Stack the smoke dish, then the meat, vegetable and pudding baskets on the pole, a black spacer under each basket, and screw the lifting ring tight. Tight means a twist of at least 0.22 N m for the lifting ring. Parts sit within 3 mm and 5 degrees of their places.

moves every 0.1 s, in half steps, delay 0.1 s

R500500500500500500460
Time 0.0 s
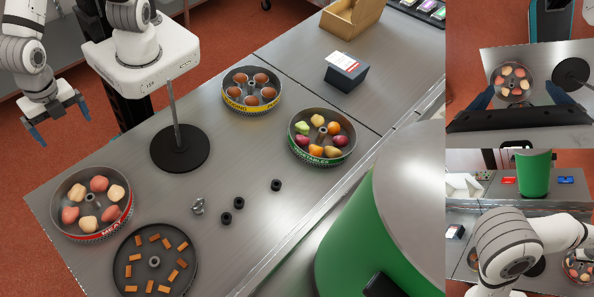C553 R403659383500600500573500569110e421547457

R511502488500498500460
R530506469501498502460
R552510447506490504500
R567516435510478509460
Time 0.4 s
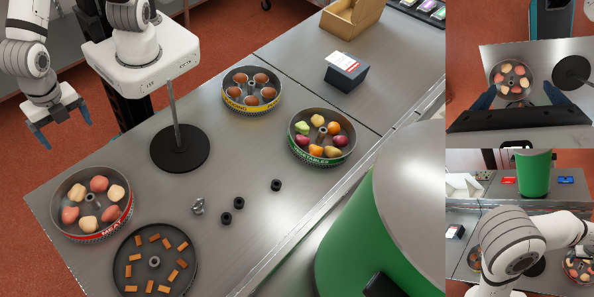C553 R407660379499600500572501569096e422548455

R572518433513468514460
R571518440514466516466
R564518447512464517500
R559518450510464518500
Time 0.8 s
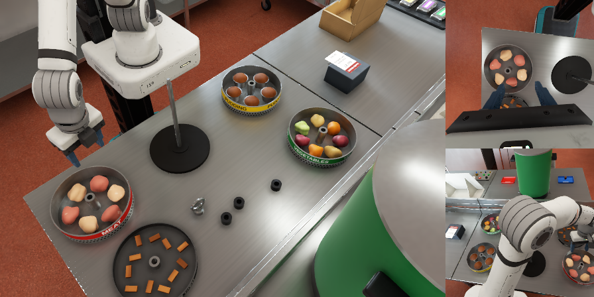C553 R421663366488599508556500583060e427554442

R554518452510466518500
R552520453508466518500
R548522454507466521500
R546522455507466521500
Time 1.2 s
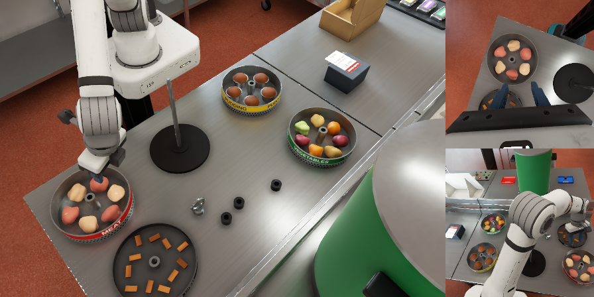C553 R433668356471595509531500595049e438563429

R546524455505466521500
R544526456503464520500
R542528456503464520500
R540530455501466521500
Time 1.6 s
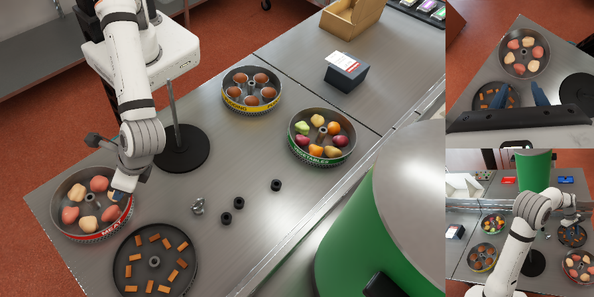C553 R442673347455589503507500600049e448571421

R536536452501466521500
R536540452499466522500
R536542452497464522500
R536546450494464521500
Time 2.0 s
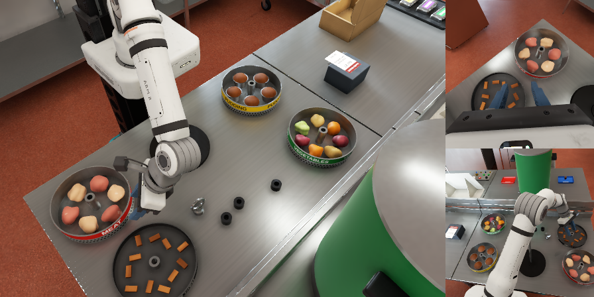C553 R449679339444583493487500599049e454578416

R533550449494466521500
R533556447494466519500
R529566444492466520500
R529574442490464520500
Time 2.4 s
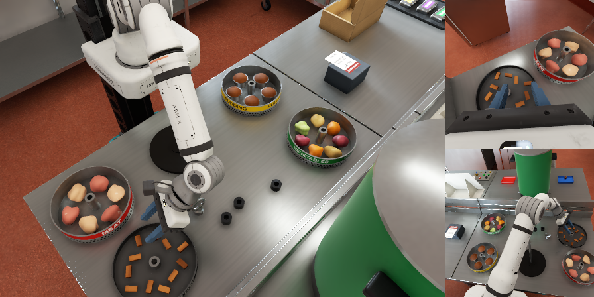C553 R456690328437574476464500593049e462589411

R520572447491470518500
R509564459493476511500
R501540477496486506500
R499518490
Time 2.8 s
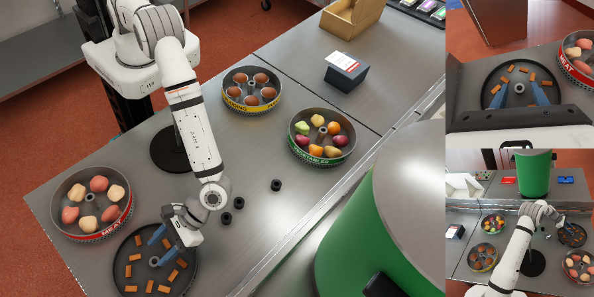C553 R460703318436565460446499584049e468603406

R501502497498498501500
hold
hold
R498500501
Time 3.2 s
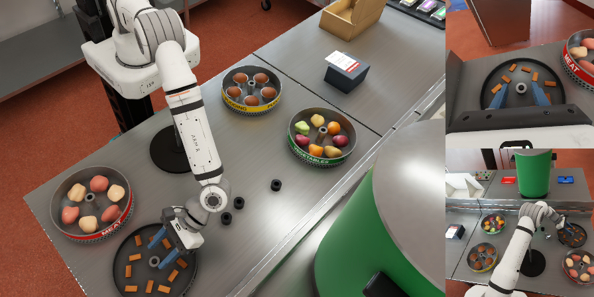C553 R460705318436564458445500584049e468605405

hold
hold
R498500501
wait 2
R500498500
hold
R497504499
R492522496
R485542494
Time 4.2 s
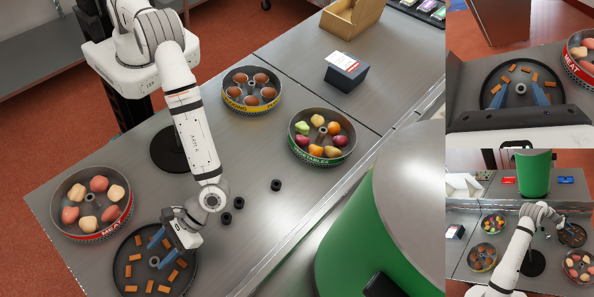C553 R459705318436564458445500584049e468605405

R483550493
R485544492
R490526495
hold
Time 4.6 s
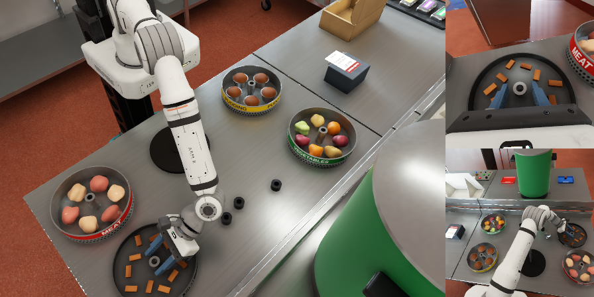C553 R456714316436564458445500584049e467611402

hold
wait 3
R502498499
hold
hold
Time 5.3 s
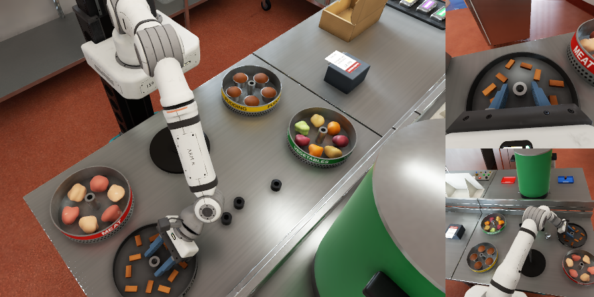C553 R456715316436564458445500584049e467612402

hold
R501500502500500500460
R501500502500500500460
R500500500500500500460
R498500501500500500460
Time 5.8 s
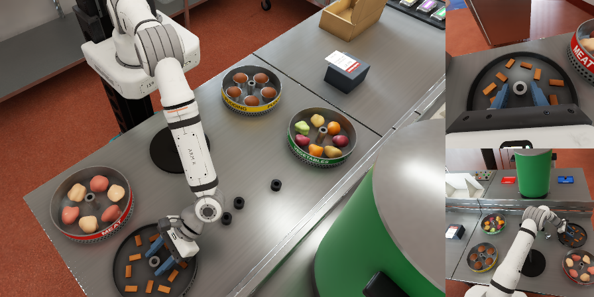C553 R456715316436564458445500584041e467612402

R498500501500500500464
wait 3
R500496500
R500492500
R500484500
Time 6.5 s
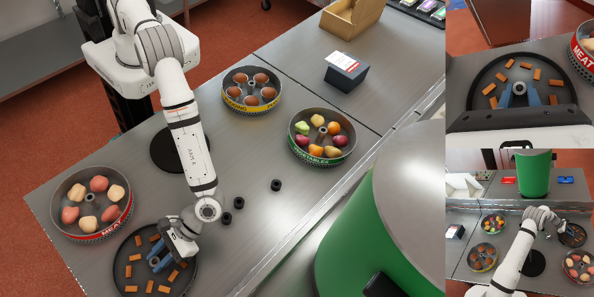C553 R456715316436564458445500584028e467612402

R501476502
R500464506
R502452512
R503436520
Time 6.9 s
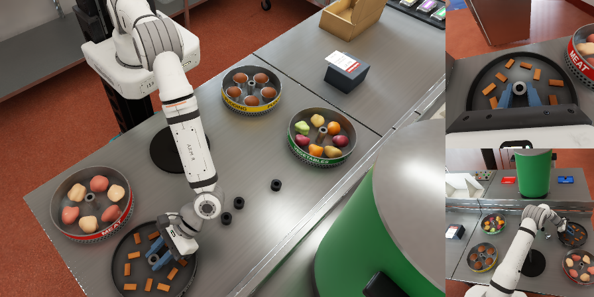C553 R456710317436565458445500584028e467609403

R503424528
R503412539
R504404549
R507398557
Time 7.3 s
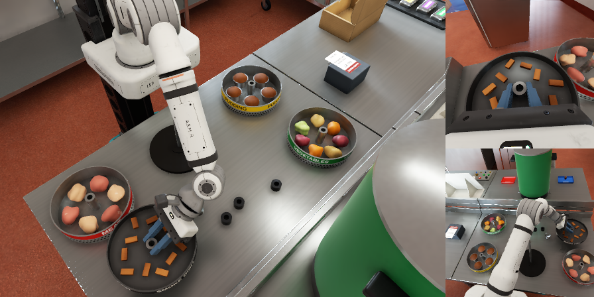C553 R457692324436565458445500584028e465592411

R506398561
R505400566
R506400568
R507402571
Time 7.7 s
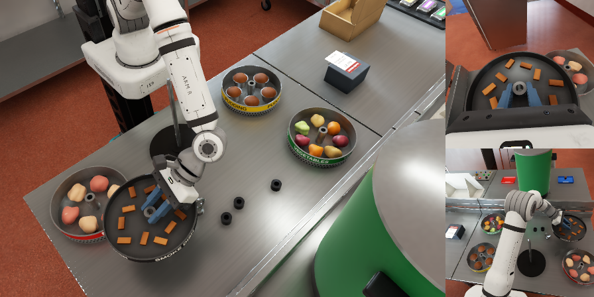C553 R458673337436565458445500583028e463574424

R508404573
R507406576
R509408577
R509412582
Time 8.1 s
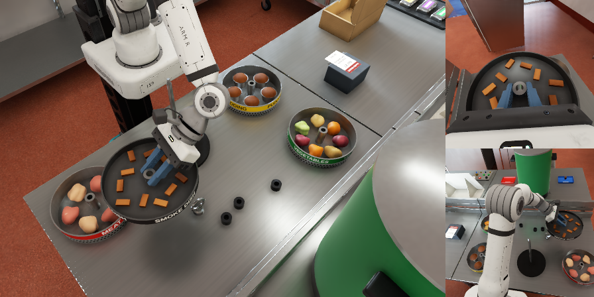C553 R459657350436565458445500584028e460563436

R509416583
R509418588
R508424592
R510434598
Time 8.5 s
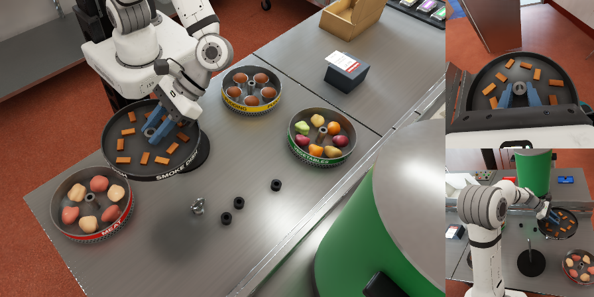C553 R461638369436565458445500584028e452550457

R512446604
R512460610
R511478614
R512502616
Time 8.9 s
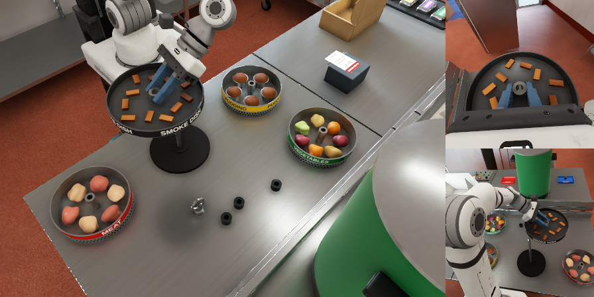C553 R462631388436565458445500583028e447545470

R514518609
R511526589
R507524565
R504516537
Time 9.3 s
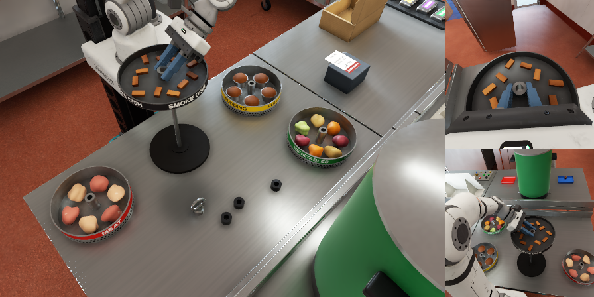C553 R464635409436565458445500584028e441543480

hold
hold
hold
R501500502
R503504503
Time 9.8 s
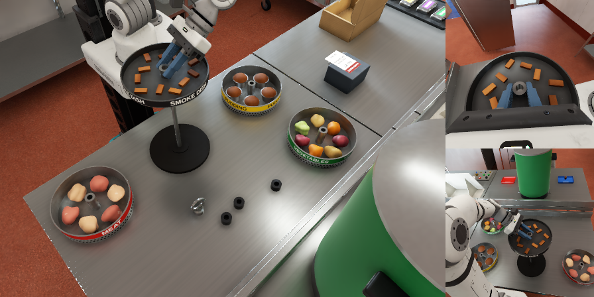C553 R464636411436565458445500584028e442543480

R503508503
R503510503
R503510503
R503508501
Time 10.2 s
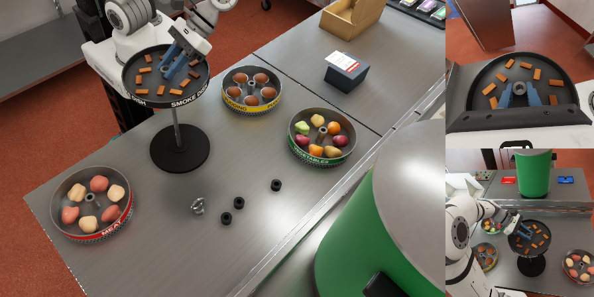C553 R465637411436565458445500584028e442543480

R500508500
R500510500
R500510500
R501510502
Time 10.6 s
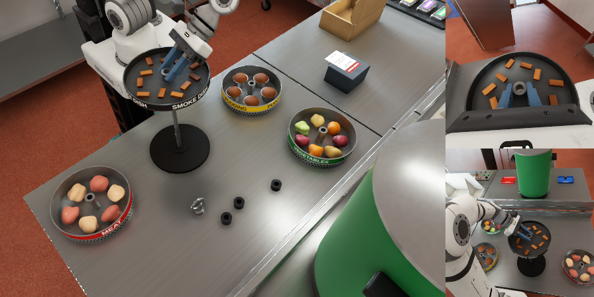C553 R465640411436565458445500584028e444544479

R500510500
R500510500
R500510500
R499510503
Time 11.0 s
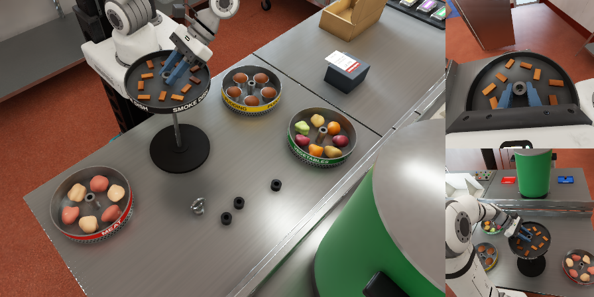C553 R465642411436565458445500584028e445544478

R499508503
hold
R500500500
hold
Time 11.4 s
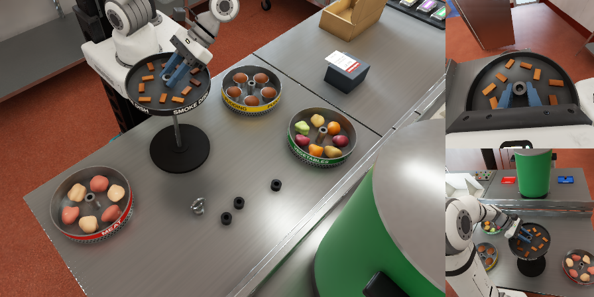C553 R465644412436565458445500584028e446544477

hold
R500522500
R500550500
R500576500
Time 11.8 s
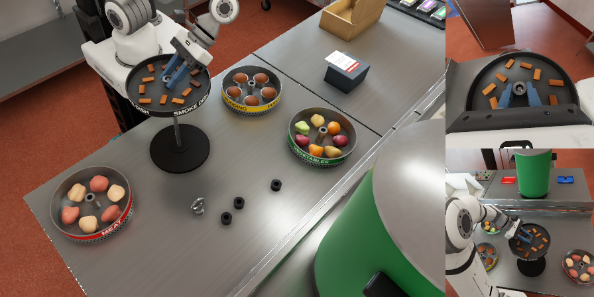C553 R465647412436565458445500584028e447544476

R500584500
R498590501
R498590501
R500592500
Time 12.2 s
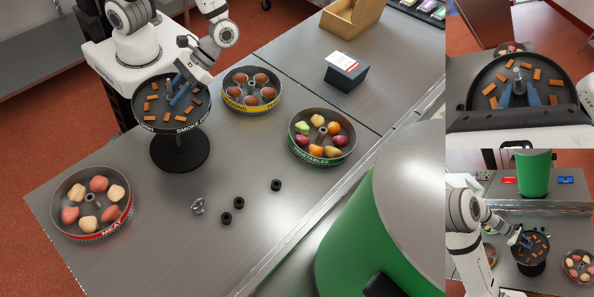C553 R465664412436565458445500584028e459549468

R500590500
R498590501
R498590501
R498590501
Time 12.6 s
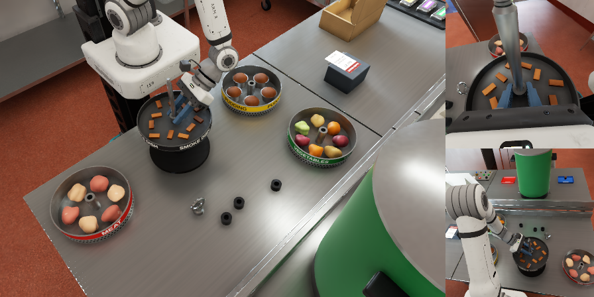C553 R465683412436565458445500584028e473558458

R498590501
R498586501
R499582498
R499564498
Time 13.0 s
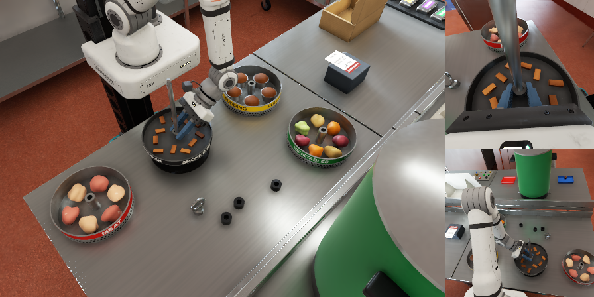C553 R465701412436565458445500584028e486571448

R498542501
R498524501498500501500
R498514501
R499506498
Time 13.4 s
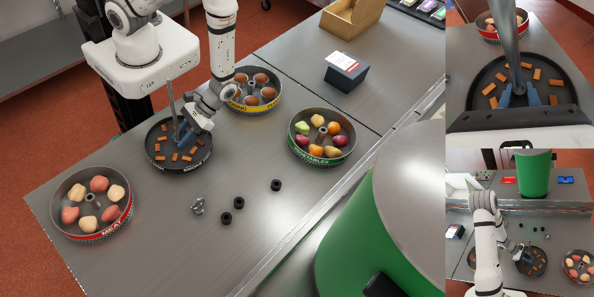C553 R465711412436564458445500584028e493581443

R499500498
hold
hold
R498498501500500500521
hold
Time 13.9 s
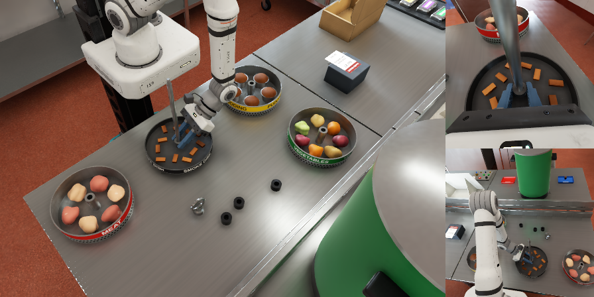C553 R465711412436565458445500584028e493581443

hold
hold
hold
hold
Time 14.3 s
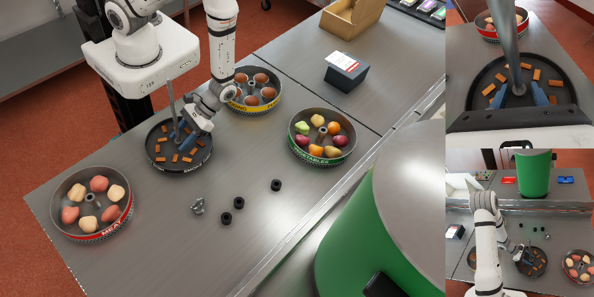C553 R465711412436564458445500584049e493581443

R510490505
R526476514
R549460519
R572452514500498500500
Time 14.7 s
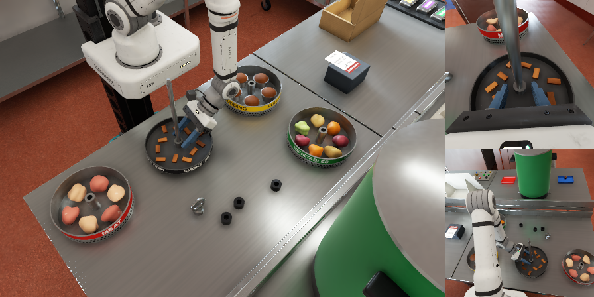C553 R468708413436564458445500584049e493579446

R589456489500492500500
R592470459500482500500
R586484429501474502500
R578492412500468500500
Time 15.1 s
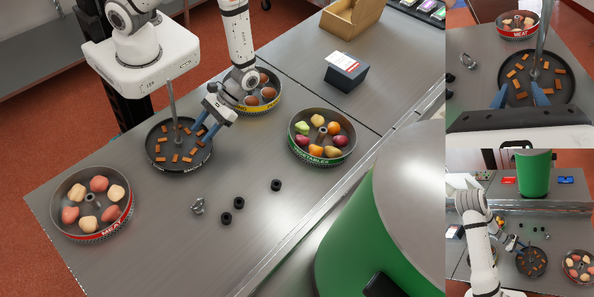C553 R487700408441564452437500577049e494575453

R573496404500464500500
R568500401500462500500
R565504400500464500500
R563506399499466498500
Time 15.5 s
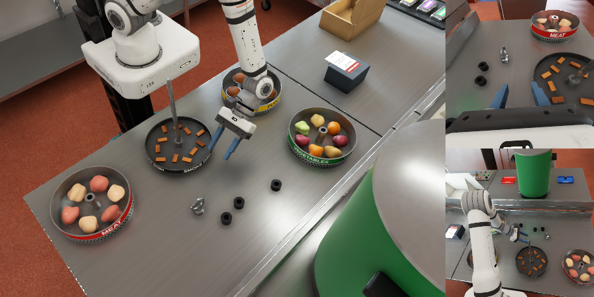C553 R502700388454564439420499560049e494579447

R558510398499470498500
R552514398499476498500
R543520409500484500500
R529524431
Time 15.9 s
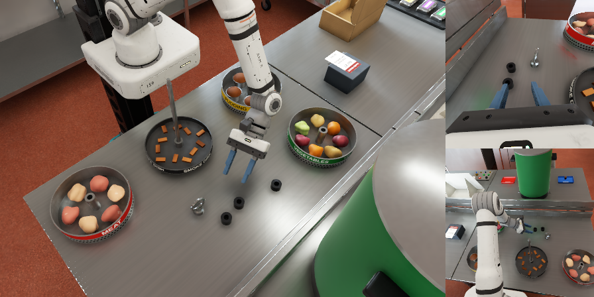C553 R512702371464564433412500547049e494584441

R515520457
R506510481
R500502494
R498500501
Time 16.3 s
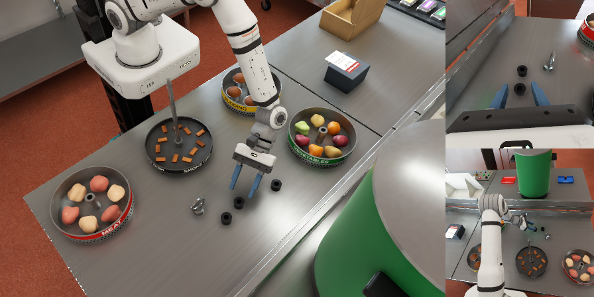C553 R515705363465564432411499545049e495590436

hold
R500502500
R498514494
R498528488
R497536484
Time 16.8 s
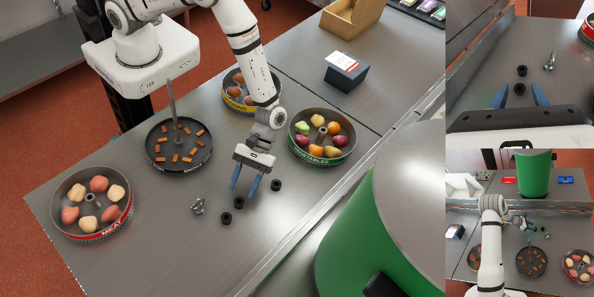C553 R515706363465564432411500545049e495590435

R497536484
R494534487
R494530489
R497518492
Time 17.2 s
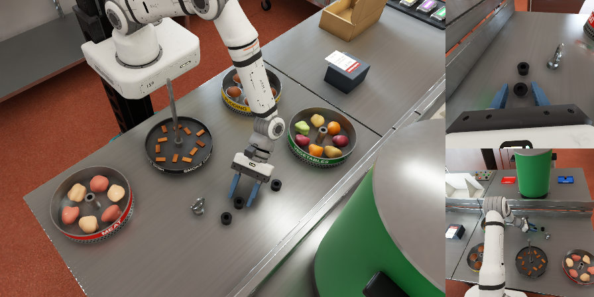C553 R514713360465564432411499545049e497596432

hold
hold
hold
R501500502500500500460
R501500502500500500460
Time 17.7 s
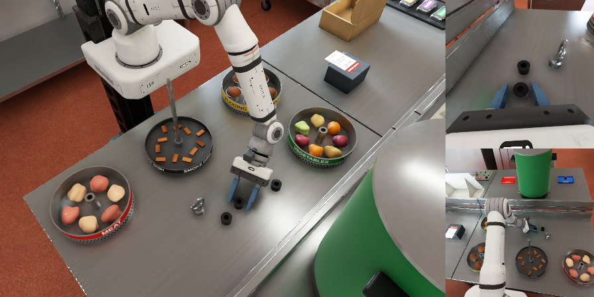C553 R514715359465564432411500545049e497598431

R498500501500500500460
R498498501500500500460
R500498500500500500465
hold
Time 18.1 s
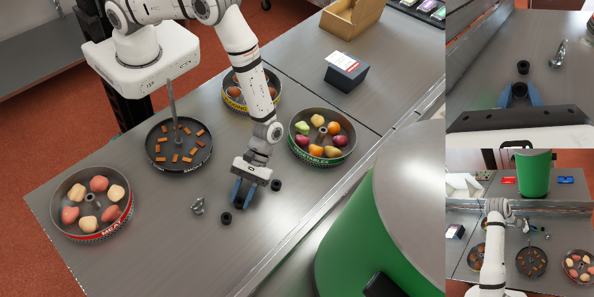C553 R513715359465564432411500545032e497598431

R500500500
hold
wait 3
R494474506
R488446515500504500500
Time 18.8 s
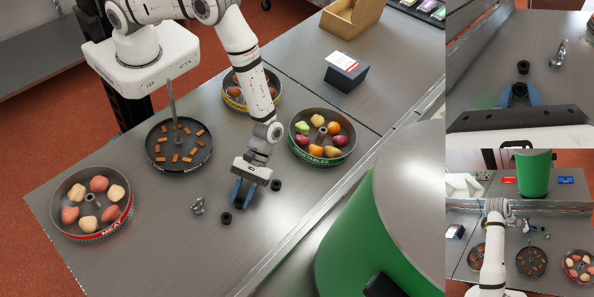C553 R513714359465564432411499545031e497597431

R478414529499514498500
R469402540500524500500
R465396546500532500500
R462396549500536500500
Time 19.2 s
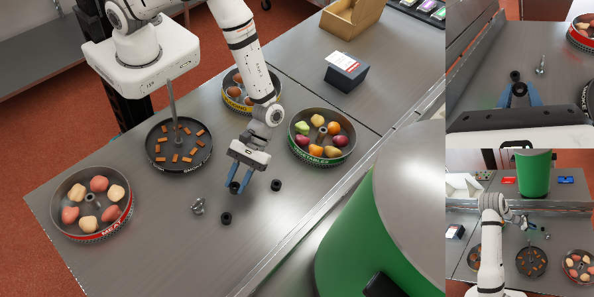C553 R509698365459565436416500554031e493587436

R458396552501540502500
R457396553501540502500
R457398555501538502500
R457400555501534502500
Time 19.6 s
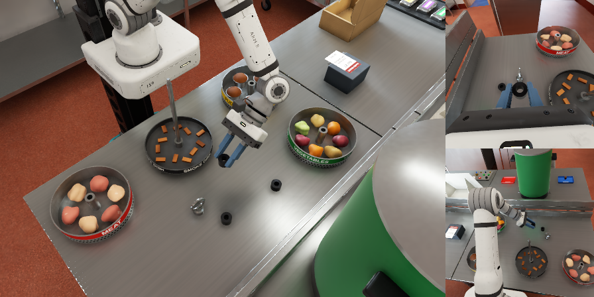C553 R500678375444565449433500574031e486573444

R459400554501526502500
R458400552500516500500
R457400553
R457400555
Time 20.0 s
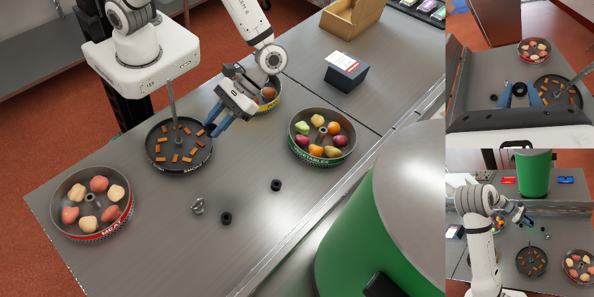C553 R492658385437565458445500583031e476561453

R457404555
R453408556
R445414557
R440424560
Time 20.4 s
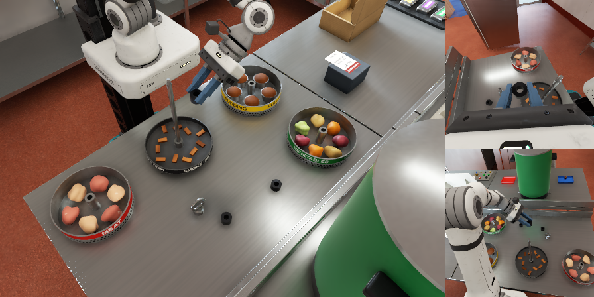C553 R483639396437565458445500583031e461550466

R433458563
R428494560
R438524548
R456532534
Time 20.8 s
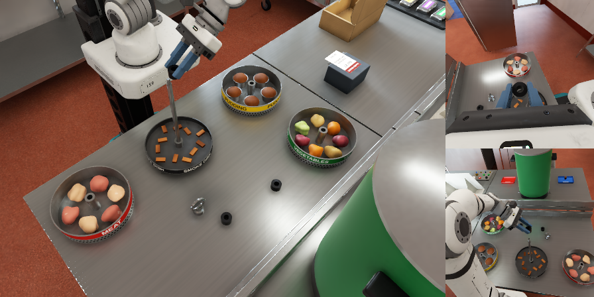C553 R469633408436564458445500583031e445544478

R479524518
R492510507
hold
hold
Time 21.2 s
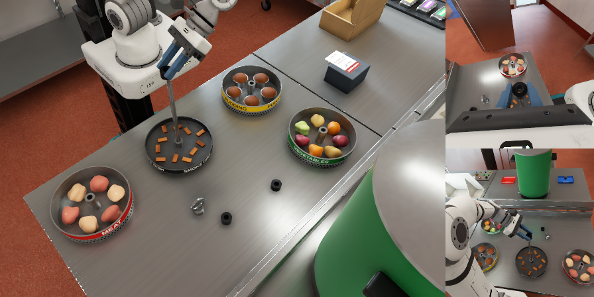C553 R464637412436564458445500584031e442543480

hold
R502502499
R502504499
R502506499
R500506500
R500508500
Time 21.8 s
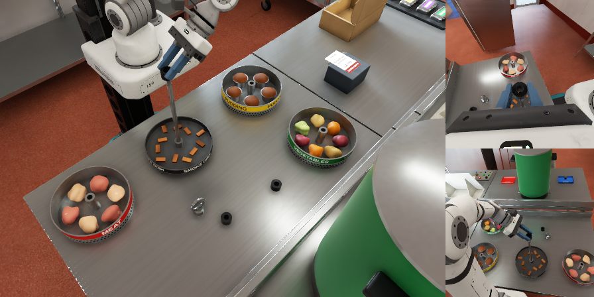C553 R465638412436564458445500584031e443543479

R500510500
R500512500
R500512500
R500512500
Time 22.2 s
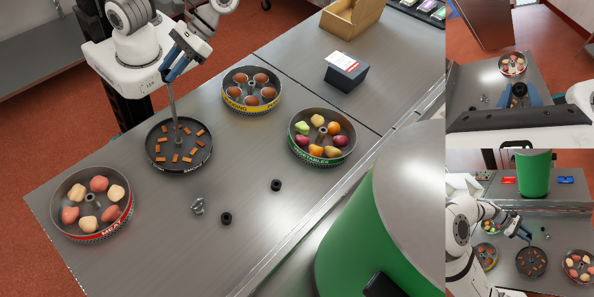C553 R465640412436564458445500584031e444543479

R500512500
R500512500
R500512500
R500512500
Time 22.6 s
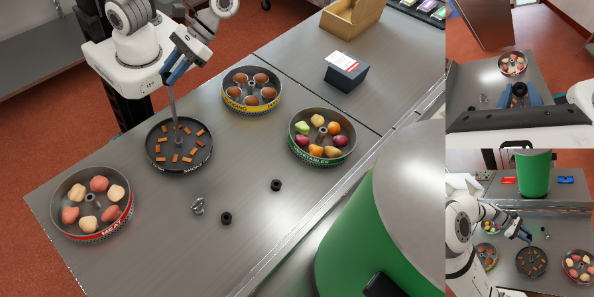C553 R465642411436564458445500584031e446544477

R500512500
R500508500
R500504500
hold
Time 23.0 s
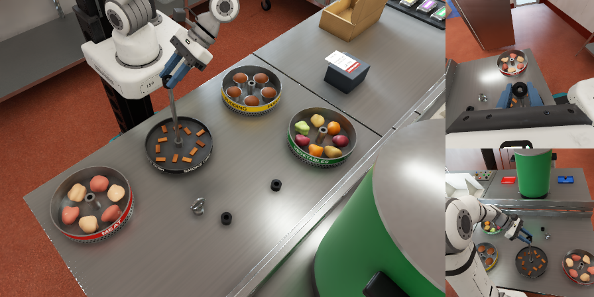C553 R465644411436564458445500584031e447544477

hold
R500526500
R500554500
R500580500
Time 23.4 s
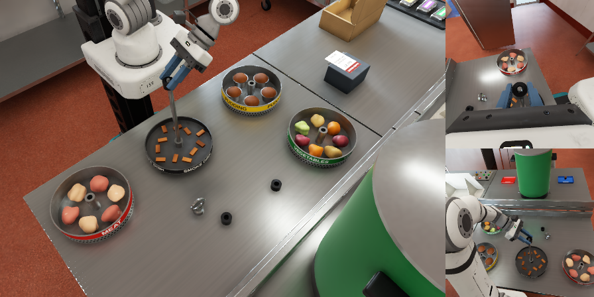C553 R465650411436564458445500584031e450545474

R500590500
R498594501
R500596500500500500500
R501596502
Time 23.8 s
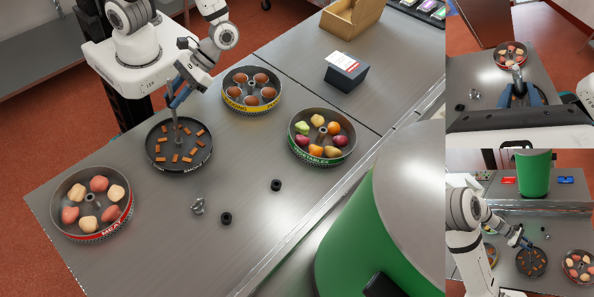C553 R465666411436564458445500584031e460549467

R501596502
R500594500
R500594500
R500594500
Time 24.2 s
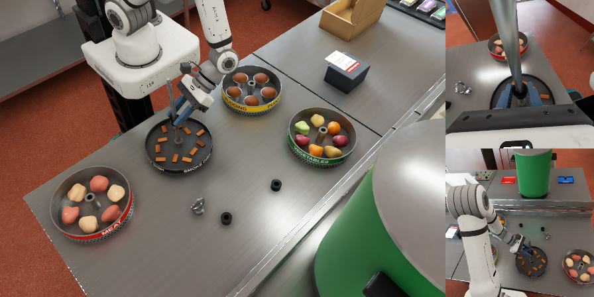C553 R465687411436564458445500584031e478562454

R501588502
R500568500
R500548500
R500530500
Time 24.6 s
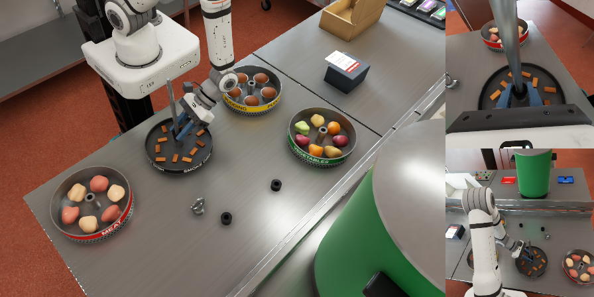C553 R465701411436564458445500584031e487572448

R499520503
R500508500
R500502500
hold
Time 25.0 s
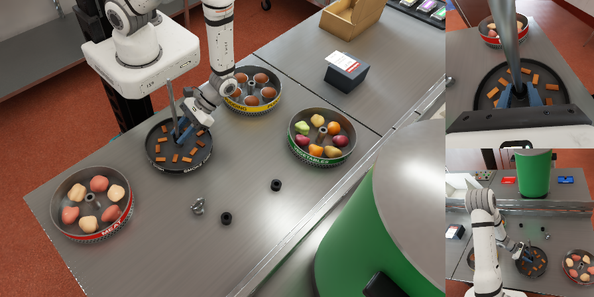C553 R465705412436564458445500584031e490575446

hold
R500500500
R500502500
hold
R500500500
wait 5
R500500500500500500514
hold
hold
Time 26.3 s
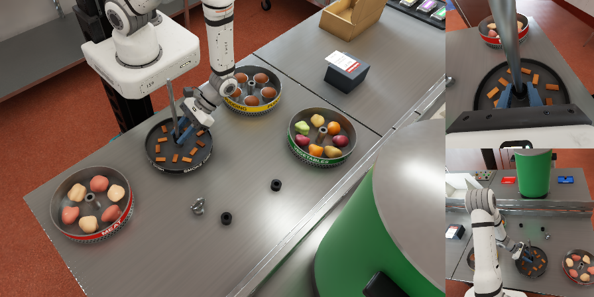C553 R465705412436564458445500584035e490576446

hold
R501498502
R516482509500502500500
R533460516500504500500
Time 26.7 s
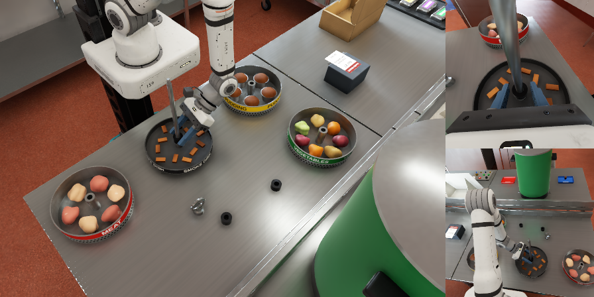C553 R465705412436564458445500584045e490575446

R555436519500514500500
R566422514500524500500
R561422481500530500500
R543432447500532500500
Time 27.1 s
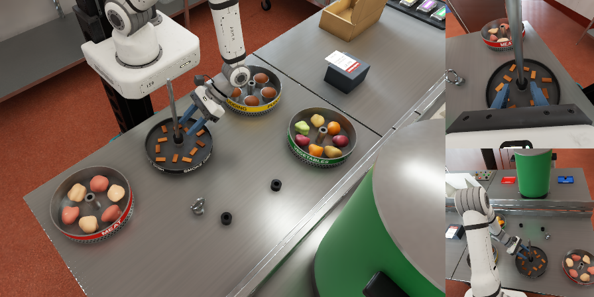C553 R476691415432564465455500589045e485567454

R510454412500526500500
R480476397500516500500
R450494396
R433504402
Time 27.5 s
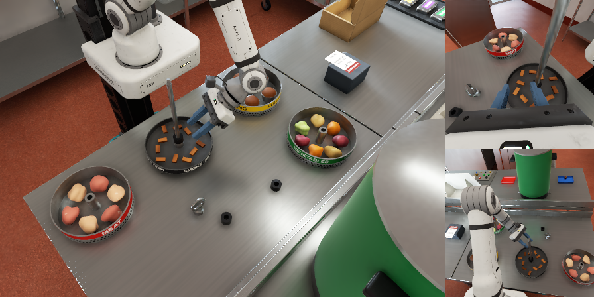C553 R479683401427565476469500595045e481568447

R417510412
R410512421
R400514430
R397516438
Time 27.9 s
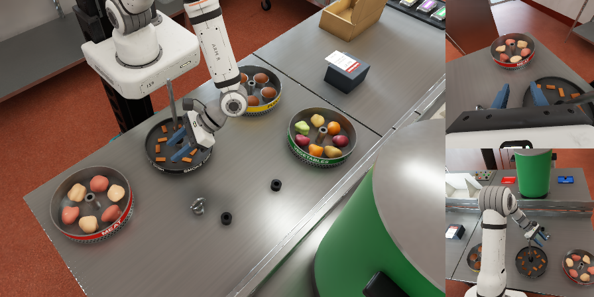C553 R464685382427565477470500595045e473570436

R392518444
R390518450
R390520455
R389520457
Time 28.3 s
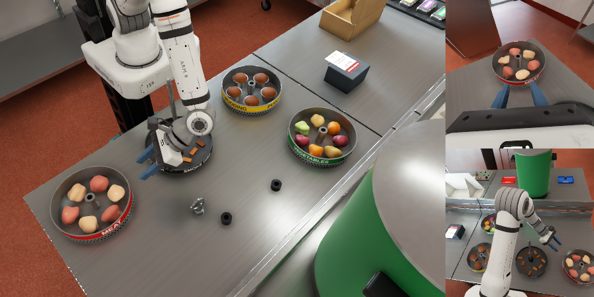C553 R443688370427564477469500595045e462571427

R389524459
R391526465
R409528474
R432528481
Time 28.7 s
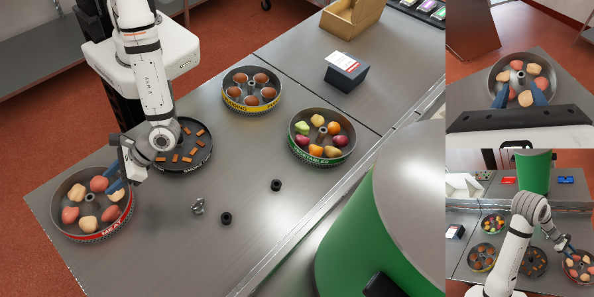C553 R421692362427564477469500595045e450574420

R463520489
hold
hold
hold
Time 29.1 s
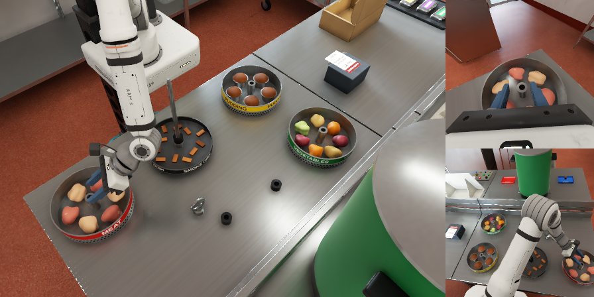C553 R412696359427564476469500595045e445576416

hold
R494516500
R487532500
R483544499502500499500
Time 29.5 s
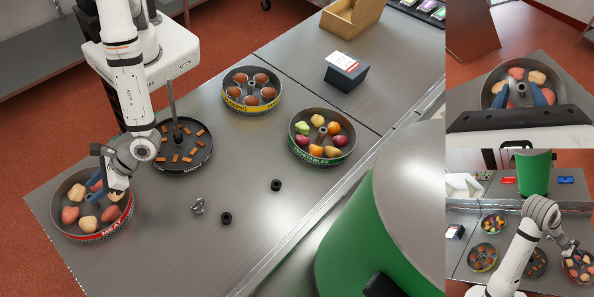C553 R411698359427564476469500595045e445577415

R485542499
R485538499
R487532498
R491520499
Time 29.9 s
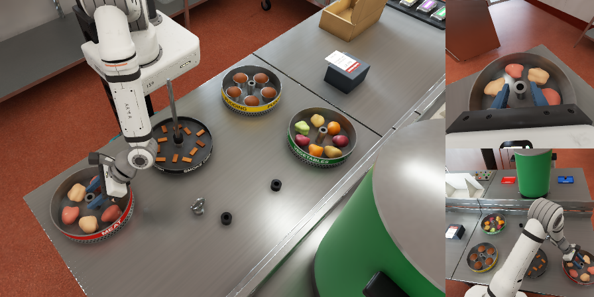C553 R408706358427564477469499595045e444583410

hold
hold
hold
R500500500500500500460
R500500500500500500460
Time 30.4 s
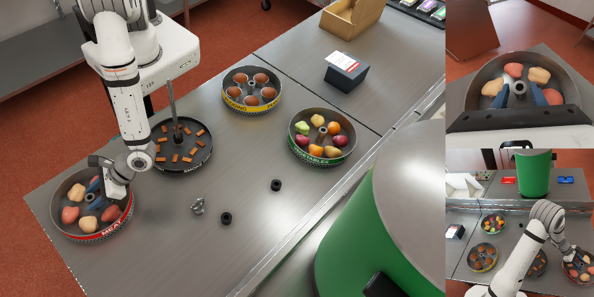C553 R407708358427564476469500595045e443585409

R500500500500500500460
R500500500500500500465
hold
hold
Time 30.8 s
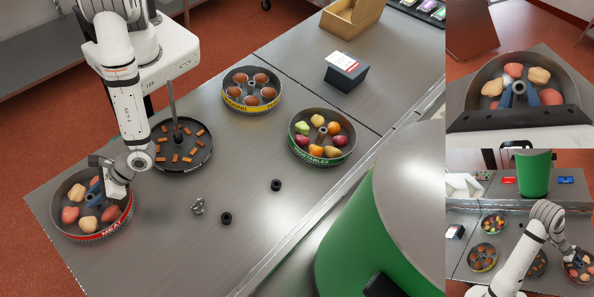C553 R407708358427564476469500595026e443585409

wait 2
R500496500
R502492499
R503484501
R503476503
R506462506
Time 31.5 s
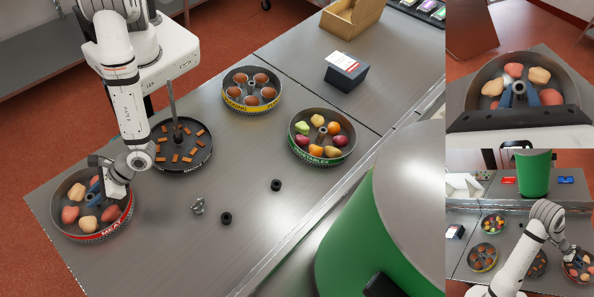C553 R407707358428565477469499595026e443584409

R511448509
R516432516
R519420519
R525408523498496501500
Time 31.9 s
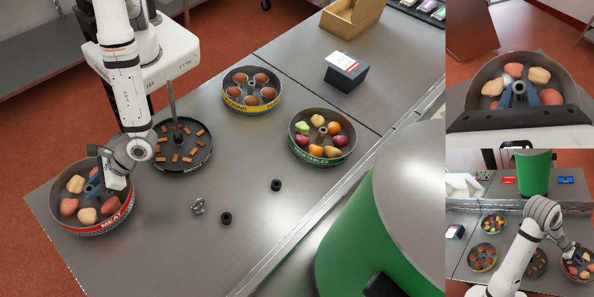C553 R410694361428565477469499595026e444574418

R532398527498492501500
R536390532498490501500
R537388534501490502500
R539388533501488502500
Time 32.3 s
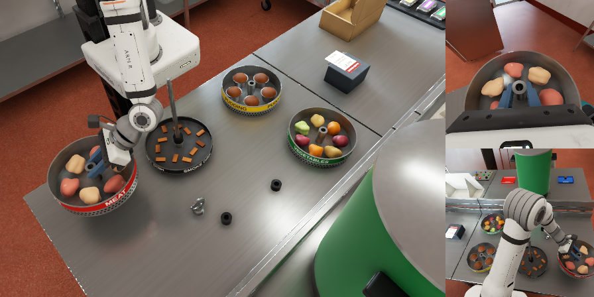C553 R416677366429565472464500593026e444563430

R541390533498488501500
R541390535498488501500
R541390535498486501500
R544392538499486503500
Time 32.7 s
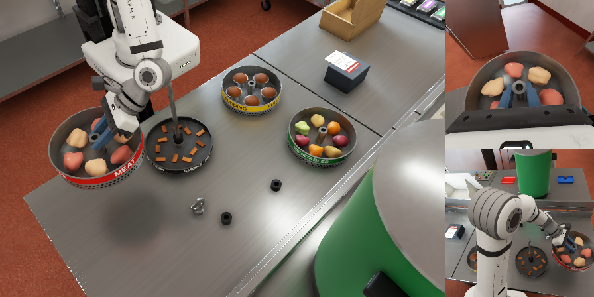C553 R424655373432565467456500590026e443551450

R545394540498488501500
R550398542500490500500
R554402547500490500500
R563416557499492503500
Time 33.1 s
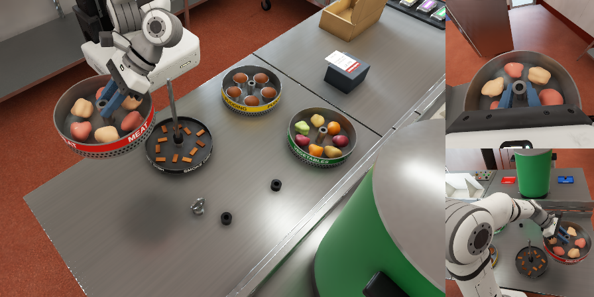C553 R435633383435565461448499585026e437543475

R572432564499494503500
R581458570498496501500
R584480575
R586502579
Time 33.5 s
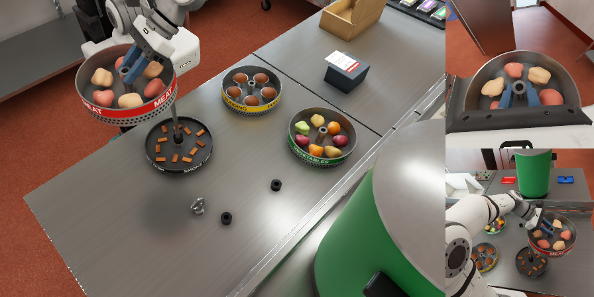C553 R448624395436565458445500584026e434542483

R583514576
R570520563
R552516548
R528508526
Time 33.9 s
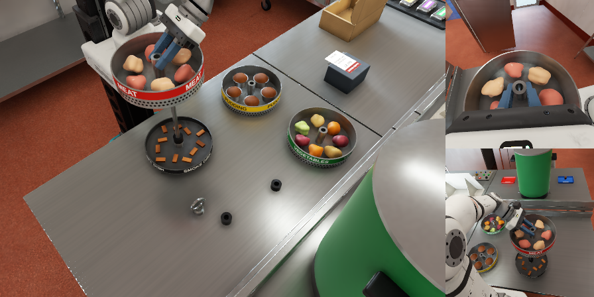C553 R462627410436565458445500584026e436542484

hold
hold
hold
hold
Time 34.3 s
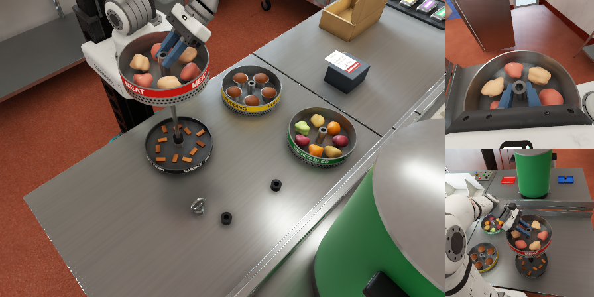C553 R465628412436565458445500584026e438542483

R503498501
R503502501
R503504501
R503504501
R501504502
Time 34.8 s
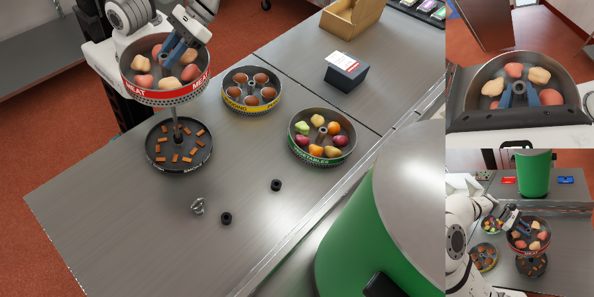C553 R465629412436565458445500584026e438542483

R501506502
R501506502
R501506502
R501506502
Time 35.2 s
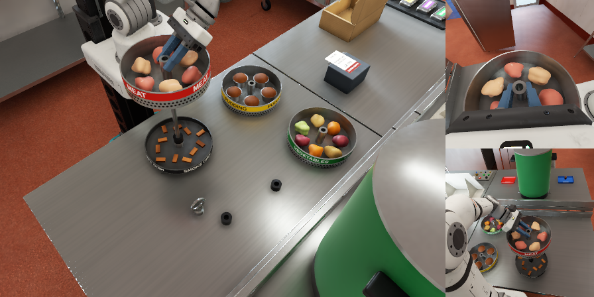C553 R465631412436565458445500584026e439543482

R501508502
R500508500
R500508500
R501508502
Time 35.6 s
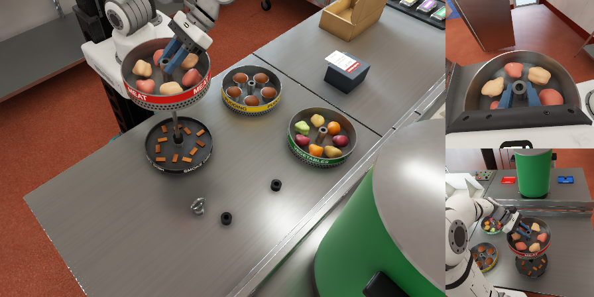C553 R465634412436565458445500584026e441543481

R501508502
R501508502
R500508500
R501506502
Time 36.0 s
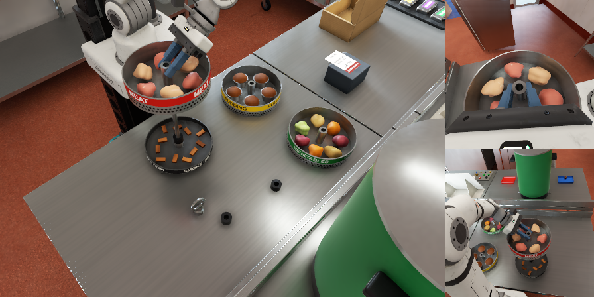C553 R465636412436565458445500584026e442543480

hold
hold
hold
R500520500
R500546500
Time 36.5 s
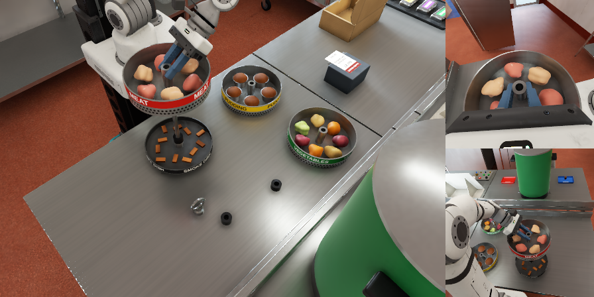C553 R465637412436565458445500584026e443543480

R501570502
R501578502501500502500
R499584503
R499586503
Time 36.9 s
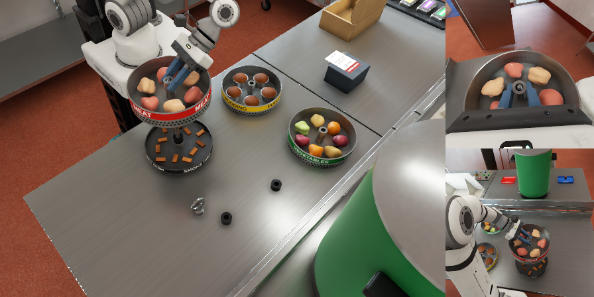C553 R465650412436565458445500584026e450545474

R501586502
R501584504
R501584502
R501584502
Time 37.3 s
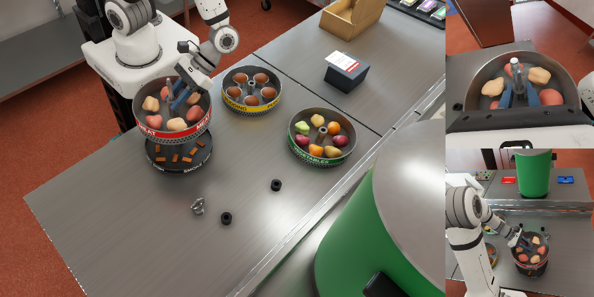C553 R465668412436564458445500584026e463551465

R501582502
R501574502
R501556502
R499536503
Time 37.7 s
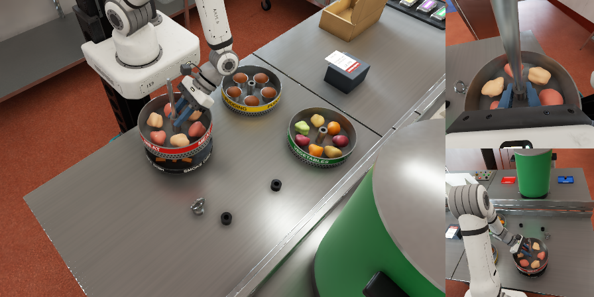C553 R465686412436564458445500584026e476561455

R499518503
R501512502
hold
hold
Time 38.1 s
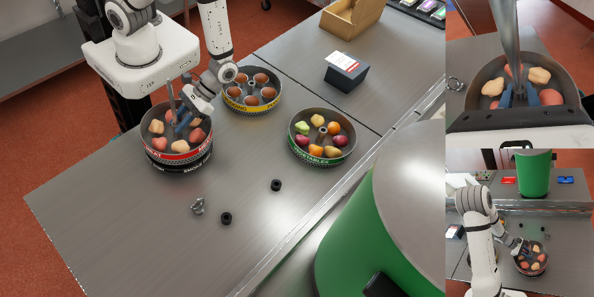C553 R465692412436564458445500584026e481565452

hold
R501496502500500500500
hold
R500496500
R500496500
R501496502
R501496502
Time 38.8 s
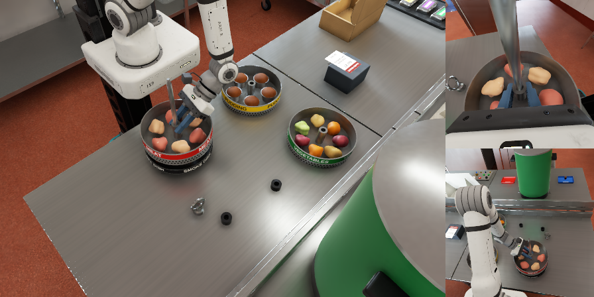C553 R465692412436564458445500584026e481565452

hold
hold
R501496502500500500522
R500500500
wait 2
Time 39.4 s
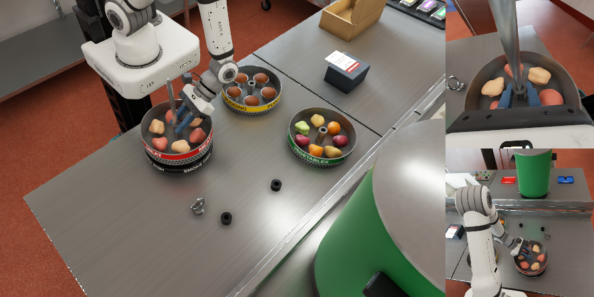C553 R465692412436564458445500584031e481565452

hold
hold
hold
R509490508
R524476515
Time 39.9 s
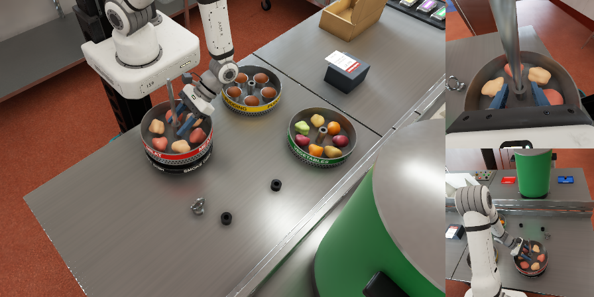C553 R465692412436564458445500584048e481565453

R548458518
R570446514
R582450491
R584464461
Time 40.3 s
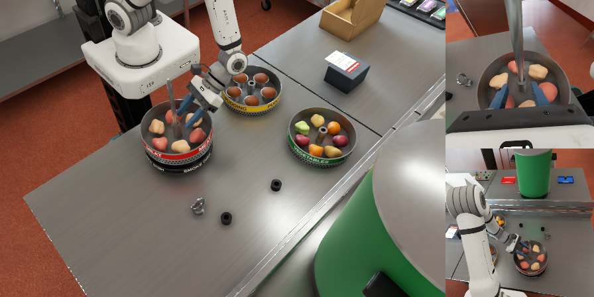C553 R474685415436564458445500584048e480562459

R576482432
R569496416
R560506408500500500500
R553512402
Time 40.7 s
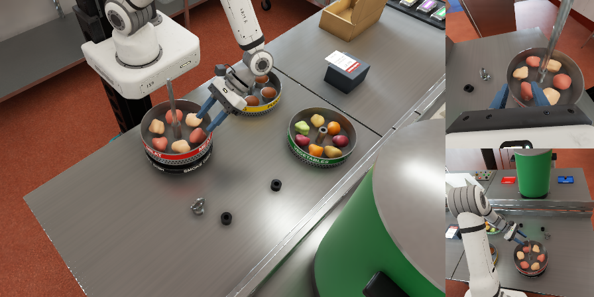C553 R490680404436564458445500584048e483565456

R548518399
R545522401
R540528400
R538532399
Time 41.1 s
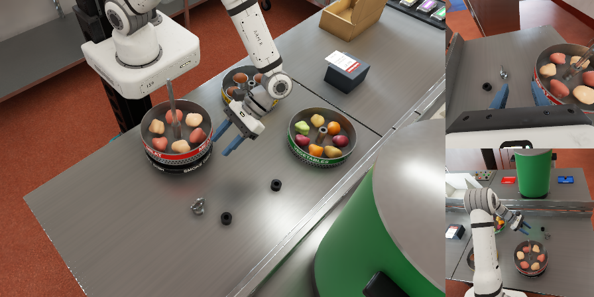C553 R500683385436564459446499584048e489575445

R532540401
R526546402
R517556408
R507566413
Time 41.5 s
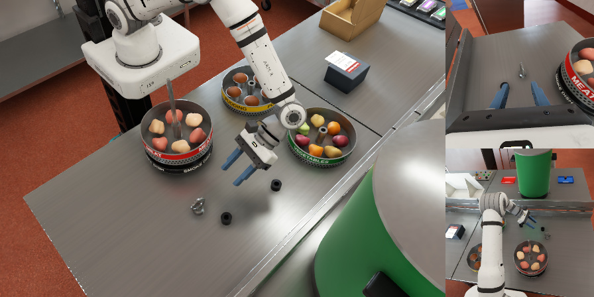C553 R508692362435564459446499584048e494594431

R497568434
R490560457
R489540480
R493518492
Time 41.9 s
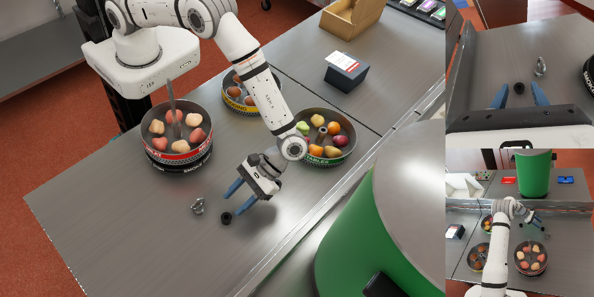C553 R507703351435564459446499584048e495604425

hold
hold
R500502500
R495514497
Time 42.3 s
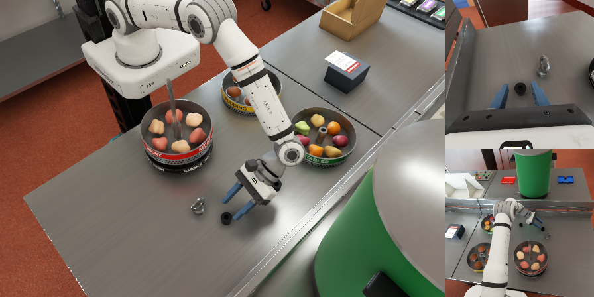C553 R507705350436564458445500584048e495606424

R490528495
R487536492
R489536491
R489534491
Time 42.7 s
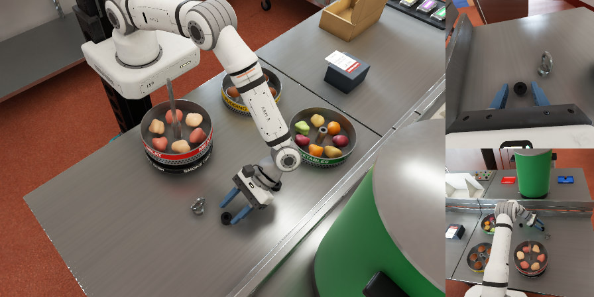C553 R505712348436564458445500584048e495610422

R489530493
R492518496
hold
hold
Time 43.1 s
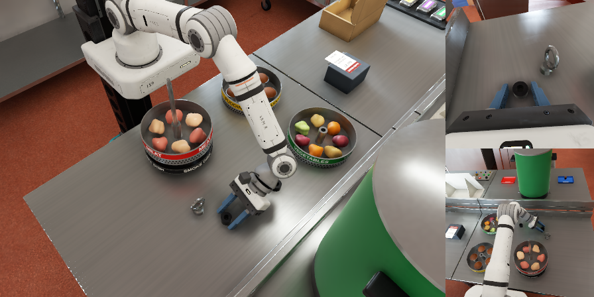C553 R503716348436564458445500584048e495613420

R500498500
hold
R500498500500500500460
R500500500500500500460
R500500500500500500460
hold
R500498500500500500462
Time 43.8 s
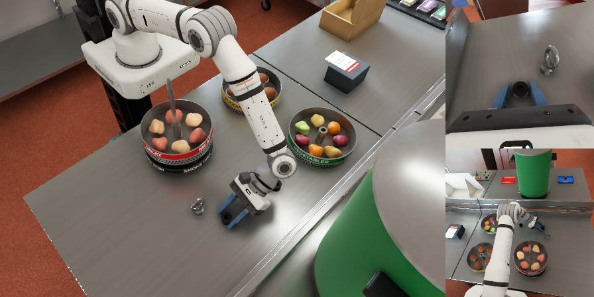C553 R503716347436564458445500584039e495613420

hold
hold
hold
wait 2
R497472505
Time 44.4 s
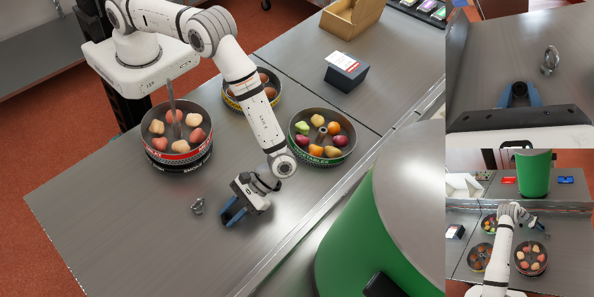C553 R503716347436564458445500584031e495613420

R493442511
R486408522
R479396532
R476390542
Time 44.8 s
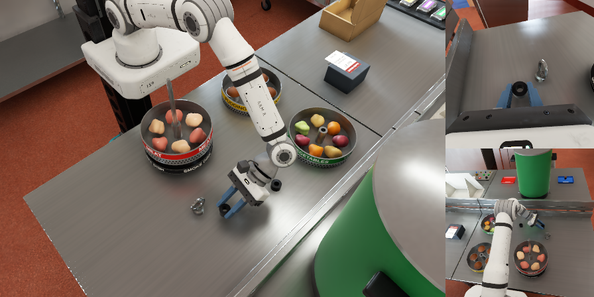C553 R501700351436564458445500584031e492599425

R472392549
R470396555
R467398558
R465400560
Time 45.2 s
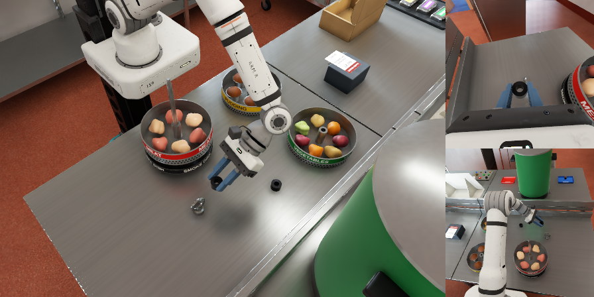C553 R496682360436564458445500584031e486583432

R464402561
R462404563
R461406566
R462408568
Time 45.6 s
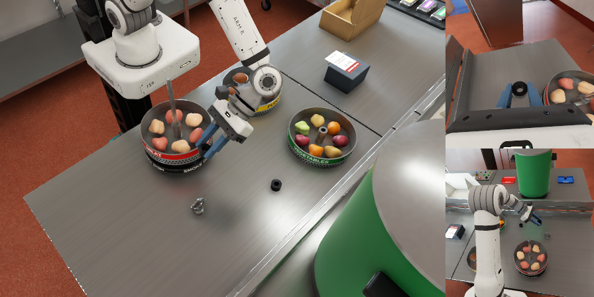C553 R488663372436564458445500583031e476566444

R460408570
R460410570
R457414574
R456420576
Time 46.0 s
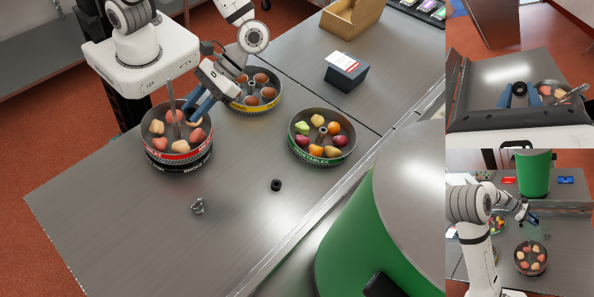C553 R480644386436564458445500584031e463553459

R454428581
R449456587
R450488589
R459518573
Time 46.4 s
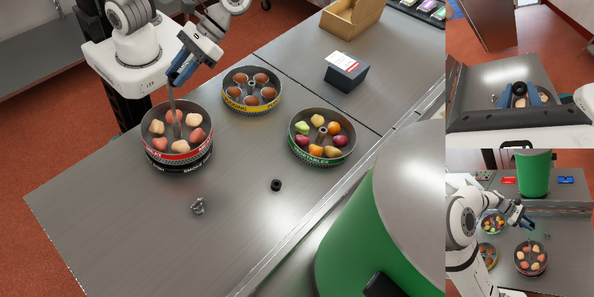C553 R470633403436564458445500583031e448545474

R473532551
R487526525
hold
hold
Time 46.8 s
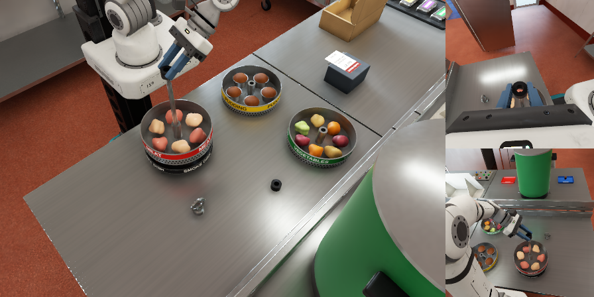C553 R465637412436564458445500584031e443543480

hold
R500502500
R500504500
R499506498
R499508498
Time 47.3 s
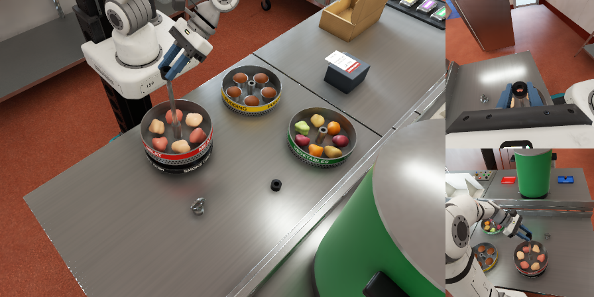C553 R465638412436564458445500584031e443543479

R500508500
R500510500
R500510500
R500512500
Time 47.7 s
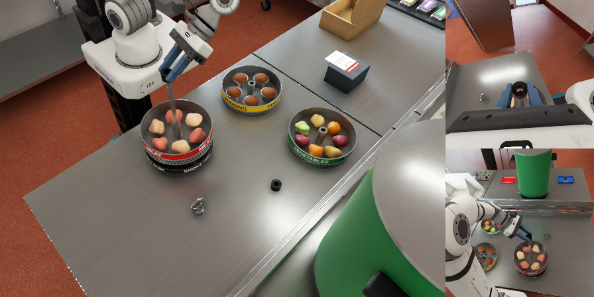C553 R465640412436564458445500584031e444544479

R500512500
R500512500
R500512500
R500512500
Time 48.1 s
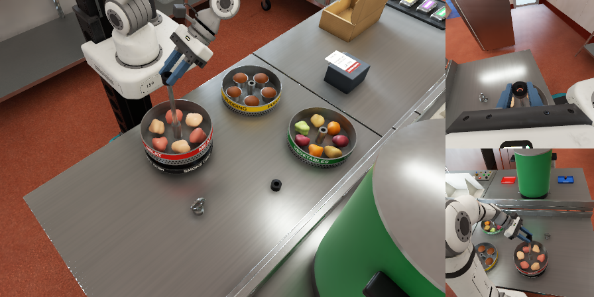C553 R465643412436564458445500584031e446544477

R500512500
R500512500
R500510500
hold
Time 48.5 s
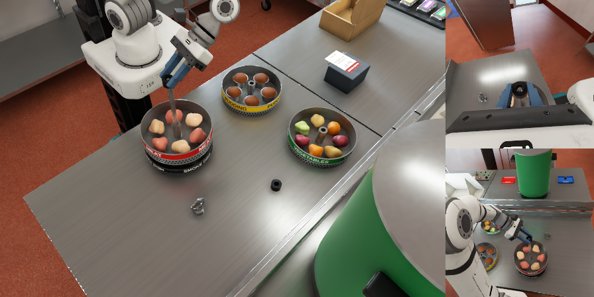C553 R465645412436564458445500584031e447544476

hold
hold
R500526500
R500554500
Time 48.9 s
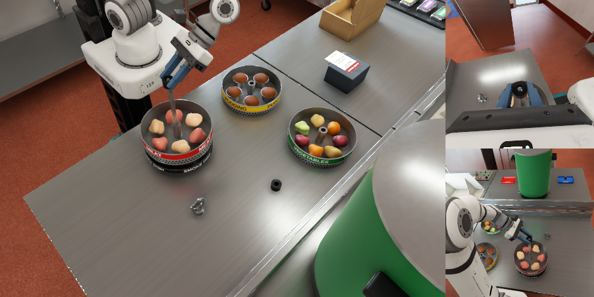C553 R465645412436564458445500584031e448544476

R500578500
R501586502
R499592503
R500594500
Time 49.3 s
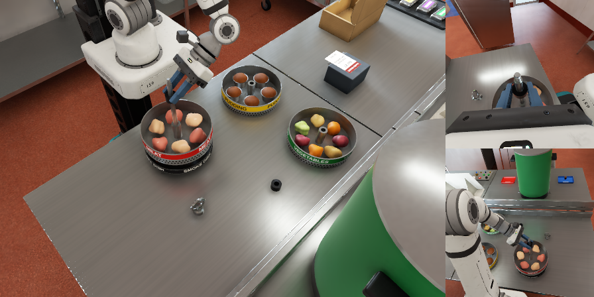C553 R465663412436564458445500584031e460549467

R500592500
R500586500
R501566502
R501544502
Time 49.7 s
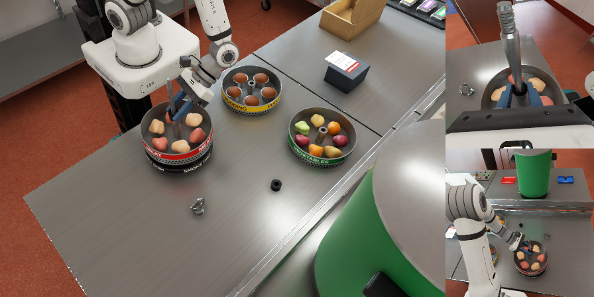C553 R465679412436564458445500584031e470556460

R500526500
R498518501
R500510500
hold
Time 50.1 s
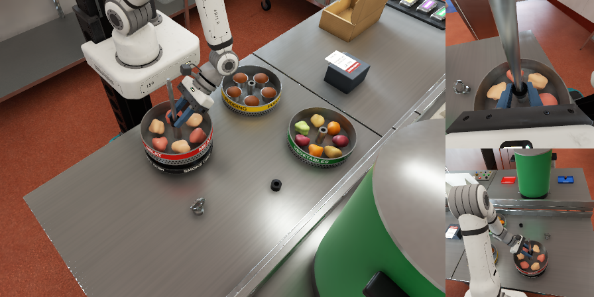C553 R465685412436564458445500584031e475560456

hold
R500500500
hold
hold
hold
R500500500500500500514
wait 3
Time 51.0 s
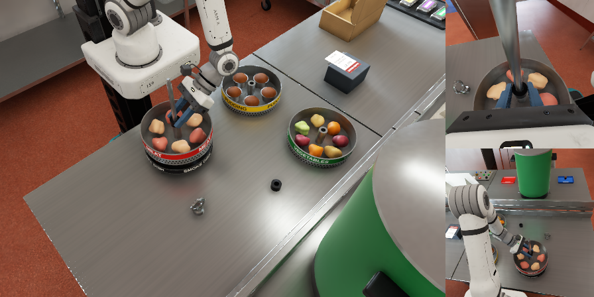C553 R465685412436564458445500584037e476560456

hold
hold
R501498502
R516490509
R537478523
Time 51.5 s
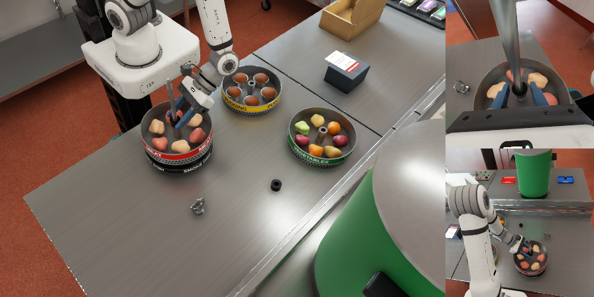C553 R466684412436564458445500584045e476560457

R567476535
R592482541
R608494538500498500500
R612502532500496500500
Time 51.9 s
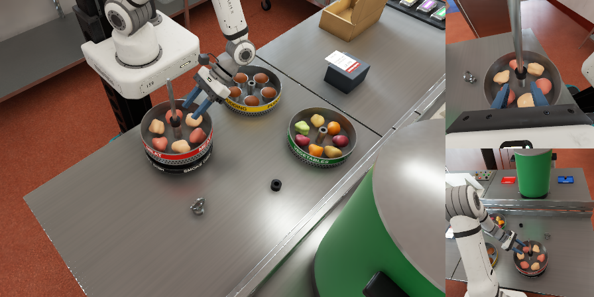C553 R480680419436564458445500584045e479560462

R613508523500490500500
R617512515500482500500
R620514510502474499500
R620514506502470499500
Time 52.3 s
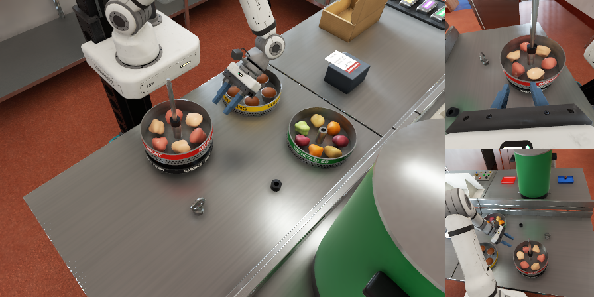C553 R503682424440564452438500578045e490565468

R621514501500466500500
R623514501499462498500
R622516499499460498500
R621516497500460500500
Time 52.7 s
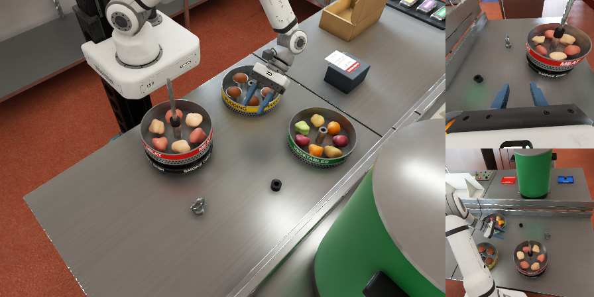C553 R528685425453564440421500562045e499573473

R623518494500460500500
R625518496499460498500
R623518494499462498500
R623520494500464500500
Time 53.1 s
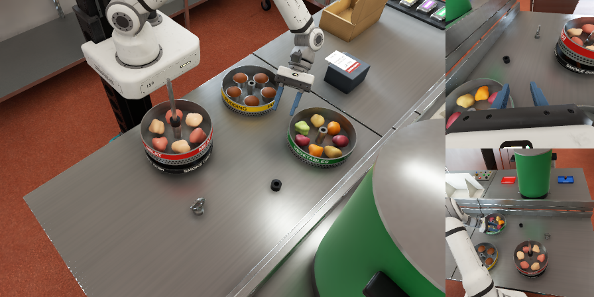C553 R552688425470564429408500539045e507581476

R622524493502466499500
R618526492501468497500
R597526488499476498500
R571528486499484498500
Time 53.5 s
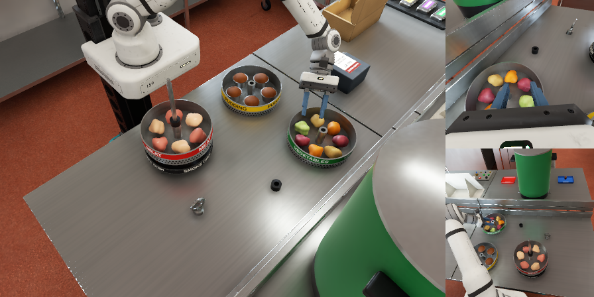C553 R576693424486565425402499517045e515591478

R539520489500490500500
R515508493
hold
hold
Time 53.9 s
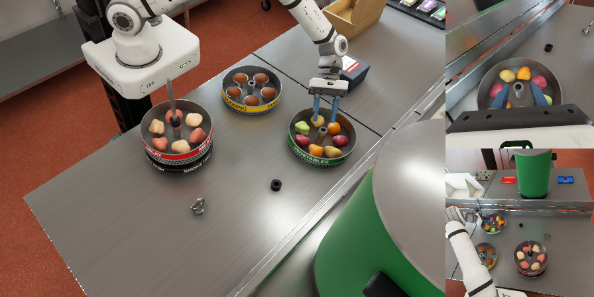C553 R583696423490564424401499512045e518599477

R504514492
R506530485
R506540481
R504540482
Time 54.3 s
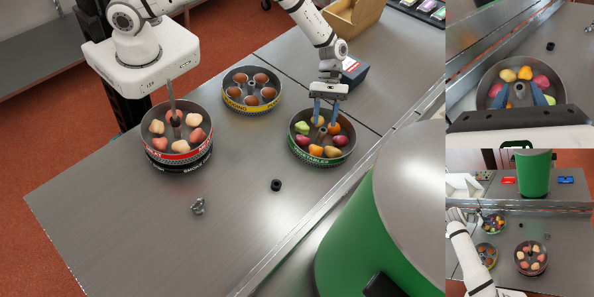C553 R584701420491565424401499512045e520603476

R501536485
R498532488
R499518492
hold
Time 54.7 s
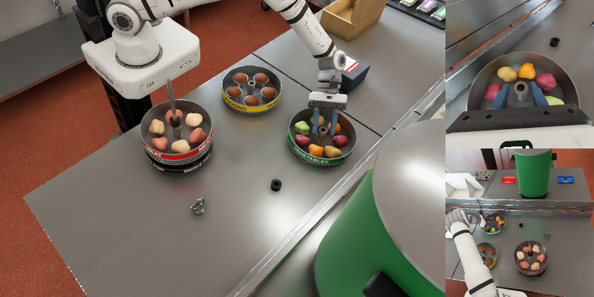C553 R584707418490564424401499512045e521607474

R500500500
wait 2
R500498500500500500460
R500500500500500500460
R500500500500500500460
R500500500500500500460
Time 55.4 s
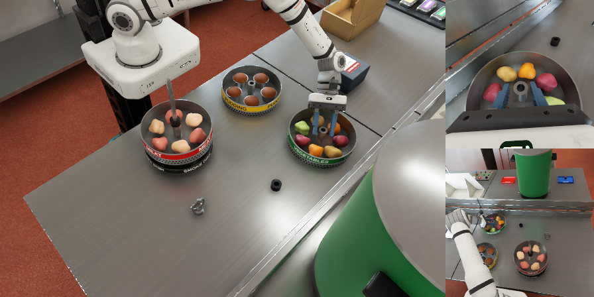C553 R584707417491564424401499512039e522607474

R500498500500500500466
hold
R500498500500500500500
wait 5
R500494500
R498490501
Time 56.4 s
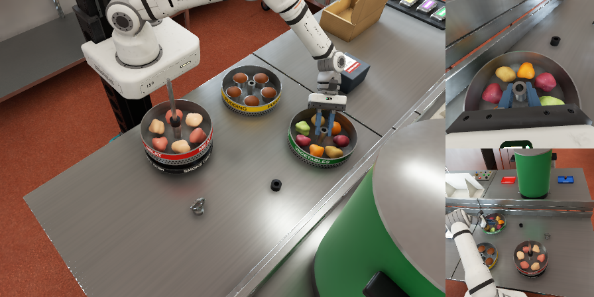C553 R584707417491565424401500512026e521607474

R496484501
R492476501
R485466501
R477452499
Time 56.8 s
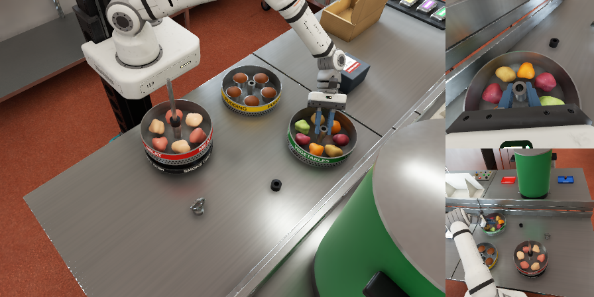C553 R583705417491565424401500512026e521605474

R464440500
R453430499
R441422499
R432414498
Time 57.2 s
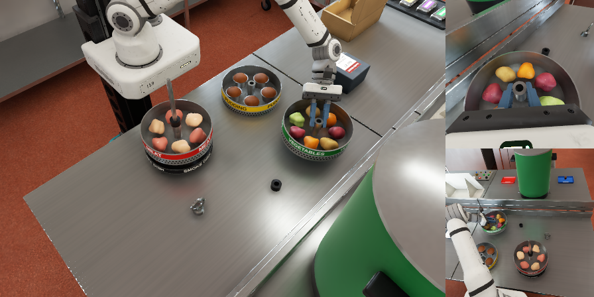C553 R576694417491565424401500512026e515594474

R423410497498502501500
R420408495498506501500
R417410497498514501500
R415410497500522500500
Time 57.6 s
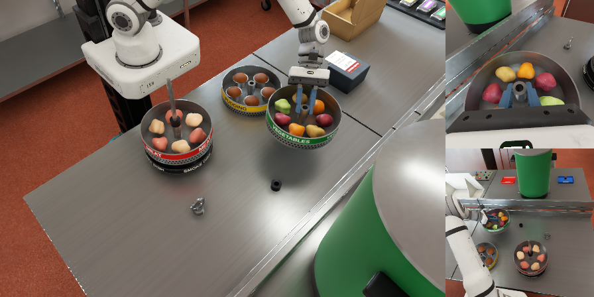C553 R561677416489565424401500514026e503577474

R411410498500528500500
R411410498498532501500
R409412499498536501500
R409414499498538501500
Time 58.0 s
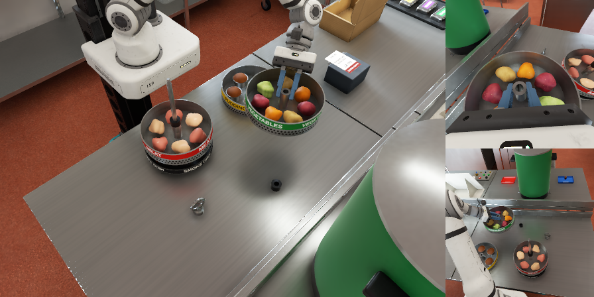C553 R543660415475565428406500533026e490564475

R407414500498540501500
R407414500498540501500
R407416500500540500500
R405418500500540500500
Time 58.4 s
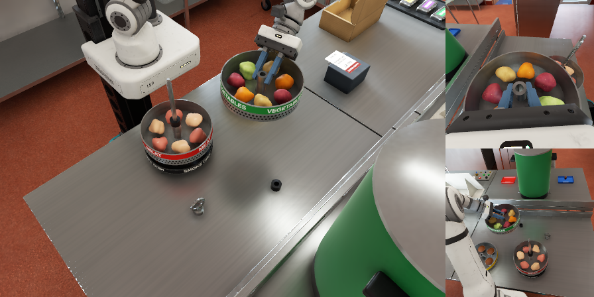C553 R522642414454565439420500560026e474554475

R403420501498538501500
R401424502498536501500
R399432500498532501500
R392444499500528500500
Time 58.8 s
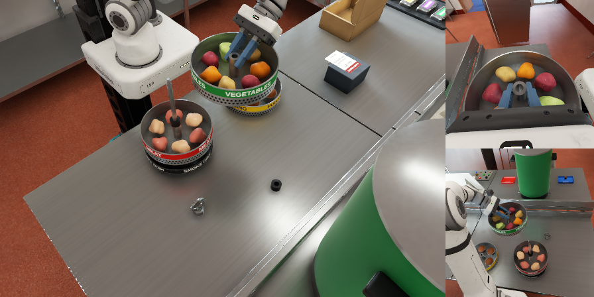C553 R505629414442565451435500576026e465550475

R387464498500520500500
R383482497499512503500
R385502497499506503500
R391514495
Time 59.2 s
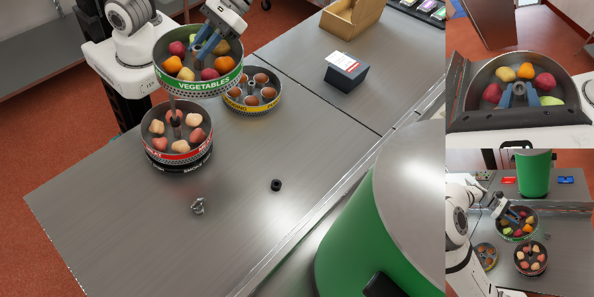C553 R482624413436564458445500583026e449545478

R408516497
R432512498
R464506500
hold
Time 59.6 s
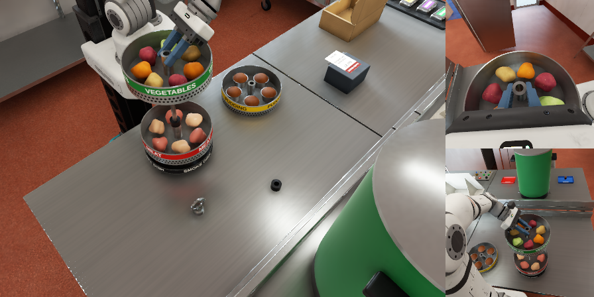C553 R465628412436565458445500584026e438542483

hold
hold
hold
R501498502
R501502502
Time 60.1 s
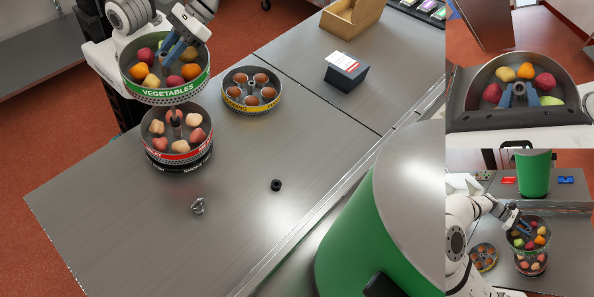C553 R465628412436565458445500584026e438542483

R501504502
R500506500
R500506500
R501506502
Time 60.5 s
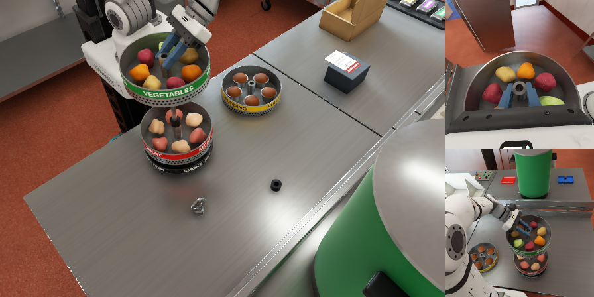C553 R465629412436564458445500584026e438542483

R501504502
R501506502
R501508502
R501508502
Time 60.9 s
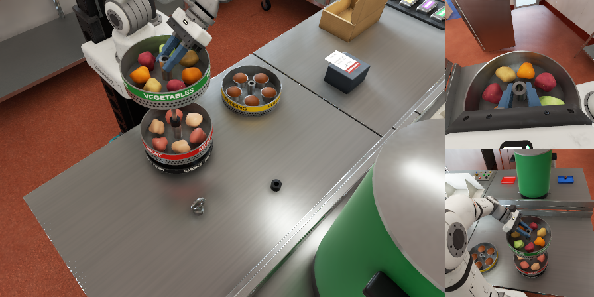C553 R465632412436564458445500584026e440543482

R501508502
R500508500
R500508500
R501508502
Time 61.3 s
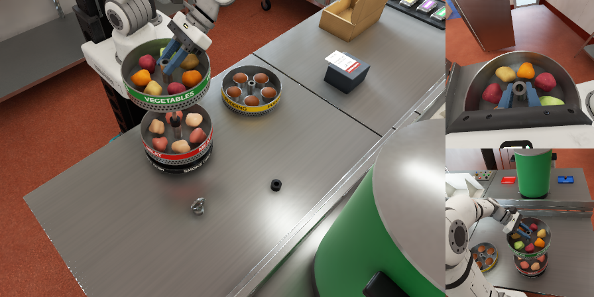C553 R465634412436564458445500584026e441543481

R501508502
R501508502
R500504500
R501500502
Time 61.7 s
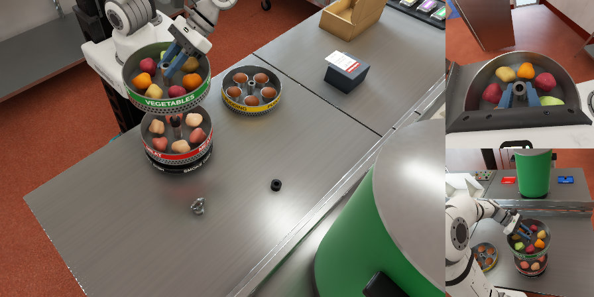C553 R465637412436564458445500584026e442543480

hold
R501496502
hold
R500500500
R501518502
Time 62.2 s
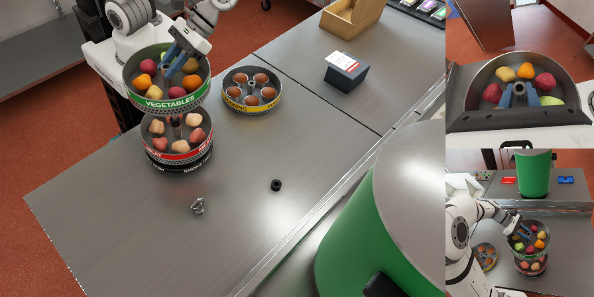C553 R465637412436565458445500584026e442543480

R501542502
R501564502
R501576502
R501580502
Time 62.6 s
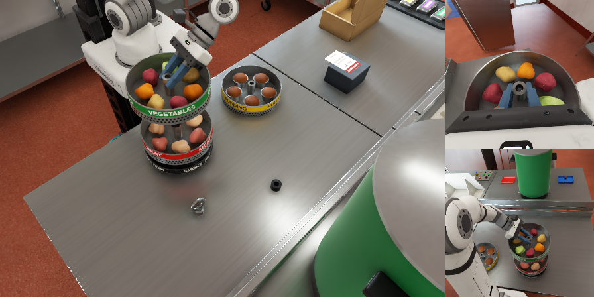C553 R465647412436564458445500584026e447544476

R501580502
R501576502
R501570502
R501550502
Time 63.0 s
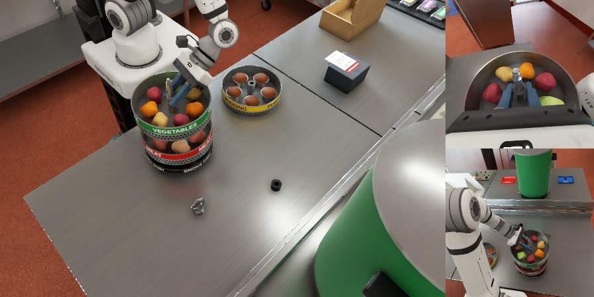C553 R465664411436564458445500584026e458549468

R501530502
R499516503
R499510503
R501504502
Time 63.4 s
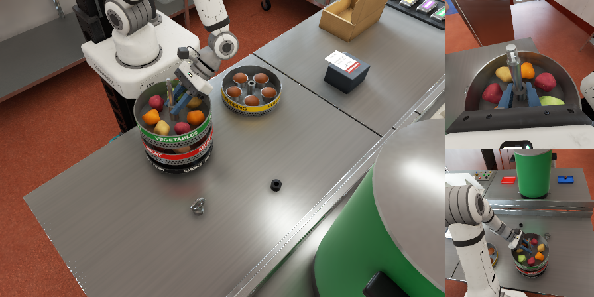C553 R465671412436565458445500584026e465552464

R501500502
hold
hold
R501496502500500500500
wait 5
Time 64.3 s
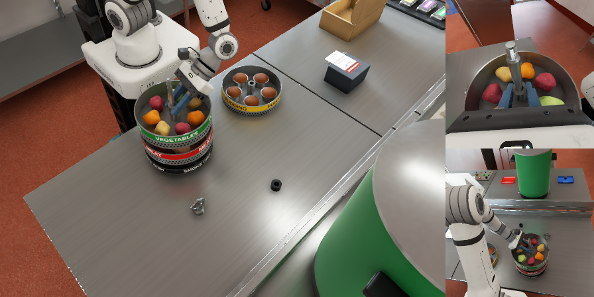C553 R465671412436564458445500584026e465552463

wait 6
R500500500500500500522
hold
hold
hold
hold
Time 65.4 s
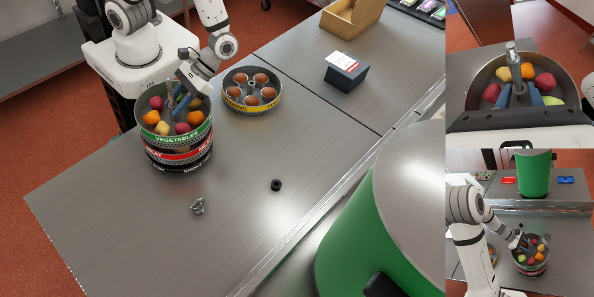C553 R465671412436565458445500584039e465552463

hold
R501498502
R514486510
R532472521
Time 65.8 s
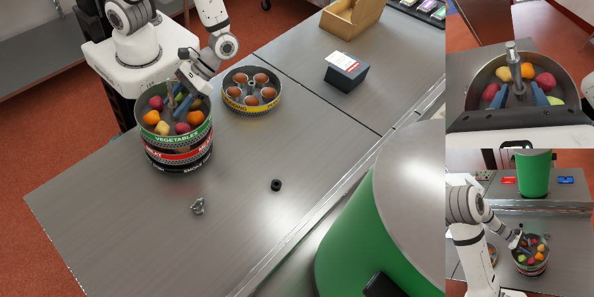C553 R465671412436564458445500584048e465552463

R560460528
R580456530
R597464520
R604480509
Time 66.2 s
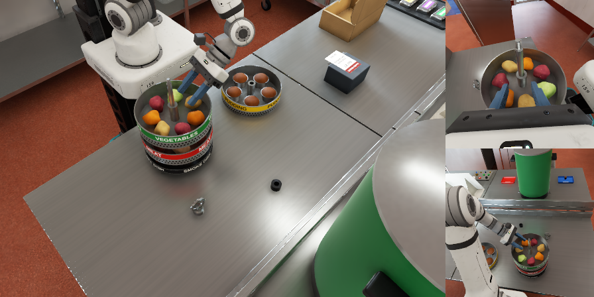C553 R478663417436564458445500583048e466551469

R608502489
R606518475
R599532460
R592542452500500500500
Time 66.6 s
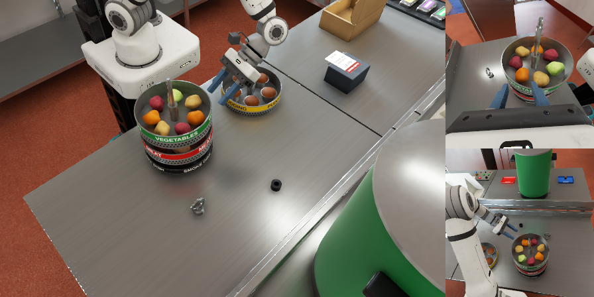C553 R499664415436564458445500584048e477557467

R583550447
R580556443
R578558442
R575560441
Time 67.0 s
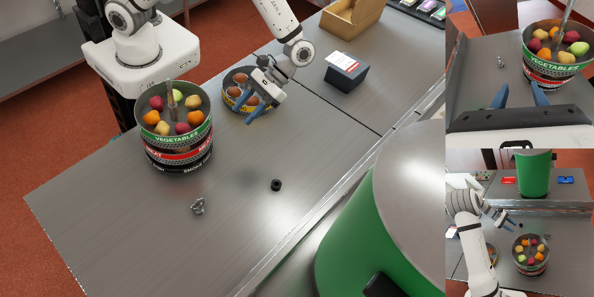C553 R516674405435564459446499584048e492570460

R572562438
R569564436
R567566435
R565566436
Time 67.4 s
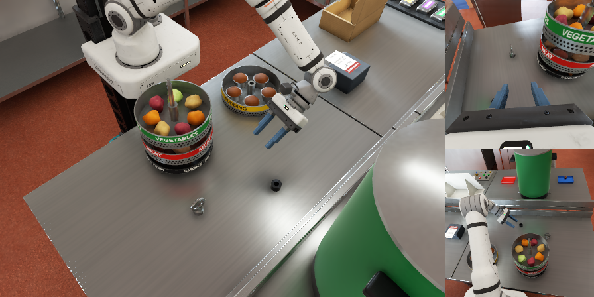C553 R531686393435564459446499584048e504587452

R560568435
R555570437
R539564447
R525552460
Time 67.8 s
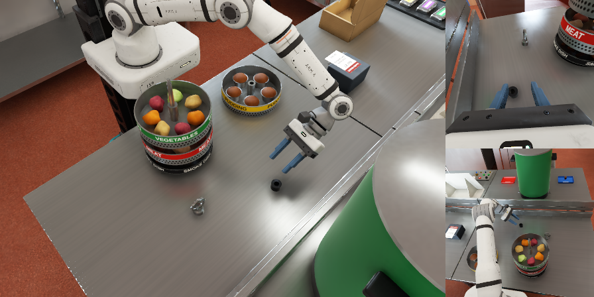C553 R543700381435564459446499584048e512609444

R511528477
R503510491
hold
hold
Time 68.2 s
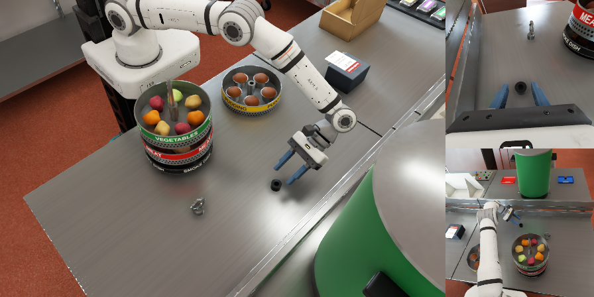C553 R545705377436564458445500584048e514620441

hold
R494514496
R489528493
R484538491
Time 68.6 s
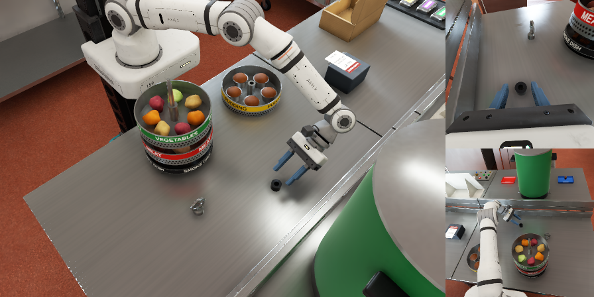C553 R545707377436564458445500584048e514620441

R486538490
R485534492
R489530493
R494518496
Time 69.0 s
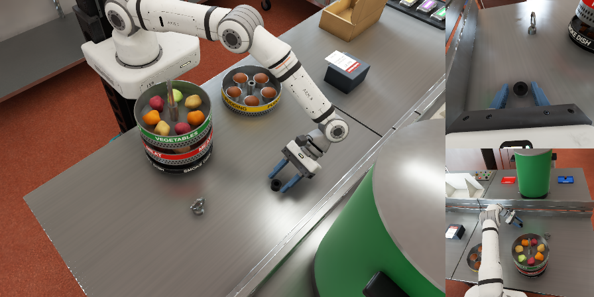C553 R542715375436564458445500584048e514625439

hold
hold
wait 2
R498498501500500500460
R498498501500500500460
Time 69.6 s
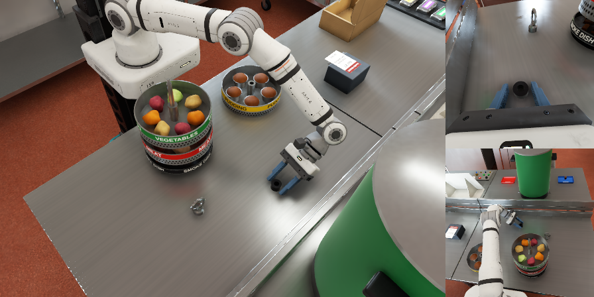C553 R542716374436564458445500584048e514626439

R500498500500500500460
R500500500500500500460
hold
hold
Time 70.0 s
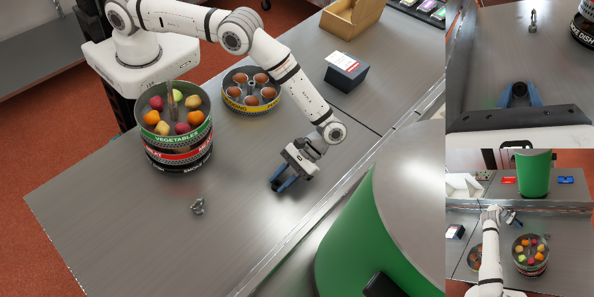C553 R542716374436564458445500584031e514625439

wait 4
R490474508
R478446516
R462416525
R450406534
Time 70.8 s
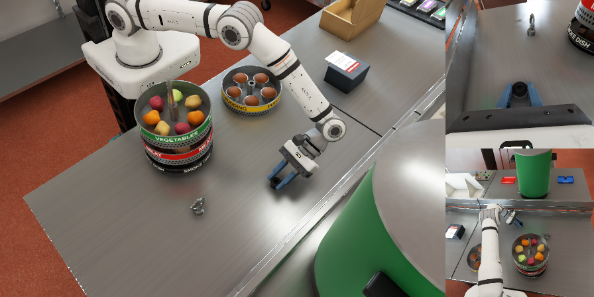C553 R540711376436564458445500584031e512619440

R441400539
R438400542
R434402543
R434404543
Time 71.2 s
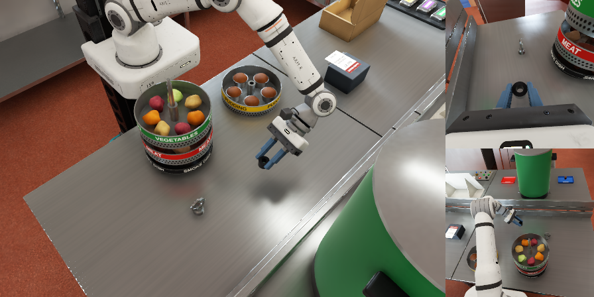C553 R529692383436565458445500583031e505595444

R433404544
R433406544
R431406545
R431408545
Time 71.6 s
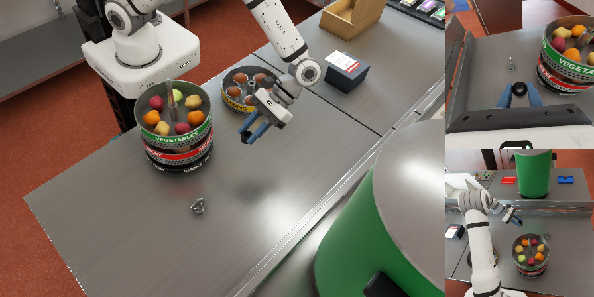C553 R513671392436565458445500583031e489570454

R428408543
R428410543
R426412542
R424414543
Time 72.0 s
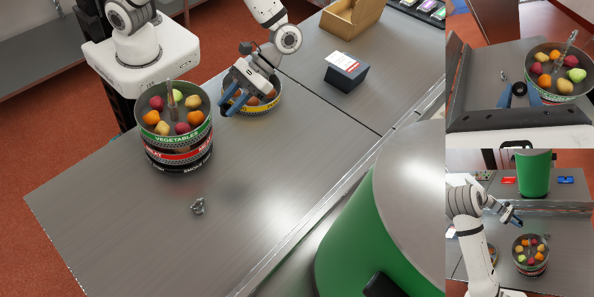C553 R499653401436565458445500583031e472555464

R419418540
R412426538
R401444533
R397466526
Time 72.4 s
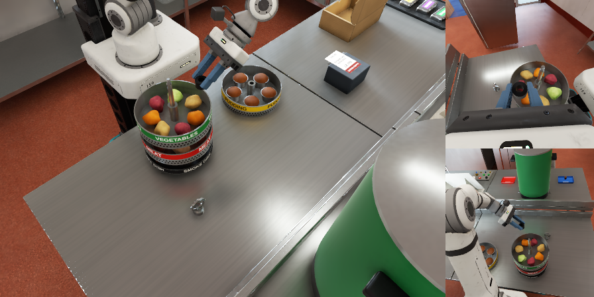C553 R482637409436565458445500583031e452546475

R411494517
R434514512
R466518505
hold
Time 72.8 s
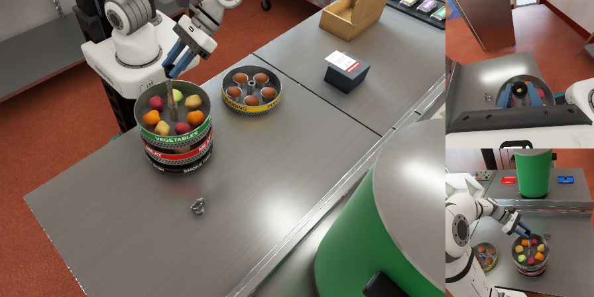C553 R467636412436564458445500584031e443543479

hold
hold
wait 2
R500502500
R500506500
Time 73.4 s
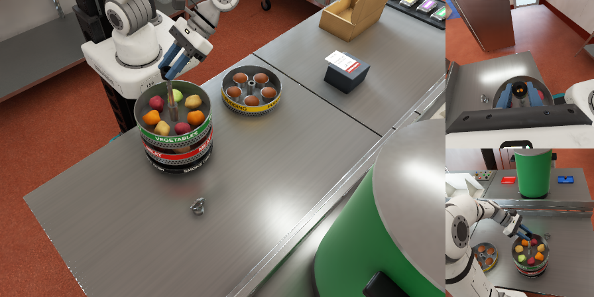C553 R465637412436564458445500584031e443543480

R500508500
R500508500
R500508500
R498510501
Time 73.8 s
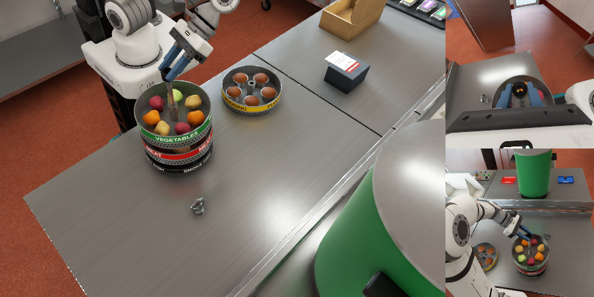C553 R465639412436564458445500584031e444543479

R498512501
R500512500
R500512500
R500512500
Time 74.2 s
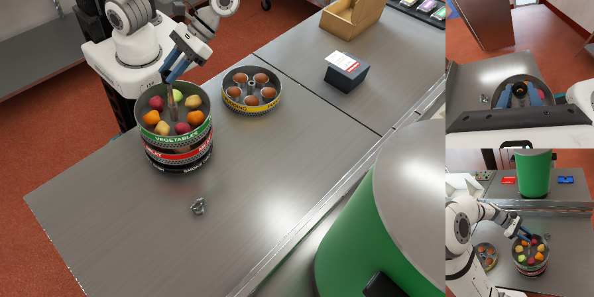C553 R465641412436564458445500584031e445544478

R500512500
R500512500
R500512500
R500512500
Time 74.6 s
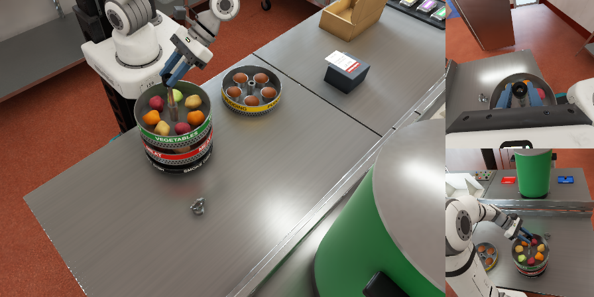C553 R465644412436564458445500584031e447544477

hold
hold
hold
R500524500
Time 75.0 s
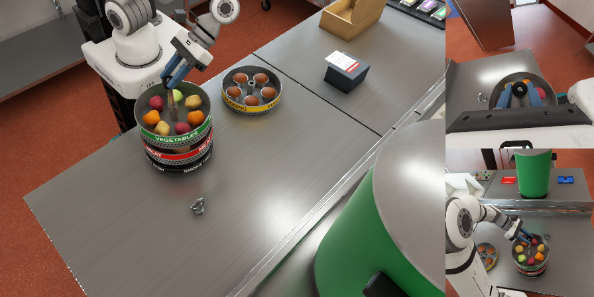C553 R465645412436564458445500584031e447544476

R500550500
R500572500
R500574500
R501560502
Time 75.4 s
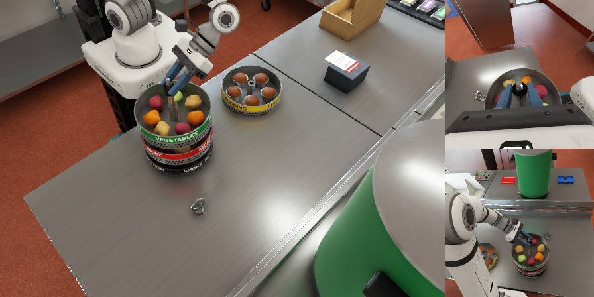C553 R465655412436564458445500584031e456547470

R501540502
R498524501
R498516501
R500510500
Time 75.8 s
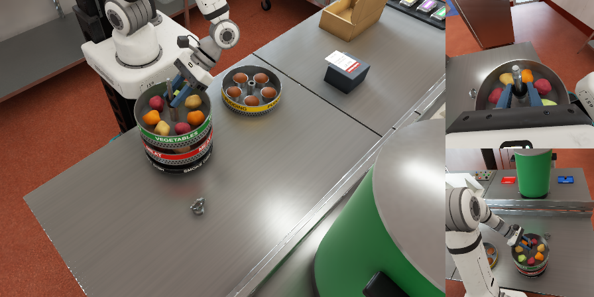C553 R465663412436564458445500584031e459549468

hold
hold
R500500500
hold
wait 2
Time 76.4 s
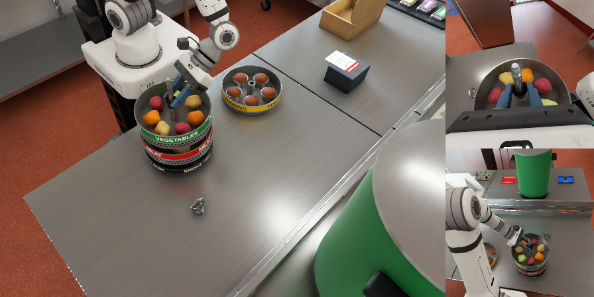C553 R465664412436564458445500584031e460549467

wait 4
R500500500500500500514
hold
hold
hold
R505496503
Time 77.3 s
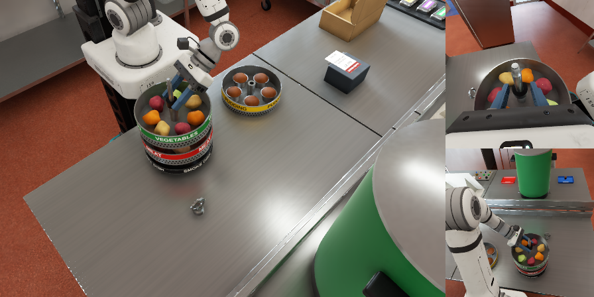C553 R465664412436564458445500584045e460549467

R522488514
R543480528
R568480545
R582484557
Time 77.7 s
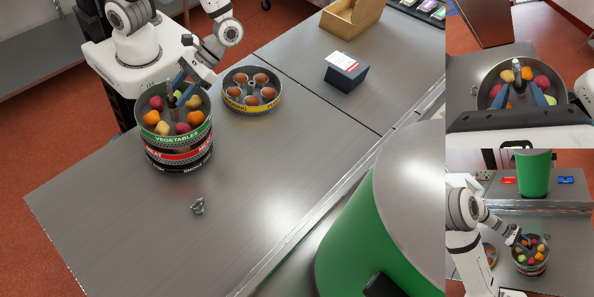C553 R469662414436564458445500584045e461549469

R589496565
R590506567
R589518569
R585526570
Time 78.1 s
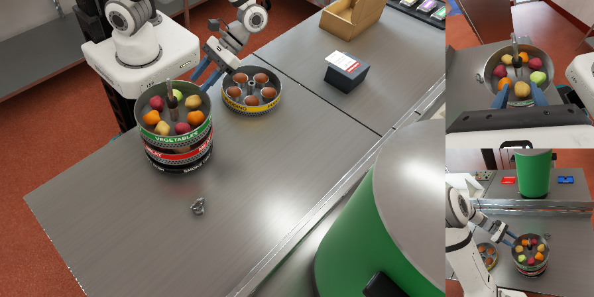C553 R486660427436564458445500584045e468551474

R582534574
R577540573
R576546574
R572550575
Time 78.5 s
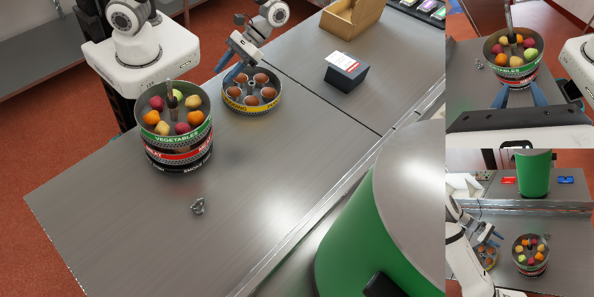C553 R503666442436564458445500584045e482558479

R569554574
R567556572
R565560573
R562562572
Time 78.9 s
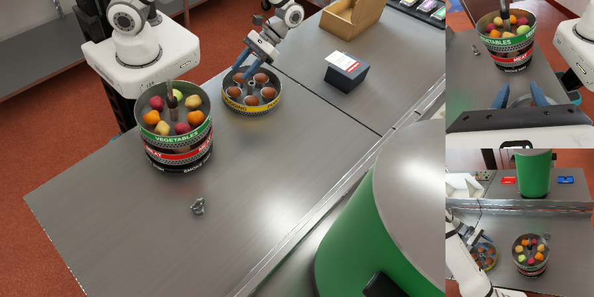C553 R516677457436564458445500584045e495567485

R560566571
R553568564
R538562549
R520550529
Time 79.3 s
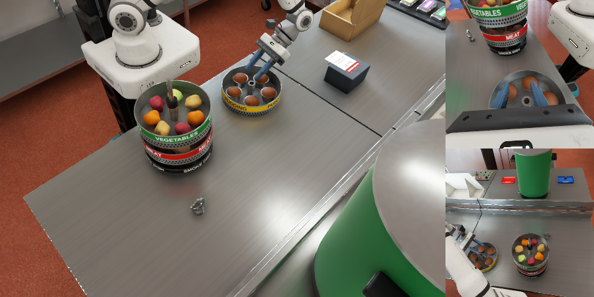C553 R529691472436564458445500584045e509583495

R506528513
hold
hold
hold
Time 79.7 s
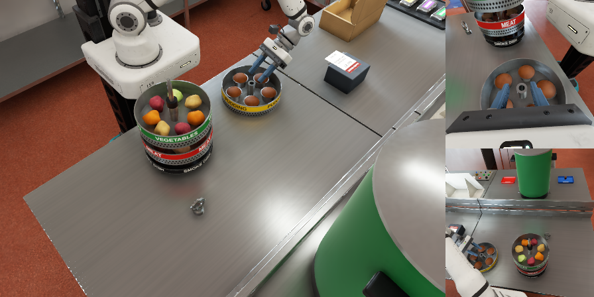C553 R531696475436564458445500584045e511585496

R499502498
R496516499
R491532499
R488540496
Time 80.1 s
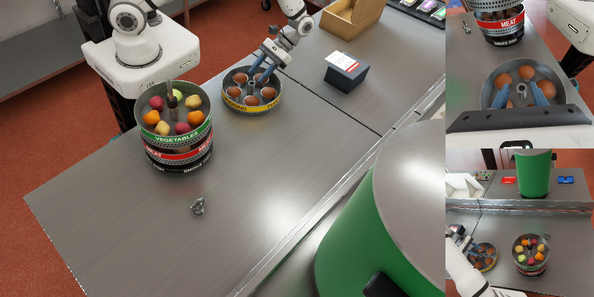C553 R531697475436565458445500584045e512586496

R487542494
R489538493
R490534495
R492520496
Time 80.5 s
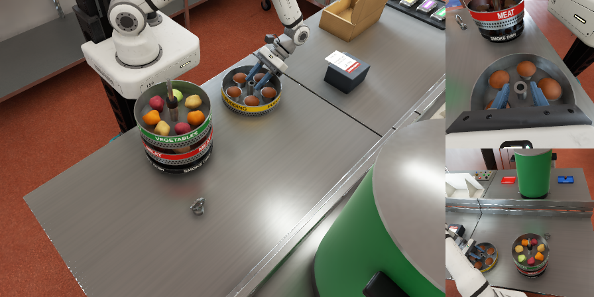C553 R528705474436564458445500584045e515590495

R497508499
hold
hold
R500498500500500500494
hold
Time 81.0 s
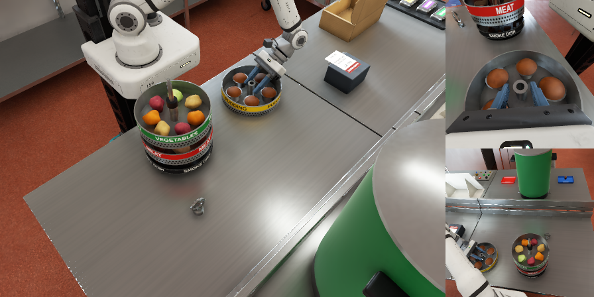C553 R528708473436564458445500584045e515592495

hold
R498500501500500500494
hold
R500500500500500500494
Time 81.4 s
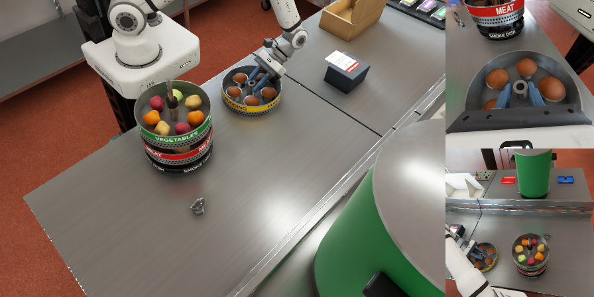C553 R528708473436564458445500584033e515592495

hold
R502500499500500500494
hold
R500500500500500500494
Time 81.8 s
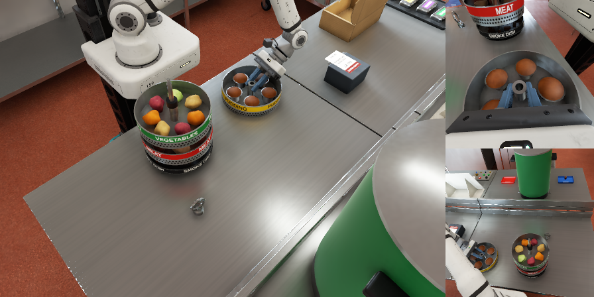C553 R527708473436564458445500584026e515592495

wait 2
R500496500500500500504
R500492500
R499486498
R497478497
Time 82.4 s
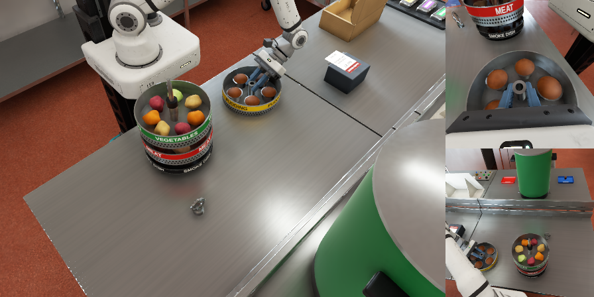C553 R528708473436565459446500584025e515592495

R494466496
R491452492
R487438487
R482426483
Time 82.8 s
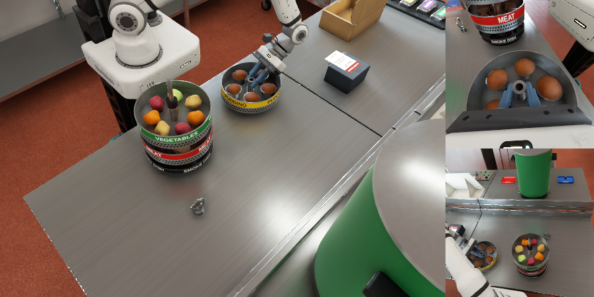C553 R526701472436565458446500584025e512587494

R475414477
R470404472
R466398469
R465394465
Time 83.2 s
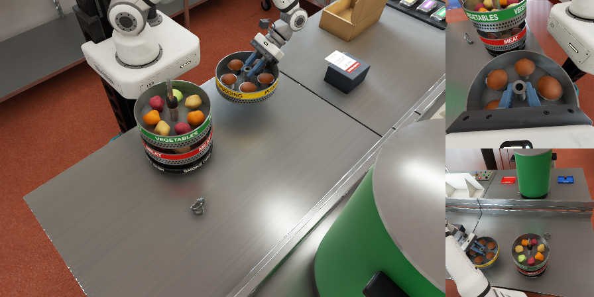C553 R521684467436565459446500584025e503575491

R463394464
R460396463501500502500
R457398462
R459398459
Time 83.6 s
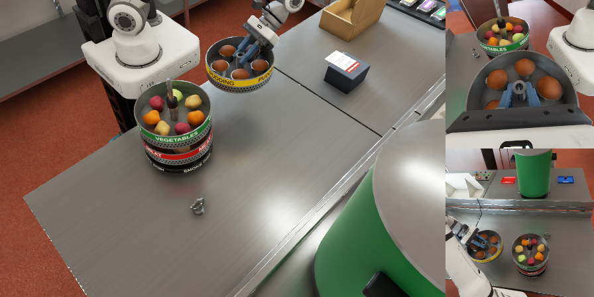C553 R512661458436565459445499584025e484558487

R456400458
R454402457
R450404453
R449408450
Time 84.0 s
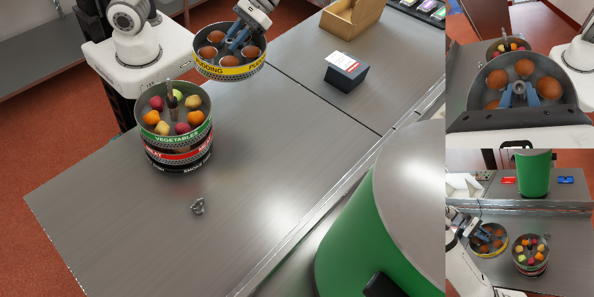C553 R504645450436565459445499584025e471551485

R443414445
R440422442
R434434436
R428448429
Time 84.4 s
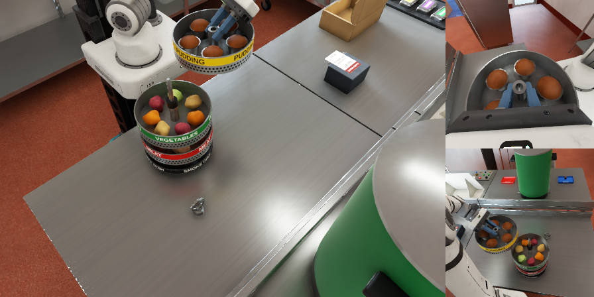C553 R493629439436565459446499584025e454545484

R422470425
R421486423
R421506423
R424516426
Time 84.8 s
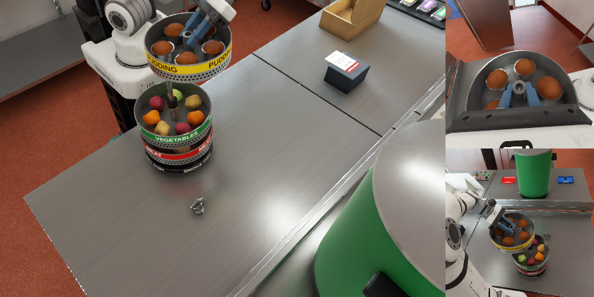C553 R477624424436565459446499584025e442543484

R437518439
R456514456
R477508476
hold
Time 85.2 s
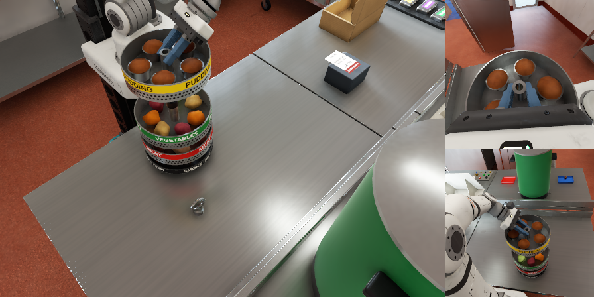C553 R465628412435564459446499584025e438542483

hold
hold
hold
hold
R500500500
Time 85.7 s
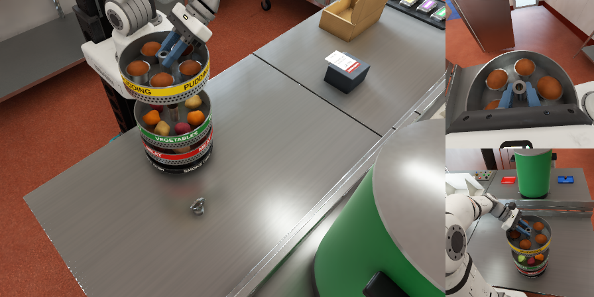C553 R465628412436564459446499584025e438542483

R500504500
R501506502
R501506502
R501506502
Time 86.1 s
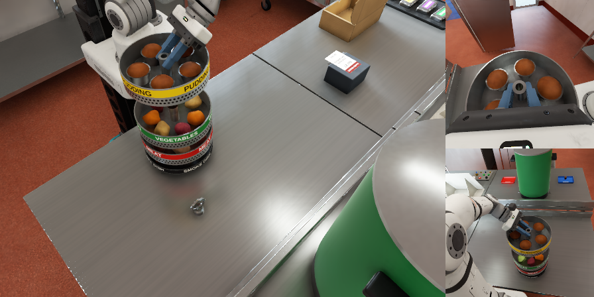C553 R465629412436564459446500584025e439542482

R501506502
R501506502
R501506502
R500508500
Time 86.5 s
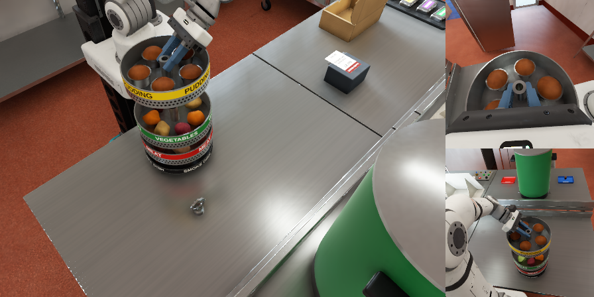C553 R465631412436564459445500584025e440543482

R500508500
R501508502
R501508502
R501508502
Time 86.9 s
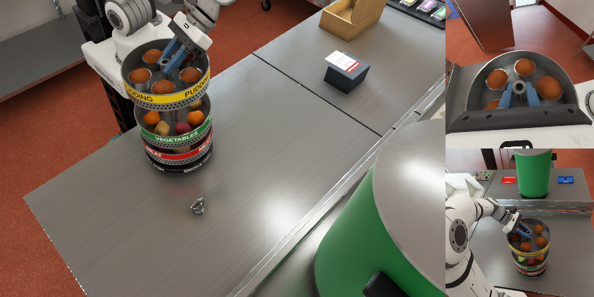C553 R465634412436564459446500584025e441543481

R500508500
R501508502
R501508502
R501504502
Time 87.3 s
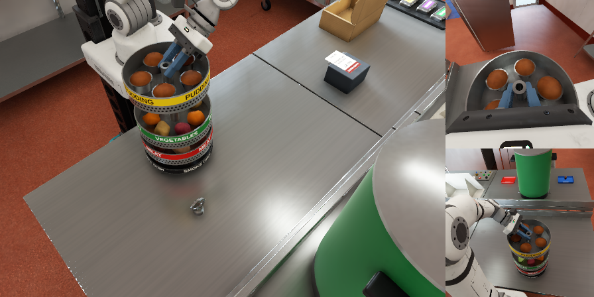C553 R465636412436564459446500584025e442543480

hold
hold
R501516502
R501538502
R501554502
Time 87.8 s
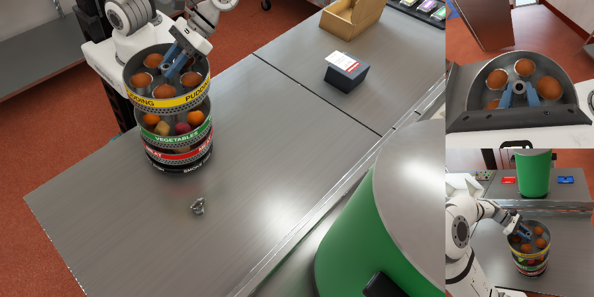C553 R465638412436564458446500584025e443543479

R501550502
R499538503
R501522502
R501512502
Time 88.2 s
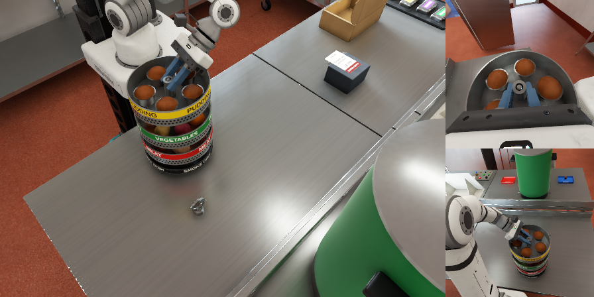C553 R465649412436564458445500584025e450545475

R501510502
hold
hold
hold
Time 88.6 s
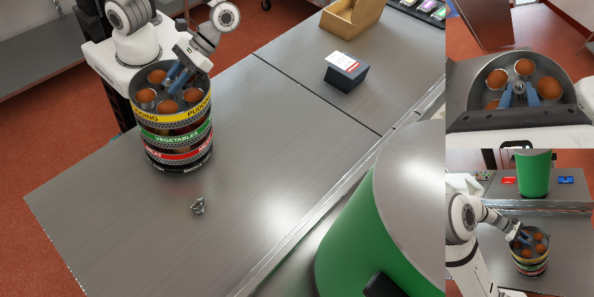C553 R465651412436564458445500584025e451546474

R500496500500500500500
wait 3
R500500500500500500515
hold
hold
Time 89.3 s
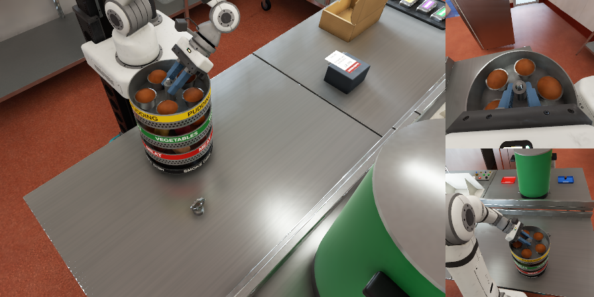C553 R465651412436564458445500584031e451546474

hold
R501498502
R513488508
R529472516502500499500
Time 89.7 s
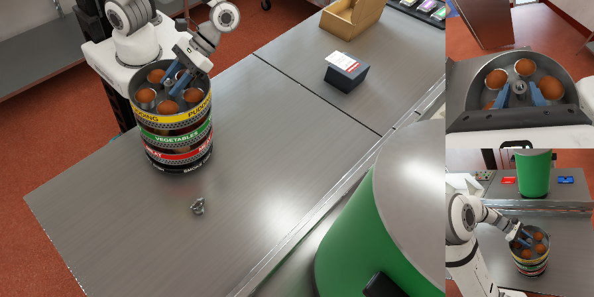C553 R465651412436564458445500584040e451546474

R551452521504498492500
R572438518508498487500
R584438499513498481500
R588448474517498475500
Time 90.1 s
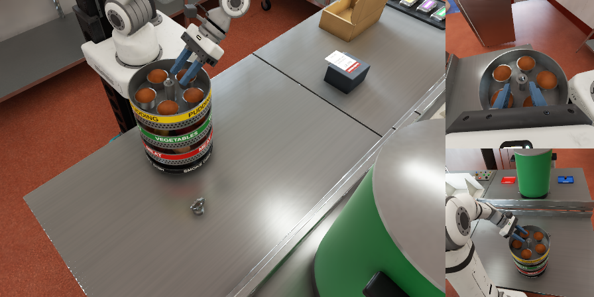C553 R474642415439568459445500583040e448544478

R581470445518498473500
R569492422519498470500
R553518408519498470500
R539536402521496468500
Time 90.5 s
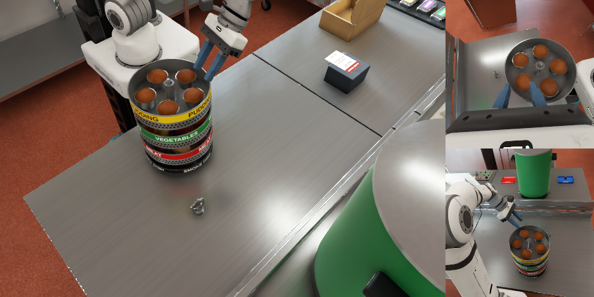C553 R491635407453582468444499583040e451546474

R522552404521496468500
R514562409521496468500
R505572414521498468500
R498578420519498470500
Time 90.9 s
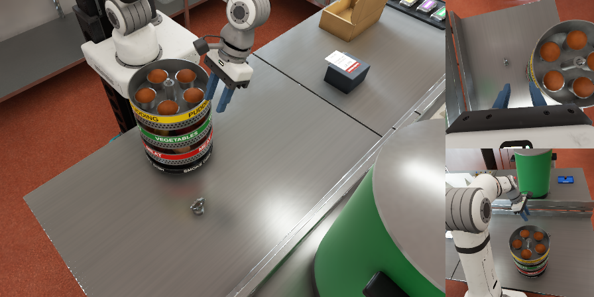C553 R497644388472594481442499581040e456550461

R490582427518498473500
R485588436516496473500
R480592441515498476500
R476592447511498482500
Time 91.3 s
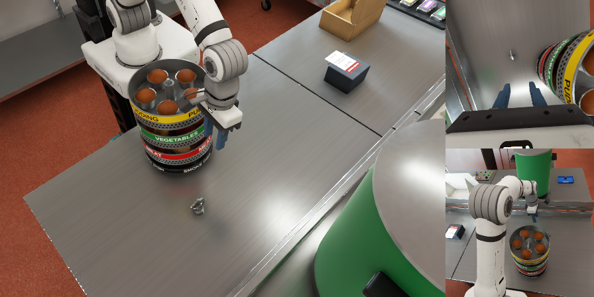C553 R496661373491599494440499580040e457557445

R473594450507500489500
R469596453
R467598458
R466598463
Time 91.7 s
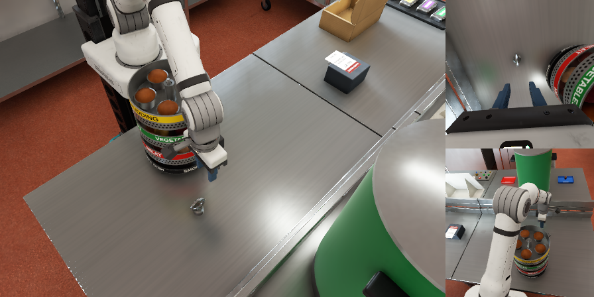C553 R490682361500600501440500580040e458570427

R472584474
R481564481
R491536492
R497514497
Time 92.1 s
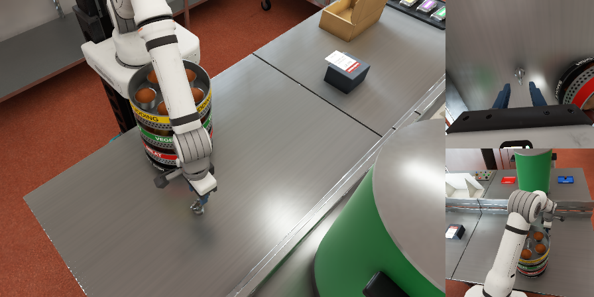C553 R485697356500600501440500580040e458576420

R498502501
hold
hold
R503520501500496500500
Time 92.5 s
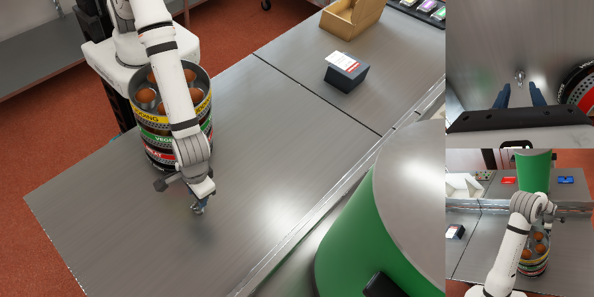C553 R485699356500600500440500580040e458577419

R503540501500492500500
R503552503500492500500
R501550502500494500500
R501546502
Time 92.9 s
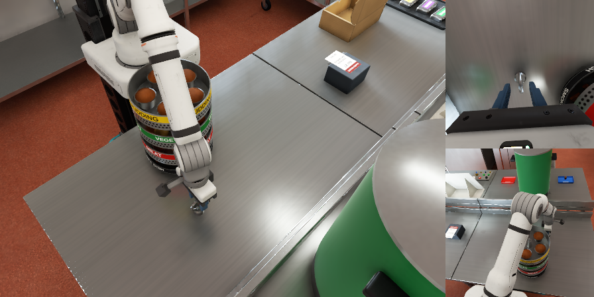C553 R485705356500600500437500577040e460581417

R500540500
R500524500
hold
R500500500
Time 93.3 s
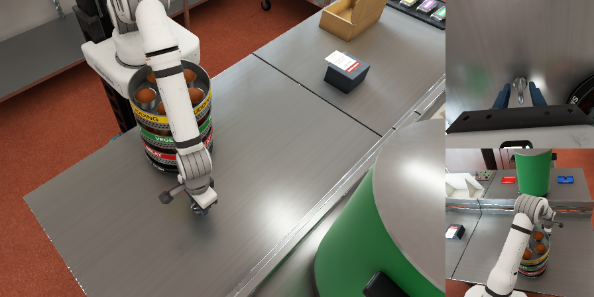C553 R485713356500600500436500577040e461586413

hold
hold
R500498500500500500460
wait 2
R500500500
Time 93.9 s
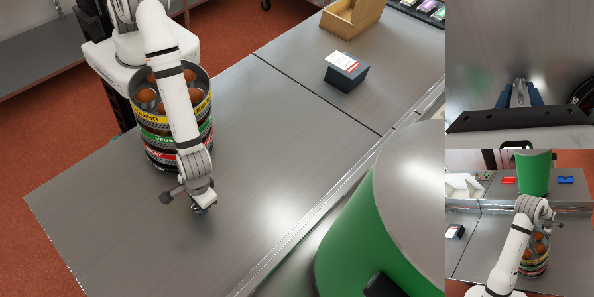C553 R485713356500600500436500577025e461586413

hold
hold
hold
hold
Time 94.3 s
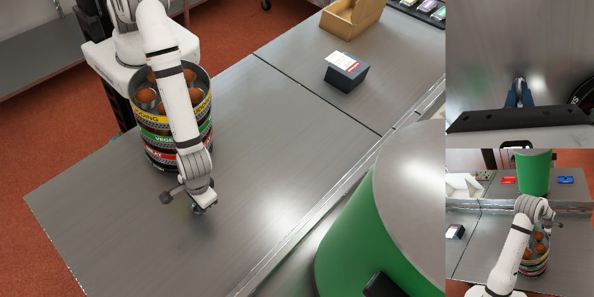C553 R485713356500600500436500577009e461586413

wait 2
R499474503
R499442504
R500406506500494500500
R499390511500488500500
R498380513500482500500
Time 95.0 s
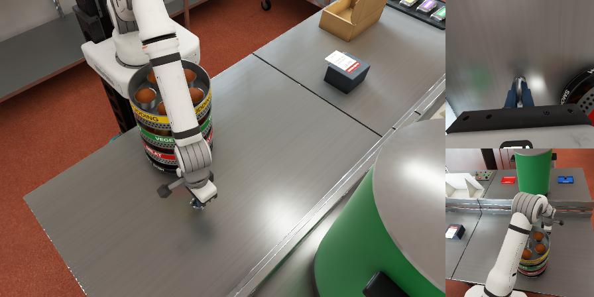C553 R485704357500600500435500576009e459579418

R498380518500476500500
R494382521500470500500
R495384523500466500500
R492384526502464499500
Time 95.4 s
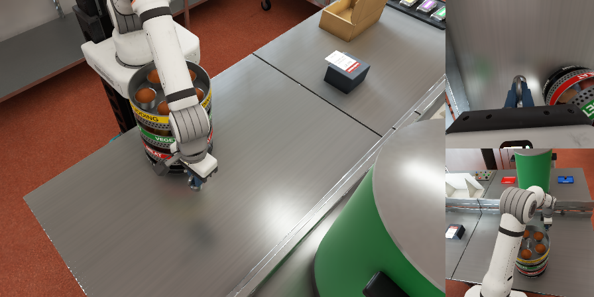C553 R484677361500600500422500562009e454564432

R491384530502462499500
R489386535500460500500
R486388541500460500500
R483394550500460500500
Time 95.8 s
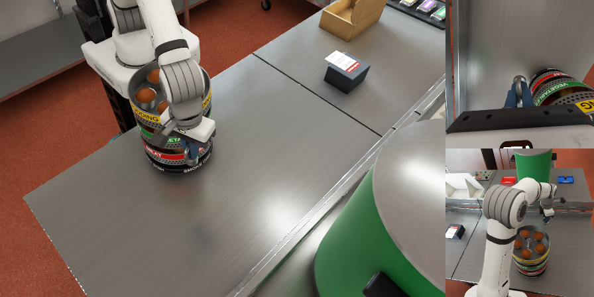C553 R483657366500600500409500542009e450556442

R478402560500460500500
R473418577500462500500
R469432591503462501500
R466454600503466501500
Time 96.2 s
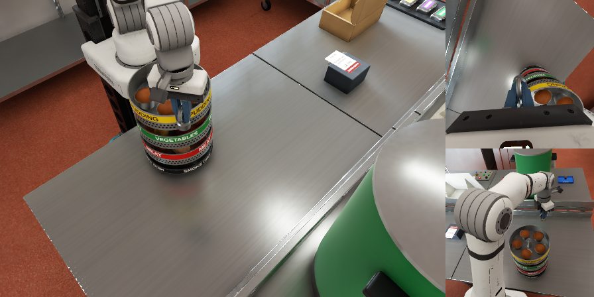C553 R478637378500600499401500516009e443548458

R464472607500468500500
R464494611500472500500
R465506609500476500500
R471514590502484499500
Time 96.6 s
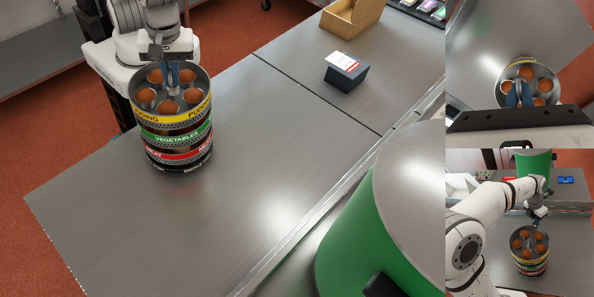C553 R471631399500600499400500493009e434542479

R478514566
R489510535
R496504512
R500500500501500502500
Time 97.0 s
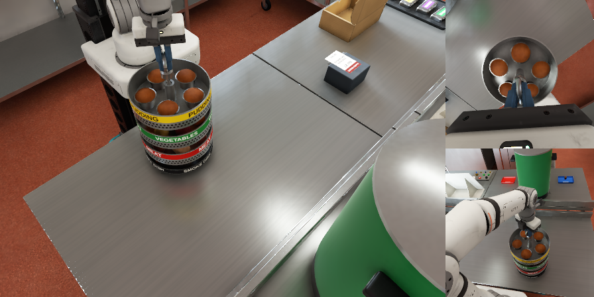C553 R466634413500600500401500486009e428542491

hold
hold
R500502500
R501506502
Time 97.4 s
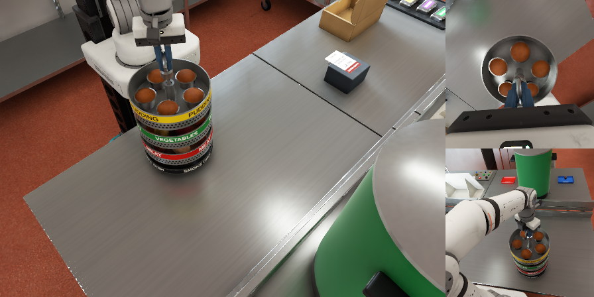C553 R466634413499600500401500486009e428542491

R501510502
R501510502
R498510501
R498510501
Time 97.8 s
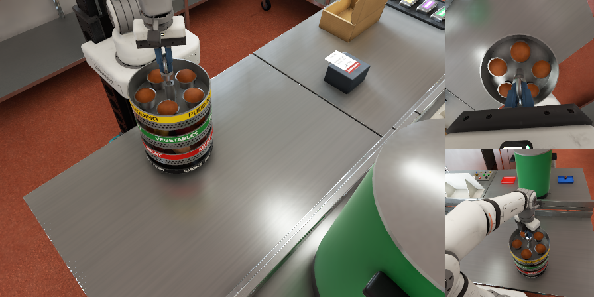C553 R466636413499600500401500486009e428542490

R500512500
R500512500
R500512500
R500512500
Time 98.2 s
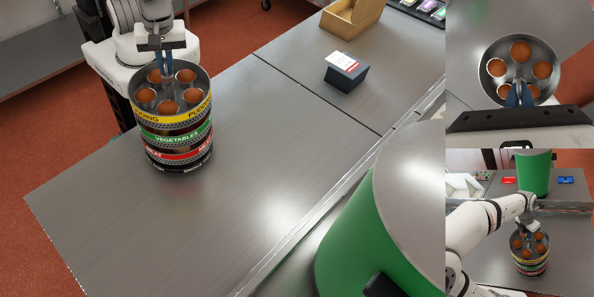C553 R466638413500600500401500486009e429542489

R500510500
R497512499
R497514499
R499500498
hold
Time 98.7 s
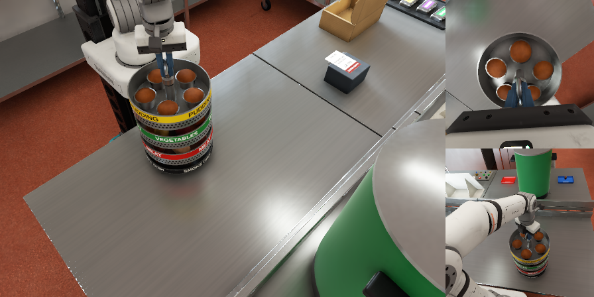C553 R466639414500600500401500486009e429542489

hold
hold
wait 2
R500498500500508500500
R500498500500522500500
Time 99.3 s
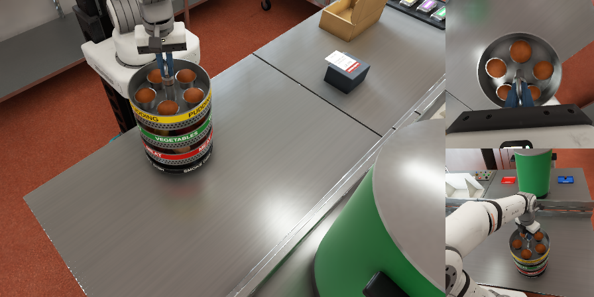C553 R466639414500600500401500486009e429542489

R500498500500558500500
R500498500500592500500
R500498500500612500500
R500498500501618502500
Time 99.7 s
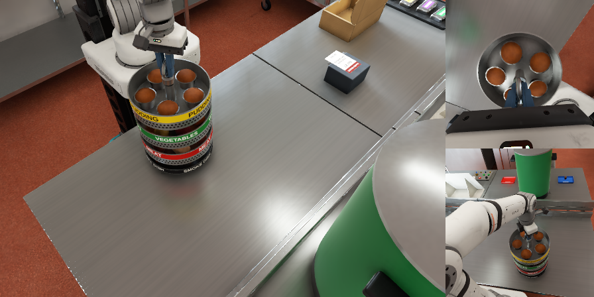C553 R467639414500600500405500531009e429542489

R497498499501618502500
R497498499501618502500
R497498499501618502500
R496498499501618502500
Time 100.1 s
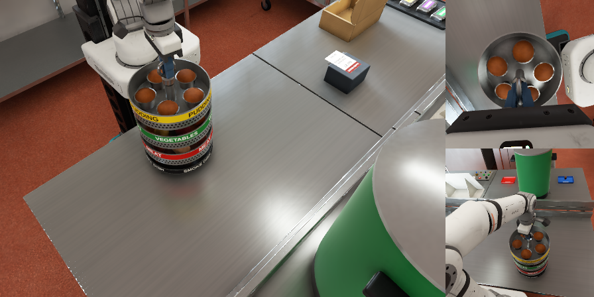C553 R467639413501600500457500590009e429542489

R496498501501618502500
R494498502501618502500
R494498502503618501500
R495498504503618501500
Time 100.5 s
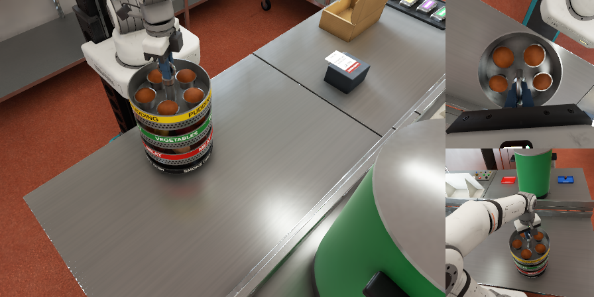C553 R467639412501600499546500589009e429542489

R495498504503618501500
R495498504503618501500
R496498506503618501500
R496498506503618501500
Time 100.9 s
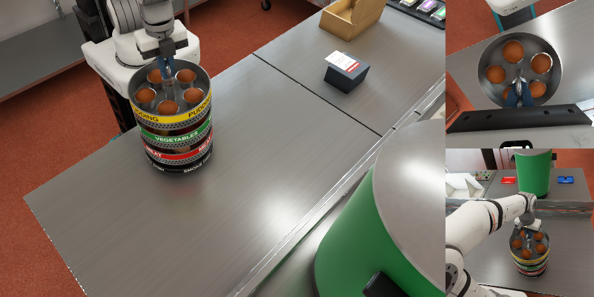C553 R467639412500600499593500537009e429542489

R496498508502618499500
R496498508502618499500
R498498507502618499500
R498498507502618499500
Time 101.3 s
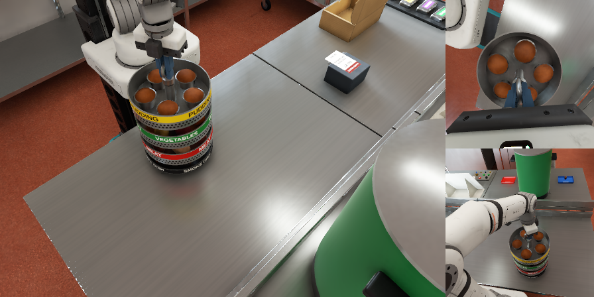C553 R466639412500600499591500458009e429542489

R501498508502618499500
R501498508502618499500
R500498506502618499500
R502498506501618497500
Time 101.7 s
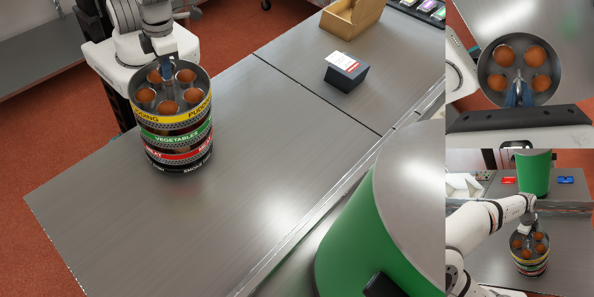C553 R466640413499600499532500405009e429542489

R502498506499618498500
R502498506500618500500
R504498505500618500500
R503498503500612500500
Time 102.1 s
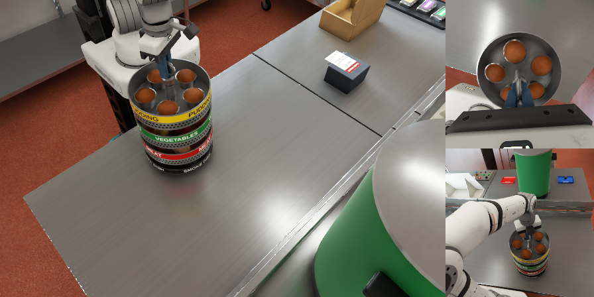C553 R466640413499600500453500412009e429542489

R503498501500574500500
R501498502
hold
R501498502500500500500
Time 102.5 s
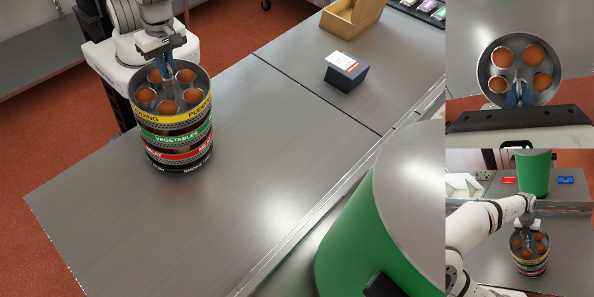C553 R466640413499600500421500439009e429542489

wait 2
R502500499500492500540
R503500497500478500540
R503500497499442498540
R504500499499406498540
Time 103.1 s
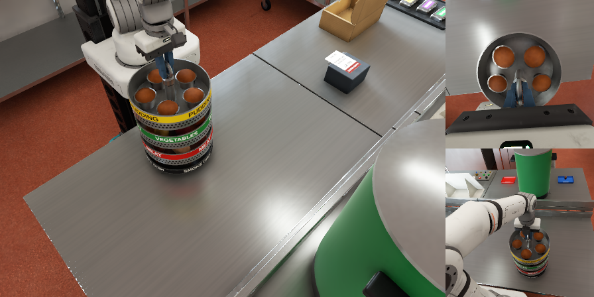C553 R466640413499600500427500432016e429542489

R500500500500384500540
R500500500500380500534
R500500500500380500500
R500500500500380500500
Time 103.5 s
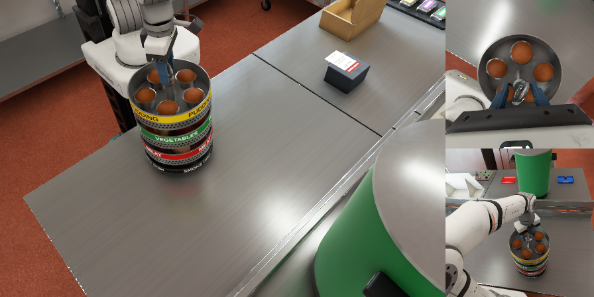C553 R467640413500600500496500400052e429542489

R498500501500380500500
R500500500502380499500
R500498500502380499500
R500498500500380500500
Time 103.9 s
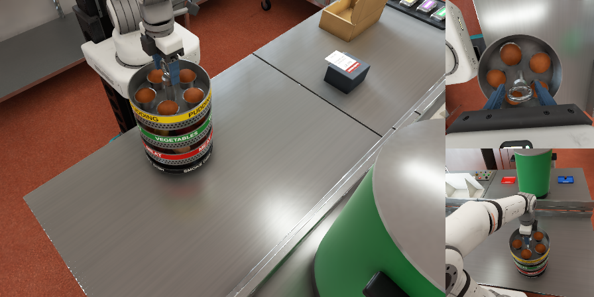C553 R467640413500600500571500430064e429542489

R500500500499380498500
R500500500499380498500
R500500500500380500500
R500500500500380500500
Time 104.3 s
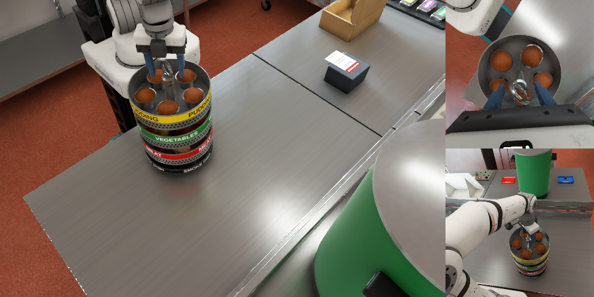C553 R467640413501600500600499505064e429542489

R500500500500380500500
R500500500500380500500
R500500500500378500500
R500500500500378500500
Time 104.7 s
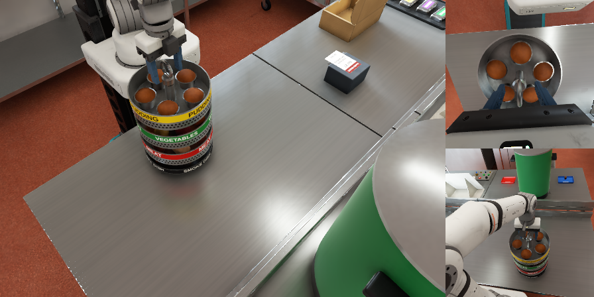C553 R467640413500600500564500577064e429542489

R500500500500380500500
R500498500500380500500
R500498500500380500500
R500500500500380500500
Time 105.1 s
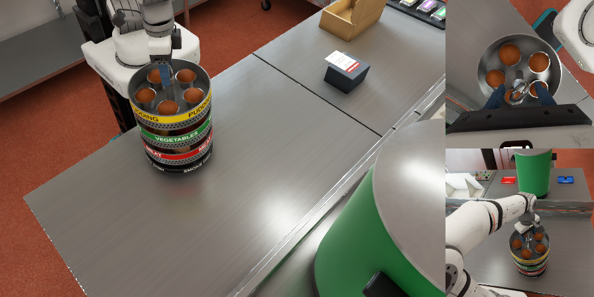C553 R467639413500600500486500599064e429542488

R500500500499380498500
R500500500499380498500
R498500501500380500500
R498500501500380500500
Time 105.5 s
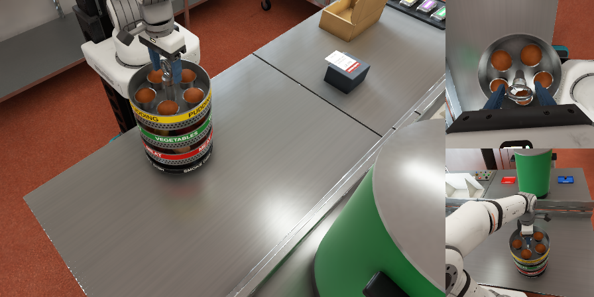C553 R467640413500600500412500547064e429542489

R500500500500380500500
R500500500500388500500
R500500500500426500500
hold
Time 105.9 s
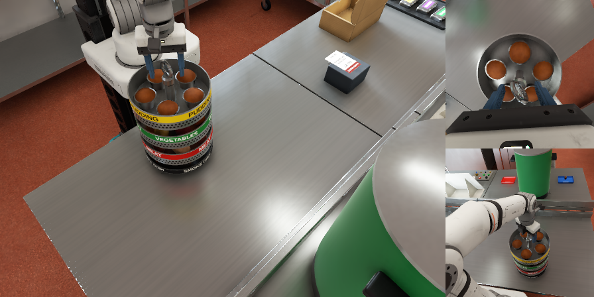C553 R466640413499600500403499478064e429542488

R500498500500494500500
hold
hold
R500500500500508500460
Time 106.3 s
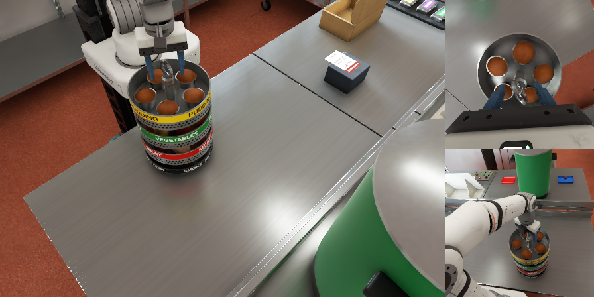C553 R466639413499600500403499475064e429542489

R500500500500522500460
R500500500500558500460
R500500500500594500460
R500500500500616500460
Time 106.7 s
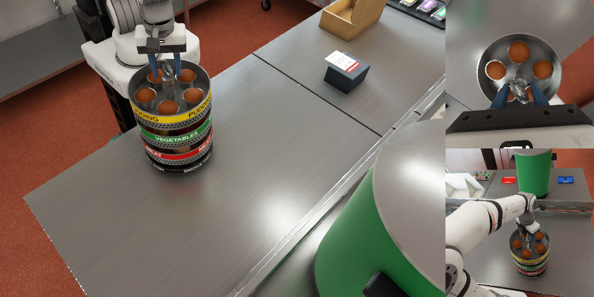C553 R467640413500600500400500501041e429542489

R500500500500620500464
R500500500500620500500
R500500500500620500500
R498500501501620502500
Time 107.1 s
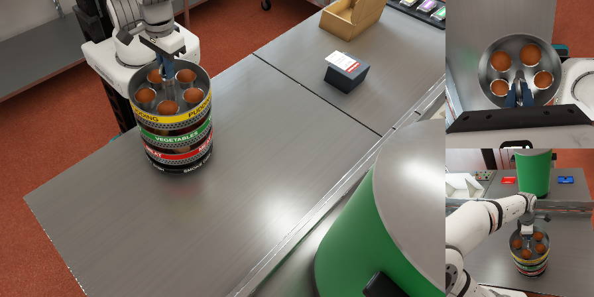C553 R467640413500600500433500574009e429542489

R499500503501620502500
R499500503501622502500
R499500503503622501500
R499500503503620501500
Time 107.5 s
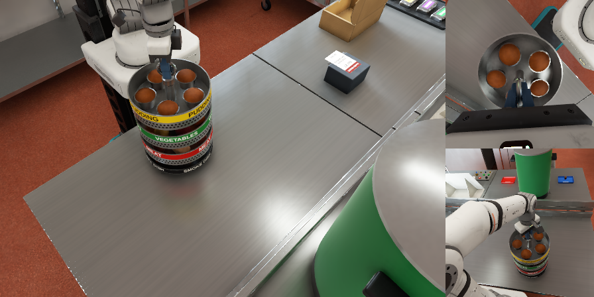C553 R467640413501600499510500600009e429542489

R499500503503620501500
R499500503503620501500
R499500503503620501500
R499500504502620499500
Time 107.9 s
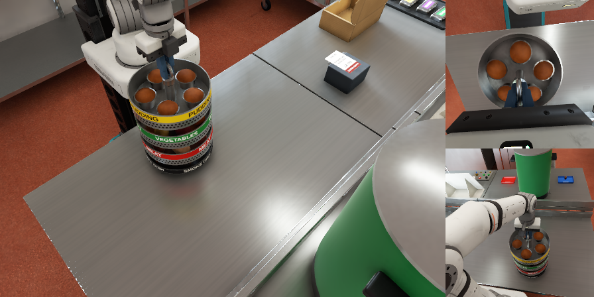C553 R467640413500600499580500560009e429542489

R499500504502620499500
R499500504502620499500
R499500504502620499500
R499500504502620499500
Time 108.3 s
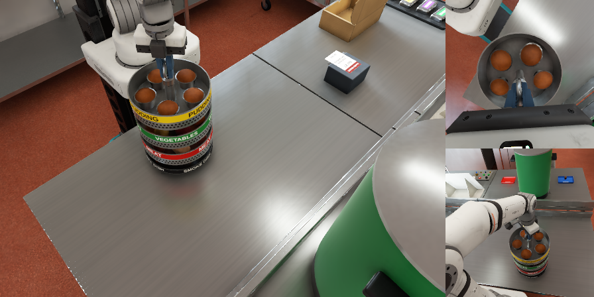C553 R467640413500600499598500482009e429542489

R499500504502620499500
R501500504502620499500
R501500504502620499500
R501500504502620499500
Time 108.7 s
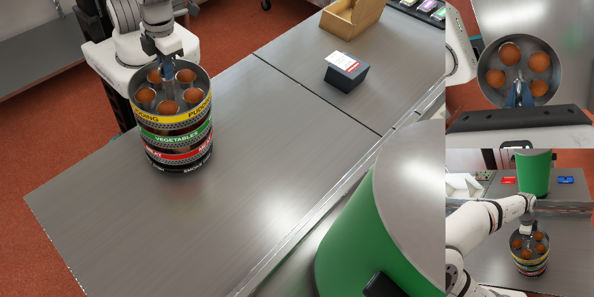C553 R466640413500600499544500410009e429542489

R501500504502620499500
R501500504500622500500
R501500502500622500500
R501500502500620500500
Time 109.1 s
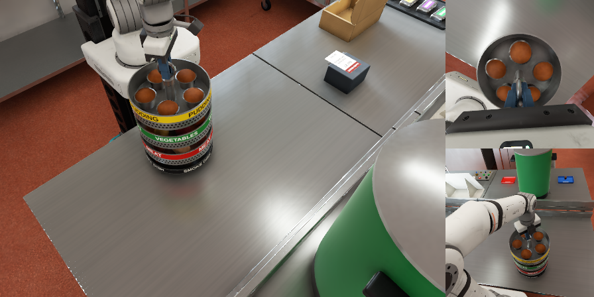C553 R466640413499600500473499404009e429542488

R501500502500612500500
R501500502500574500500
R501500502500532500500
hold
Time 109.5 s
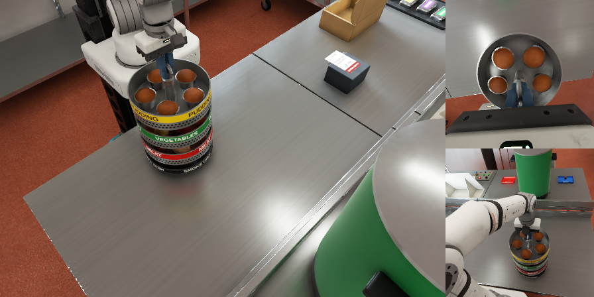C553 R466640413500600500421500439009e429542488

hold
R501500502500492500540
R501500502500478500540
R501500502500440500540
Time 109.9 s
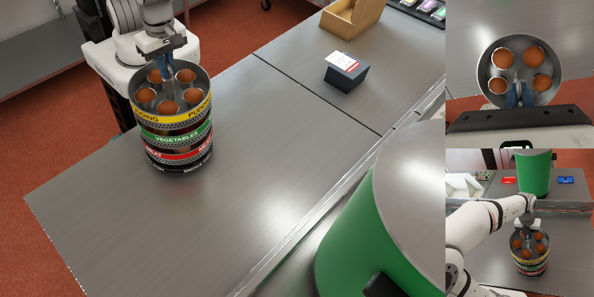C553 R466640413500600500422500437009e429542488

R500500500500404500540
R499500498500384500540
R500500500500380500532
R500500500500380500500
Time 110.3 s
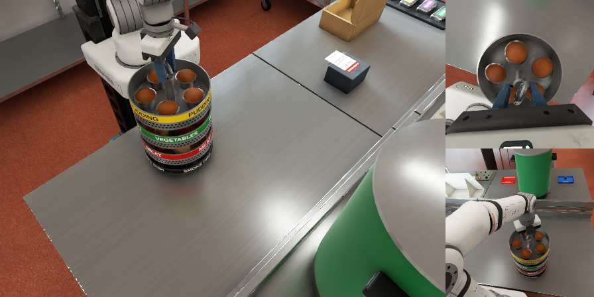C553 R467640413499600500486499401049e429542489

R500500500502380499500
R500500500502380499500
R500500500501380497500
R500498500499380498500
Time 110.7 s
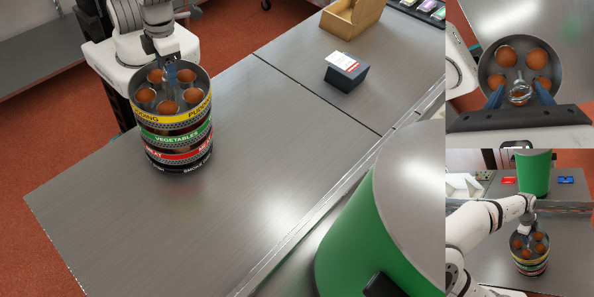C553 R467640413500600500555500417063e429542488

R500498500500380500500
R500500500500378500500
R500500500500378500500
R500500500500380500500
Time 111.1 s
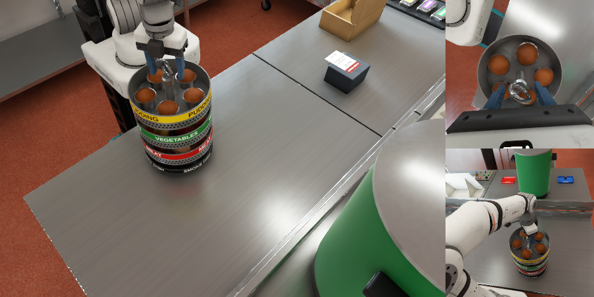C553 R467640413500600500599500485063e429542489

R500500500500380500500
R500500500500380500500
R500500500500380500500
R500500500500380500500
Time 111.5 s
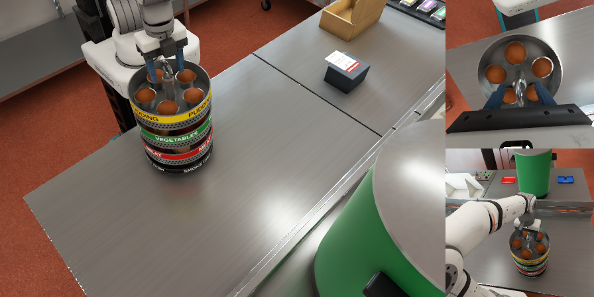C553 R467640413500600500578500563063e429542489

R500500500502380499500
R500500500502380499500
R500500500499380498500
R500500500499380498500
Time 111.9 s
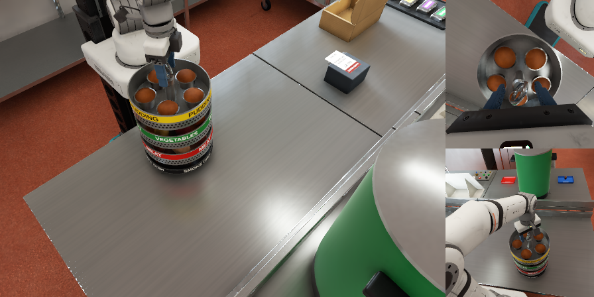C553 R467640413500600501506499600063e429542488

R500498500500380500500
R500498500500380500500
R500500500500380500500
R498500501499380498500
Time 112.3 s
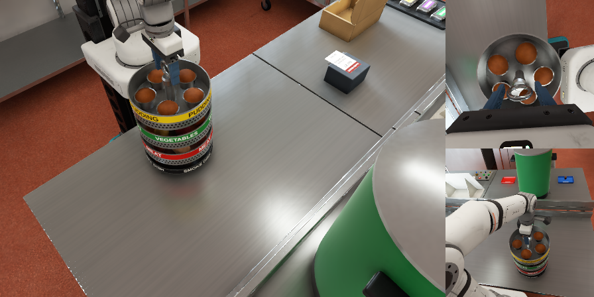C553 R467640413500600501423500564063e429542488

R500500500499380498500
R500500500499380498500
R500500500500386500500
R500500500500424500500
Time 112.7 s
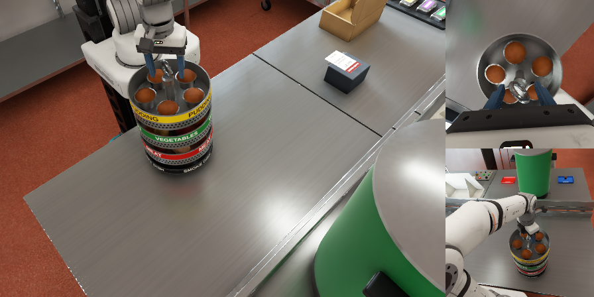C553 R467640413500600500401500488063e429542488

hold
hold
hold
R500500500500508500460
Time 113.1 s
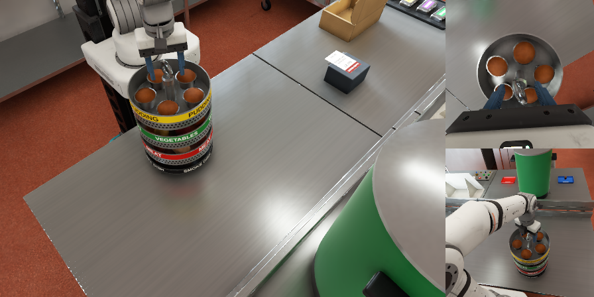C553 R467640413500600500403500474063e429542488

R500500500500522500460
R500500500500558500460
R500500500500594500460
R500500500501616502460
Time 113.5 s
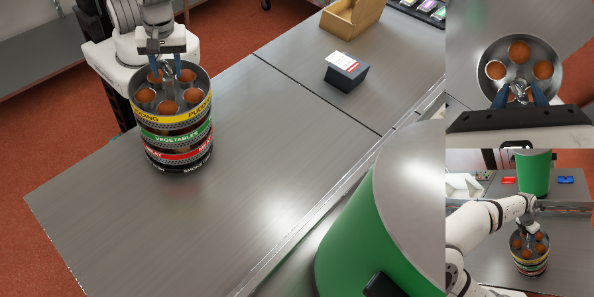C553 R467640413500600500400500501041e429542488

R500500500501620502464
R500500500501620502500
R500500500500620500500
R498500501500622500500
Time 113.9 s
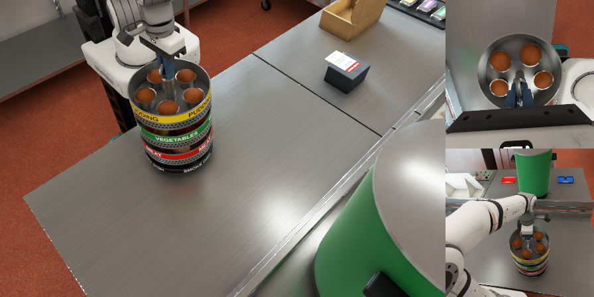C553 R467640413500600500432500574009e429542488

R498500501501622502500
R499500503501620502500
R499500503501620502500
R499500503503620501500
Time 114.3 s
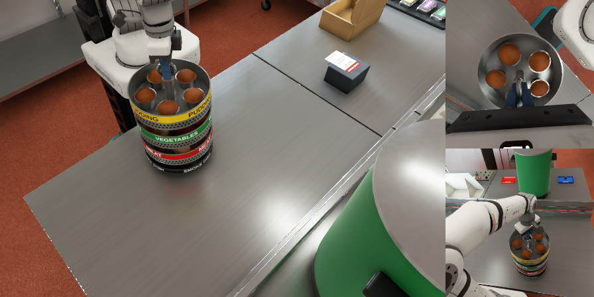C553 R467640413501600500509500600009e429542489

R499500503503620501500
R499500503503620501500
R499500503503620501500
R499500504503622501500
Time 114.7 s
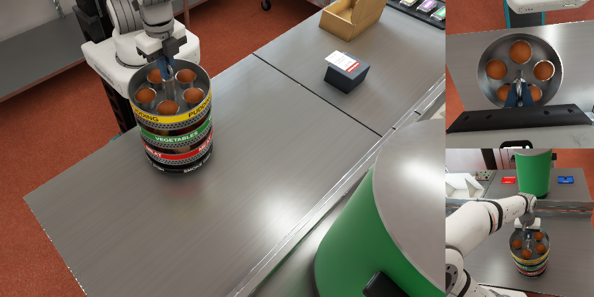C553 R467640413501600499580500560009e429542489

R499500504503622501500
R499500504502620499500
R499500504502620499500
R499500504502620499500
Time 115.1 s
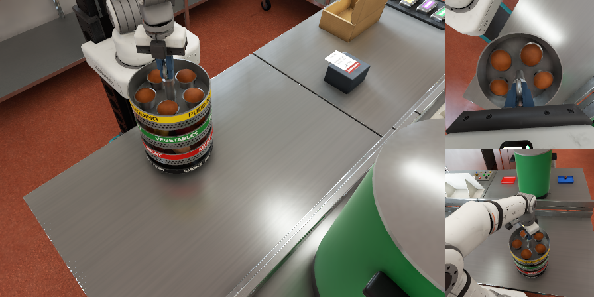C553 R467640413500600499598500482009e429542489

R499500504502620499500
R501500504502620499500
R501500504502622499500
R501500504502622499500
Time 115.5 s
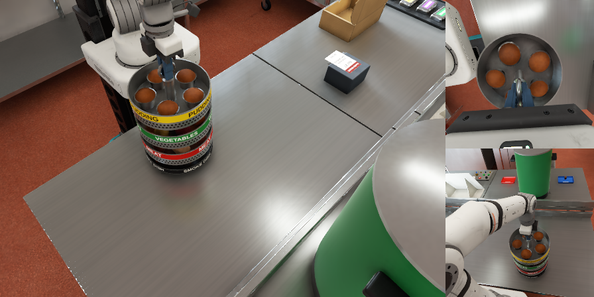C553 R466640413499600499553500415009e429542488

R501500504502620499500
R501500504500620500500
R501500502500620500500
R501500502500620500500
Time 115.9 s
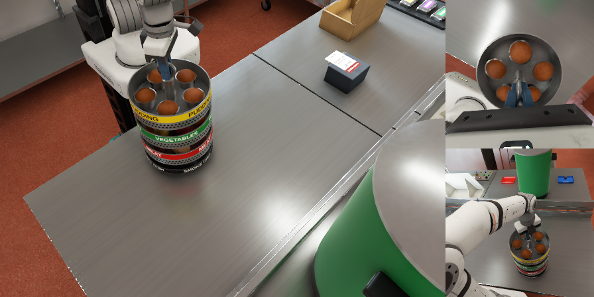C553 R466640413499600500472500404009e429542488

R501500502500612500500
R501500502500574500500
R501500502500532500500
hold
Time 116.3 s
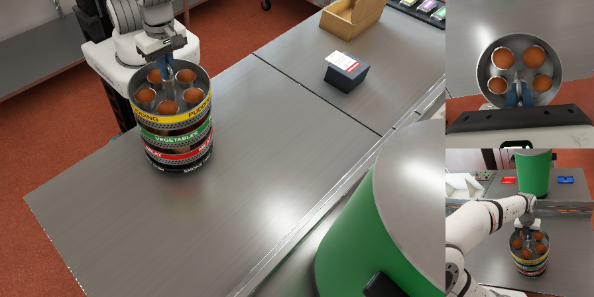C553 R466640413500600500421500439009e429542488

hold
R501500502500492500540
R501500502500478500540
R501500502500440500540
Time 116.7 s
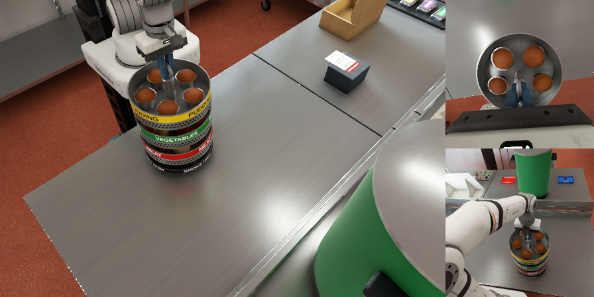C553 R466640413500600500422500437009e429542488

R500500500500404500540
R499500498499384498540
R499500498499380498533
R500498500500380500500
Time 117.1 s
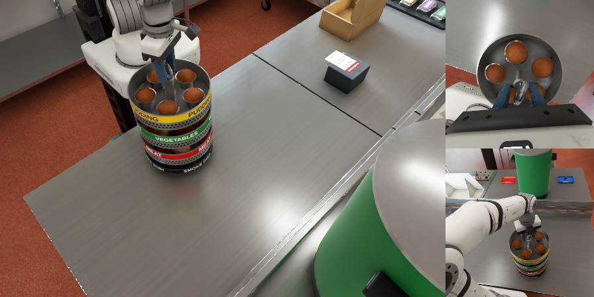C553 R466640413500600500475500403044e429542488

R500498500500380500500
R502500499500380500500
R500500500500380500500
R500500500500380500500
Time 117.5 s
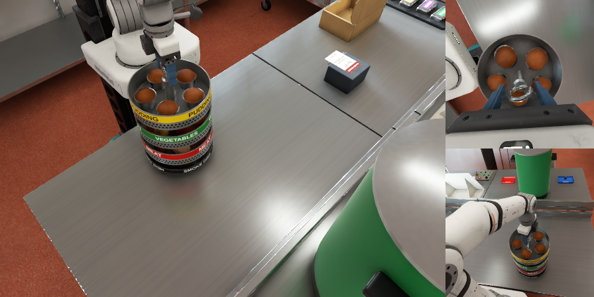C553 R467640413500600499563500423064e429542489

R500500500502380499500
R500500500502380499500
R500500500500380500500
R500500500499380498500
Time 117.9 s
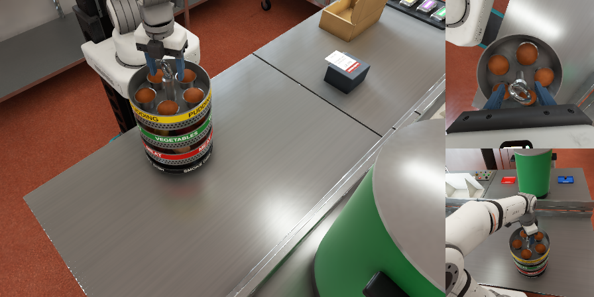C553 R467640413500600500599500484064e429542488

R500500500500380500500
R500500500500380500500
R500500500500378500500
R500498500500378500500
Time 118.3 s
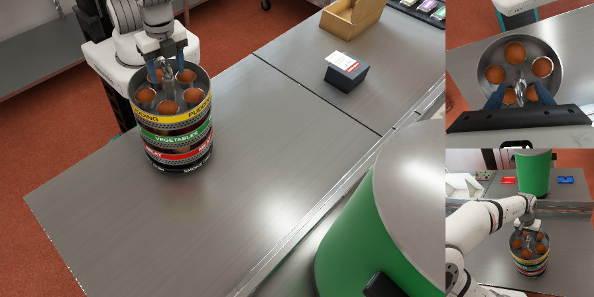C553 R467640413500600500578500562064e429542488

R500498500500380500500
R500500500500380500500
R500500500499380498500
R498500501499380498500
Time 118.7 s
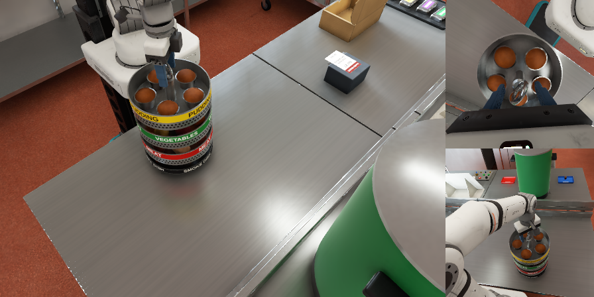C553 R467640413500600500506500600064e429542488

R500500500500380500500
R500500500500380500500
R500500500500380500500
R500500500500380500500
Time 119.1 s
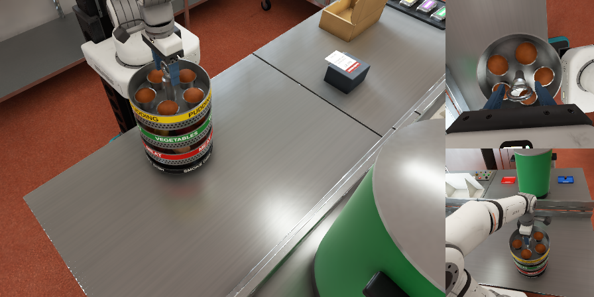C553 R467640413500600500431500572064e429542488

R500500500500380500500
R500500500500380500500
R500498500499388498500
R500498500499426498500
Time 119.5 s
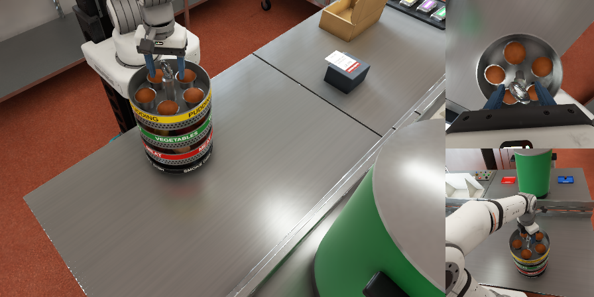C553 R467640413500600500401500489064e429542488

R500500500500468500500
hold
hold
hold
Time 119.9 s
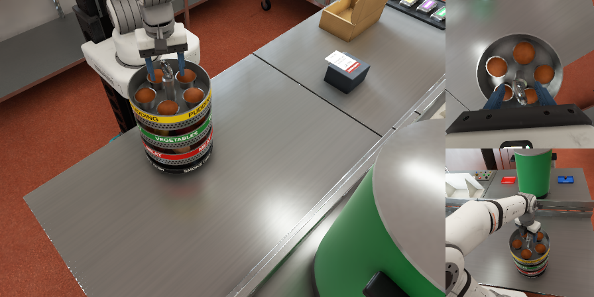C553 R467640413500600500403500475064e429542488

R500500500500508500460
R500500500500522500460
R500500500500558500460
R500498500500594500460
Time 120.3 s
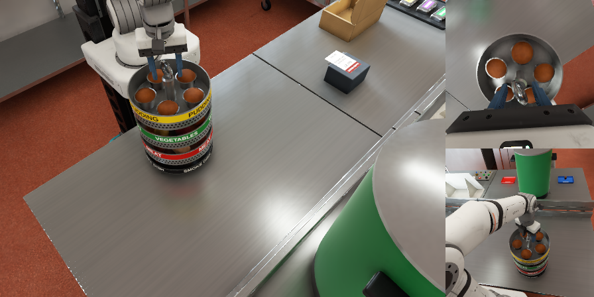C553 R467640413500600500401500485048e429542488

R500500500500616500460
R500500500500620500466
R501500502500620500500
R500500500500620500500
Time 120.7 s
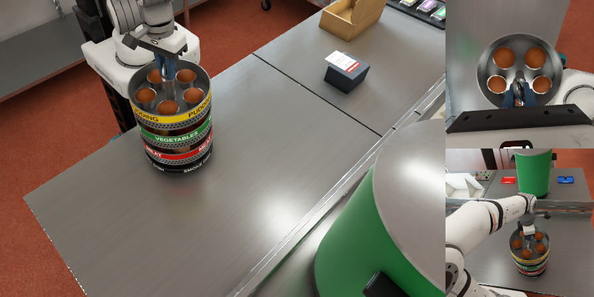C553 R467640413500600500419500559012e429542488

R498500501501620502500
R498500501501620502500
R499500503501620502500
R499500503503622501500
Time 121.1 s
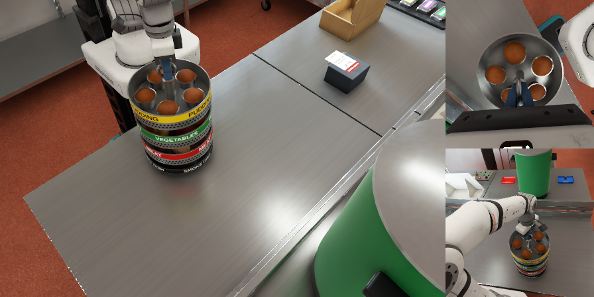C553 R467640413500600500499500600009e429542488

R499500503503622501500
R499500503503620501500
R499500503503620501500
R499500503502620499500
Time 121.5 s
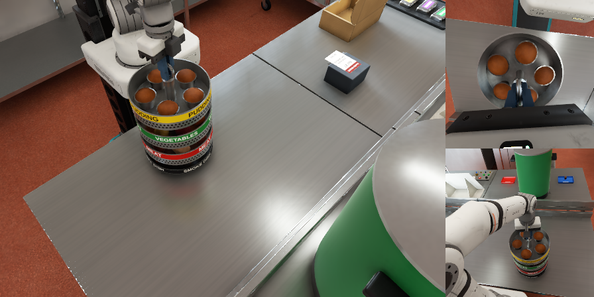C553 R467640413500600499566500575009e429542488

R499500504502620499500
R499500504502620499500
R499500504502620499500
R499500504502620499500
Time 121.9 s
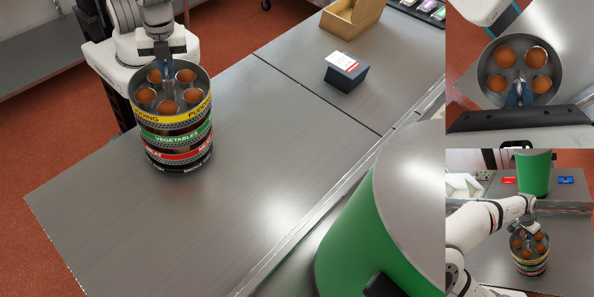C553 R467641413500600499600500502009e429542488

R499500504502620499500
R499500504502622499500
R501500504502622499500
R501500504502620499500
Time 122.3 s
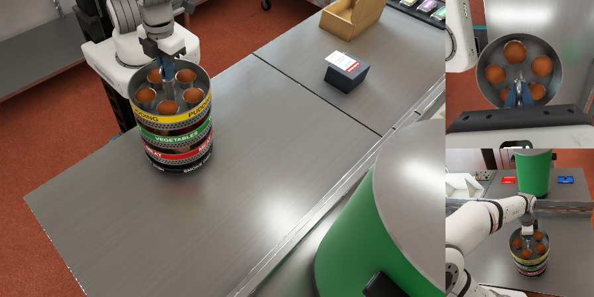C553 R466641413500600499569500427009e429542488

R501500504502620499500
R501500504500620500500
R501500504500620500500
R501500502500620500500
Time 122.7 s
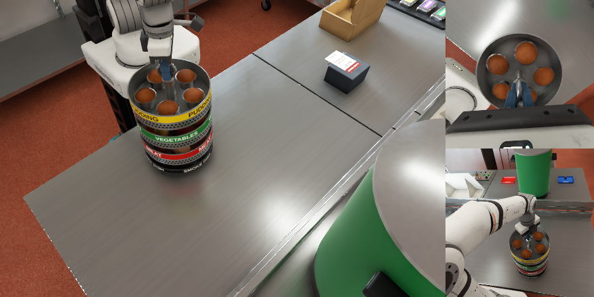C553 R466641413500600500493500400009e429542488

R501500502500620500500
R501500502500614500500
R501500502500574500500
R501500502500532500500
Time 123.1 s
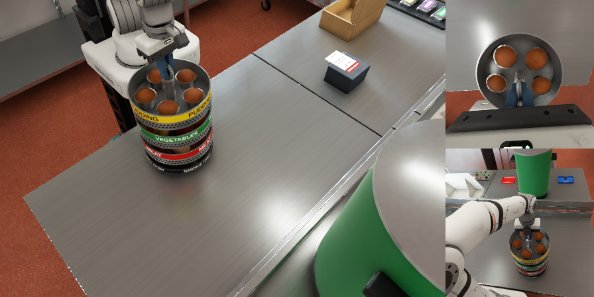C553 R466641413500600500424500435009e429542488

hold
hold
R501500502500492500540
R501500502500478500540
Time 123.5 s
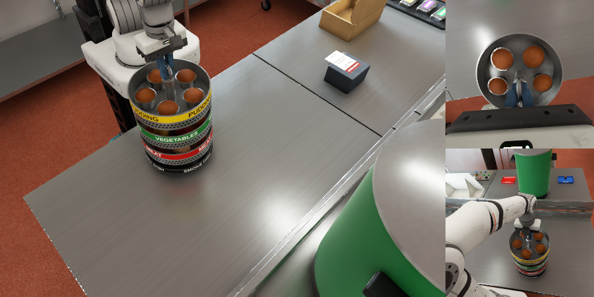C553 R466641413500600500421500439009e429542488

R501500502500444500540
R500498500500412500540
R499500498500392500539
R499500498500388500500
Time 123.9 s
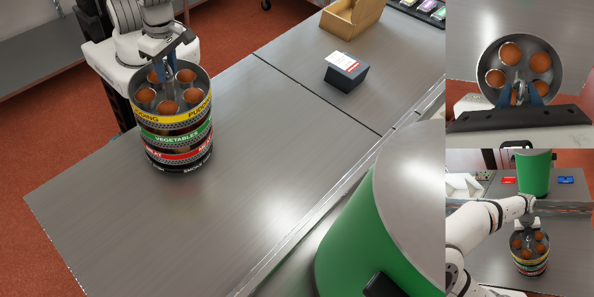C553 R466641413499600500453500412038e429542488

R500500500500388500500
R500498500502390499500
R500500500502390499500
R500500500499390498500
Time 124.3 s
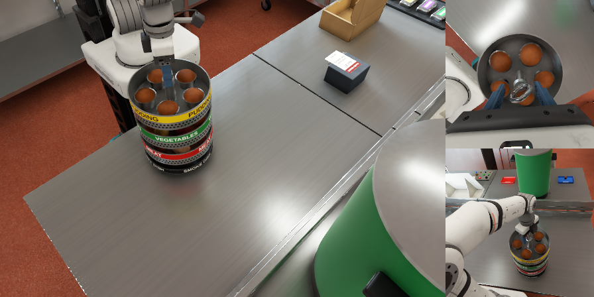C553 R466641413499600500528500404063e429542488

R500500500499388498500
R500498500500388500500
R500500500500388500500
R502500499500390500500
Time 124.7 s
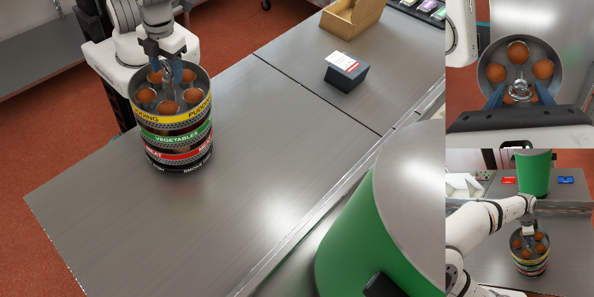C553 R467641413500600500591500459063e429542488

R500500500500390500500
R500500500500390500500
R500500500500388500500
R500500500500396500500
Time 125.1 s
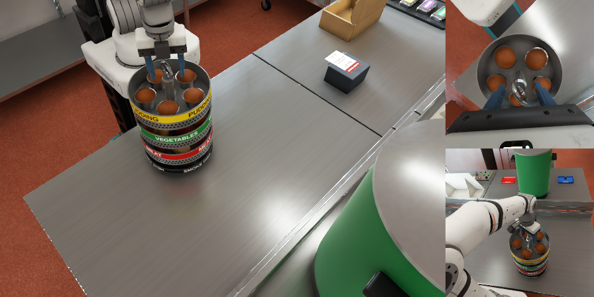C553 R467641413500600500594500534063e429542488

R500500500500432500500
R500500500500472500500
R500500500500494500500
hold
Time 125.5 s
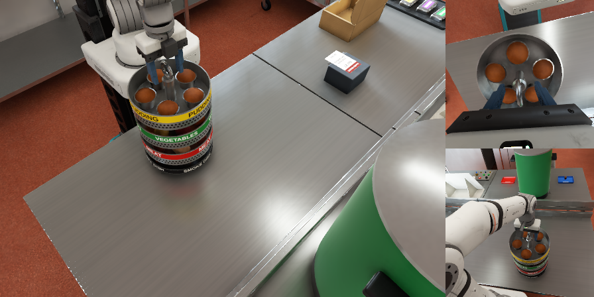C553 R467641413500600500579500561063e429542488

R500500500
R500498500500506500460
R500498500500512500460
R500500500500536500460
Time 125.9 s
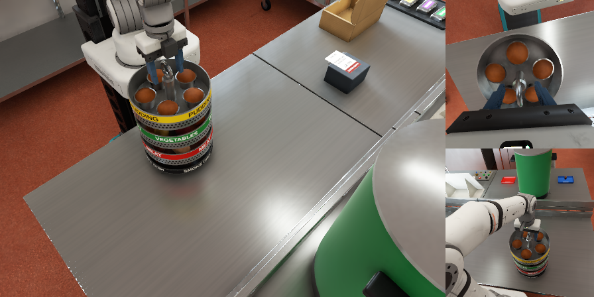C553 R467641413500600500581500559060e429542488

R500500500500570500460
R500500500500598500460
R500500500500608500463
R500500500500600500500
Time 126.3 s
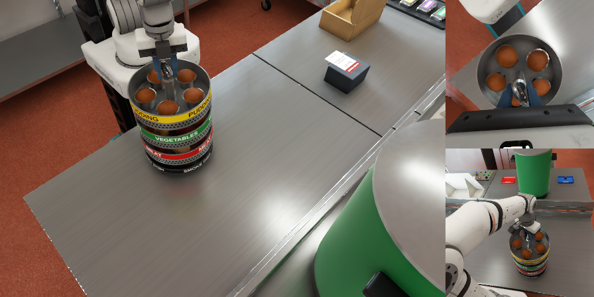C553 R467641413500600499599500513024e429542488

R500500500500586500500
R500500500500574500500
R500500500500572500500
R498500501500570500500
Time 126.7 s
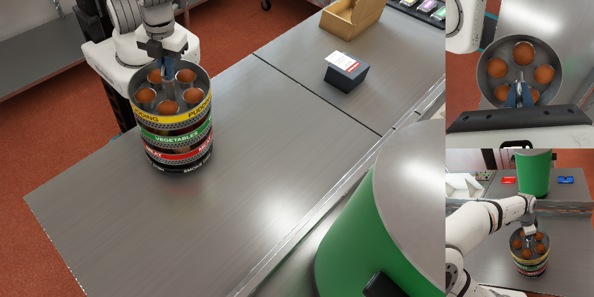C553 R467641413500600499587500452011e429542488

R498500501500572500500
R498500501500564500500
R498500501500548500500
R498500501500534500500
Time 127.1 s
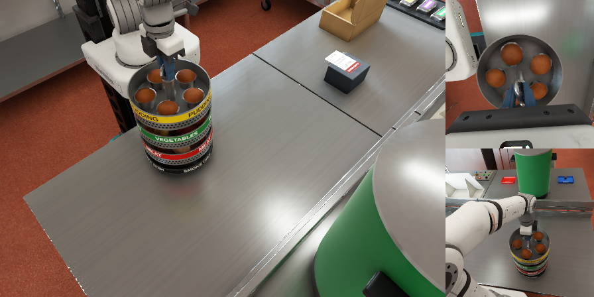C553 R467641413500600499565500424016e429542488

R498500501500530500500
R498500501500530500500
R499500503500532500500
R499500503500532500500
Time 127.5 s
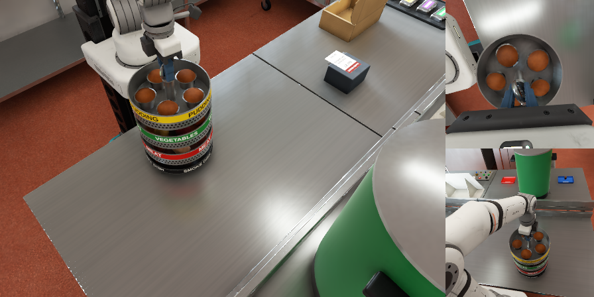C553 R467641413500600499552500415019e429542488

R500500500500492500500
hold
hold
hold
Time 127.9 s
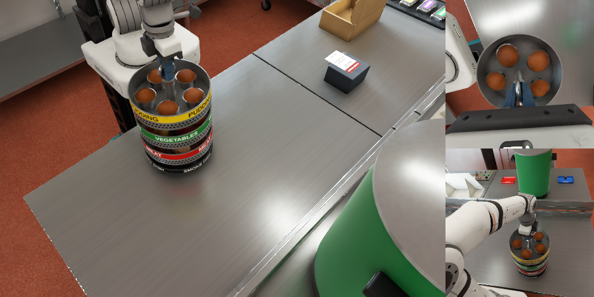C553 R467641413500600499555500416010e429542488

hold
R500500500500514500500
R500500500500526500500
R500500500500530500500
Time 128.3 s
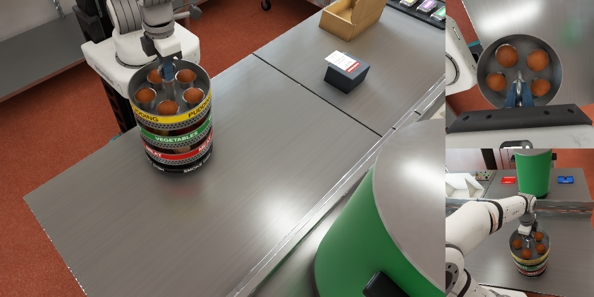C553 R467641413500600499547500412009e429542488

R500500500500528500500
R500500500500522500500
R498500501500518500500
hold
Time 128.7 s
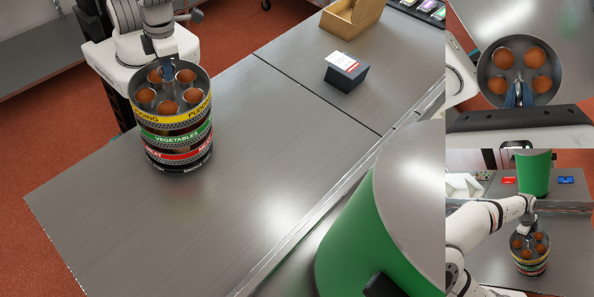C553 R467641413500600499537500407010e429542488

hold
R498500501500518500500
R498500501500528500500
R500500500500534500500
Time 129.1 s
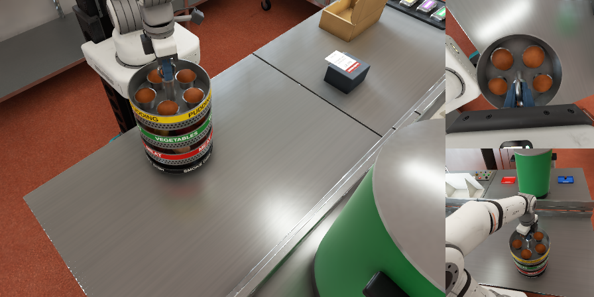C553 R467641413500600499530500405011e429542488

R500500500500532500500
R500500500500524500500
R500500500500518500500
hold
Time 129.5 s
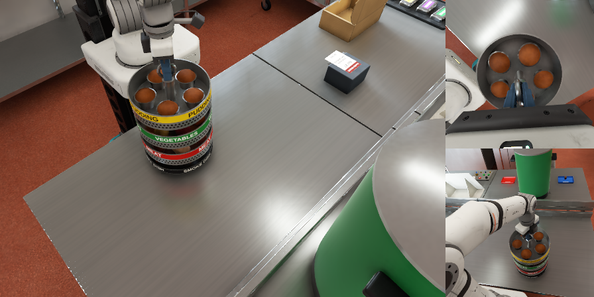C553 R467641413500600500515500401011e429542488

hold
hold
R500500500500516500500
R500500500500528500500
R500500500500534500500
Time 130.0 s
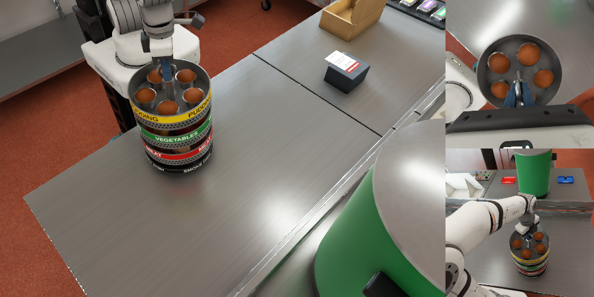C553 R467641413500600500511500401012e429542488

R500500500500532500500
R500500500500524500500
R500500500500518500500
hold
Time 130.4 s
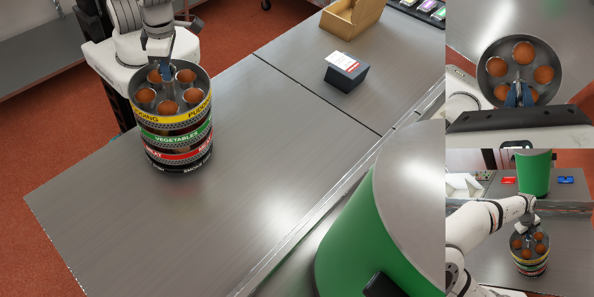C553 R467641413500600500492500400010e429542488

hold
hold
R498500501500516500500
R498500501500528500500
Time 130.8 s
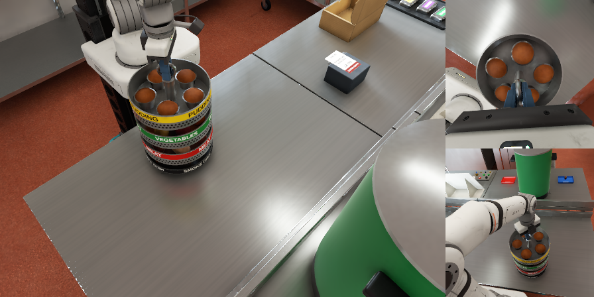C553 R467641413500600500490500400010e429542488

R500500500500534500500
R500500500500532500500
R501500502500526500500
R500500500500520500500
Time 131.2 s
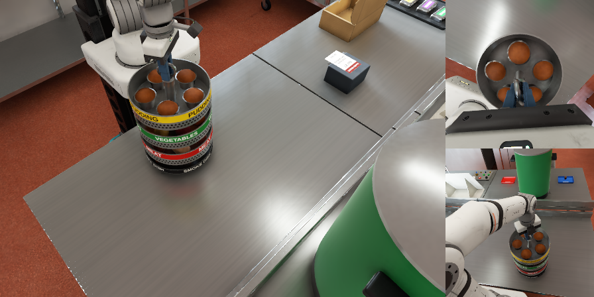C553 R467641413500600500475500403014e429542488

hold
R498500501500510500500
hold
hold
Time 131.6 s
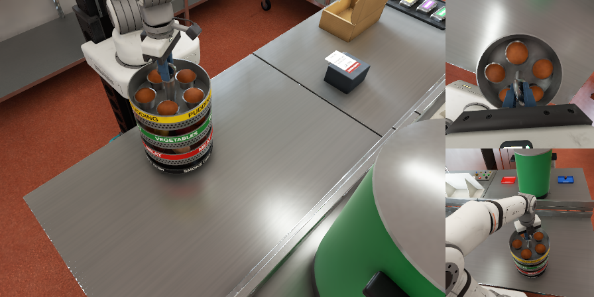C553 R467641413500600500469499405015e429542488

R498500501500508500530
hold
hold
R500498500
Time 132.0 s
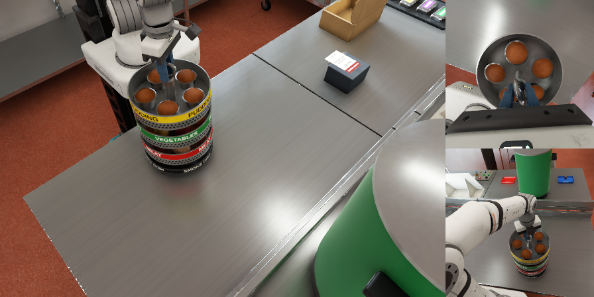C553 R466641413500600500467500406032e429542488

hold
hold
R500488500
R500468500
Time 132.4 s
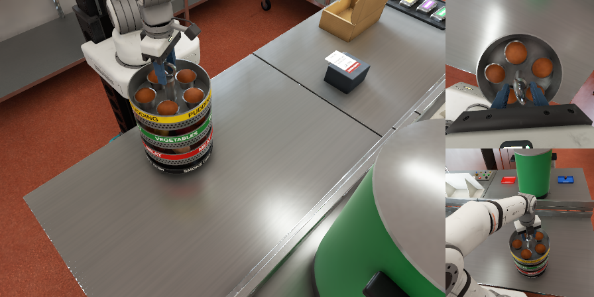C553 R466640413500600500466500406045e429542488

R500444500
R500426500
R500418500
R500416500
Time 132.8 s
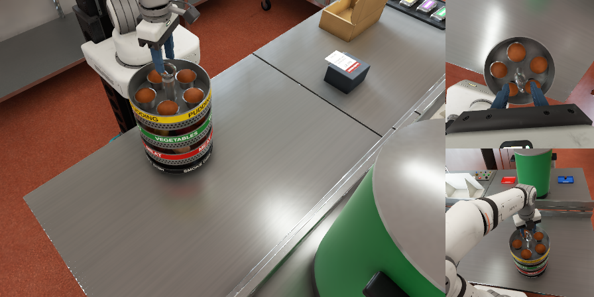C553 R466627413500600499465499406045e427542493

R500424500
R500436500
R502458499
R502480499
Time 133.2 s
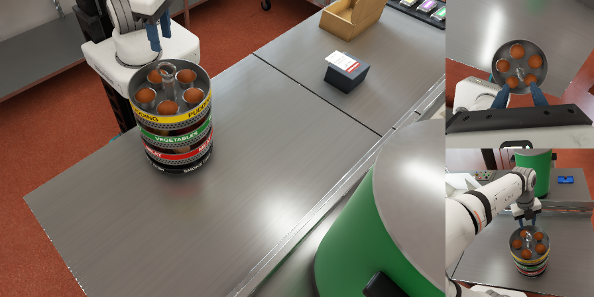C553 R466614413500600499465499406045e426542495

R500496500
hold
hold
hold
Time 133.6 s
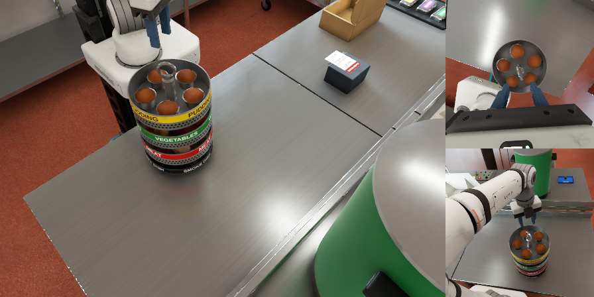C553 R466613413500600500465499406045e426542496

hold
hold
hold
hold
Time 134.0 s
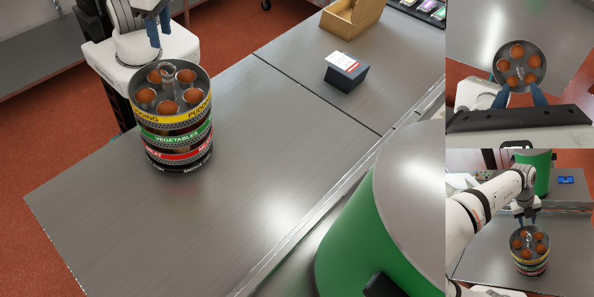C553 R466613413500600500465499406045e426542496

done
